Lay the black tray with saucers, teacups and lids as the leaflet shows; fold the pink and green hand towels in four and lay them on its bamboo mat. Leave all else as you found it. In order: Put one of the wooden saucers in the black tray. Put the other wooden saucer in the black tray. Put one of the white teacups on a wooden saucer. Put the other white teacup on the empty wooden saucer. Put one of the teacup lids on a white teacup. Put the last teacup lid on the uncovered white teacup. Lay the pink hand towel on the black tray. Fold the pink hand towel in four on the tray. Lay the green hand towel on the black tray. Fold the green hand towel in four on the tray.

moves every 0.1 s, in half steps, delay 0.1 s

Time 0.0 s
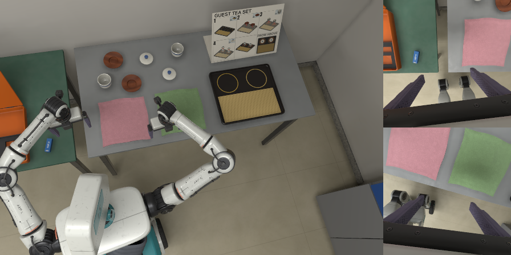C569 R506852371500600500593500536128e565791324 L404839364500600500593500536128e366784301

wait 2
R496500499499504504500
R492500499497508509500
R485500499497514516500e509508492
R479500499495520521500e513510487
R473496499493526527500e517516487
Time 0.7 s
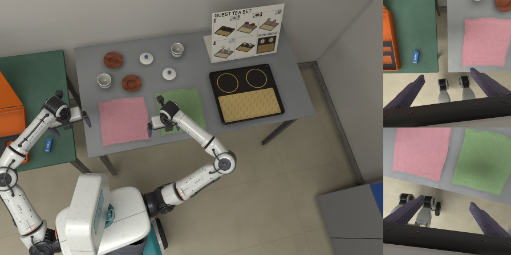C569 R504852371491600498595509529128e566792323 L404840364500600500593500536128e366784301

R468492502488532534500e522522486
R460488505486538540500e522528486
R454480512482542547500e524534485
R450468517478546552500e524538485
R447456524472550556500e525544488
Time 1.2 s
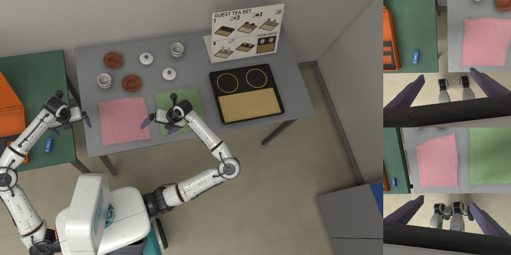C569 R493848372454589495589545492128e571799319 L404839364500600500593500536128e366784301

R448444535467554560500e525552489
R453434545460554567500e522556491
R461422558454554571500e518562496
R473414571445552574500e515566501
R486410584437550578500e508564509
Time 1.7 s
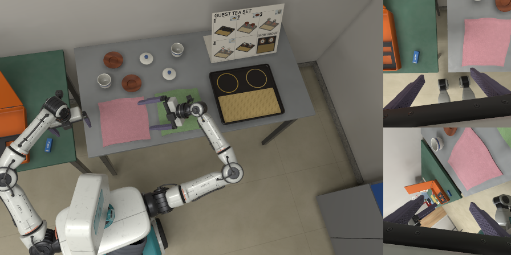C569 R481830385411545505531569435128e577812317 L404840364500600500593500536128e366784301

R498414597430546580500e503566516
R509422609423540582500
R519438618416534583500e487564532 Le500500500
R522460628410528583500e481558536
R518482633406522582500e472552545
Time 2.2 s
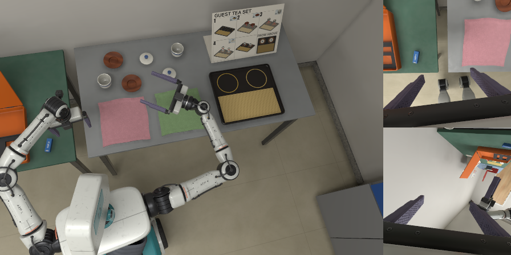C569 R483810413407485533467502406128e577831322 L404839364500600500593500536128e366784301

R507510634403514581500e463546553
R489536630400508576500e458536555
R469558621398504571500e453526556
R447576606397502566500e445516561
R427590589400500559500e441506560
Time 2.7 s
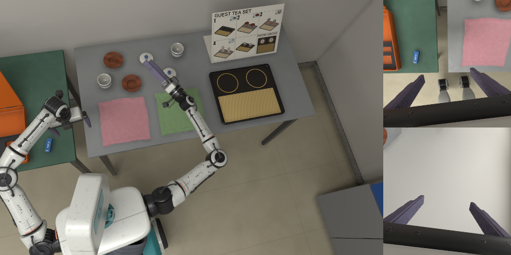C569 R480818447429472565494411456128e566842337 L404839364500600500593500536128e366784301

R411598569400498550500
R403600547401500542500
R404594528405504535500
R410590509410506528500e441464543
R423584497414510521500e443452537
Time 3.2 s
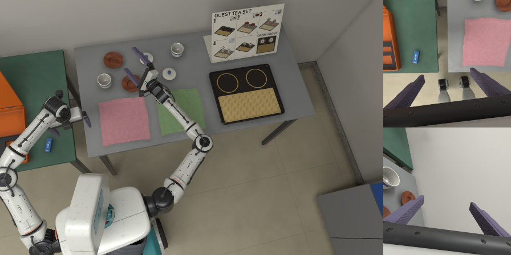C569 R455844461434510575536417542128e549838352 L404839364500600500593500536128e366784301

R441570488421516515500e447442532
R458560479428522511500e449436525 Le500500500
R478548478434526507500e451434519
R493536477440530503500e456434510
R506524477447532501500e461434503
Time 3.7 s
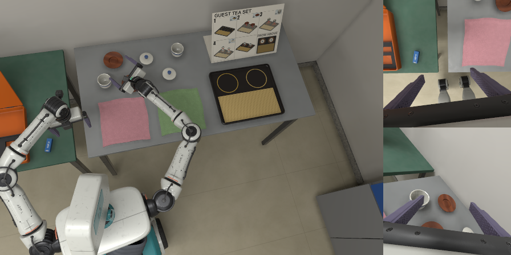C569 R443861457444551565556466575128e535823360 L404840364500600500593500536128e366784301

R519514477454534499500e461436502
R526504479461536497500e465440497
R532496481467536497500e468444493
R534490482472536497500e472448490
R536486483475534498500e476452490
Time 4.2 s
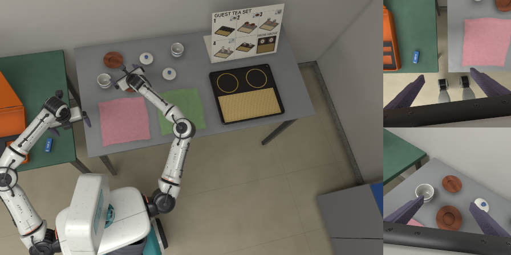C569 R449863451464575556580493560128e526806360 L404840364500600500593500536128e366784301

R535482485480532497500e479458488
R532482486484528497500e483464488
R527482488488522498500e485470488
R524484491492518499500e489474490
R517488493494514498500
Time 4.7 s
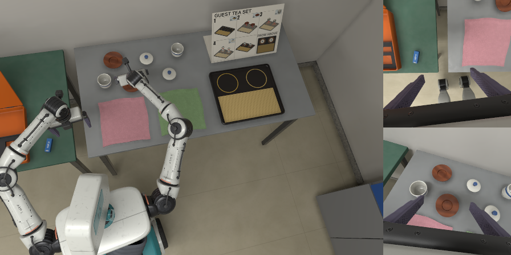C569 R458858447480583551593500538128e521796357 L404840364500600500593500536128e366784301

R510492495496510499500
R505496498
hold
hold
hold
R497528501e506518508 L478500484500508500492
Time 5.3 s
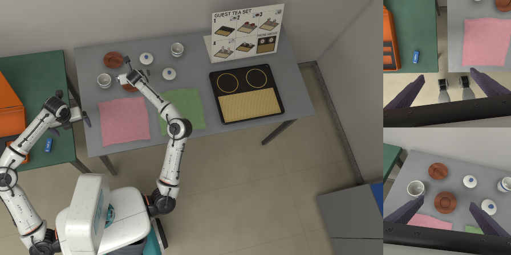C569 R460857447483585550595500532128e520793356 L404839364500600500593500536128e366784301

R497558501e513540517 L457500466500516500478
R500582500e518558523 L436500453500522500500
R502590501e518564521 L423500442500528500476
R500582500e509552516 L416498437500530500500
R498560499e503532510 L415500435498530499488
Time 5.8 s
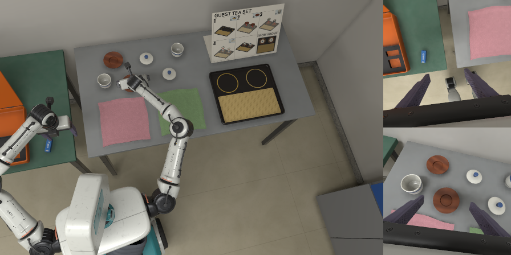C569 R460873447483585550595500532128e523804360 L391840355500600501598500521094e352784291

R500532500e501514504 L416500435497530501500
L416498435497530501487
L416500435497530501500
L415504435497530501487
L416512437497532501500e455532427
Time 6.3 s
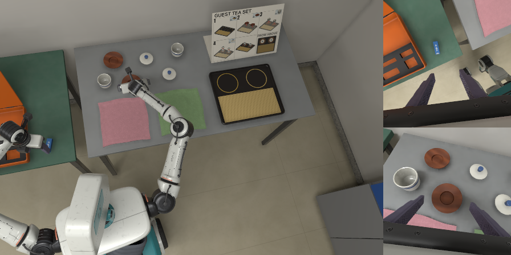C569 R459881447483585550595500532128e523808361 L368839337500600501600500492069e334790272

L418520438500532500494
L423534442500532500500
L426548445497532501500
L435562450497532501500
L443566457499532502500
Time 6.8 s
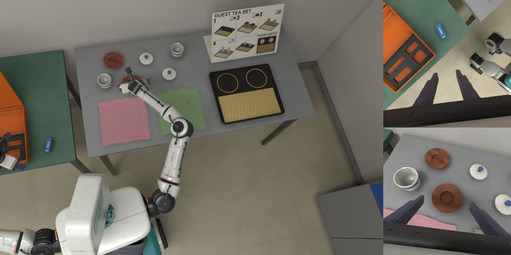C569 R459881447483585550595500532128e523808361 L347847321501600500593500463050e322802253

L457560466499526502500
L470546477499518502500
L485524488
L495508496
L500500500500500500500
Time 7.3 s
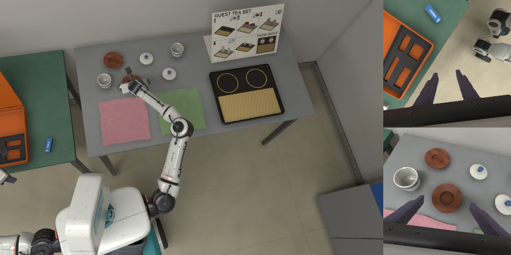C569 R459881447483585550595500532128e523808361 L336861312500600500583500445050e319813242

hold
R499502502
R496518511
R492536523
R493546527 L499500502
R492546529
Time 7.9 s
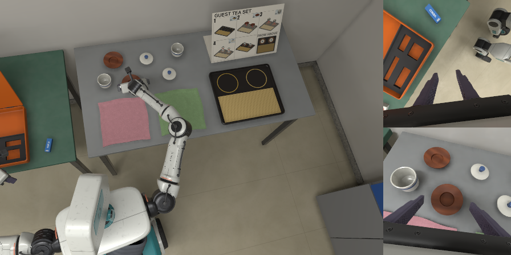C569 R459885449483585550595500532128e521811362 L336861312500600500583500445050e319813242

R493542527
R492538525500500500473
R497524516
hold
R500500500
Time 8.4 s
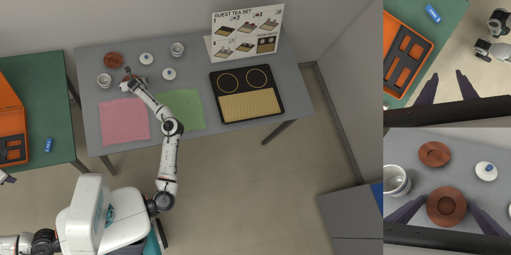C569 R457896456483585550595500532128e513820365 L336861313500600500583500445050e319813242

hold
hold
hold
hold
R501482496
R501460490e513470494
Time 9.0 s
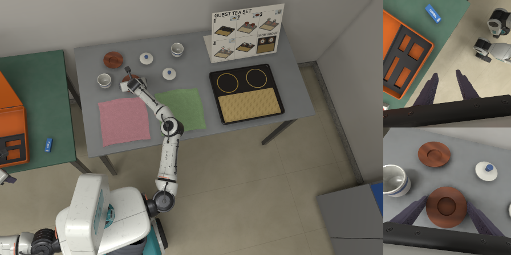C569 R457895455483585550595500532110e514820365 L336861313500600500583500445050e319813242

R503444473e525454489
R502446456e537452485 Le503492499
R499462441e542458483
R501482430e546472484
R500496439e540490488
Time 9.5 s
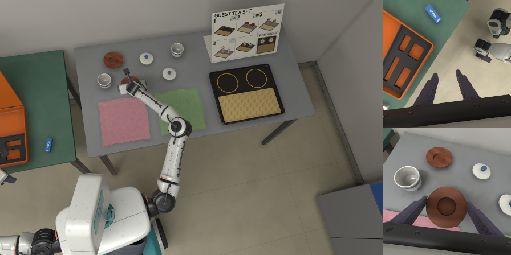C569 R457883445483585551595500532110e521809362 L336861313500600500583500444050e319812242

R498500457e528500493
R497500478e511502498
Re503500499
R500500500
hold
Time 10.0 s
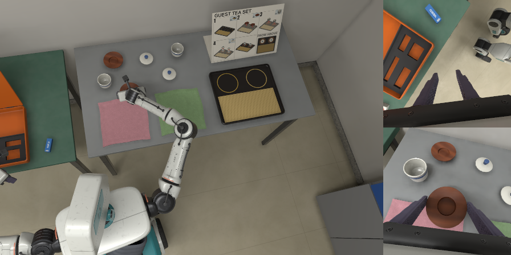C569 R457883437483585550595500532110e527808360 L336861313500600500583500445050e319812242

hold
B500500496
B500500489
B500500481
B500500473
R503500499 L502500501 B500500466
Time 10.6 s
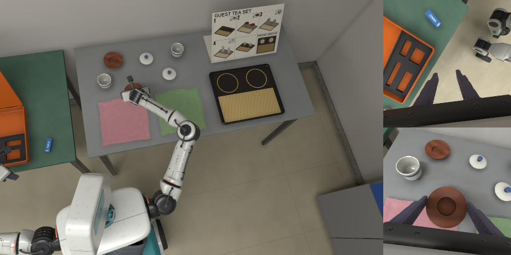C569 R464883437485585551596500528110e531808358 L339861317500600500581500441050e319812246

B500500459
R502500501 B500500452
R502500501 L499500502 B500500446
B500500440
L502500501 B500500435
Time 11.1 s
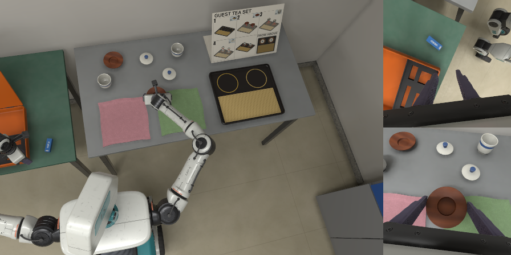C569 R497883432494585553599500511110e547808344 L352861337500600500569500428050e319812269

B500500431
R501500498 B500500427
B500500423
B500500420
R502500501 B500500418
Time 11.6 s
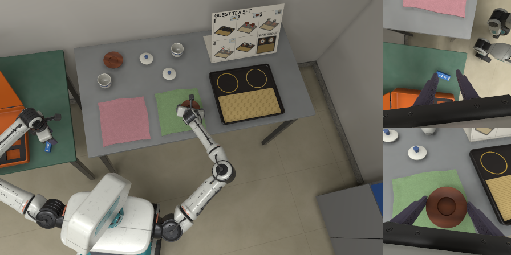C569 R544883414509585552599500483110e568808316 L379861363500600500547500412050e328812305

B500500418
B500500418
R498500499500502500500 B500500418
B500500418
B500500420
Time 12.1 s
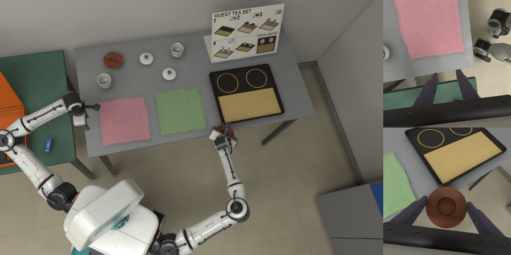C569 R589883378525585547588500453110e581808278 L416861381500600500517500401050e350812342

B500500424
B500500427
B500500431
B500500435
B500500441
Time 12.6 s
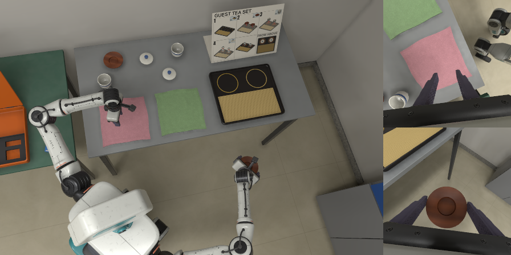C569 R618883336537585538572500430110e583808241 L453861387500600500489500401050e379812368

B500500447
R499500502 B500500453
B500500460
R499500502 B500500467
L497500501 B500500474
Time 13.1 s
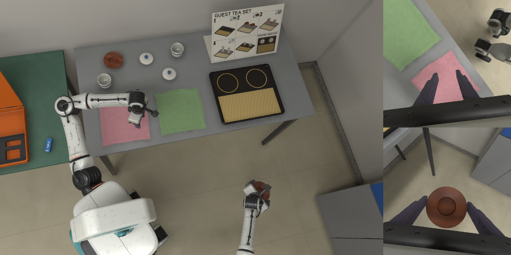C569 R630883305543585531558500418110e578808217 L477861385500600500471500404050e402812381

R499498502 B500500482
B500500490
R499500502500498500500 B501500496
R499500502 B506500500
B514500501
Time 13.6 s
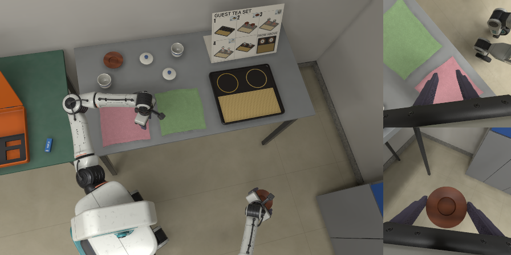C569 R633883297544585529554500416110e575808210 L483861384500600500467500406050e410812384

B524500500
B532500500
B539500500
B546500501
B553500501
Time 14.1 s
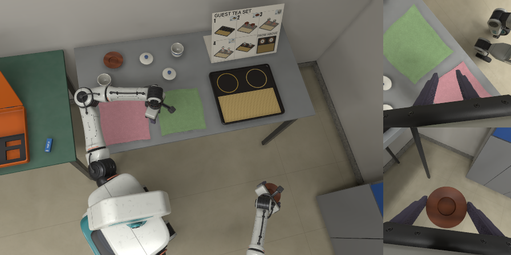C569 R646883307544585529554500416110e587808218 L496861394500600500467500406050e421812392

B558500501
B562500500
B565500500
B568500501
B570500501
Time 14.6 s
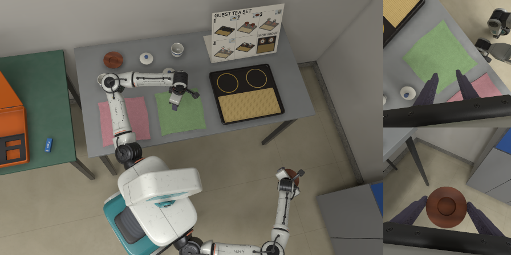C569 R673883327544585529555500416110e613808237 L523861413500600500467500406050e447812410

B570500501
B569500501
L498500499 B567500501
B565500501
B561500501
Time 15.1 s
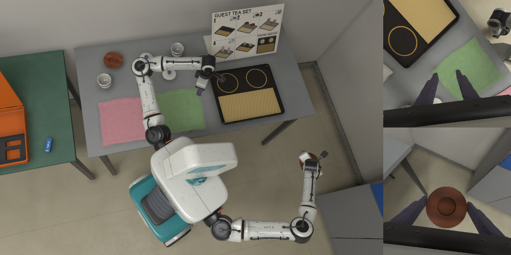C569 R703883350544585529555500416110e644808260 L553861436500600500467500405050e477812432

B556500501
B551500501
B545500500
B537500500
B529500500
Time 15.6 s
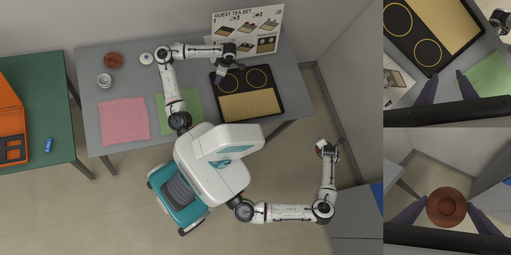C569 R726883367544585529555500417110e668808278 L576861452500600500468500405050e501812450

B521500501
B513500500
B505500501
B500500506
B499500516
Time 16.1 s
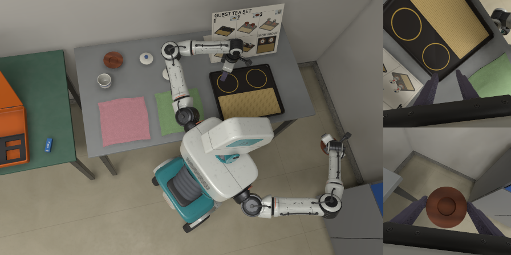C569 R733883373544585529556500417110e677808284 L581861457500600500468500405050e509812456

B500500528
R499500502 L499500502 B501500538
R499500504 L497500501 B501500547
B500500556
B500500564
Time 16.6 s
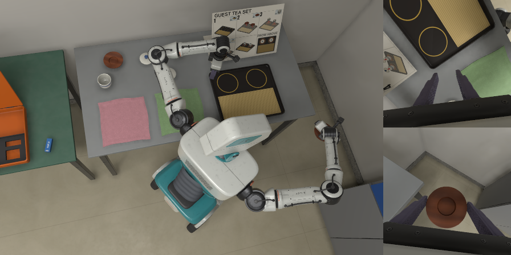C569 R725883396539585535566500425110e681808298 L563861459500600500481500402050e494812449

R499498502 L498500499 B500500569
B500500573
B500500577
B500500579
B500500579
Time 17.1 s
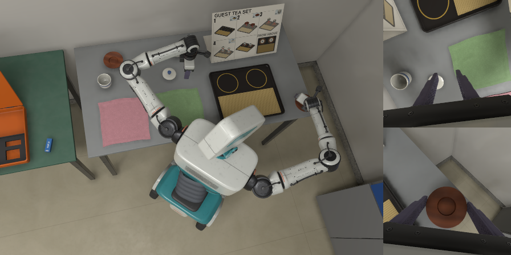C569 R699883440528585544584500446110e683808333 L527861456500600500508500400050e464812428

B500500577
B500500574
B500500569
B500500563
B500500555
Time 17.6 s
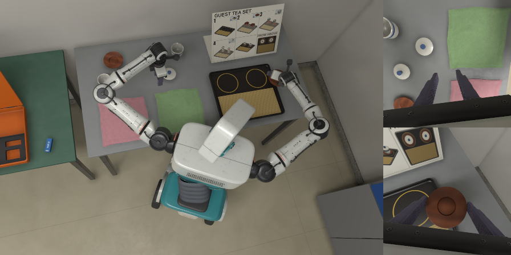C569 R662883475515585550596500471110e676808369 L492861443500600500536500407050e439812398

R501500498 B500500547
R503500499 B500500538
L502500501 B500500527
R503500499 B500500516
R503500497 L501500503
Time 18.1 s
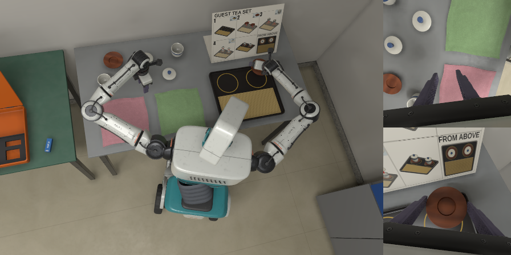C569 R639883489508585552599500486110e668808388 L476861432500600500549500413050e428812378

R503500499
hold
hold
hold
R495504473500504500500
R489508446500508500500
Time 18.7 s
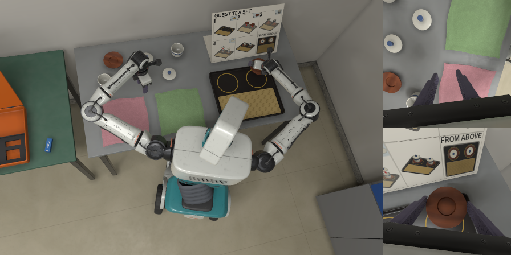C569 R639883489507585552599500486110e668808389 L475861432500600500549500413050e428812377

R487508439500508500500
R490506448500506500500
R494506468498504499500
hold
hold
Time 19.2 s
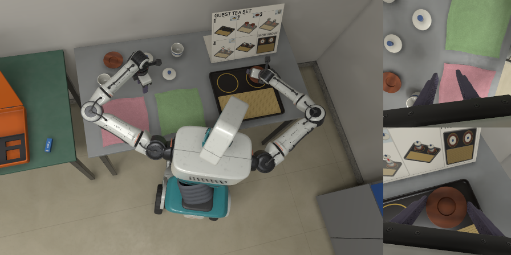C569 R637885476510585552598500480110e673807383 L475861432500600500549500413050e428812377

hold
R508516503
R514532507
R513534506
R508526503e506522502
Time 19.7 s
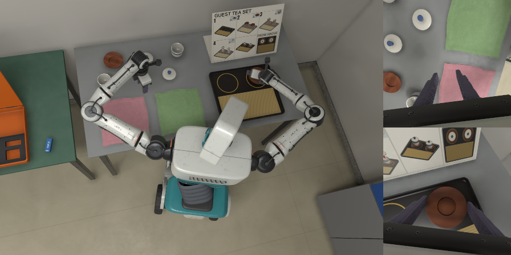C569 R638888477511585552598500480110e673809384 L475861432500600500549500413050e428812377

R502520501e506520500
R500518500
R500512500
R500504500
hold
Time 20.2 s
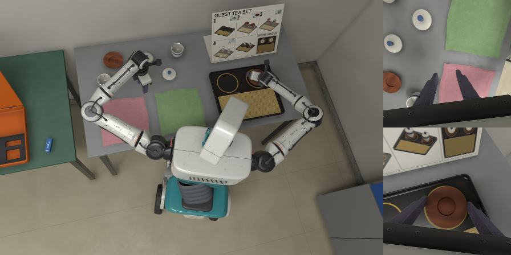C569 R639894477511585552598500480110e674813385 L475861432500600500549500413050e428812377

hold
R500500500500500500516
hold
hold
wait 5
R498478487 L482500521503490499510
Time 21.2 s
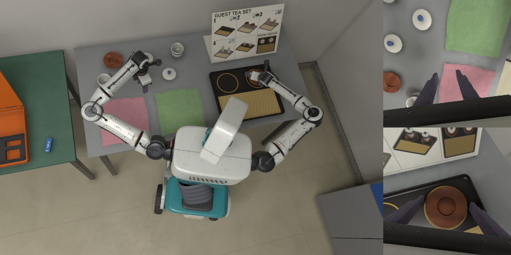C569 R639894477511585552598500480126e674813384 L475861432500600500550500413050e428812377

R496456473500498500488 L464500543508478496524
R499440466494488498500 L451500555510470495500
R503436461487476495475 L444500563511468493538
R507436460483470494500 L441500568511466493500
R507436460483468494482e510472470 L439500568513466494533
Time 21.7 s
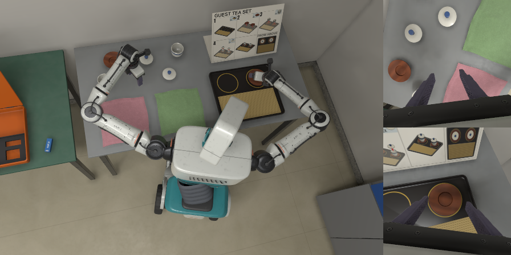C569 R639880469506587548600497492101e678808378 L464861446504600507568503427079e428814376

R508438458481468494500 L441498568514466496500
R511440457481468494488 L441500568512464496514
R512450453481468494500 L443504567512464496500
R514460446481468494491 L444512563512466496510e507496511
R518470441483470494500 L448522560514466496500e505498510
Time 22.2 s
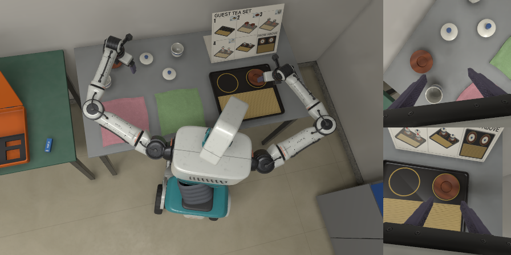C569 R642865457499594534597492523066e681803370 L448862464505598519589505454125e429814379

R520480435483470494492 L451528557515466494500
R520492429481468494500 L455540552513466494500
R522498423481468494492 L460550550513464494500
R525500422481468494500 L464560545512464496500
R525502422481468494500e516508465 L467564540512466496500
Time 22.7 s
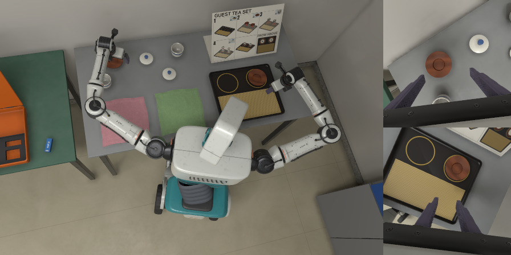C569 R647861438497598518585493552050e685805362 L435872478502595530599503486126e430816383

R525502422481470494500 L472560533512472496500
R524502424483470494500 L479550524510478497500
R523502434485474495500 L487528513505486498500
R519502445487478495500 L496508505
R509500469491488497500 L501500503502500501500
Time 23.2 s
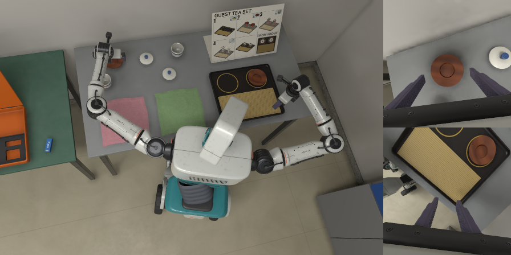C569 R654861418499600503567498574050e690809352 L429884484498593537600500506126e431820384

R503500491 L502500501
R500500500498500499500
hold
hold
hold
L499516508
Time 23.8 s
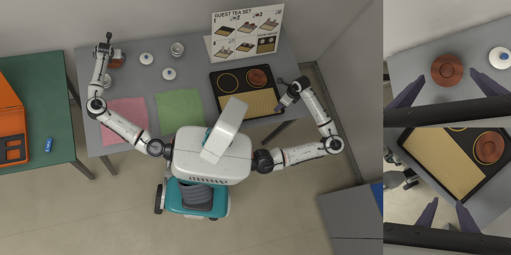C569 R654861416500600500565500576050e690809351 L429884485498593538600500506126e430821384

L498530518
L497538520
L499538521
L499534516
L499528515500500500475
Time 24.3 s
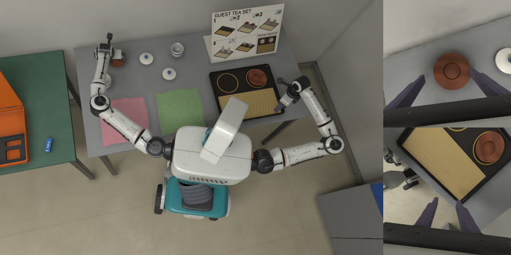C569 R654861416500600500565500576050e690809351 L429893489498593537600500506126e433823389

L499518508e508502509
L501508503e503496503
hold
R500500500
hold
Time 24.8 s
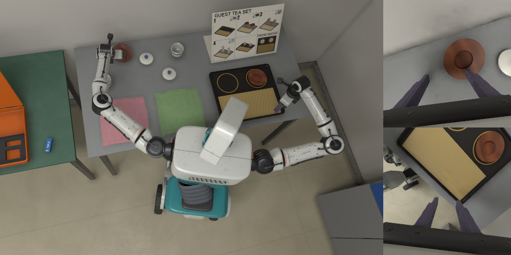C569 R654861416500600500565500576050e690810351 L429895491498593538600499506101e435823391

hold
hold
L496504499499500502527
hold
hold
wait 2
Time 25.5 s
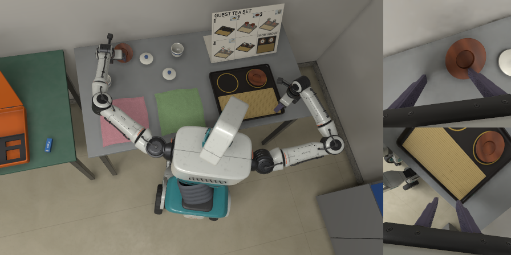C569 R654861416500600500565500576050e690810351 L429895491498593538600499506126e435823391

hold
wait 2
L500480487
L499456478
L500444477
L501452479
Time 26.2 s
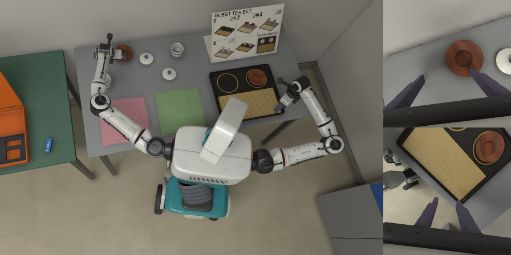C569 R654861416500600500565500576050e690810351 L429891488498593538600500506128e433822388

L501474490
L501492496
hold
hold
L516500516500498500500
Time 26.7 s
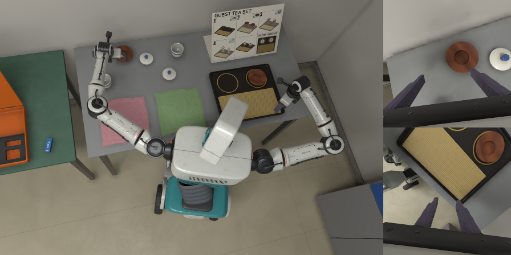C569 R654861416500600500565500576050e690810351 L429885486498593537600500506128e431820385

L534502531500494500500
L546504539500492500500
L548506540500490500500
L544510538500492500500e534492541
L534518535500494500500
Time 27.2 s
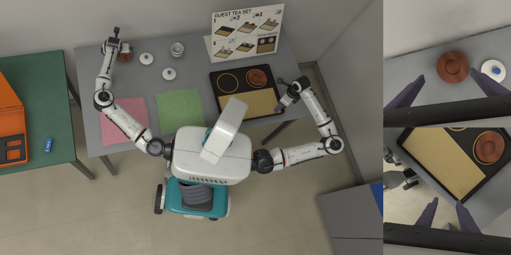C569 R654861416500600500565500576050e690810351 L439885494496593537599500513128e437820393

L519528530
L506538521
L499538516
L497534514502500501473
L499520508
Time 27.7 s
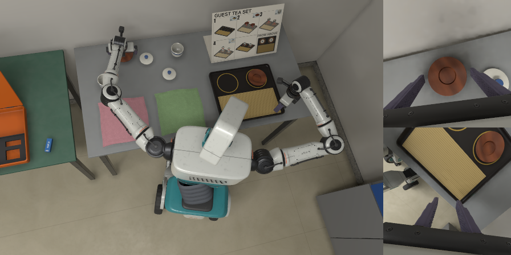C569 R654861416500600500565500576050e690810351 L442894501495593537599500515128e444822401

L499508504
hold
hold
hold
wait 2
L504474495
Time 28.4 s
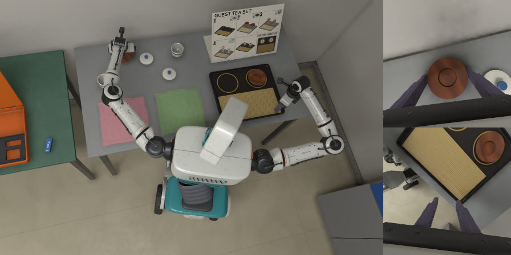C569 R654861416500600500565500576050e690810351 L442896502494593537599500514110e445823402

L514446490
L537428485500502500500e492460487
L561428483498506499500
L581438479498506499500
L594452479498506499500
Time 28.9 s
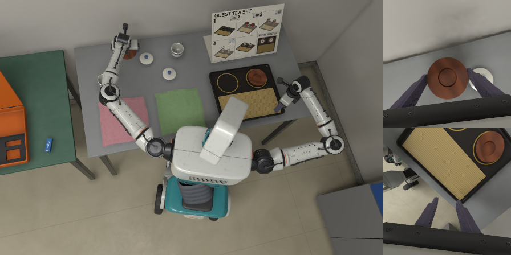C569 R654861416500600500565500576050e690810351 L450882499495593538599500513110e443816399

L601472478500508500500
L606488475500508500500e511484506
L608498476498508499500e519484513
L608500476498508499500e526480517
L608502476500506500500
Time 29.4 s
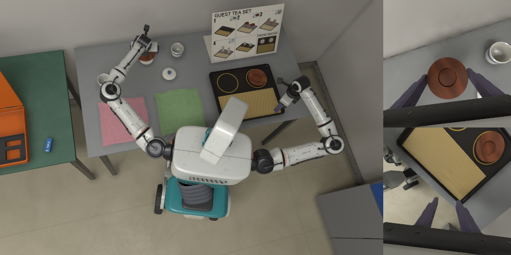C569 R654861416500600500565500576050e690810351 L477875492497593538600500506110e445811400

L608500476501506498500
L608500476499508497500
L610500476498508499500e545486528
L610500476500506500500e552482528
L608500476501508498500e554484527
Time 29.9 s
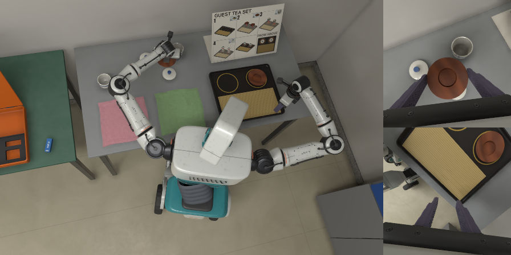C569 R654861416500600500565500576050e690810351 L507875486500593537600500500110e455807407

L606500475501508498500
L608500476500508500500
L610500476500508500500
L608500476499506497500e572494525
L606500475501506498500e576490520
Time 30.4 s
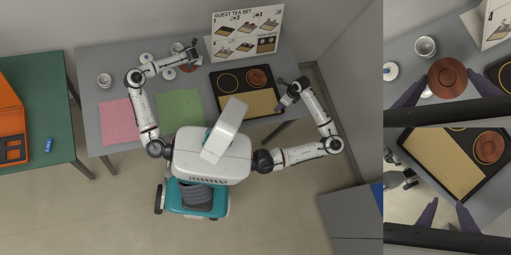C569 R654861416500600500565500576050e690810351 L537875479502593538600500493110e472804414

L608498476500508500500e581496517
L608500476500508500500e585496512
L607502478501508498500
L607508478501508498500
L605518477500508500500
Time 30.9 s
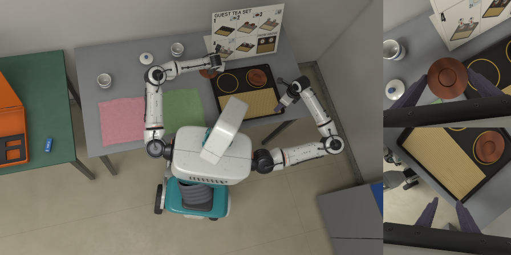C569 R654861416500600500565500576050e690810351 L566876473505593537599500487110e494803418

L601528478501506498500
L594534479503506499500e583520493
L575536484503506499500
L553530488
L525518494501502498500
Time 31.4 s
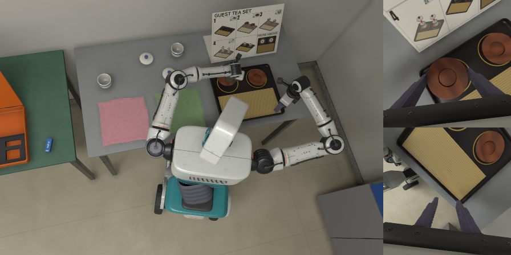C569 R655861416500600500565500576050e690810351 L592883467507593537598500481110e517809417

L509504499
hold
hold
L497518501
L496534501
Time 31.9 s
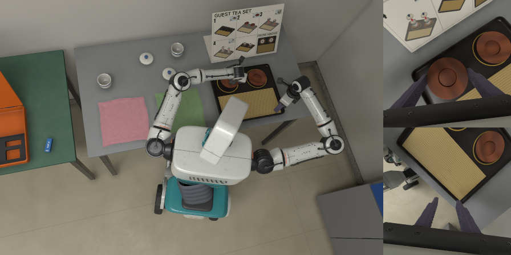C569 R654861416500600500565500576050e690810351 L595886466508593537598500480110e520811417

L496534501
L497524501
L500520500
L500518500
L500510500
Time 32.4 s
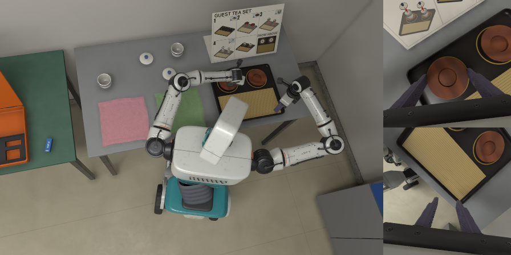C569 R654861416500600500565500576050e690810351 L595893466508593537598500480110e520815418

hold
L500500500
hold
L500500500499500502516
hold
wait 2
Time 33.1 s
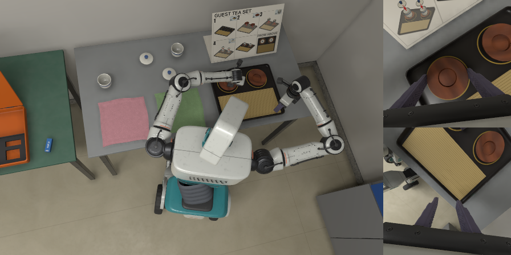C569 R654861416500600500565500576050e690810351 L595894466507593537598500480110e520816418

hold
hold
hold
hold
L492476491
L482450483e473460499
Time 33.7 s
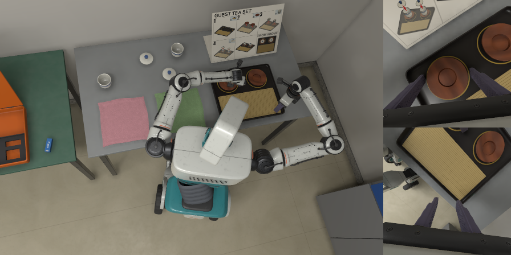C569 R654861416500600500565500576050e690810351 L595894466507593537598500480126e520816418

L457432483496498499500e451448500
L431432487494496500496
L410442490491496501500
L400458491491494501494
L393478493491494501500e403476494
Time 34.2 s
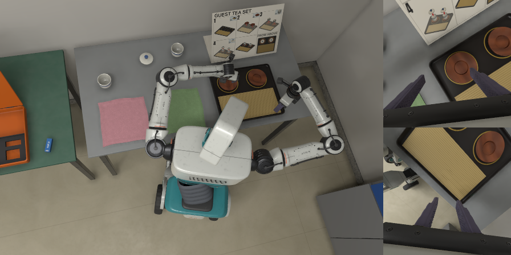C569 R654861416500600500565500576050e690810351 L578877462507594533598499483126e505805418

L388494493491496501500
L386500493491496501500
L387502491491494501500
L387502491493494502497e409502475
L386502493492494504495e414502468
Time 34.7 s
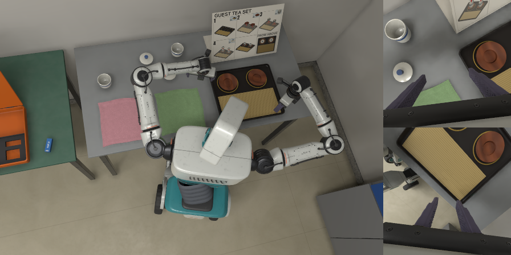C569 R654861416500600500565500576050e690810351 L548876460506596527599498487117e477802415

L386502493490494503500e417508465
L389502491491496501500e418514461
L389500491493496502500e422514456
L389500491493494502500e430512453
L389500491491494501500
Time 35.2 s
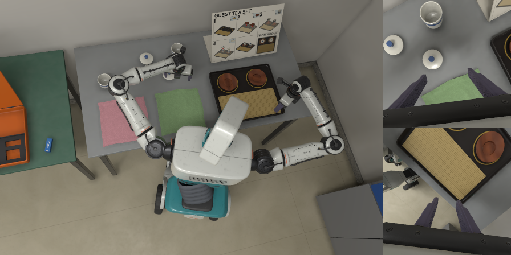C569 R654861416500600500565500576050e690810351 L517876458504598521600498492115e454805405

L389502491491494501496
L388502493493496502500
L388500493492496504494
L389500491492494504500e459516452
L389500491493494502500e465512454
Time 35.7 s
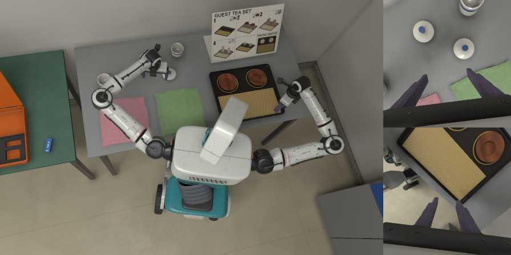C569 R654861416500600500565500576050e690810351 L487876456502599514600498496109e437811391

L388500493493494502500
L389500491493496502497
L391500492493496502500
L390500494493494502500
L388502493493494502500
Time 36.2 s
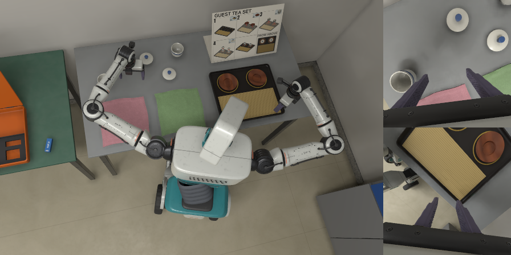C569 R654861416500600500565500576050e690810351 L456876453502600508600498501106e429816379

L389500491493496502500
L391500492493496502500e496500488
L397500492493494502500
L415498494495496502500
L440500496497498503500
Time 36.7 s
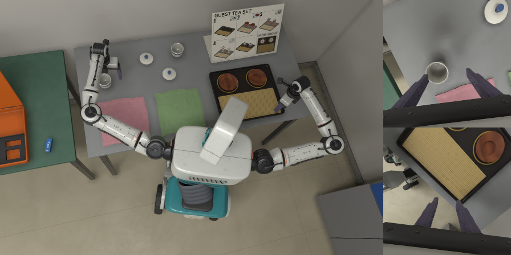C569 R654861416500600500565500576050e690810351 L427876451502600501600498505106e426818375

L468500500
L489500501
hold
hold
hold
hold
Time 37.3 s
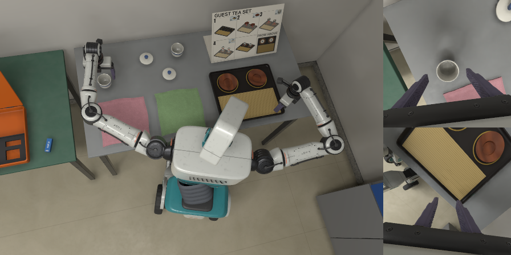C569 R654861416500600500565500576050e690810351 L421876451500600500600500506106e427818376

L501500503
hold
hold
hold
L501520503
L503538503
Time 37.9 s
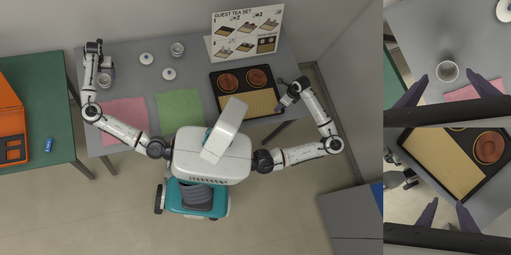C569 R654861416500600500565500576050e690810351 L421877451500600500600500506106e427818376

L501546503
L501544503
L500542500
L500534500500500500460
L500520500500500500460
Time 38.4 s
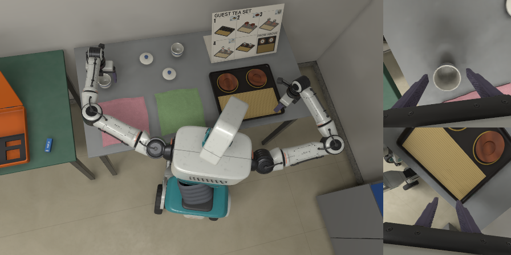C569 R654861416500600500565500576050e690810351 L422888451500600500600500506106e427821376

L500508500500500500460
hold
L499500502500500500476
hold
hold
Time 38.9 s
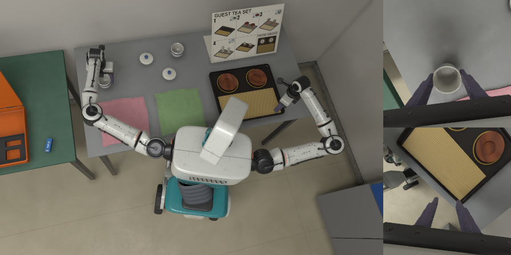C569 R654861416500600500565500576050e690810351 L422890452500600500600500506071e427821377

hold
L500500500500500500490
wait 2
L504478499
L510454501e503482499
L532442505
L559444507
L581460511
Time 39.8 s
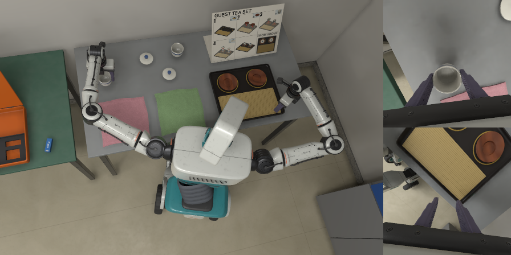C569 R654861416500600500565500576050e690810351 L425882452500600500600500506071e427819377

L590478514500498500500
L593492513
L587498513e517484525
L571500509
L551498507
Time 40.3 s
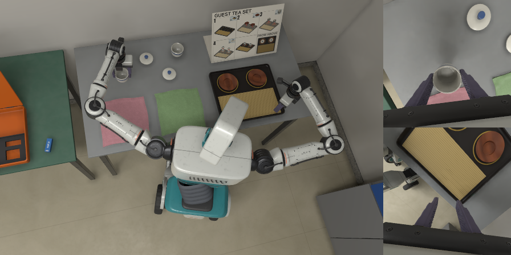C569 R654861416500600500565500576050e690810351 L448877455499600500600501507071e431815383

L526500505
hold
hold
hold
hold
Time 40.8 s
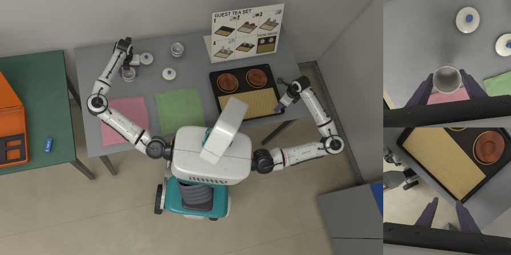C569 R654861416500600500565500576050e690810351 L455877457500600500600500507071e432814385

B500500499
B500500490
B500500473
L504498501 B500500456
R503500499 B500500444
B500500439
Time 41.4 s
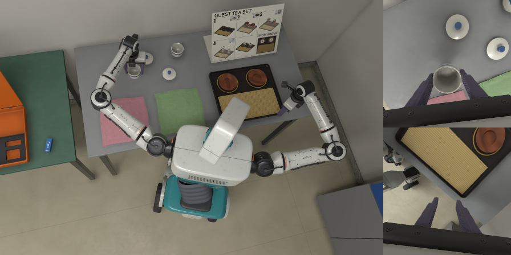C569 R661861408500600500570500571050e692810341 L465877464500600500600500499071e437814394

R501500498 B500500441
B500500449
B500500462
B500500480
R499500502 L498500499
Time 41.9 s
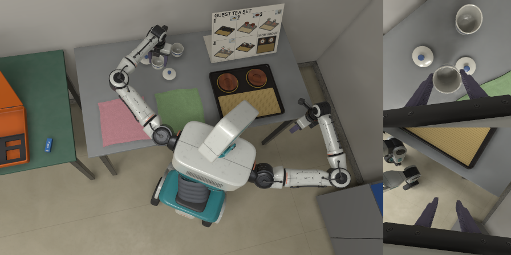C569 R675861385500600500583500556050e692810313 L494877479500600500598500479071e453814417

R499500504 L496500499
hold
R500500500
hold
hold
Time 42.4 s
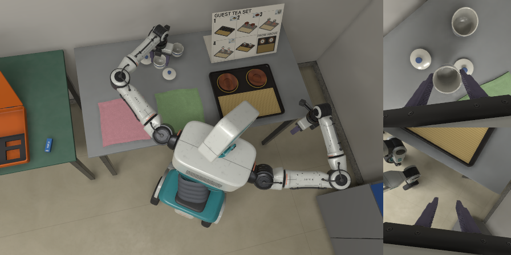C569 R675861385500600500584500555050e692810313 L495877480500600500598500479071e453814417

L504498499
L525492496
L549484493
L573480489
L591480487
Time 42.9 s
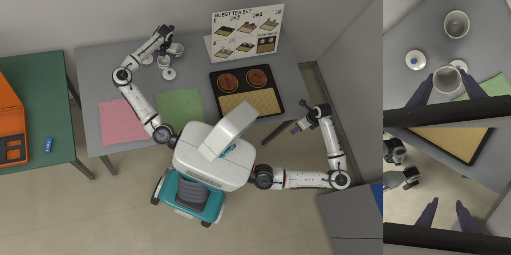C569 R675861385500600500584500555050e692810313 L502874479500600500598500479071e456813419

L599486488e550476528
L602490486e557476530
L602494486e560482529
L603498484e562486528
L603500484501498498500e567490527
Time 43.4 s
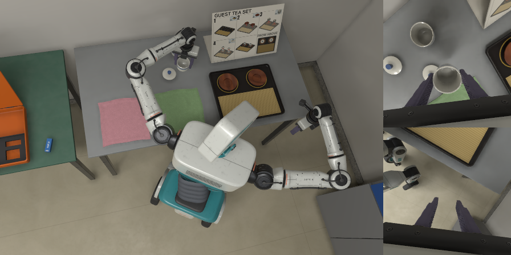C569 R675861384500600500584500555050e692810313 L530872475499600500598501479071e470807427

L602500486e572490525
L602498486e578486520
L602498486
L602500486
L602502486
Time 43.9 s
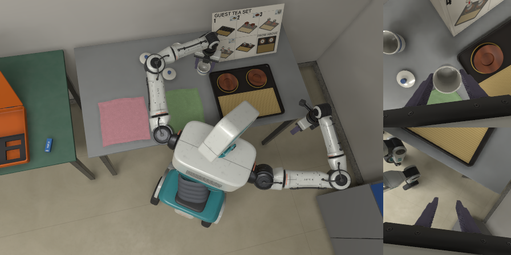C569 R675861384500600500584500555050e692810313 L558872471500600500598500479071e491804433

L603506484
L600510486e591502500
L596518486
L591524489
L573524491501498498500
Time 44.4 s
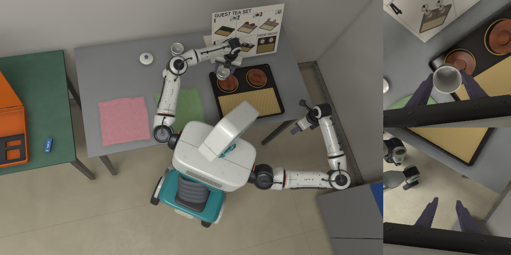C569 R675861384500600500584500555050e692810313 L585875467500600500598500479071e515806434

L551520494
L527510496
hold
hold
hold
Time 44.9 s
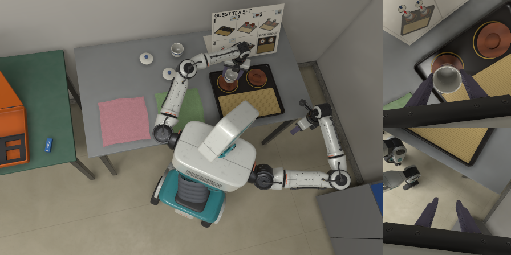C569 R675861385500600500584500555050e692810313 L594878466500600500598500480071e527810432

hold
hold
hold
L498498499
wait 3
L500518500
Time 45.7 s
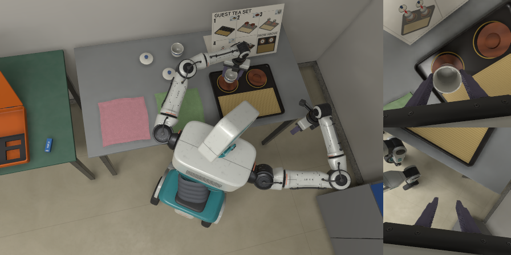C569 R675861384500600500584500555050e692810313 L594878466500600500598500480071e526809433

L501534498
L501534498
L500524500e506504502
L500520500
L502518501
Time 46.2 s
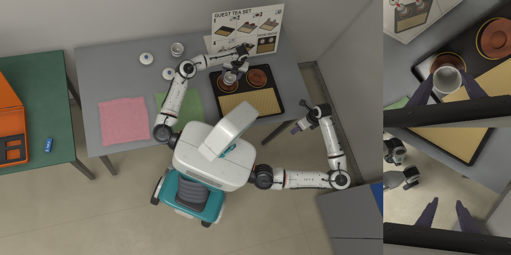C569 R675861384500600500584500555050e692810313 L594885465500600500598500480071e526812433

L500512500
hold
hold
L500500500500500500523
hold
hold
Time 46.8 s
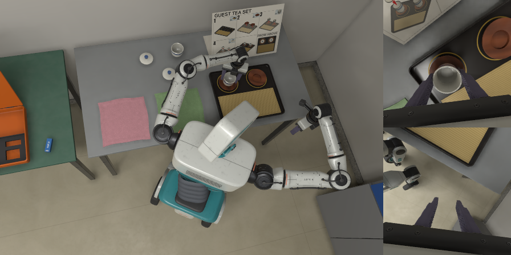C569 R675861384500600500584500555050e692810313 L594887465500600500598500480071e526813433

hold
hold
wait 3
L497474501
L492448504
L478428509504500499500
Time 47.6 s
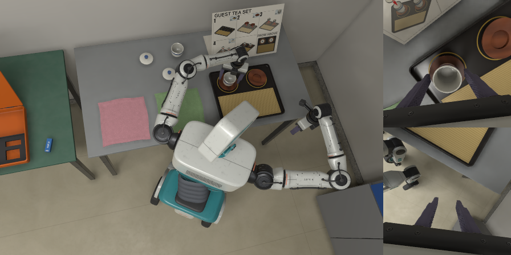C569 R675861385500600500584500555050e692810313 L594886465500600500598500480094e526812433

L462422519511498499503
L445424530515498499500e442450497
L431434535516498497505e427454496
L416454541516498497500e415468496
L409474545518496498500
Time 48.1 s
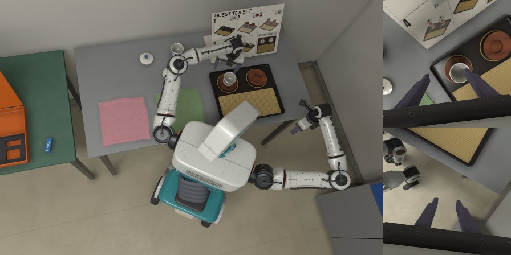C569 R675861384500600500584500555050e692810313 L582866471502599511598500482099e513801433

L406488546518496498500
L405496548517498500503
L405498548515498499500e416500486
L406500546516498497500
L403502547518496498500
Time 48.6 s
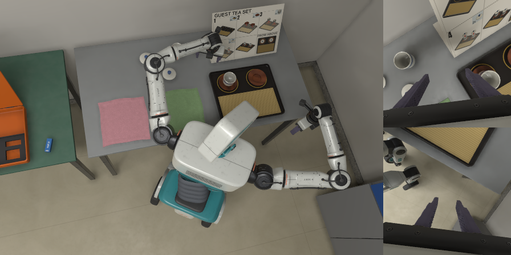C569 R675861385500600500584500555050e692810313 L557862484504596527599500484102e488799430

L403508547517496500500
L408518547518496498500
L411530543518498498503e429528473
L416544541518498498500e436528472
L426550538518496498500e445536475
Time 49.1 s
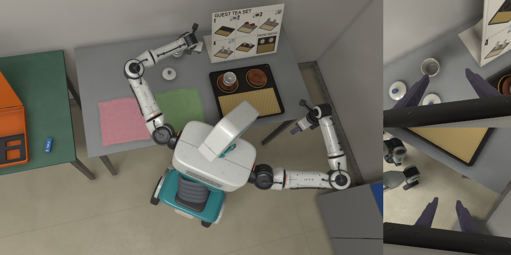C569 R675861384500600500584500555050e692810313 L531866497506590542599500487102e466806424

L443548529515496499500e460534482
L462538519511498499500
L480518508
L493506502
hold
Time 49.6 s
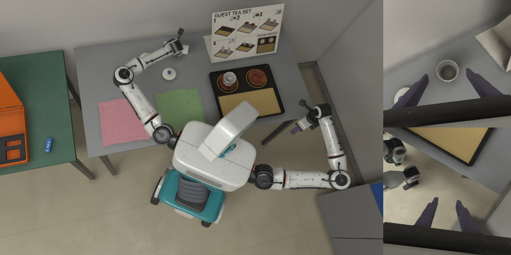C569 R675861385500600500584500555050e692810313 L518877503506585553599500489105e457813420

hold
L502516513
L505532527
L507540530
L505536527
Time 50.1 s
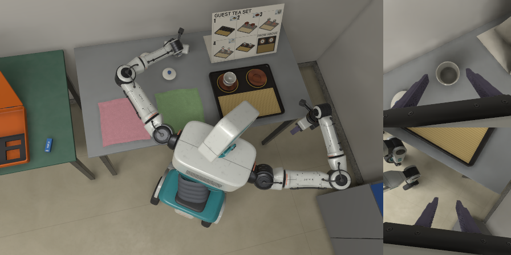C569 R675861385500600500584500555050e692810313 L518881507506585552599500489105e459814421

L502534524
L502530520500500500460
L502518511500500500460
L501506504502500501460
hold
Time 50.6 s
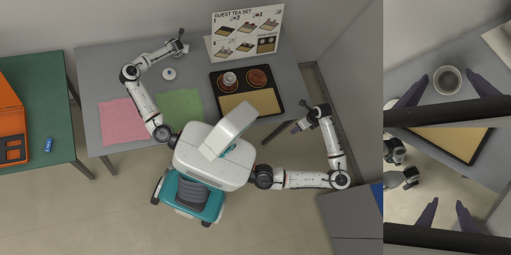C569 R675861385500600500584500555050e692810313 L519888512506585552599500489105e463816425

hold
L500500500500500500479
hold
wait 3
L502474494
L508448488e496478492
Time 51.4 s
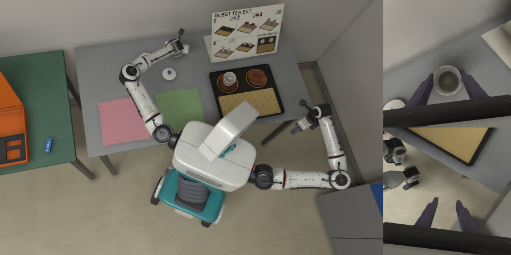C569 R675861384500600500584500555050e692810313 L519888512505585553599501489071e463816425

L529424484501508498500e502470494
L548416483498514499500e510468497
L564416480498516499500e523468506
L577426478500518500500e531466509
L591448476502520501500
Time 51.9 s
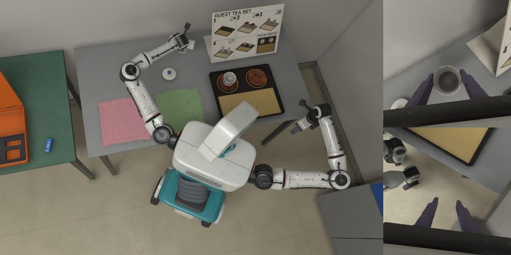C569 R675861384500600500584500555050e692810313 L528870508510585552598500481071e464809424

L600468475500520500500
L606486473500518500500
L607496471500518500500e559484520
L607500471500518500500e562484517
L605498471501518498500e564492518
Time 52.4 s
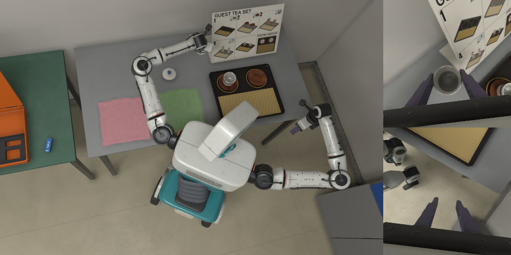C569 R675861385500600500584500555050e692810313 L556862501519585549593501463071e478803429

L607500471501518498500e566496516
L607500471501518498500e569496513
L608500469500518500500e575500511
L608498469500518500500e576502507
L607498471501518498500e577502503
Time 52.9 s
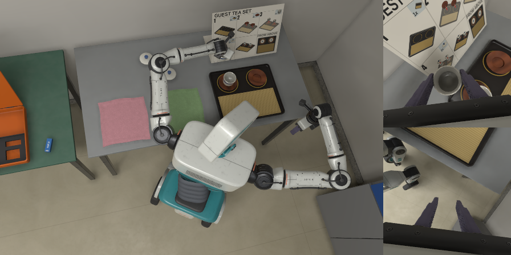C569 R675862384500600500584500555050e692810313 L585862493527585545586500448071e498802433

L605500471501518498500e578504499
L605502471501518498500e582510496
L605506471500518500500e581518492
L603518472500518500500e584522489
L601528471503518499500
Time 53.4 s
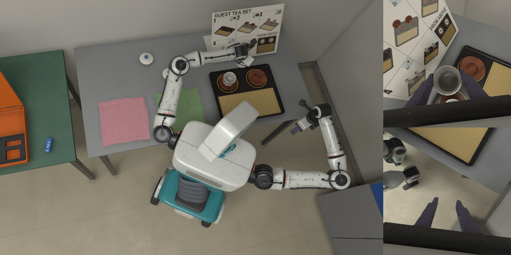C569 R675861384500600500584500555050e692810313 L614862485534585539576500435071e520804433

L596542474503518499500
L586550477501518498500
L565548482501514498500
L544540488501510498500
L523522495
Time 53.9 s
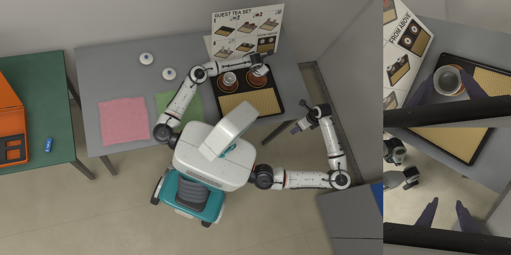C569 R676862385500600500584500555050e692810313 L638874478540585534564500423071e541815428

hold
hold
L498498499
hold
L500502500
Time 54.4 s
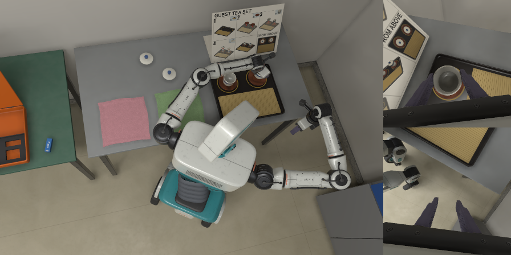C569 R675861385500600500584500555050e692810313 L641877477541585533563500422071e543817427

L500516500
L502532501
L502532501
L500524500e500506500
L498520499e502502501
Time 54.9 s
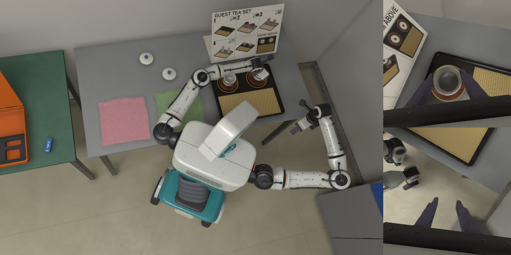C569 R675861385500600500584500555050e692810313 L641882477541585533563500422071e544820427

L500516500
L500510500
hold
hold
L500500500500500500523
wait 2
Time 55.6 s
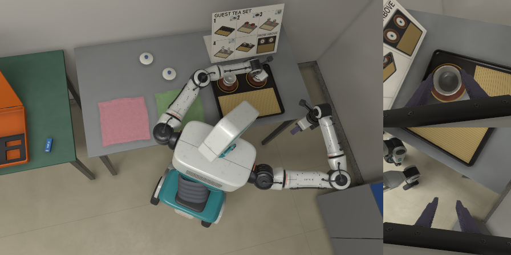C569 R675861385500600500584500555050e692810313 L641886477541585533563500422071e544821427

hold
hold
hold
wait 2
L486480491
L470458481500500500497
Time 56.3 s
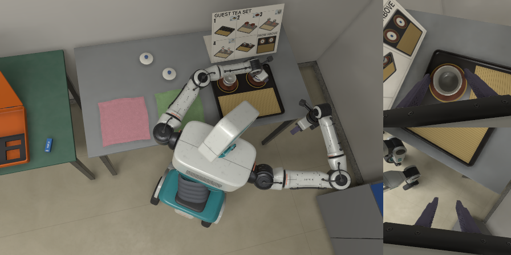C569 R675861384500600500584500555050e692810313 L641885477541585533563500422094e544821427

L448448474500494500500
L429452467499490502500
L412464466499486502500e415438513
L401476468497482501491
L394488470497482501500
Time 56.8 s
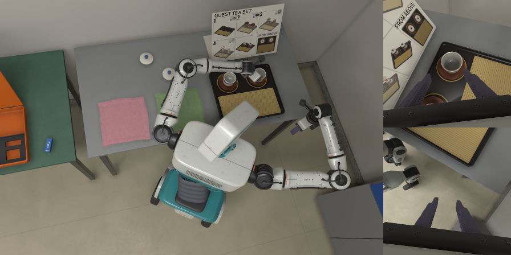C569 R675862384500600500584500555050e692810313 L623873469539584537569500428083e526807432

L391496473497482501495
L391502473497482501500e415472496
L392502476499480502496
L391502478499480502500
L391502479497482503495
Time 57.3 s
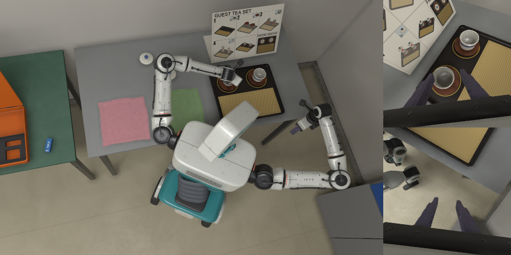C569 R675861384500600500584500555050e692810313 L594872462532584543580500441073e501798432

L389502483497482503500
L389502490499480502500e413498476
L387502495499480502500e412502472
L388502500499480502496e412510468
L388502506499480502500
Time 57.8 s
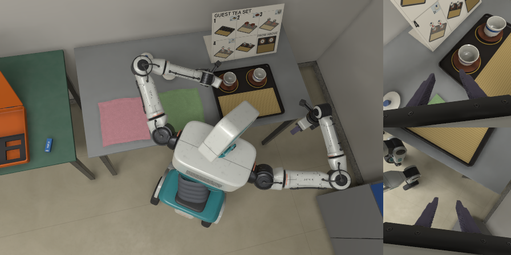C569 R675861384500600500584500555050e692810313 L564872458524584548589499455064e477798427

L387502510499480502500
L387502514499480502500
L389504517499480502496
L390510519497480501500e426546445
L391516522499482502500
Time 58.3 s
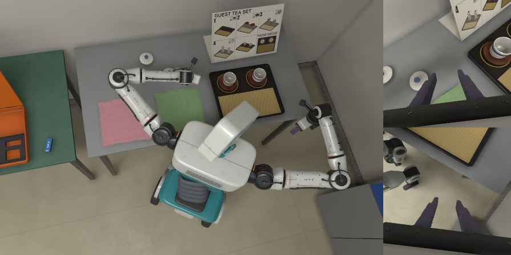C569 R675861384500600500584500555050e692810313 L534872461516584551596499472060e452808414

L397526524499482502500
L404534522499482502500
L424532518499484502500
L447526513499488502500
L472516507
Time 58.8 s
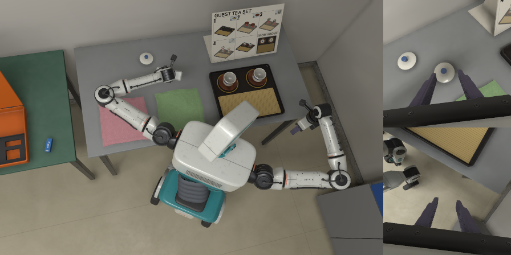C569 R675861384500600500584500555050e692810313 L510880467508585552599499487060e438823400

L490506503
L499500502502498501500
hold
hold
L503514510
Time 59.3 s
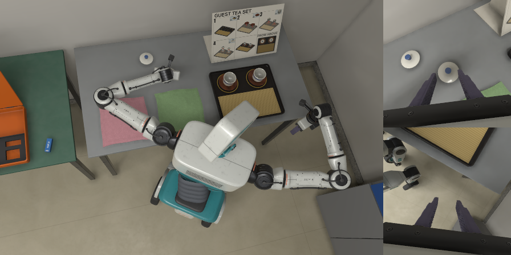C569 R675861384500600500584500555050e692810313 L508881468506585553599500489060e437825398

L504528520
L504534525
L504532525e511502518
L504530520
L503526516500500500460
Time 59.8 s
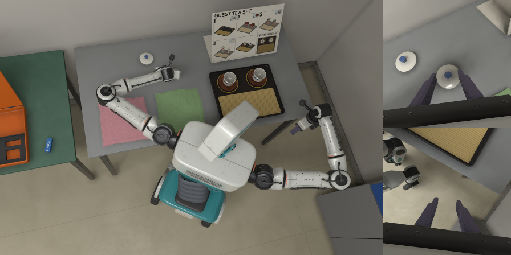C569 R675862384500600500584500555050e692810313 L509889473506585553599500489060e439824402

L501516511500500500460
L501506504500500500460
L500502500500500500461
hold
hold
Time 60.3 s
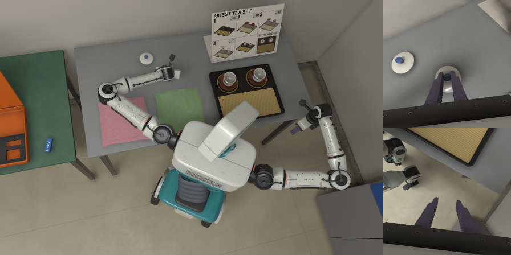C569 R675861384500600500584500555050e692810313 L509891475506585553599500489020e440824404

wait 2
L504476495500500500490
L510448491500502500500
L530426493500506500500
L552420497500512500500
L571422501500516500500
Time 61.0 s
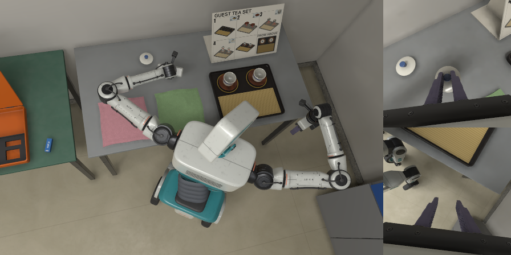C569 R675861384500600500584500555050e692810313 L513880473508585552599500486020e440822404

L583432503500518500500e545446543
L594452503500516500500
L603472502500516500500
L609490504501516498500
L611498504501518498500
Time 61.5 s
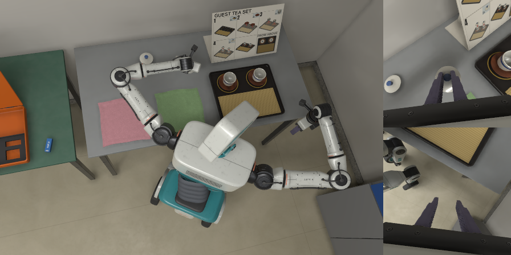C569 R675861384500600500584500555050e692810313 L538866474515585550596501471020e454809417

L611500502501518498500e581472542
L611500502501516498500e583472537
L609498502501516498500
L609500502501516498500
L609500502501516498500
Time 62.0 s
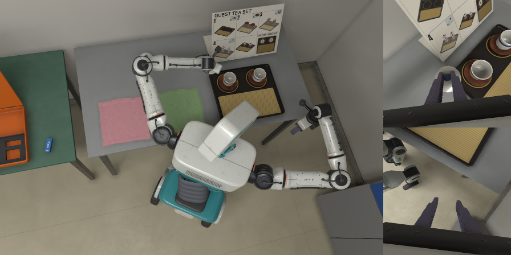C569 R675861384500600500584500555050e692810313 L569866475523585547590500456020e477802428

L609500504503516499500e588496520
L609498504503518499500e590496514
L609500502500518500500e590504510
L609498502501516498500e591510506
L609498504503516499500e590516501
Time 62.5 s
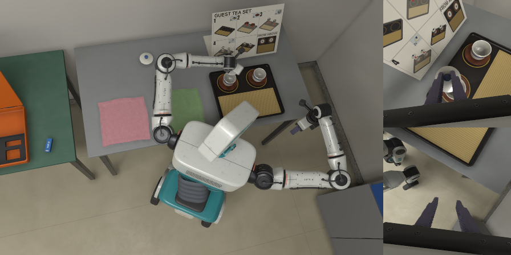C569 R675862384500600500584500555050e692810313 L599867475530585543582500443020e502802433

L609498504503516499500e593514494
L609500504501516498500
L606500505501516498500
L602498505503514499500
L583498505503512499500
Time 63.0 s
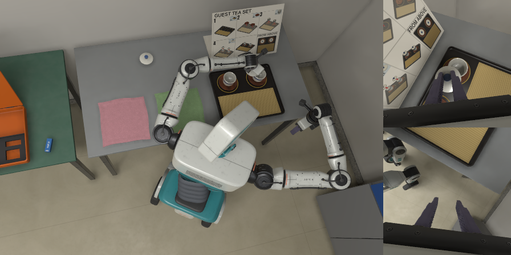C569 R675861385500600500584500555050e692810313 L628867476536585538573500431020e529807431

L560498504503508499500
L530498504503504499500
hold
hold
hold
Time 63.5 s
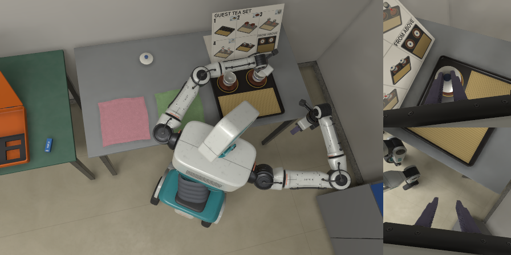C569 R675861384500600500584500555050e692810313 L639866476538585537569500428020e543812426

hold
hold
L500516500
L502532501
L502534501e499510502
L500526500
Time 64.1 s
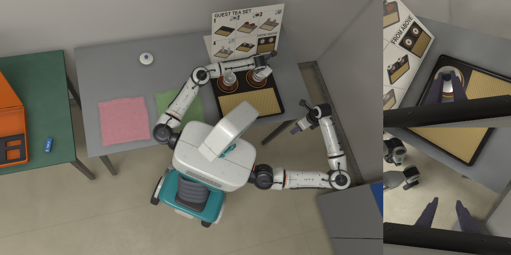C569 R675861385500600500584500555050e692810313 L639871476538585537569500428020e543814426

L500520500
L500518500
L500510500
hold
hold
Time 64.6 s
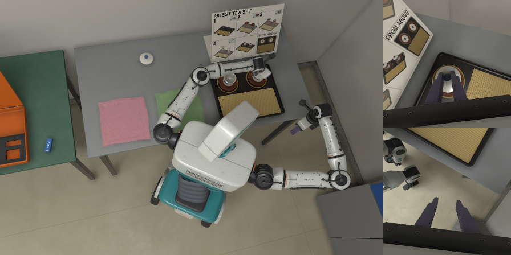C569 R675861384500600500584500555050e692810313 L640875476538585537569500428020e543815427

L500500500500500500522
L500498500
hold
hold
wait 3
L484480492
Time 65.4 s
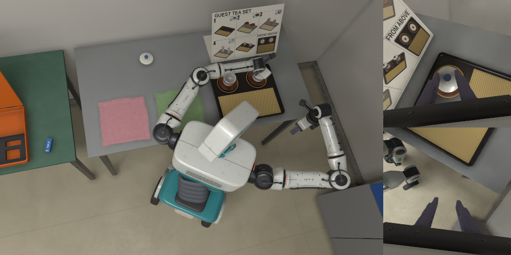C569 R675861384500600500584500555050e692810313 L640875476538585537569500428042e543815427

L462462487498500499503
L430466495495494502500
L405484505490488505500e420472523
L392496514490488505500e412476523
L387502514490488505505e413482519
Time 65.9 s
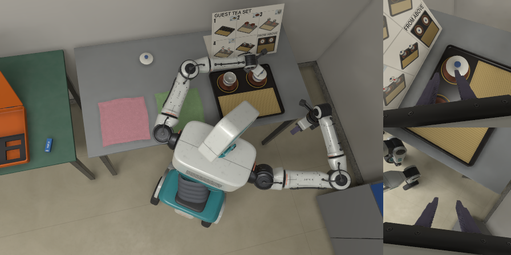C569 R675861385500600500584500555050e692810313 L623869476535587536573499432045e529809432

L387504516487486506500
L387502516487486506500
L387502516489486507500
L387502516489486507503e422496499
L389504517489488507500e425498496
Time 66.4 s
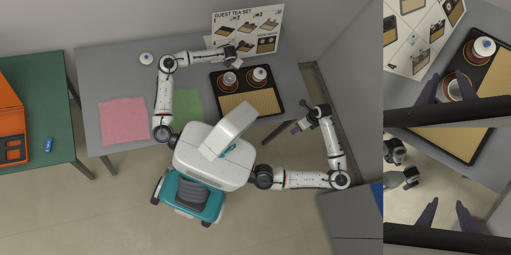C569 R675861384500600500584500555050e692810313 L592869480527591531581496442050e505807435

L389502515489488507500e427500492
L387502514487486506500e430502489
L387502514487486506503e433502485
L389502517489488507500
L390502517490486505500
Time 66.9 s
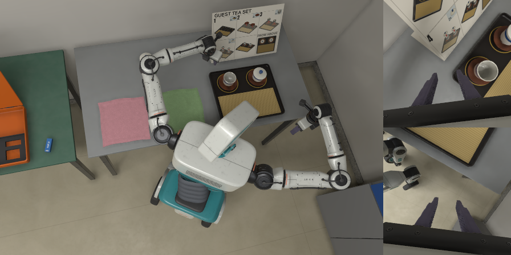C569 R675861384500600500584500555050e692810313 L562869484519595524588495452053e485807432

L389502515490486505500
L389500515489486507500
L389500515489486507500e455502478
L391502515491488508504
L390500517492488506500
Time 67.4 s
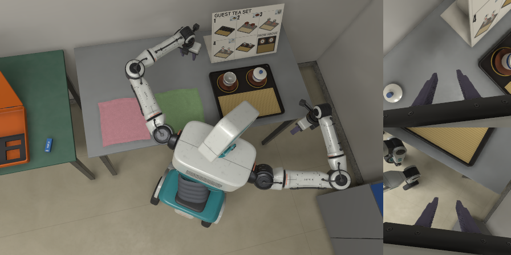C569 R675861385500600500584500555050e692810313 L531870488512598517593495464053e469809427

L389500515490486505505
L389502515489486507500
L391504515489486507500e481502487
L391512515489486507500e485502488
L392518514492486506500
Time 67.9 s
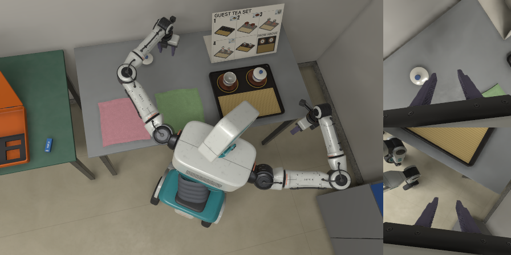C569 R675861384500600500584500555050e692810313 L501870492506599508597496477058e460812422

L398530514492486506500
L406540514491488508500
L425540510492490506500
L447532507494492504500
L472518503
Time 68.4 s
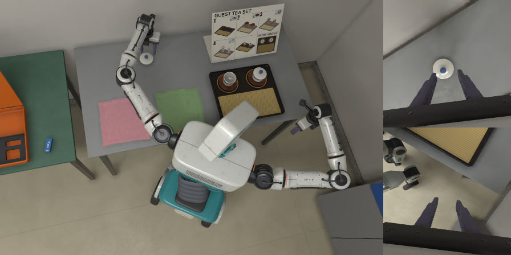C569 R675861385500600500584500555050e692810313 L477879495501600500599499488058e459816422

hold
hold
hold
L499516502
L499532502
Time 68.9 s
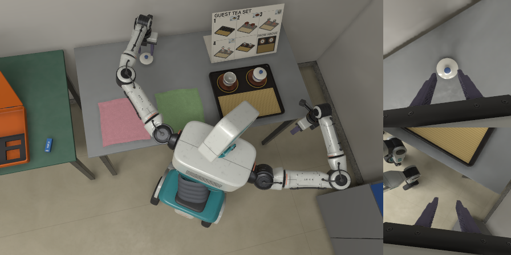C569 R675861384500600500584500555050e692810313 L475881496500600500599500489058e459817422

L500540500
L502538501e498508499
L502536501e501504503
L501532503500500500460
L500520500500500500460
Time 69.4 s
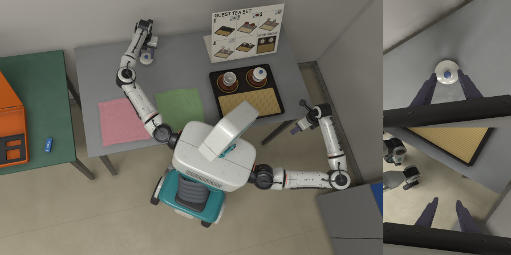C569 R675862384500600500584500555050e692810313 L475891496500600500599500489058e459819423

L500508500500500500460
hold
hold
L500500500500500500471
hold
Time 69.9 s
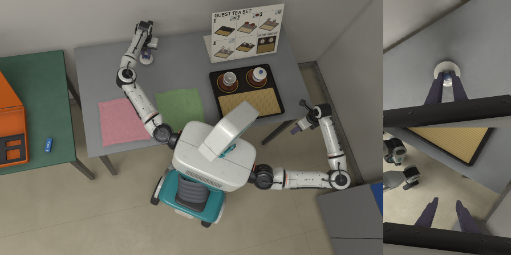C569 R675861384500600500584500555050e692810313 L475893496500600500599500489021e459820423

hold
L503476499
L508448496500500500490
L528428493
L546422488
L562424485
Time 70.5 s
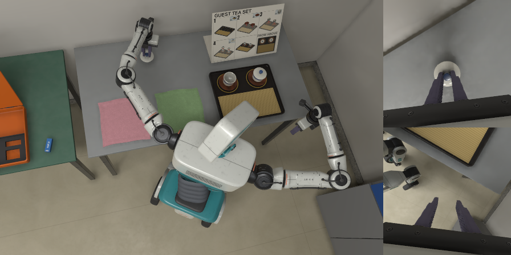C569 R675861384500600500584500555050e692810313 L477884495500600500599500489021e459817422

L574432481e518466504
L586452477
L595472476
L600488475
L600496473
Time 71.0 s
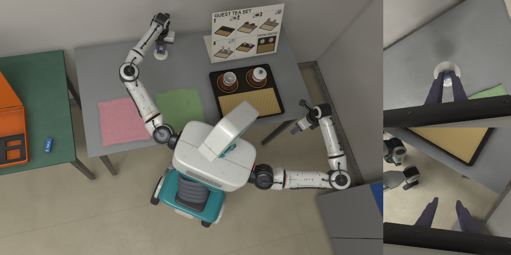C569 R675861384500600500584500555050e692810313 L499868490500600500599501489021e464810424

L602500474e538486517
L602500474e543484517
L602500474e547486518
L602500474e551488518
L600500473
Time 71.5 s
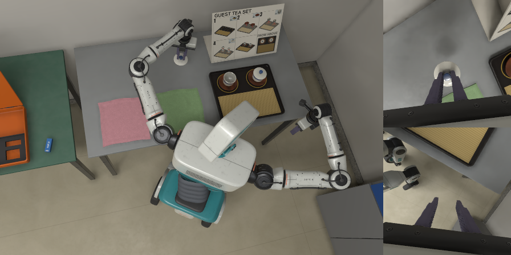C569 R675861384500600500584500555050e692810313 L526868483499600500599500489021e475807429

L600500473
L601500476
L601500476e570490511
L600500473e573490508
L600498473e575492504
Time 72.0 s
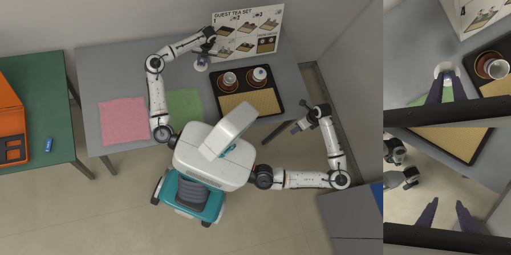C569 R675861385500600500584500555050e692810313 L554868475500600500599500489021e493805433

L602500474
L601500476
L600500475
L593500477
L576500482e569498484
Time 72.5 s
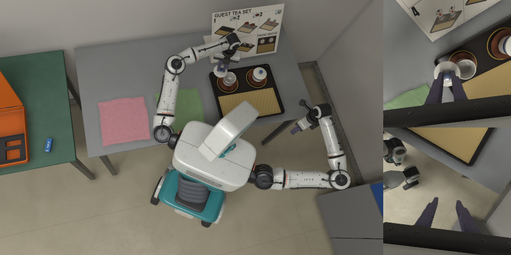C569 R675861385500600500584500555050e692810313 L582868468499600499599500489021e516805434

L555500487e549498485
L528498493
hold
L500500500
hold
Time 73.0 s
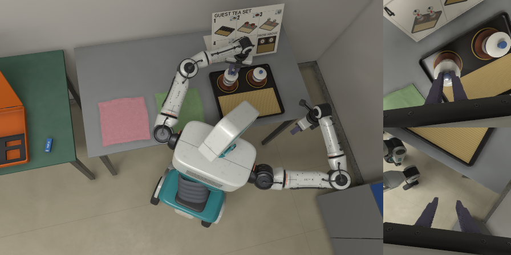C569 R675861385500600500584500555050e692810313 L594868465500600500599500489021e527805431

L500502500
L502516501
L502532501
L503534499
L500524500
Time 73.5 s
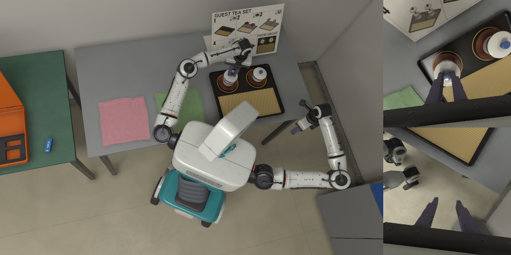C569 R675861385500600500584500555050e692810313 L594873465500600500599500489021e527807432

L500520500
L500518500
L500512500
hold
hold
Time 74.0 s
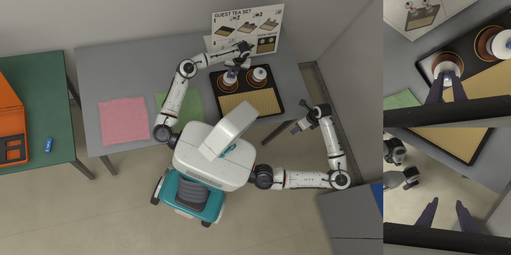C569 R675861384500600500584500555050e692810313 L594877465500600500599500489021e527809432

L500498500500500500522
hold
L500496500
L500498500
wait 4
L497476501
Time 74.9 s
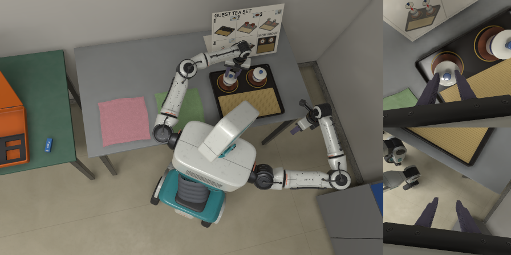C569 R675861384500600500584500555050e692810313 L594877465500600500599500489043e527809432

L497456503500502500500
L493460508500514500500
L490482511500526500500
L486494516500534500500
L483496518500538500503e494496500
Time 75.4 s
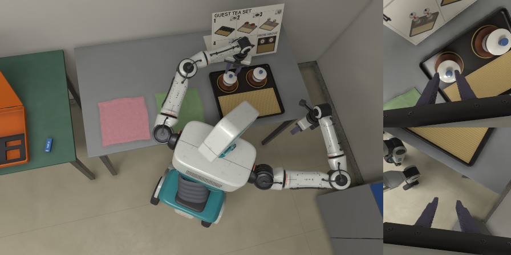C569 R675861384500600500584500555050e692810313 L593869467500600500598500479043e527807432

L483498518500538500500
L483500518500538500500
L481502519500538500500
L481500519500538500500
L483500518502538501500
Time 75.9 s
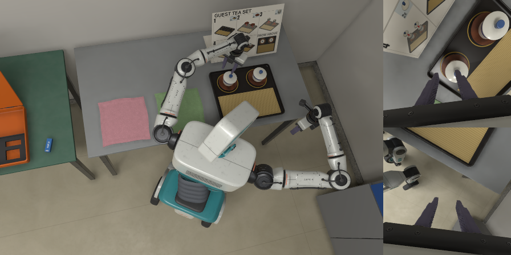C569 R675861384500600500584500555050e692810313 L588869472500600500584500445046e524807433

L483500518502538501500
L483502518500538500500
L483504518500538500503
L486506516500538500500
L487508514500538500500e497502503
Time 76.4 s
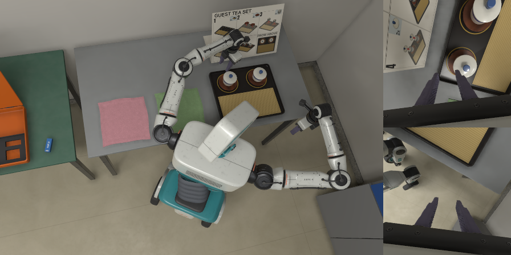C569 R675861385500600500584500555050e692810313 L584870476500600500559500419046e522809434

L487512513500538500500e497500503
L487514513500538500500
L489518513500538500500
L490520511502538501500
L490520509502538501500
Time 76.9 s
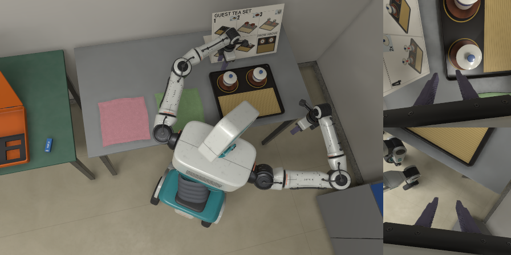C569 R675861384500600500584500555050e692810313 L580873480500600499526499403049e521811434

L492520510500538500500
L492522510500538500500
L490522509500538500500
L490520509500538500500
L490518509500534500500
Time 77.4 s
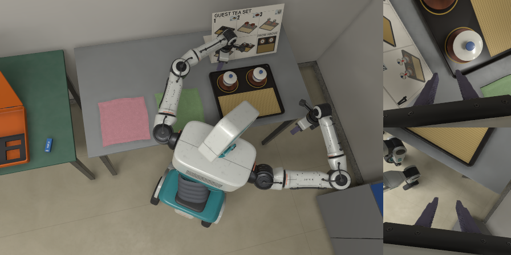C569 R675861384500600500584500555050e692810313 L578879483500600500489500401049e519815436

L496512507500520500500
hold
hold
hold
hold
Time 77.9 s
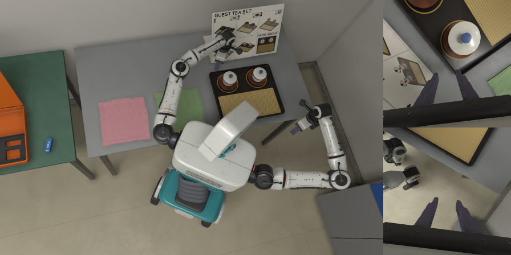C569 R675861384500600500584500555050e692810313 L577881484500600500474500404049e519817436

B500500505
B500500513
B500500523
R499500502 L497500501 B500500532
B500500541
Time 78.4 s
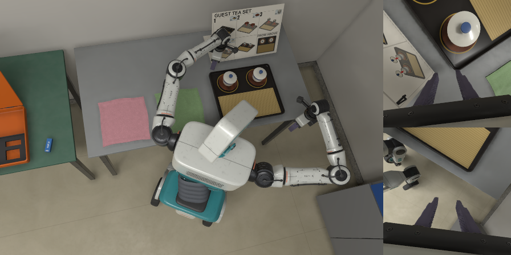C569 R672861390500600500581500559050e692810318 L569881485500600500479500402049e515817435

L498500499 B500500549
L498500499 B500500556
R497500501 L498500499 B500500562
B500500568
B500500573
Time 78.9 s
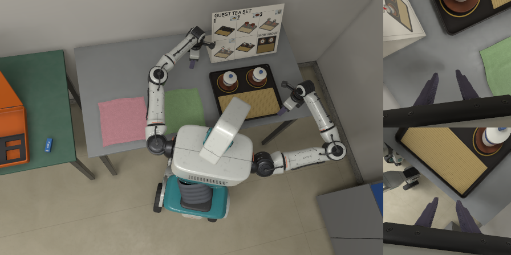C569 R657862413500600500567500574050e691809344 L536881484500600500499500400049e494817425

L498500499 B500500576
B500500579
B500500580
B500500581
B500500580
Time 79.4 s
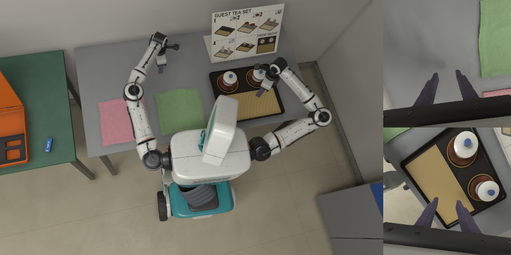C569 R627862439500600500542500591050e680809383 L490881471500600500529500404049e468817403

B500500578
B500500575
B500500572
B500500567
B500500560
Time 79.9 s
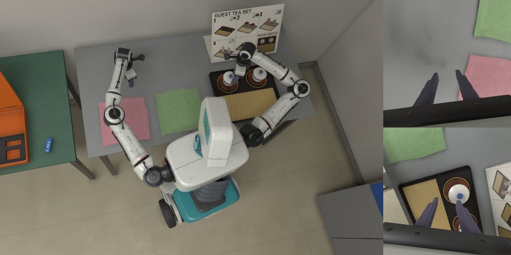C569 R592862455500600500514500599050e659809417 L452881446500600500555500416049e450817374

L502500501 B500500553
R502500501 B500500546
B500500538
B500500529
L501500503 B500500520
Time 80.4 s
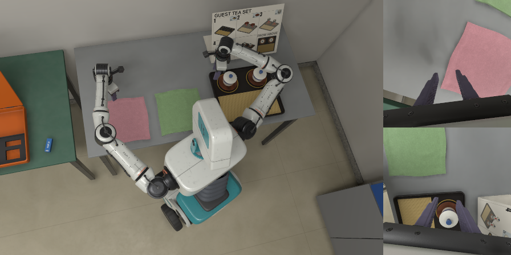C569 R569861459500600500497500600050e640809435 L432881426500600500569500427049e443817353

R502500501 B500500510
hold
R503500499 L502500501
hold
hold
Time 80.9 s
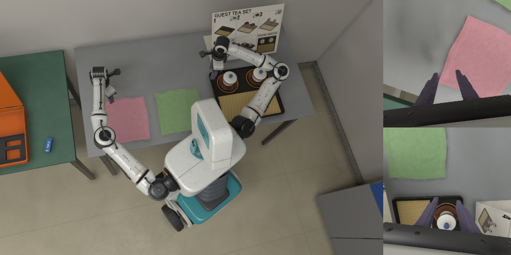C569 R566862459500600500494500600050e636810438 L430881423500600500571500429049e443817349

L500500500500502500500
hold
hold
R473500493 L490500499500516500500
R444500483500498500500 L479500495500532500500
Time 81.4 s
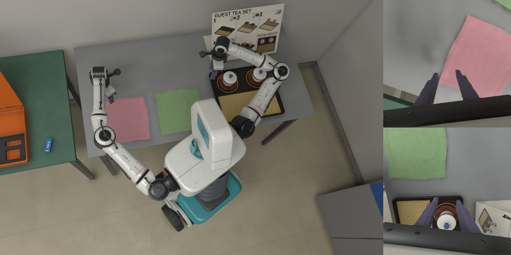C569 R565861459500600500494500600050e636810438 L430881423500600500569500428049e443817349

R419500477500496500500 L475504493500538500500
R404500471500496500500 L477506494500538500500
R397500469500496500500e409458519 L480508495500538500500
R395500468499496502500e407460512 L482512496500538500500
R394498470499496502500 L484516497502538501500
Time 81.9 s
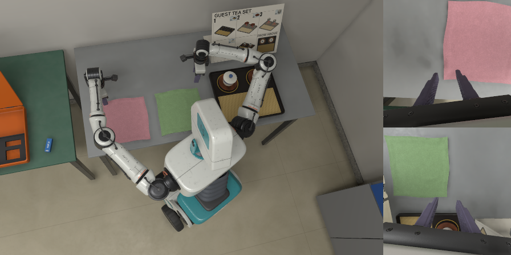C569 R541861452501600500491500600050e617801443 L424883422500600500539499408049e442819349

R394500470499496502500 L486516497502534501500
R394500470501496503500 L492510499499520502500
R397500469501496503500e401484492
R397500469499496502500e400488485 L500500500500500500500
R396504471500496500500e399496480
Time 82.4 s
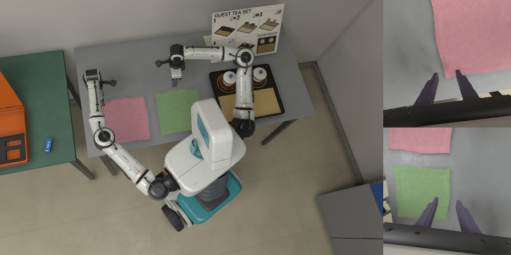C569 R512861443501600500487500599050e590795444 L422885421500600500520500402049e442820349

R396516471501496503500e400506478
R400526470501496503500e405514474
R405540474501496503500e408526473
R409554475501496503500e415534471
R419568478499494502500
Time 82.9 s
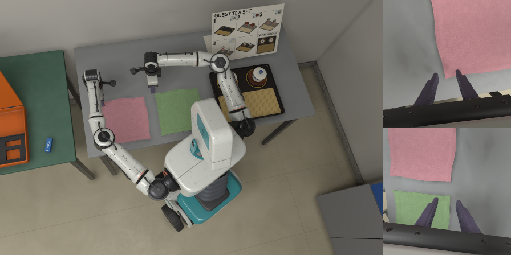C569 R485869435501600500483500599050e562798437 L421886421500600500520500402049e442821349

R432574483
R449568489501496503500
R467552493
R484528499
hold
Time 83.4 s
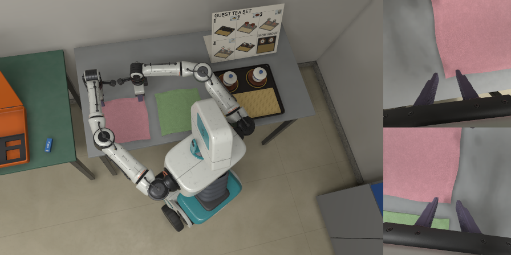C569 R470885431500600499480501598050e545810430 L421885421500600500520500402049e442821349

R499500502
hold
R500502500 L500502500
R500516500 L501516503
R502530501 L501530503
R502538501e496510501 L501538503500502500500
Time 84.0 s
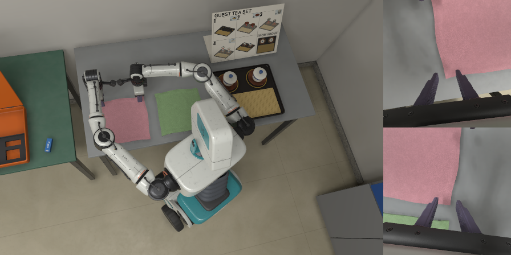C569 R470887431500600500480500598050e545811431 L422887421500600500520500402049e442821349

R501538498500502500500 L501538503
R501534498 L501536503
R501532498500500500488 L503532503500500500489
R501520498 L502518501
R499506496500500500475 L501506498500500500477
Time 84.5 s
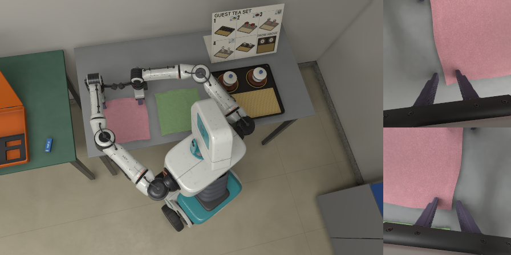C569 R470896431500600500481500598050e544815431 L422897422500600500519500402049e442826350

L501504496e497492497
R501504496500500500463 L501502496500500500474e496492494
R501502496 L499502497
R501502498500500500493 L499502497500500500494
R501504498500500500493 L499502497500500500494
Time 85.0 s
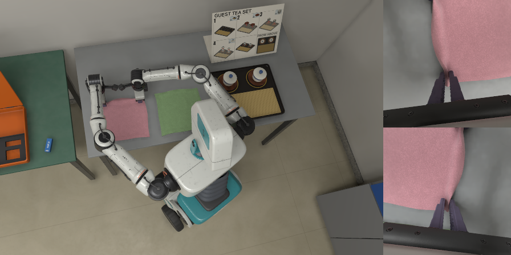C569 R470897430500600500481500598013e544815431 L422897421500600500519500402012e441825349

R503506499 L499504496
R503506499
R503506499501500498500 L499502496
R503506499 L499502497500500500490
R503506499501500498490
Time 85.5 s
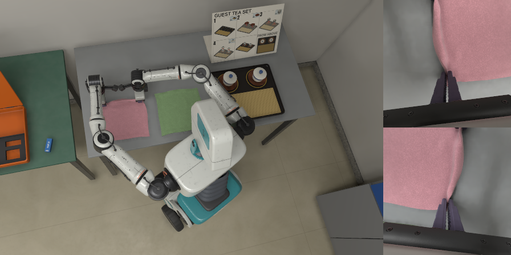C569 R470896429499600500481500598006e544814431 L423897420500600500519500402006e440825348

hold
hold
R504482489 L502478488
R506454477 L504452476
R507424468 L505424466
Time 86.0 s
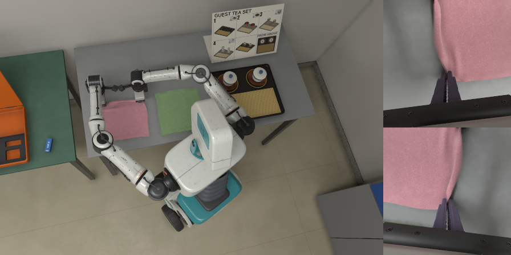C569 R471895428500600500481500598005e545814431 L423895419500600500519500402004e439824346

R508410465e512444489 L509410461
R515406469e516444491 L516406461
R522406474e521450494 L525406464
R534410488498492499500e531454502 L541410472498492499500
R542416502498482499500e542458508 L555416476498482499500
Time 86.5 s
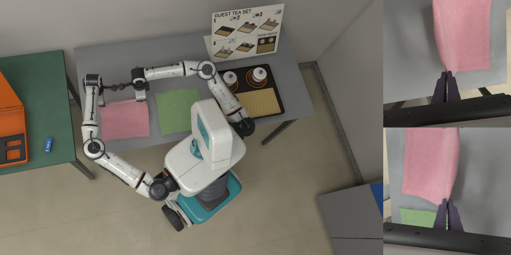C569 R474872420500600501481499598005e549800429 L426872410499600501519501402004e434813335

R552424516498476499500e548464514 L567424483498478499500
R557430524499476497500 L573428489499476497500
R560432527501476498500 L578430493499474497500e520456505
R562432530501476498500 L578432493498476499500e523454506
R562432530501476498500 L579432491500476500500e526456509
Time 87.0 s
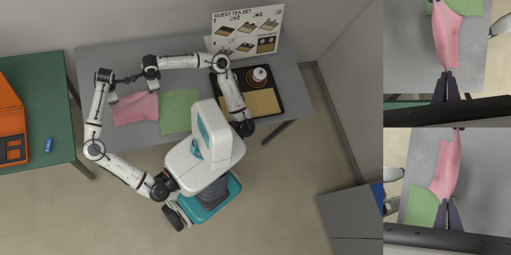C569 R488851424500600500461500592005e563790433 L444851406500600500539500408004e437801333

R560432529498476499500 L578434493500476500500e528460510
R560434527498476499500 L577434492499476497500e535450508
R560436527501476498500 L575436492499476497500e542442506
R551446524501480498500 L564444492500480500500e537454504
R538456519501484498500 L548458495500484500500e529470508
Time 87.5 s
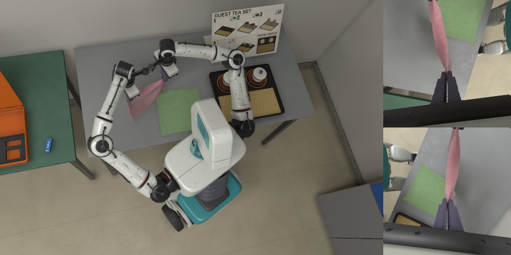C569 R505833432500600500442500581005e577786436 L466833403500600500558500419004e446788334

R520476511 L526478498
L508494501
hold
R500500500500498500500 L500500500
hold
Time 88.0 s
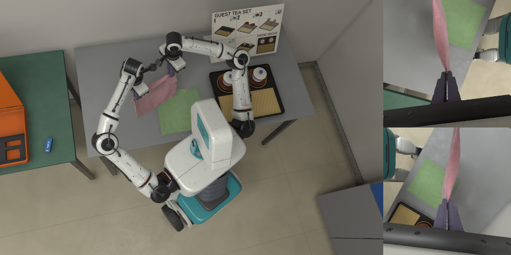C569 R510827434500600500436500577005e580784436 L472827403500600500564500423004e450784335

hold
L498500499500498500500
hold
L500500500
hold
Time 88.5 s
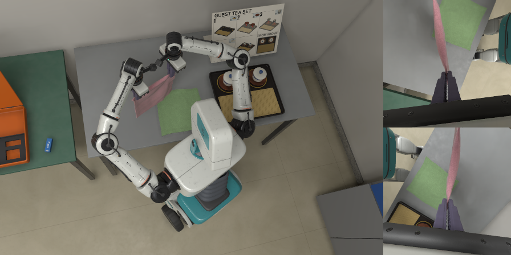C569 R510827434500600500436500576005e581784436 L472827403500600500564500423004e450784335

B500500495
B500500487
B500500477
B500500467
R502500501 L502500501 B500500457
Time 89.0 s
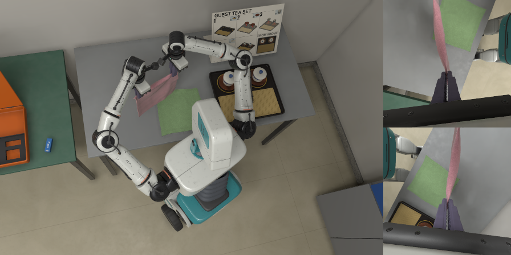C569 R514827436500600500438500579005e585784435 L475827406500600500561500421004e450784339

B500500449
R502500501500502500500 B500500442
R502500501 L502500501500502500500 B500500435
B500500429
B500500425
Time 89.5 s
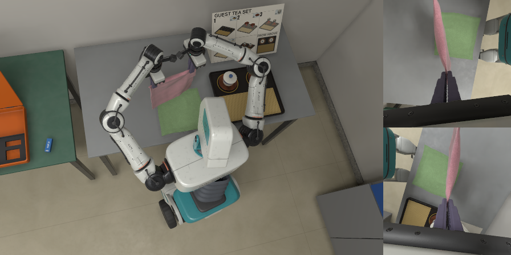C569 R537827442500600500456500590005e606784427 L493827420500600500544500410004e455784361

B500500423
B500500421
B500500420
B500500421
B500500423
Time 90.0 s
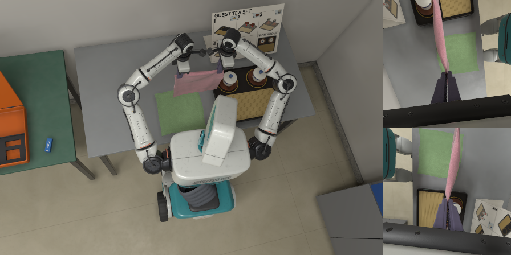C569 R571827443500600500484500599005e633784408 L523827435500600500516500401004e469784389

B500500426
B500500431
B500500437
B500500444
B500500452
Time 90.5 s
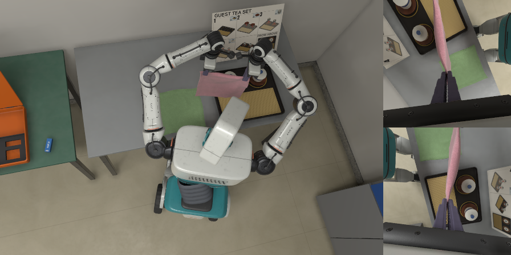C569 R602827434500600500511500599004e652784384 L554827440500600500489500401004e489784410

B500500461
L497500501 B500500470
R497500501 B500500480
B500500490
L497500501
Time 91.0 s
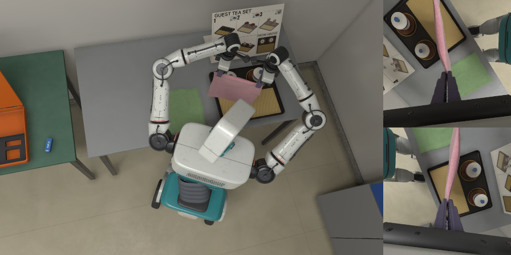C569 R616827427500600500525500597004e659784370 L569827439500600500475500403004e501784418

hold
hold
hold
hold
hold
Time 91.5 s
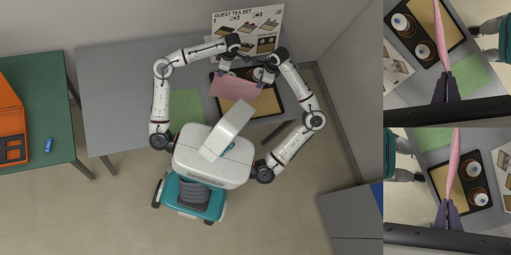C569 R617827427500600500525500597004e659784370 L569827439500600500475500403004e501784419

hold
hold
hold
hold
hold
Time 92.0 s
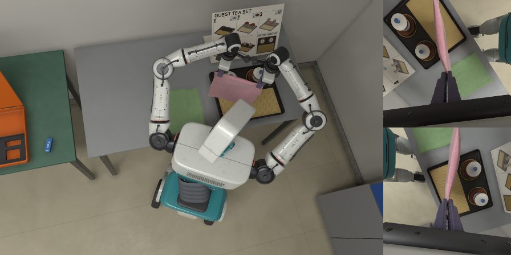C569 R617827427500600500525500597004e659784370 L569827439500600500475500403004e501784419

R525500496500492500500e512492483 L523500482500492500500
R549502492500484500500e525494470 L548502464500484500500
R572502487500478500500e538508469 L571502446502478501500
R583504486500472500500e542512464 L580504439500472500500
R587504486500470500500e540506459 L584504434498470499500
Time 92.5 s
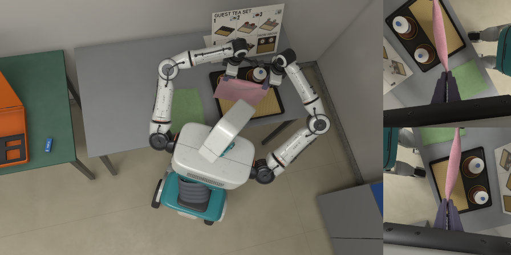C569 R626827425500600500515500599004e664784365 L578827432500600501485501401004e508782417

R588504484500470500500e538512462 L586504434498470499500
R584504484501472498500e533512467 L582504439501472498500
R579504487501474498500e524506468 L576504444501474498500
R565502490501476498500e520504473 L567504451501476498500
R553508493501480498500e517508481 L558510461500480500500
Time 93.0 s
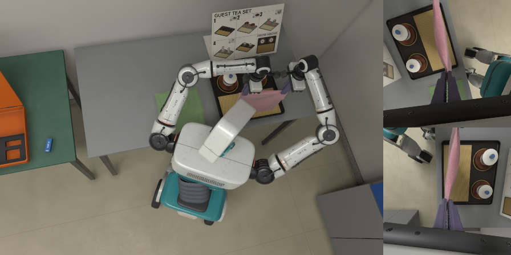C569 R649828421500600500488500599005e674787355 L601828415500600500512500401004e528779408

R537530504498486499500 L540530482500486500500
R519550519498490499500 L520550503499492497500
R504562531 L503562522499496497500
R495564534 L495564534
R489562543 L489562543e486522527
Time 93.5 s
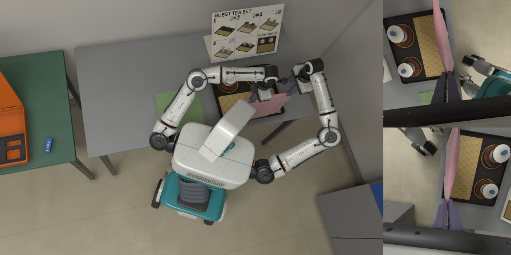C569 R657838424500600499476501597005e677792355 L610838412500600500523500403004e536783407

R486560552 L486558552e485522526
R483554562 L484554560e486526527
R485550569 L483550568e488530528
R484548573 L484548573e489530526
R482548572 L482548572
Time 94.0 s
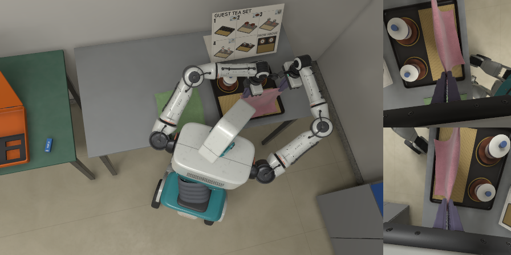C569 R654853439500600499476501597005e672797367 L606854427500600500523500403004e532790415

R482548572503500499500 L482546572
R484546571 L482546570
R485540562 L484542564
R487532550 L487532550
R494518530 L493516527
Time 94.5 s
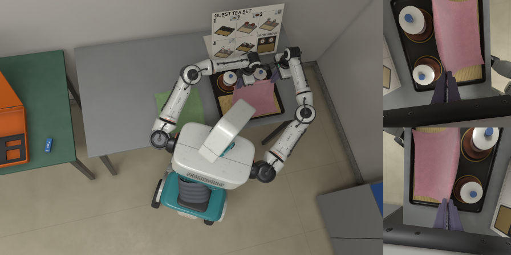C569 R649866457500600499476501597005e659805384 L601866446500600500523500403004e531800421

L499506510
hold
L501500498
R500500500
hold
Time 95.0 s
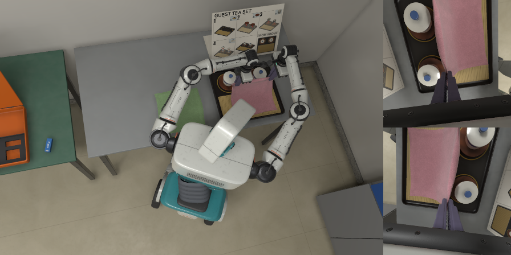C569 R648869461500600500476500597005e655808387 L601869450500600500523500403004e531802422

hold
hold
Le500514506
Le497532514
Le497536514
Le500534513
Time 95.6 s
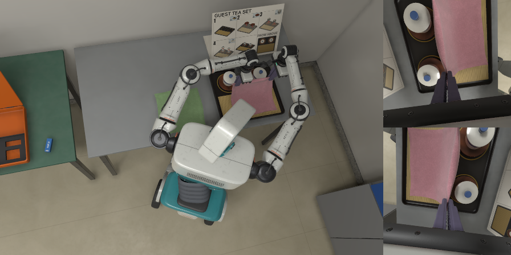C569 R648869461500600500477500597005e655808387 L601868450500600500523500403004e530805423

Le501536511
R506506489506498502500 L505504487506498502500
R512514472516498503500 L512512466515498505500
R517518455523500506500 L518520447523500506500
R518526447528500510500 L520528435529500508500
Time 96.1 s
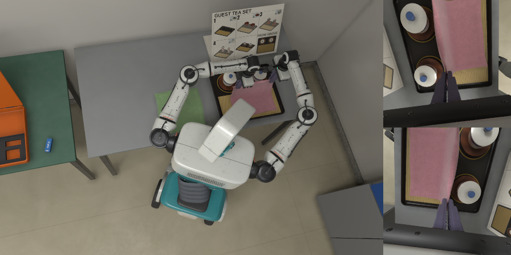C569 R650871457499600508476492597004e663807381 L602870445498600508524508403004e530811425

R515532444526500509500e591512396 L518532436527500507500
R514532446523500508500e568514407 L516534442521500505500
R512534451517500506500 L513536450516500503500
R512538453513500505500 L512538453513500505500
R511540455511500504500 L511540455511500504500
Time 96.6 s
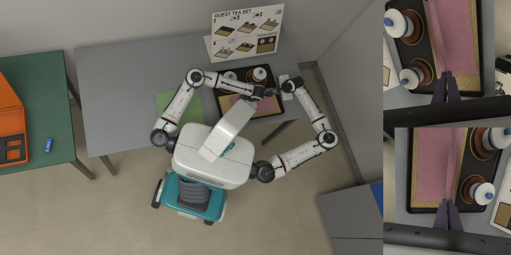C569 R654879443493596529477470593004e685810356 L607879429493596529523530407004e537809422

R511542457511500504500 L511540457511500504500
R510542459511500504500 L510540459511500504500
R510538463511500504500 L510538463511500504500
R507526475508500501500 L507528473508500501500
R502512488
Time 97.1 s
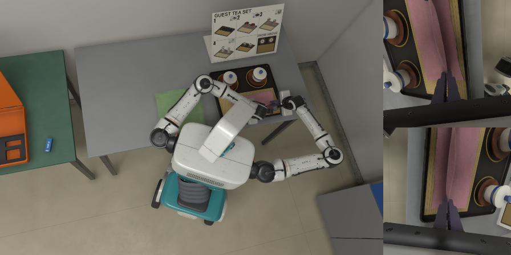C569 R657890432490592539478460589004e692818339 L610890418490592539522540411004e546813417

R501502498500500500500
hold
L500500500
hold
R500498500502500501540 L500498500502500501540
R500492500502500501540 L500492500502500501540
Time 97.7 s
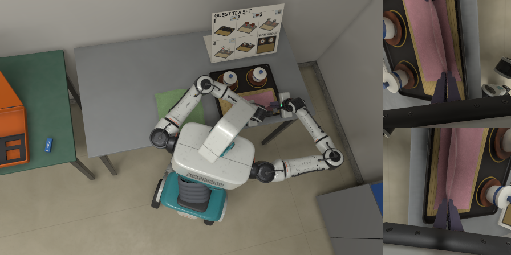C569 R657891432490592539478460589004e693819337 L610891417491591539522540411004e547813416

R500492500500500500540 L500492500500500500540
R500496500500500500540 L498496499500500500540
R500500500500500500531 L500498500500500500540
R500500500 L500498500500500500527
hold
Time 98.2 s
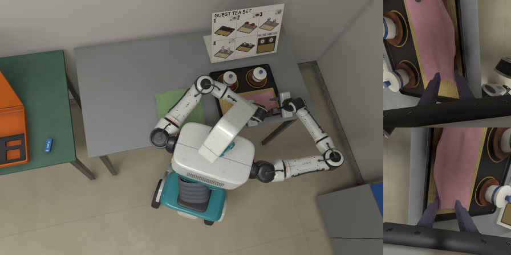C569 R657890431490591540478459589044e693819336 L610889417490591540522541411044e547813416

hold
hold
hold
hold
R501472496 L499476504
R501446492 L495448509
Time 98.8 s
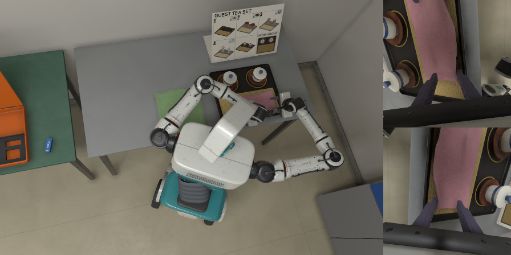C569 R657890432490591540478459589055e693819336 L610889417490591539522541411055e547813416

R492440491500502500500e498478493 L486430510
R483452494497508501500 L475424512497500501500
R476468496495520502500 L457422515494498500500
R472482497495532502500 L439426517491498497500
R465494497495536502500 L423440520491498497500
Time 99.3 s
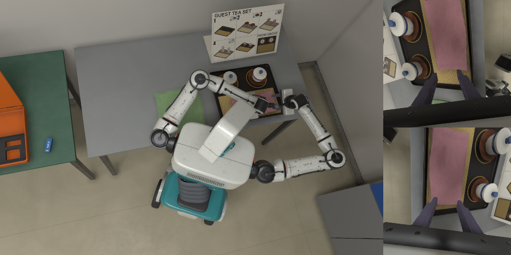C569 R654877430492592539486460591055e692814336 L604871420491592537523539411055e539804419

R460498499492536504500 L413456521490498499500e405478529
R460500501492536504500 L404476522490498499500e396470519
R458500498494536504500 L399492522490496499497e391480515
R457502496494538504500 L399500522490496499500e391500515
R456502498494538504500 L399502522487498500500e392514512
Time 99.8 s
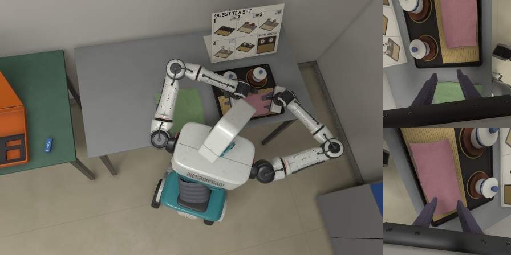C569 R643876429502594535518466592055e688809347 L580861426494595529525530408055e512797426

R456502498492536504500 L399502522487498500500e391520505
R456500498492536506500e467474546 L399502522490496499500e392522495
R458500498494538504500e465474545 L399502522490496499500e393524486
R458500498494538504500e464478545 L399500524490498499500e395526479
R457502496494536504500 L399500524490498499500e400530472
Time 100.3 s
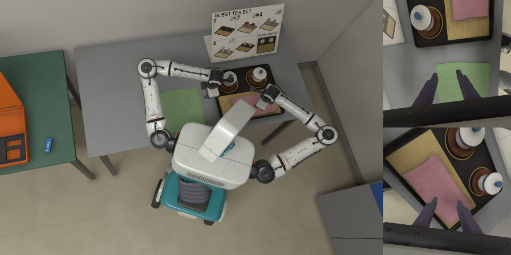C569 R632876429510596527551472581055e680802360 L553861432496598519528519406052e481803426

R457504496492536504500 L401500523490498499500e407526464
R456504498492536504500 L401500523492498499500
R456506498494536504500 L399500522492498499500
R457508496494536504500 L399502522490496499500
R457508496494536504500 L399502522490496499500
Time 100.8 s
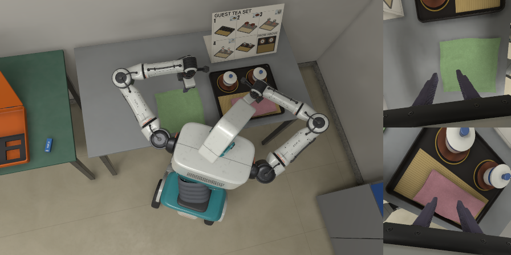C569 R620877428514598517577479560055e669798371 L525861439498599510530510405052e455811415

R456510498494536504500 L403500524490498499500
R456510498494536504500 L407498523492498499500
R459510496494536504500e463498527 L424500518494498500500
R463510496494532504500e467498522 L446500511496498501500
R477508499497518503500 L472500507
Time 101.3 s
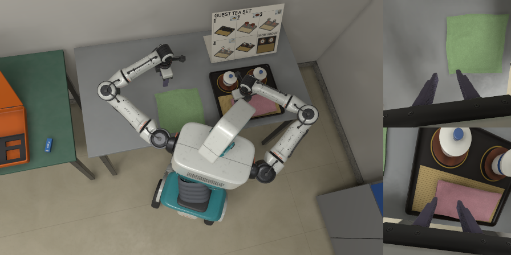C569 R608880427514599506594484531055e659798380 L500861445500600501532501405052e441818403

R492504499499506502500 L492500504
R500500500
L500500500500500500500
hold
hold
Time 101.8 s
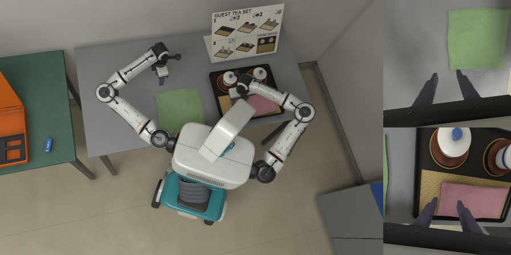C569 R605881427513599503596486523055e656798382 L496861445500600500533500405052e440819402

R504518493500496500500
R509536486500494500500
R508546488
R504544493500498500500
R503542497
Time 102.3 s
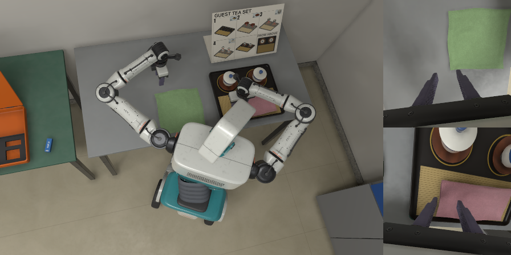C569 R607887425513599504596486526055e658801382 L496861445500600500533500405052e440819402

R503536499500500500487
R502522501
R504508501500500500473e500500500
R506502502e501496498
R506502502500500500490e501496498
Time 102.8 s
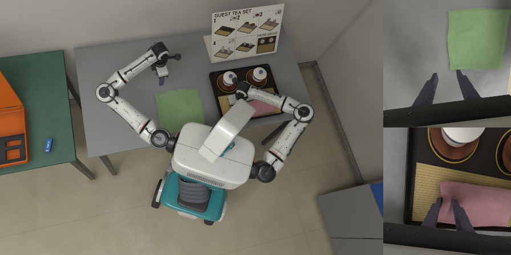C569 R607894424513599504595486526028e659805383 L496861445500600500533500405052e440819402

R508502503500500500490
R508502503500500500490
R508504503500500500491
R506506500500500500495
R508506501500500500495
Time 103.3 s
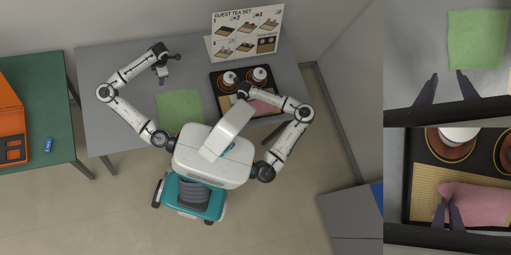C569 R609894425513599504595486527010e659804383 L496861445500600500533500405052e440819402

R508506501500500500495
R506506502
hold
hold
hold
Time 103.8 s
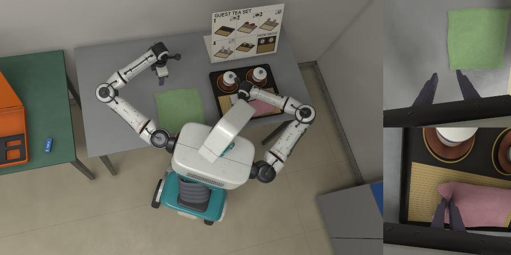C569 R610894425513599504595486527011e660804382 L496861445500600500533500405052e440819402

R503506499
hold
R503506499498500499500
hold
hold
R514482503498500506500
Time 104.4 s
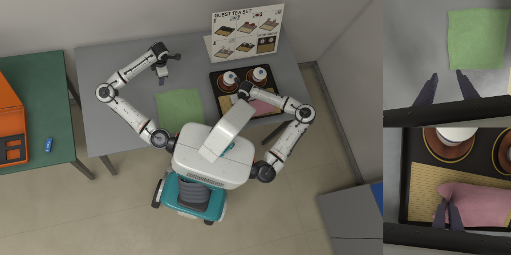C569 R610894425513599504595486527008e660804382 L496861445500600500533500405052e440819402

R525458507496500511500
R533436509495500515500
R537426510494500519500
R548430514494500523500
R560444516493500525500
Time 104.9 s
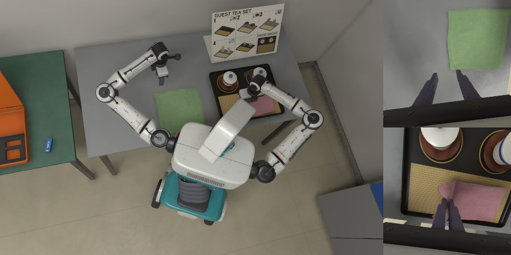C569 R617882427502600500596498527008e668803375 L496861445500600500533500405052e440819402

R570468518492500529500e537518466
R575488522489500532500
R577506522491500533500
R571518520492500529500
R562526517495500521500
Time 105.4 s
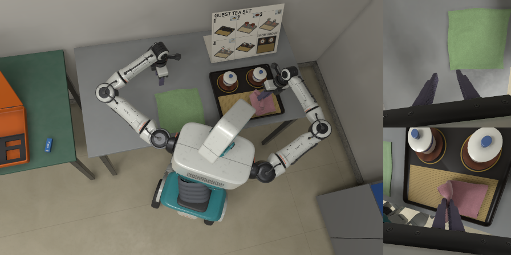C569 R635874432474596493593527526008e678810366 L496861445500600500533500405052e440819402

R550534515495500515500
R544540513496500511500
R540542512496500511500
R537540510498500512500
R529536508499500508500
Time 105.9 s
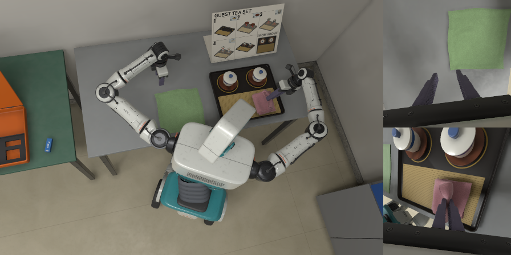C569 R650884436459590488587543524007e679820369 L496861445500600500533500405052e440819402

R518522504499500504500
R506506502
hold
hold
R500494500500502500540
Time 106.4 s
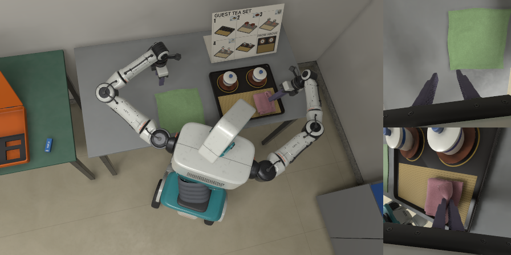C569 R654888437455588487585547524007e677824371 L496861445500600500533500405052e440819402

R500490500500502500540
R500492500500500500540
R500496500500500500540
R500498500500500500531
R500500500
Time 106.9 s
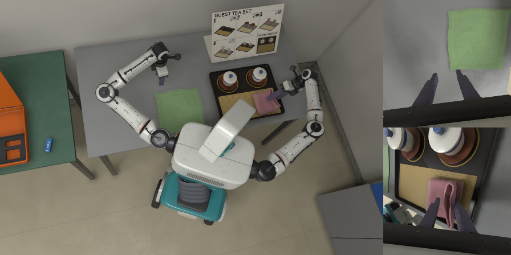C569 R654887437455588487585547524047e678823371 L496861445500600500533500405052e440819402

hold
hold
hold
hold
hold
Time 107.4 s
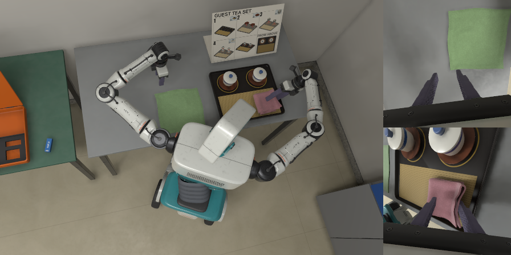C569 R654887437455588487585547524060e677823371 L496861445500600500533500405052e440819402

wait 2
R504472501e497484503 L527502503500506500500
R506444502e494470506 L553508506500512500500
R496430505502496501500e490464505 L569530509500520500500
R479430506503490499497 L571556509500524500500
R453442507506478496497 L555578506500524500500e524512527
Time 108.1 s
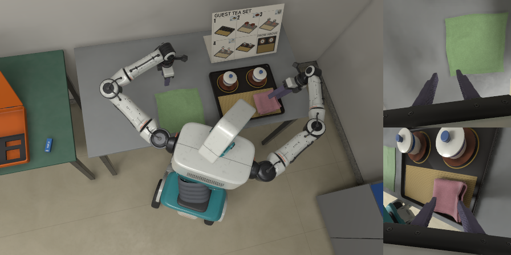C569 R654877438455588487585547525060e676818372 L506864447500600500524500403052e445818408

R432462508509470492500 L535588503500522500500e512516515
R417478507511466491500 L523578501501518498500
R410488509511464491500 L515558501501514498500
R408496511511464493500 L508530501
R409500513511466493497e461484529
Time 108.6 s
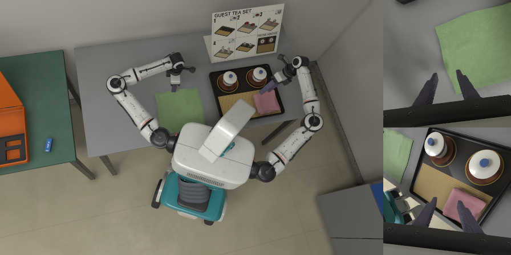C569 R635867440465592484577538551057e670812377 L515884448500600500506500400052e450822413

R409500511513466494500
R409500511513466494500
R409502513511466493500
R407502512511466491500e440488534
R407502512511466491500e435486530
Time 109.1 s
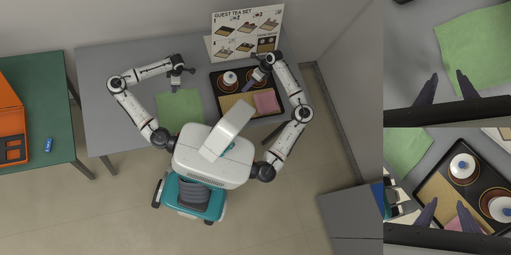C569 R611868443477596485558526577054e657809386 L516885448500600500505500400052e449822413

R409504511511464493497e431490529
R413510512513464494500e434496526
R417518514513466492500e433500523
R420528513513466492500e433506522
R424538512511466493500e437514518
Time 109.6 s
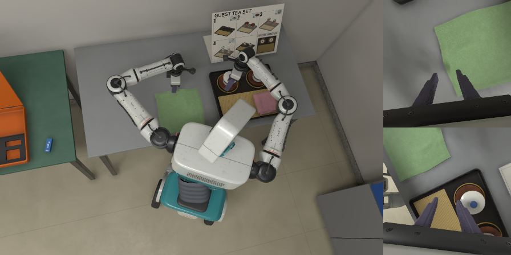C569 R586870447490599490531513594051e638807394 L516885448500600500505500400052e449822413

R430546512511466493500e440518515
R437552512513466494500
R448550510511470493500
R459542507508478494500
R478524503505488498500
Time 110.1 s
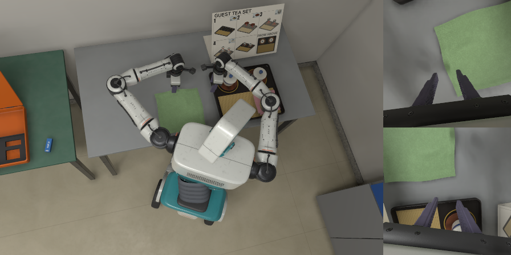C569 R568882450499600498500502600051e622812398 L516885448500600500505500400052e449822413

R495508502
hold
R500500500
B500500502
B500500511
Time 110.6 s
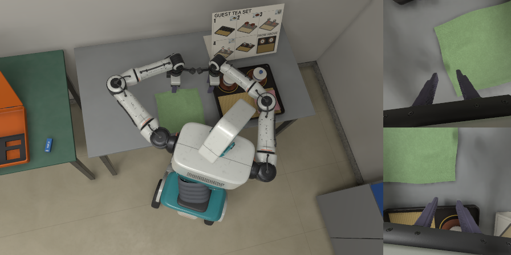C569 R565885450500600500495500600051e619814398 L516885448500600500505500400052e449822413

B500500528
R498500499 L498500499 B500500544
B500500550
R498500499 L498500499 B500500544
B500500529
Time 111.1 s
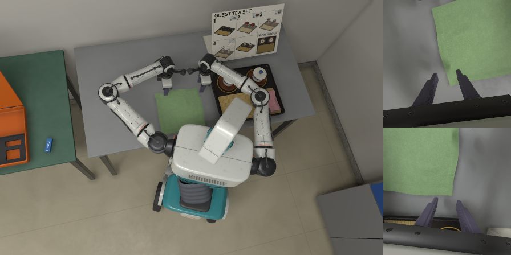C569 R551885450500600500484500599051e611814405 L502885442500600500517500401052e440822400

R502500501
R504500501 L504500501
hold
hold
hold
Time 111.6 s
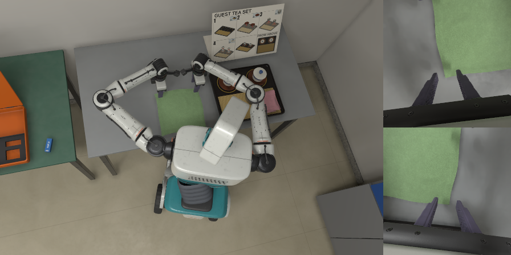C569 R545885450500600500479500598051e607813408 L497885439500600500522500402052e437822394

R501516498 L501516503
R503532499500502500500 L503532503500502500500
R503538499 L503540503
R501538498500502500500 L503538503500502500500
R501536496500502500500 L503536503500504500500
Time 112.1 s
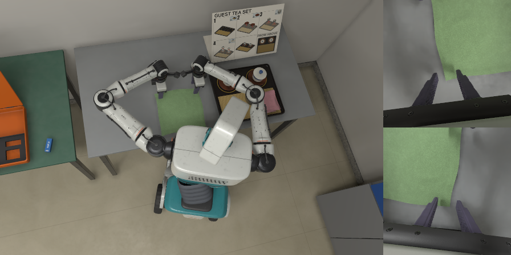C569 R545891450500600500479500598051e607816408 L497891440500600500521500402052e437824395

R503530497500502500487 L502530505500502500486
R503518497 L502518501
R501506496500500500474 L501506498501500498473
L501502496
R499502497500500500465 L499502497502500501482
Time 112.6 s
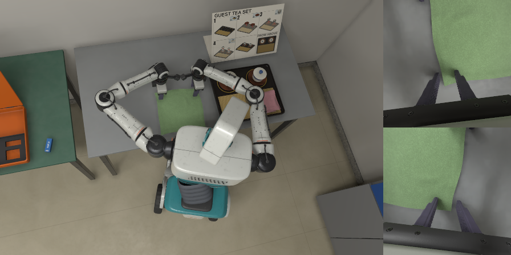C569 R546897449500600500481500598047e608819409 L498897440500600500519500402031e438826395

R501502498 L499504497
R501502498500500500493 L499504497500500500493
R501502496500500500494 L499502496500500500493
L499504496
R499502496 L500504494
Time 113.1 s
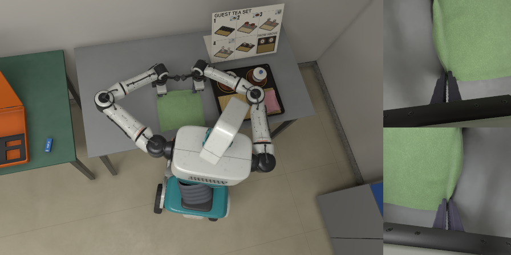C569 R546897448500600500481500598006e609819409 L498897440500600500519500402006e437826395

hold
L499502496497500501490
hold
R501502498 L500504500500500500500
hold
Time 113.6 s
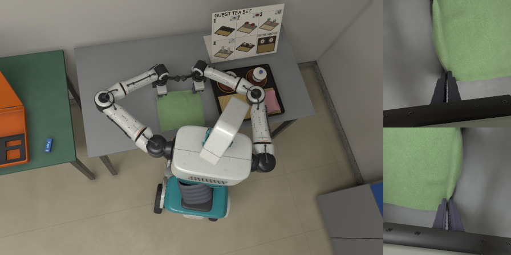C569 R546897448500600500481500598006e609819409 L498897439500600500519500402005e437826395

hold
hold
R502476488e508474496 L501476485
R504446476e516460495 L503446473
R507418467e524450491 L507418462
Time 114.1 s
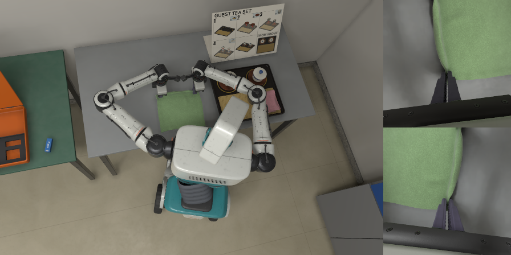C569 R546893446500600500481500598006e610817409 L498893437500600500519500402004e437826394

R509404461e525444488 L510404459
R512398458e527440484 L513400456
R517398457e527444482 L517400455
R523402457e532448479 L524400453
R531404458e533450478 L530402455
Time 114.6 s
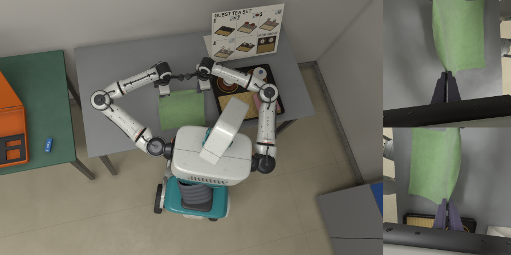C569 R550867435500600501481499598006e618802405 L502867426500600501519501402004e436818392

R538404458e536452474 L536404455
R540404459e537454473 L540404457e533440515
R542406457498498499500e536456470 L542406457e537424504
R544408458e536460468 L545408456498498499500e540424501
R556418460e545468469 L557418458e550434509
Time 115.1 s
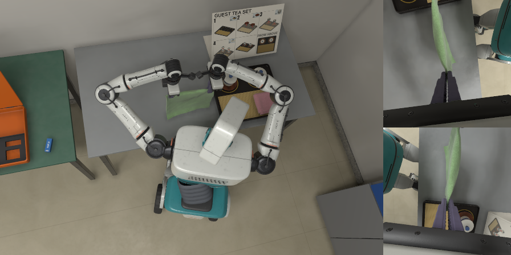C569 R560841423500600500480500598006e628789398 L512841414500600501520501402004e443802395

R572432463e558476467 L571432461
R591454470498498499500e573488466 L589454467499498502500
R601476476e583488455 L603476472
R608492482498498499500e588498452 L607494478500498500500
R607500484e587514456 L608502480
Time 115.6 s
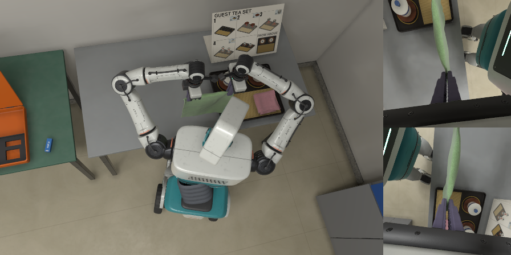C569 R583828415499600500479500598006e646783387 L535827404499600500521500402004e462785399

R609504485501498498500e581516449 L610504483499498497500
R606504486501496498500e575514441 L607504484
R594502486e562516449 L596504484501498496500
R580504489e547514455 L582508490
R559522501e533512465 L561524502501498498500
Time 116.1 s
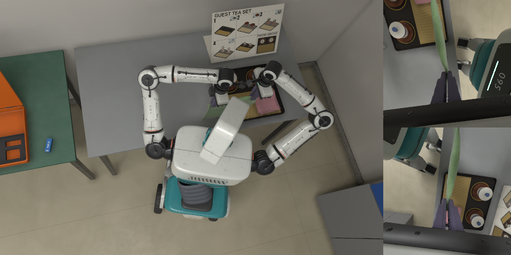C569 R610828411499600500477499597006e668787373 L563828399499600500523500403004e488777403

R540540512e525518483 L540542512
R518556523499498497500e513522505 L517558525
R499566534e502520520 L499566534
R489566543e495518528 L489566543
R487562550e488518534 L486562552
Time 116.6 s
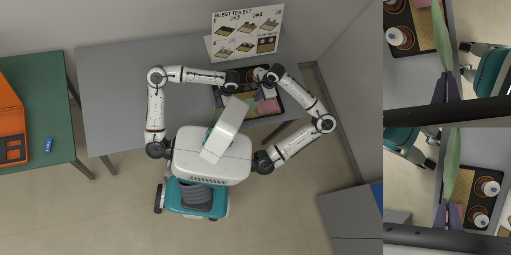C569 R617842416500600500476500597006e674792370 L569842404500600500524500403004e495781407

R485558562e480518540 L483558562
R482554570e472516543 L482554570e482548528
R481550574e469518547 L481550574
R483550574e467518546 L481550574
R483548574e464518545 L483548574
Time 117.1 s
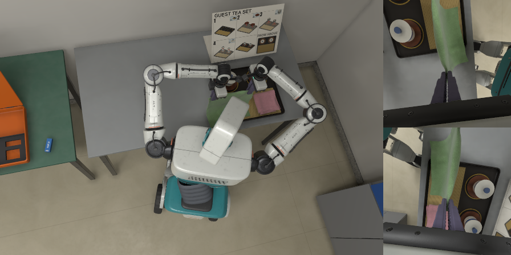C569 R612857434500600499476501597006e668797382 L565857423500600499523499403004e491792414

R483546574e463530546 L484548573
R484542566e465530541 L484542566
R486534552 L486534552
R491518531 L492518529
L497506509
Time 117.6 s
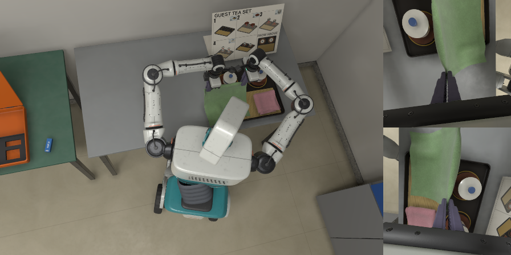C569 R608868451500600499476501597006e657803394 L561868439500600499524499403004e489801418

hold
hold
hold
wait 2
R507508486509500503500 L507506479510500501500
R513518468520500505500 L515516456520500505500
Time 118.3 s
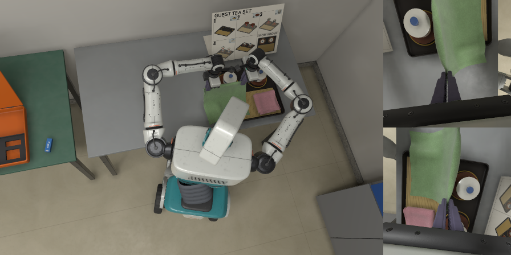C569 R608868451500600500476500597006e657804394 L561869440500600500524500403004e489801418

R519524456527500507500 L521524439529500508500
R519530451531500509500 L522532436531498509500
R517534451527500507500 L518536441525500507500
R514534454520500505500 L516534448518500504500e545482492
R511536455513500505500 L512536453514500503500
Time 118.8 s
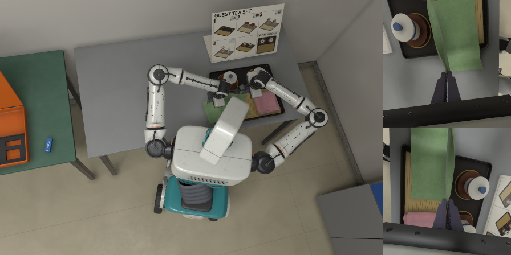C569 R613875440494597524477475594006e676808378 L566876425494597524523525406004e496795416

R511540455509500503490 L512538453511500504500
R512542458510500501500e531518458 L511540455511500504500
R512542460512500502500 L510540459511500504500
R509538461511500504500 L509538463511500504500
R507534467508500503500 L507534468509500503500
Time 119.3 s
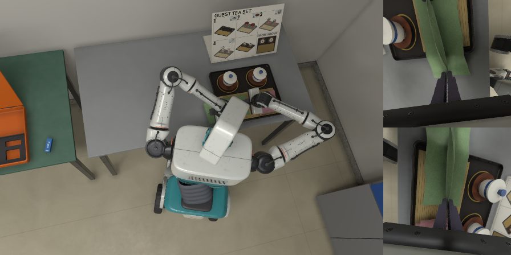C569 R616886429492593536478463590004e686814366 L569886413491593536522537410004e511794414

R505520480504500501500 L505520480
hold
hold
hold
hold
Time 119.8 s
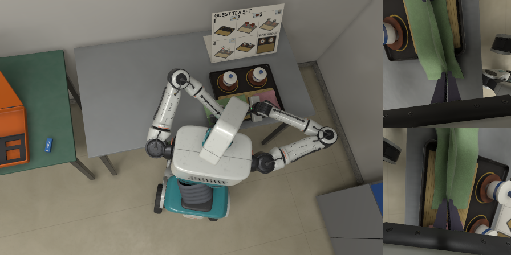C569 R617891424490592539478460589004e688818362 L570891408490591539522541411004e517795413

R500494500500500500540 L500496500500500500540
R500490500500500500540 L500492500500500500540
R500494500502500501540 L498492499500500500540
R502498501502500501540 L500496500500500500536
R500500500500500500540
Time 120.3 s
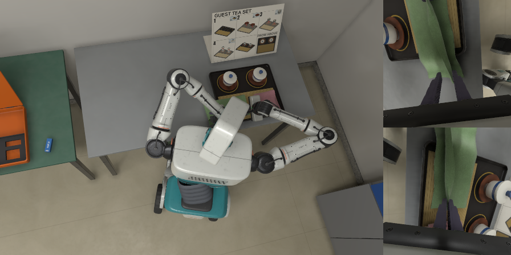C569 R617889424490591539478459589011e688817361 L570890408490592539522540411041e517795413

R500500500500500500523
hold
hold
hold
hold
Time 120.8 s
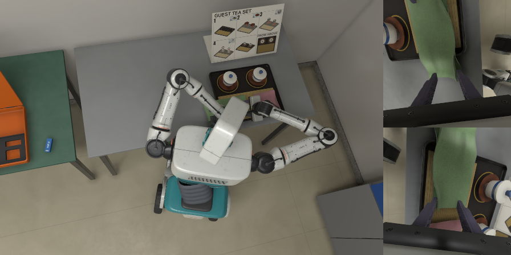C569 R617889424490591540478459589055e689818361 L570889408490592539522540411055e517794413

hold
R501474496 L499474504
R500448494 L496448507
R491440490500504500500 L485428512e457464489
R484450492498508499500 L472422514498498499500e441462488
R476466496496520501500 L454422516492494497500e416470492
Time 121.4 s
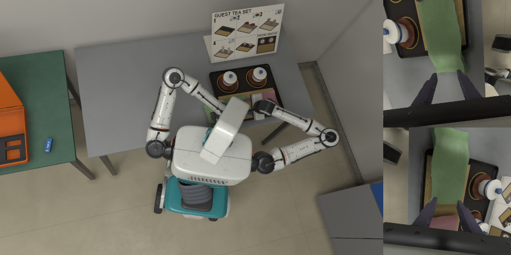C569 R616879422491591540480459589055e689815360 L568877410490592539522540411055e511790412

R472482497495532502500 L437426518489492496497
R465494497492536504500 L421440521489492496500
R461500497492536504500e455464558 L410458522489492496500
R458502498494536504500 L403480524488492498500
R456500498494536504500 L400494525488492498500
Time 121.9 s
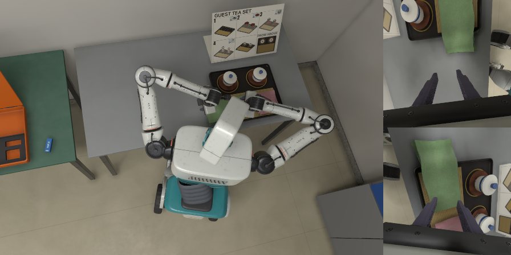C569 R607876421500593536509464593055e679806373 L548861416493595529530530409052e483787409

R457500496494536504500 L400500527489492496500e388534470
R457500496494538504500 L398502526489492496500
R456500498492538504500 L399500524488492498500
R457502496492536504500 L399502524488492498500
R457502496494536504500 L400500527489492496500
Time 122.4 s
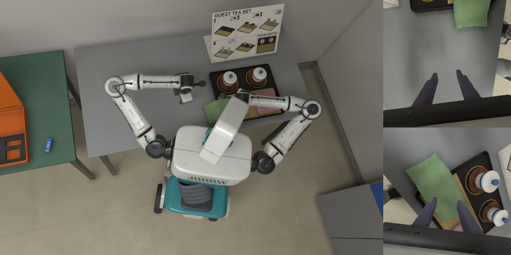C569 R595876421508595529542471586055e664799387 L520861423495598517537518409052e452797401

R457502496494536504500 L400500527489492496497
R457504496494536504500 L400500527490492499500e444536447
R459506496494536504500e447490524 L400500527490492499500e456530449
R459506496494536504500e449492520 L402498526490492499500e464528456
R457506496494536504500e450498521 L405500524490492499500
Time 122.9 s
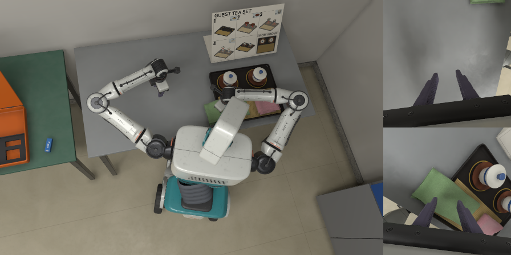C569 R583877419513597520570477568055e649797396 L493861430499600506544506410049e434809386

R457510496494536504500e455504520 L423500520492494499500
R457512496494536504500e456504519 L444500515494496500500
R460514495494536504500e456506517 L471500509
R459516496494536506500e459508514
R459516496494536506500
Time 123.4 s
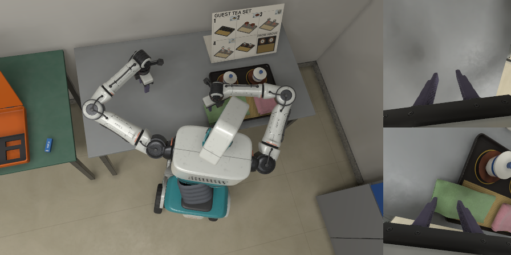C569 R572880418515598509590482541055e635797401 L477862434500600500547500412049e429814380

R463514496494532504500
R478508497497518501500
hold
hold
R501500503499500502500 L500500500
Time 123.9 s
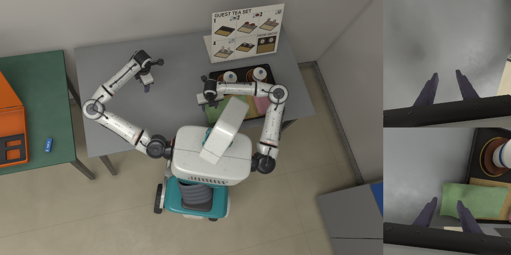C569 R565882417514599503596485524055e628799403 L477861434500600500547500412049e429814380

hold
R501504498
R507518492500494500500
R513534487500490500500
R512544489500492500500
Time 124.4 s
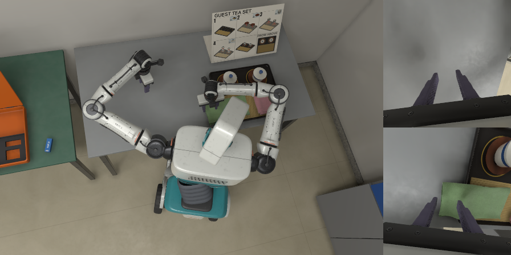C569 R566885417513599503596486526055e629800403 L477861434500600500547500412049e429814380

R506544494
R503542497500498500500
R503536499500498500487
R502522501
R504508501500500500473
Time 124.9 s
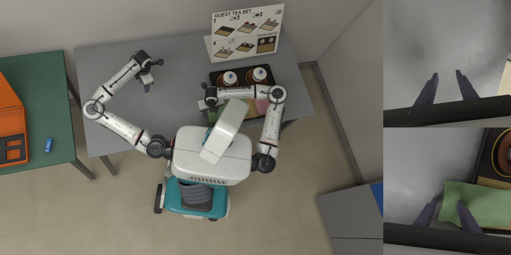C569 R568896415513599504595486529055e630806405 L477861434500600500547500412049e429814380

R506502502
R508502503500500500475
R506502502
R506504500500500500493
R508504501500500500493
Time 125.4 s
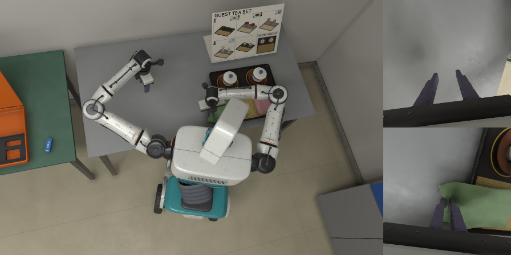C569 R569896416513599504595486529009e631806405 L477861434500600500547500412049e429814380

R508504501500500500495
R508506503500500500495
R508506503
hold
hold
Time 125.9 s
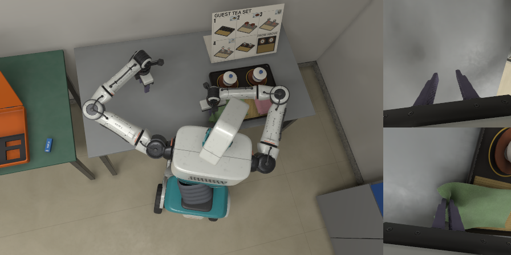C569 R571896416513599505595486529008e633806405 L477861434500600500547500412049e429814380

R504506499
hold
R504502499
R514482503497500503500e522488491
R523456506497500509500e549480481
R528432510495500515500e569478471
R534422512494500517500
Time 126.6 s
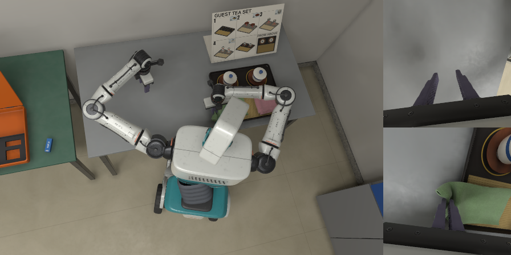C569 R574890417508600503595492530008e639804403 L477861434500600500547500412049e429814380

R544426513493500521500
R554438516492500525500
R565460520490500528500
R573484523490500530500
R574504523489500532500
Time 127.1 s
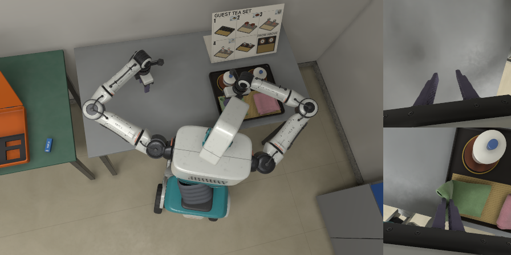C569 R589874422485599496594516529008e663805391 L477861434500600500547500412049e429814380

R571514522490500530500e567550447
R561526519492500523500e546538459
R550534515495500515500
R544540513495500513500
R540542514495500513500
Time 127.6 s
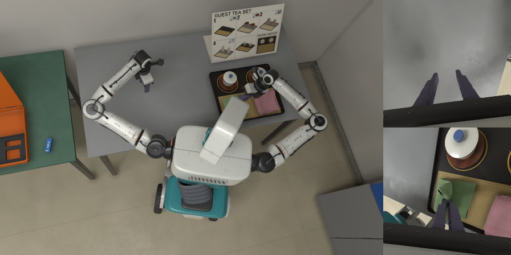C569 R606880427463592488588539527008e679817378 L477861434500600500547500412049e429814380

R536540512498502512500
R530536510499502508500
R518522504499500504500
hold
R500500500
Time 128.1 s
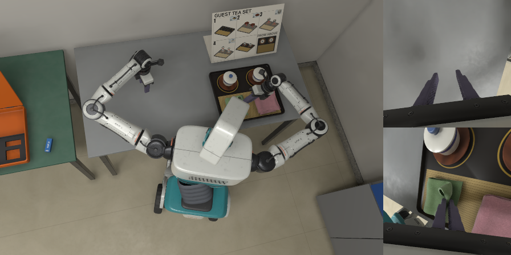C569 R613888429455588486584547526008e683824374 L477861434500600500547500412049e429814380

hold
R500498500500500500540
R500494500499500502540
R500490500499500502540
R500492500500500500540
R499496502500500500540
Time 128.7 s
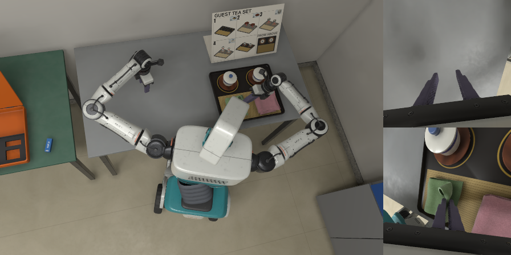C569 R613887429455588486584547526014e683824374 L477861434500600500547500412049e429814380

R499498502500500500524
R500500500
hold
hold
hold
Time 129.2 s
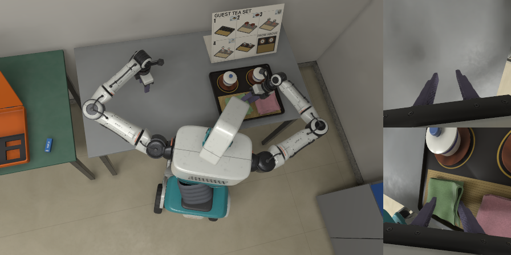C569 R613887429455588486584547526060e682824374 L477861434500600500547500412049e429814380

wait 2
R502478501 L500498500500500500540
R506456502 L500496500500500500540
R508438503e499472496 L500494500501500498540
R506428500500500500532 L500496500500500500540
R504420495 L500498500500500500540
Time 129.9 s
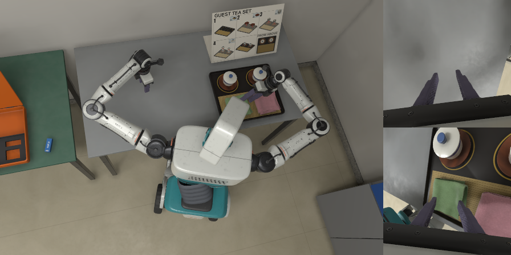C569 R614877429455588486585547526060e682821374 L477861434500600500547500412055e429814380

R503416492500500500540 L500498500500500500540
R503420486500500500540 L500500500500500500540
R499428478500500500536 L500500500500500500539
R500454470
R498478468e509490480
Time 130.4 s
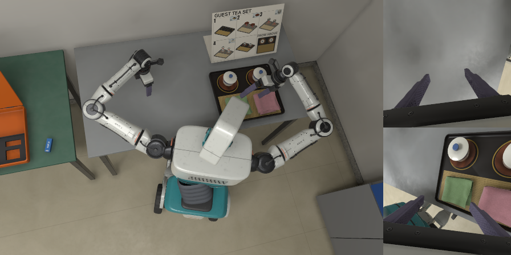C569 R615856426455589487585546526127e682814372 L477860434500600500547500412108e429814380

R501494479e506496487
R501500492e501496496
hold
hold
hold
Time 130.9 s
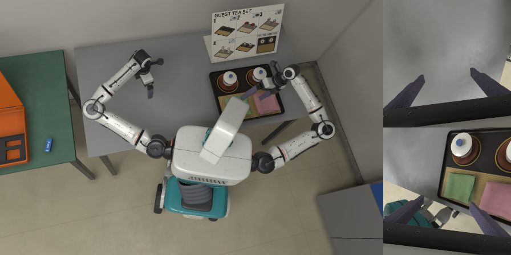C569 R615854422455589487585547526127e684813369 L477860434500600500547500412128e429814380

hold
hold
hold
hold
hold
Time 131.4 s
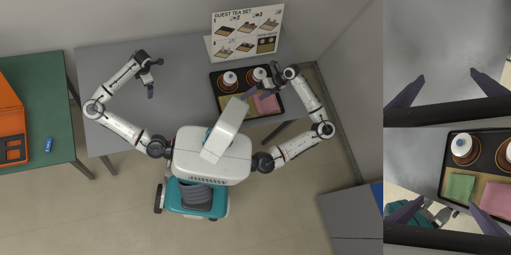C569 R615854422455588487585547526127e684813369 L477860434500600500547500412128e429814380

hold
hold
hold
hold
hold
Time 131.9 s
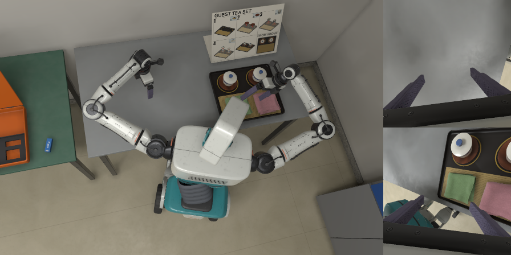C569 R615854422455588487585547526127e684813369 L477860434500600500547500412128e429814380

done
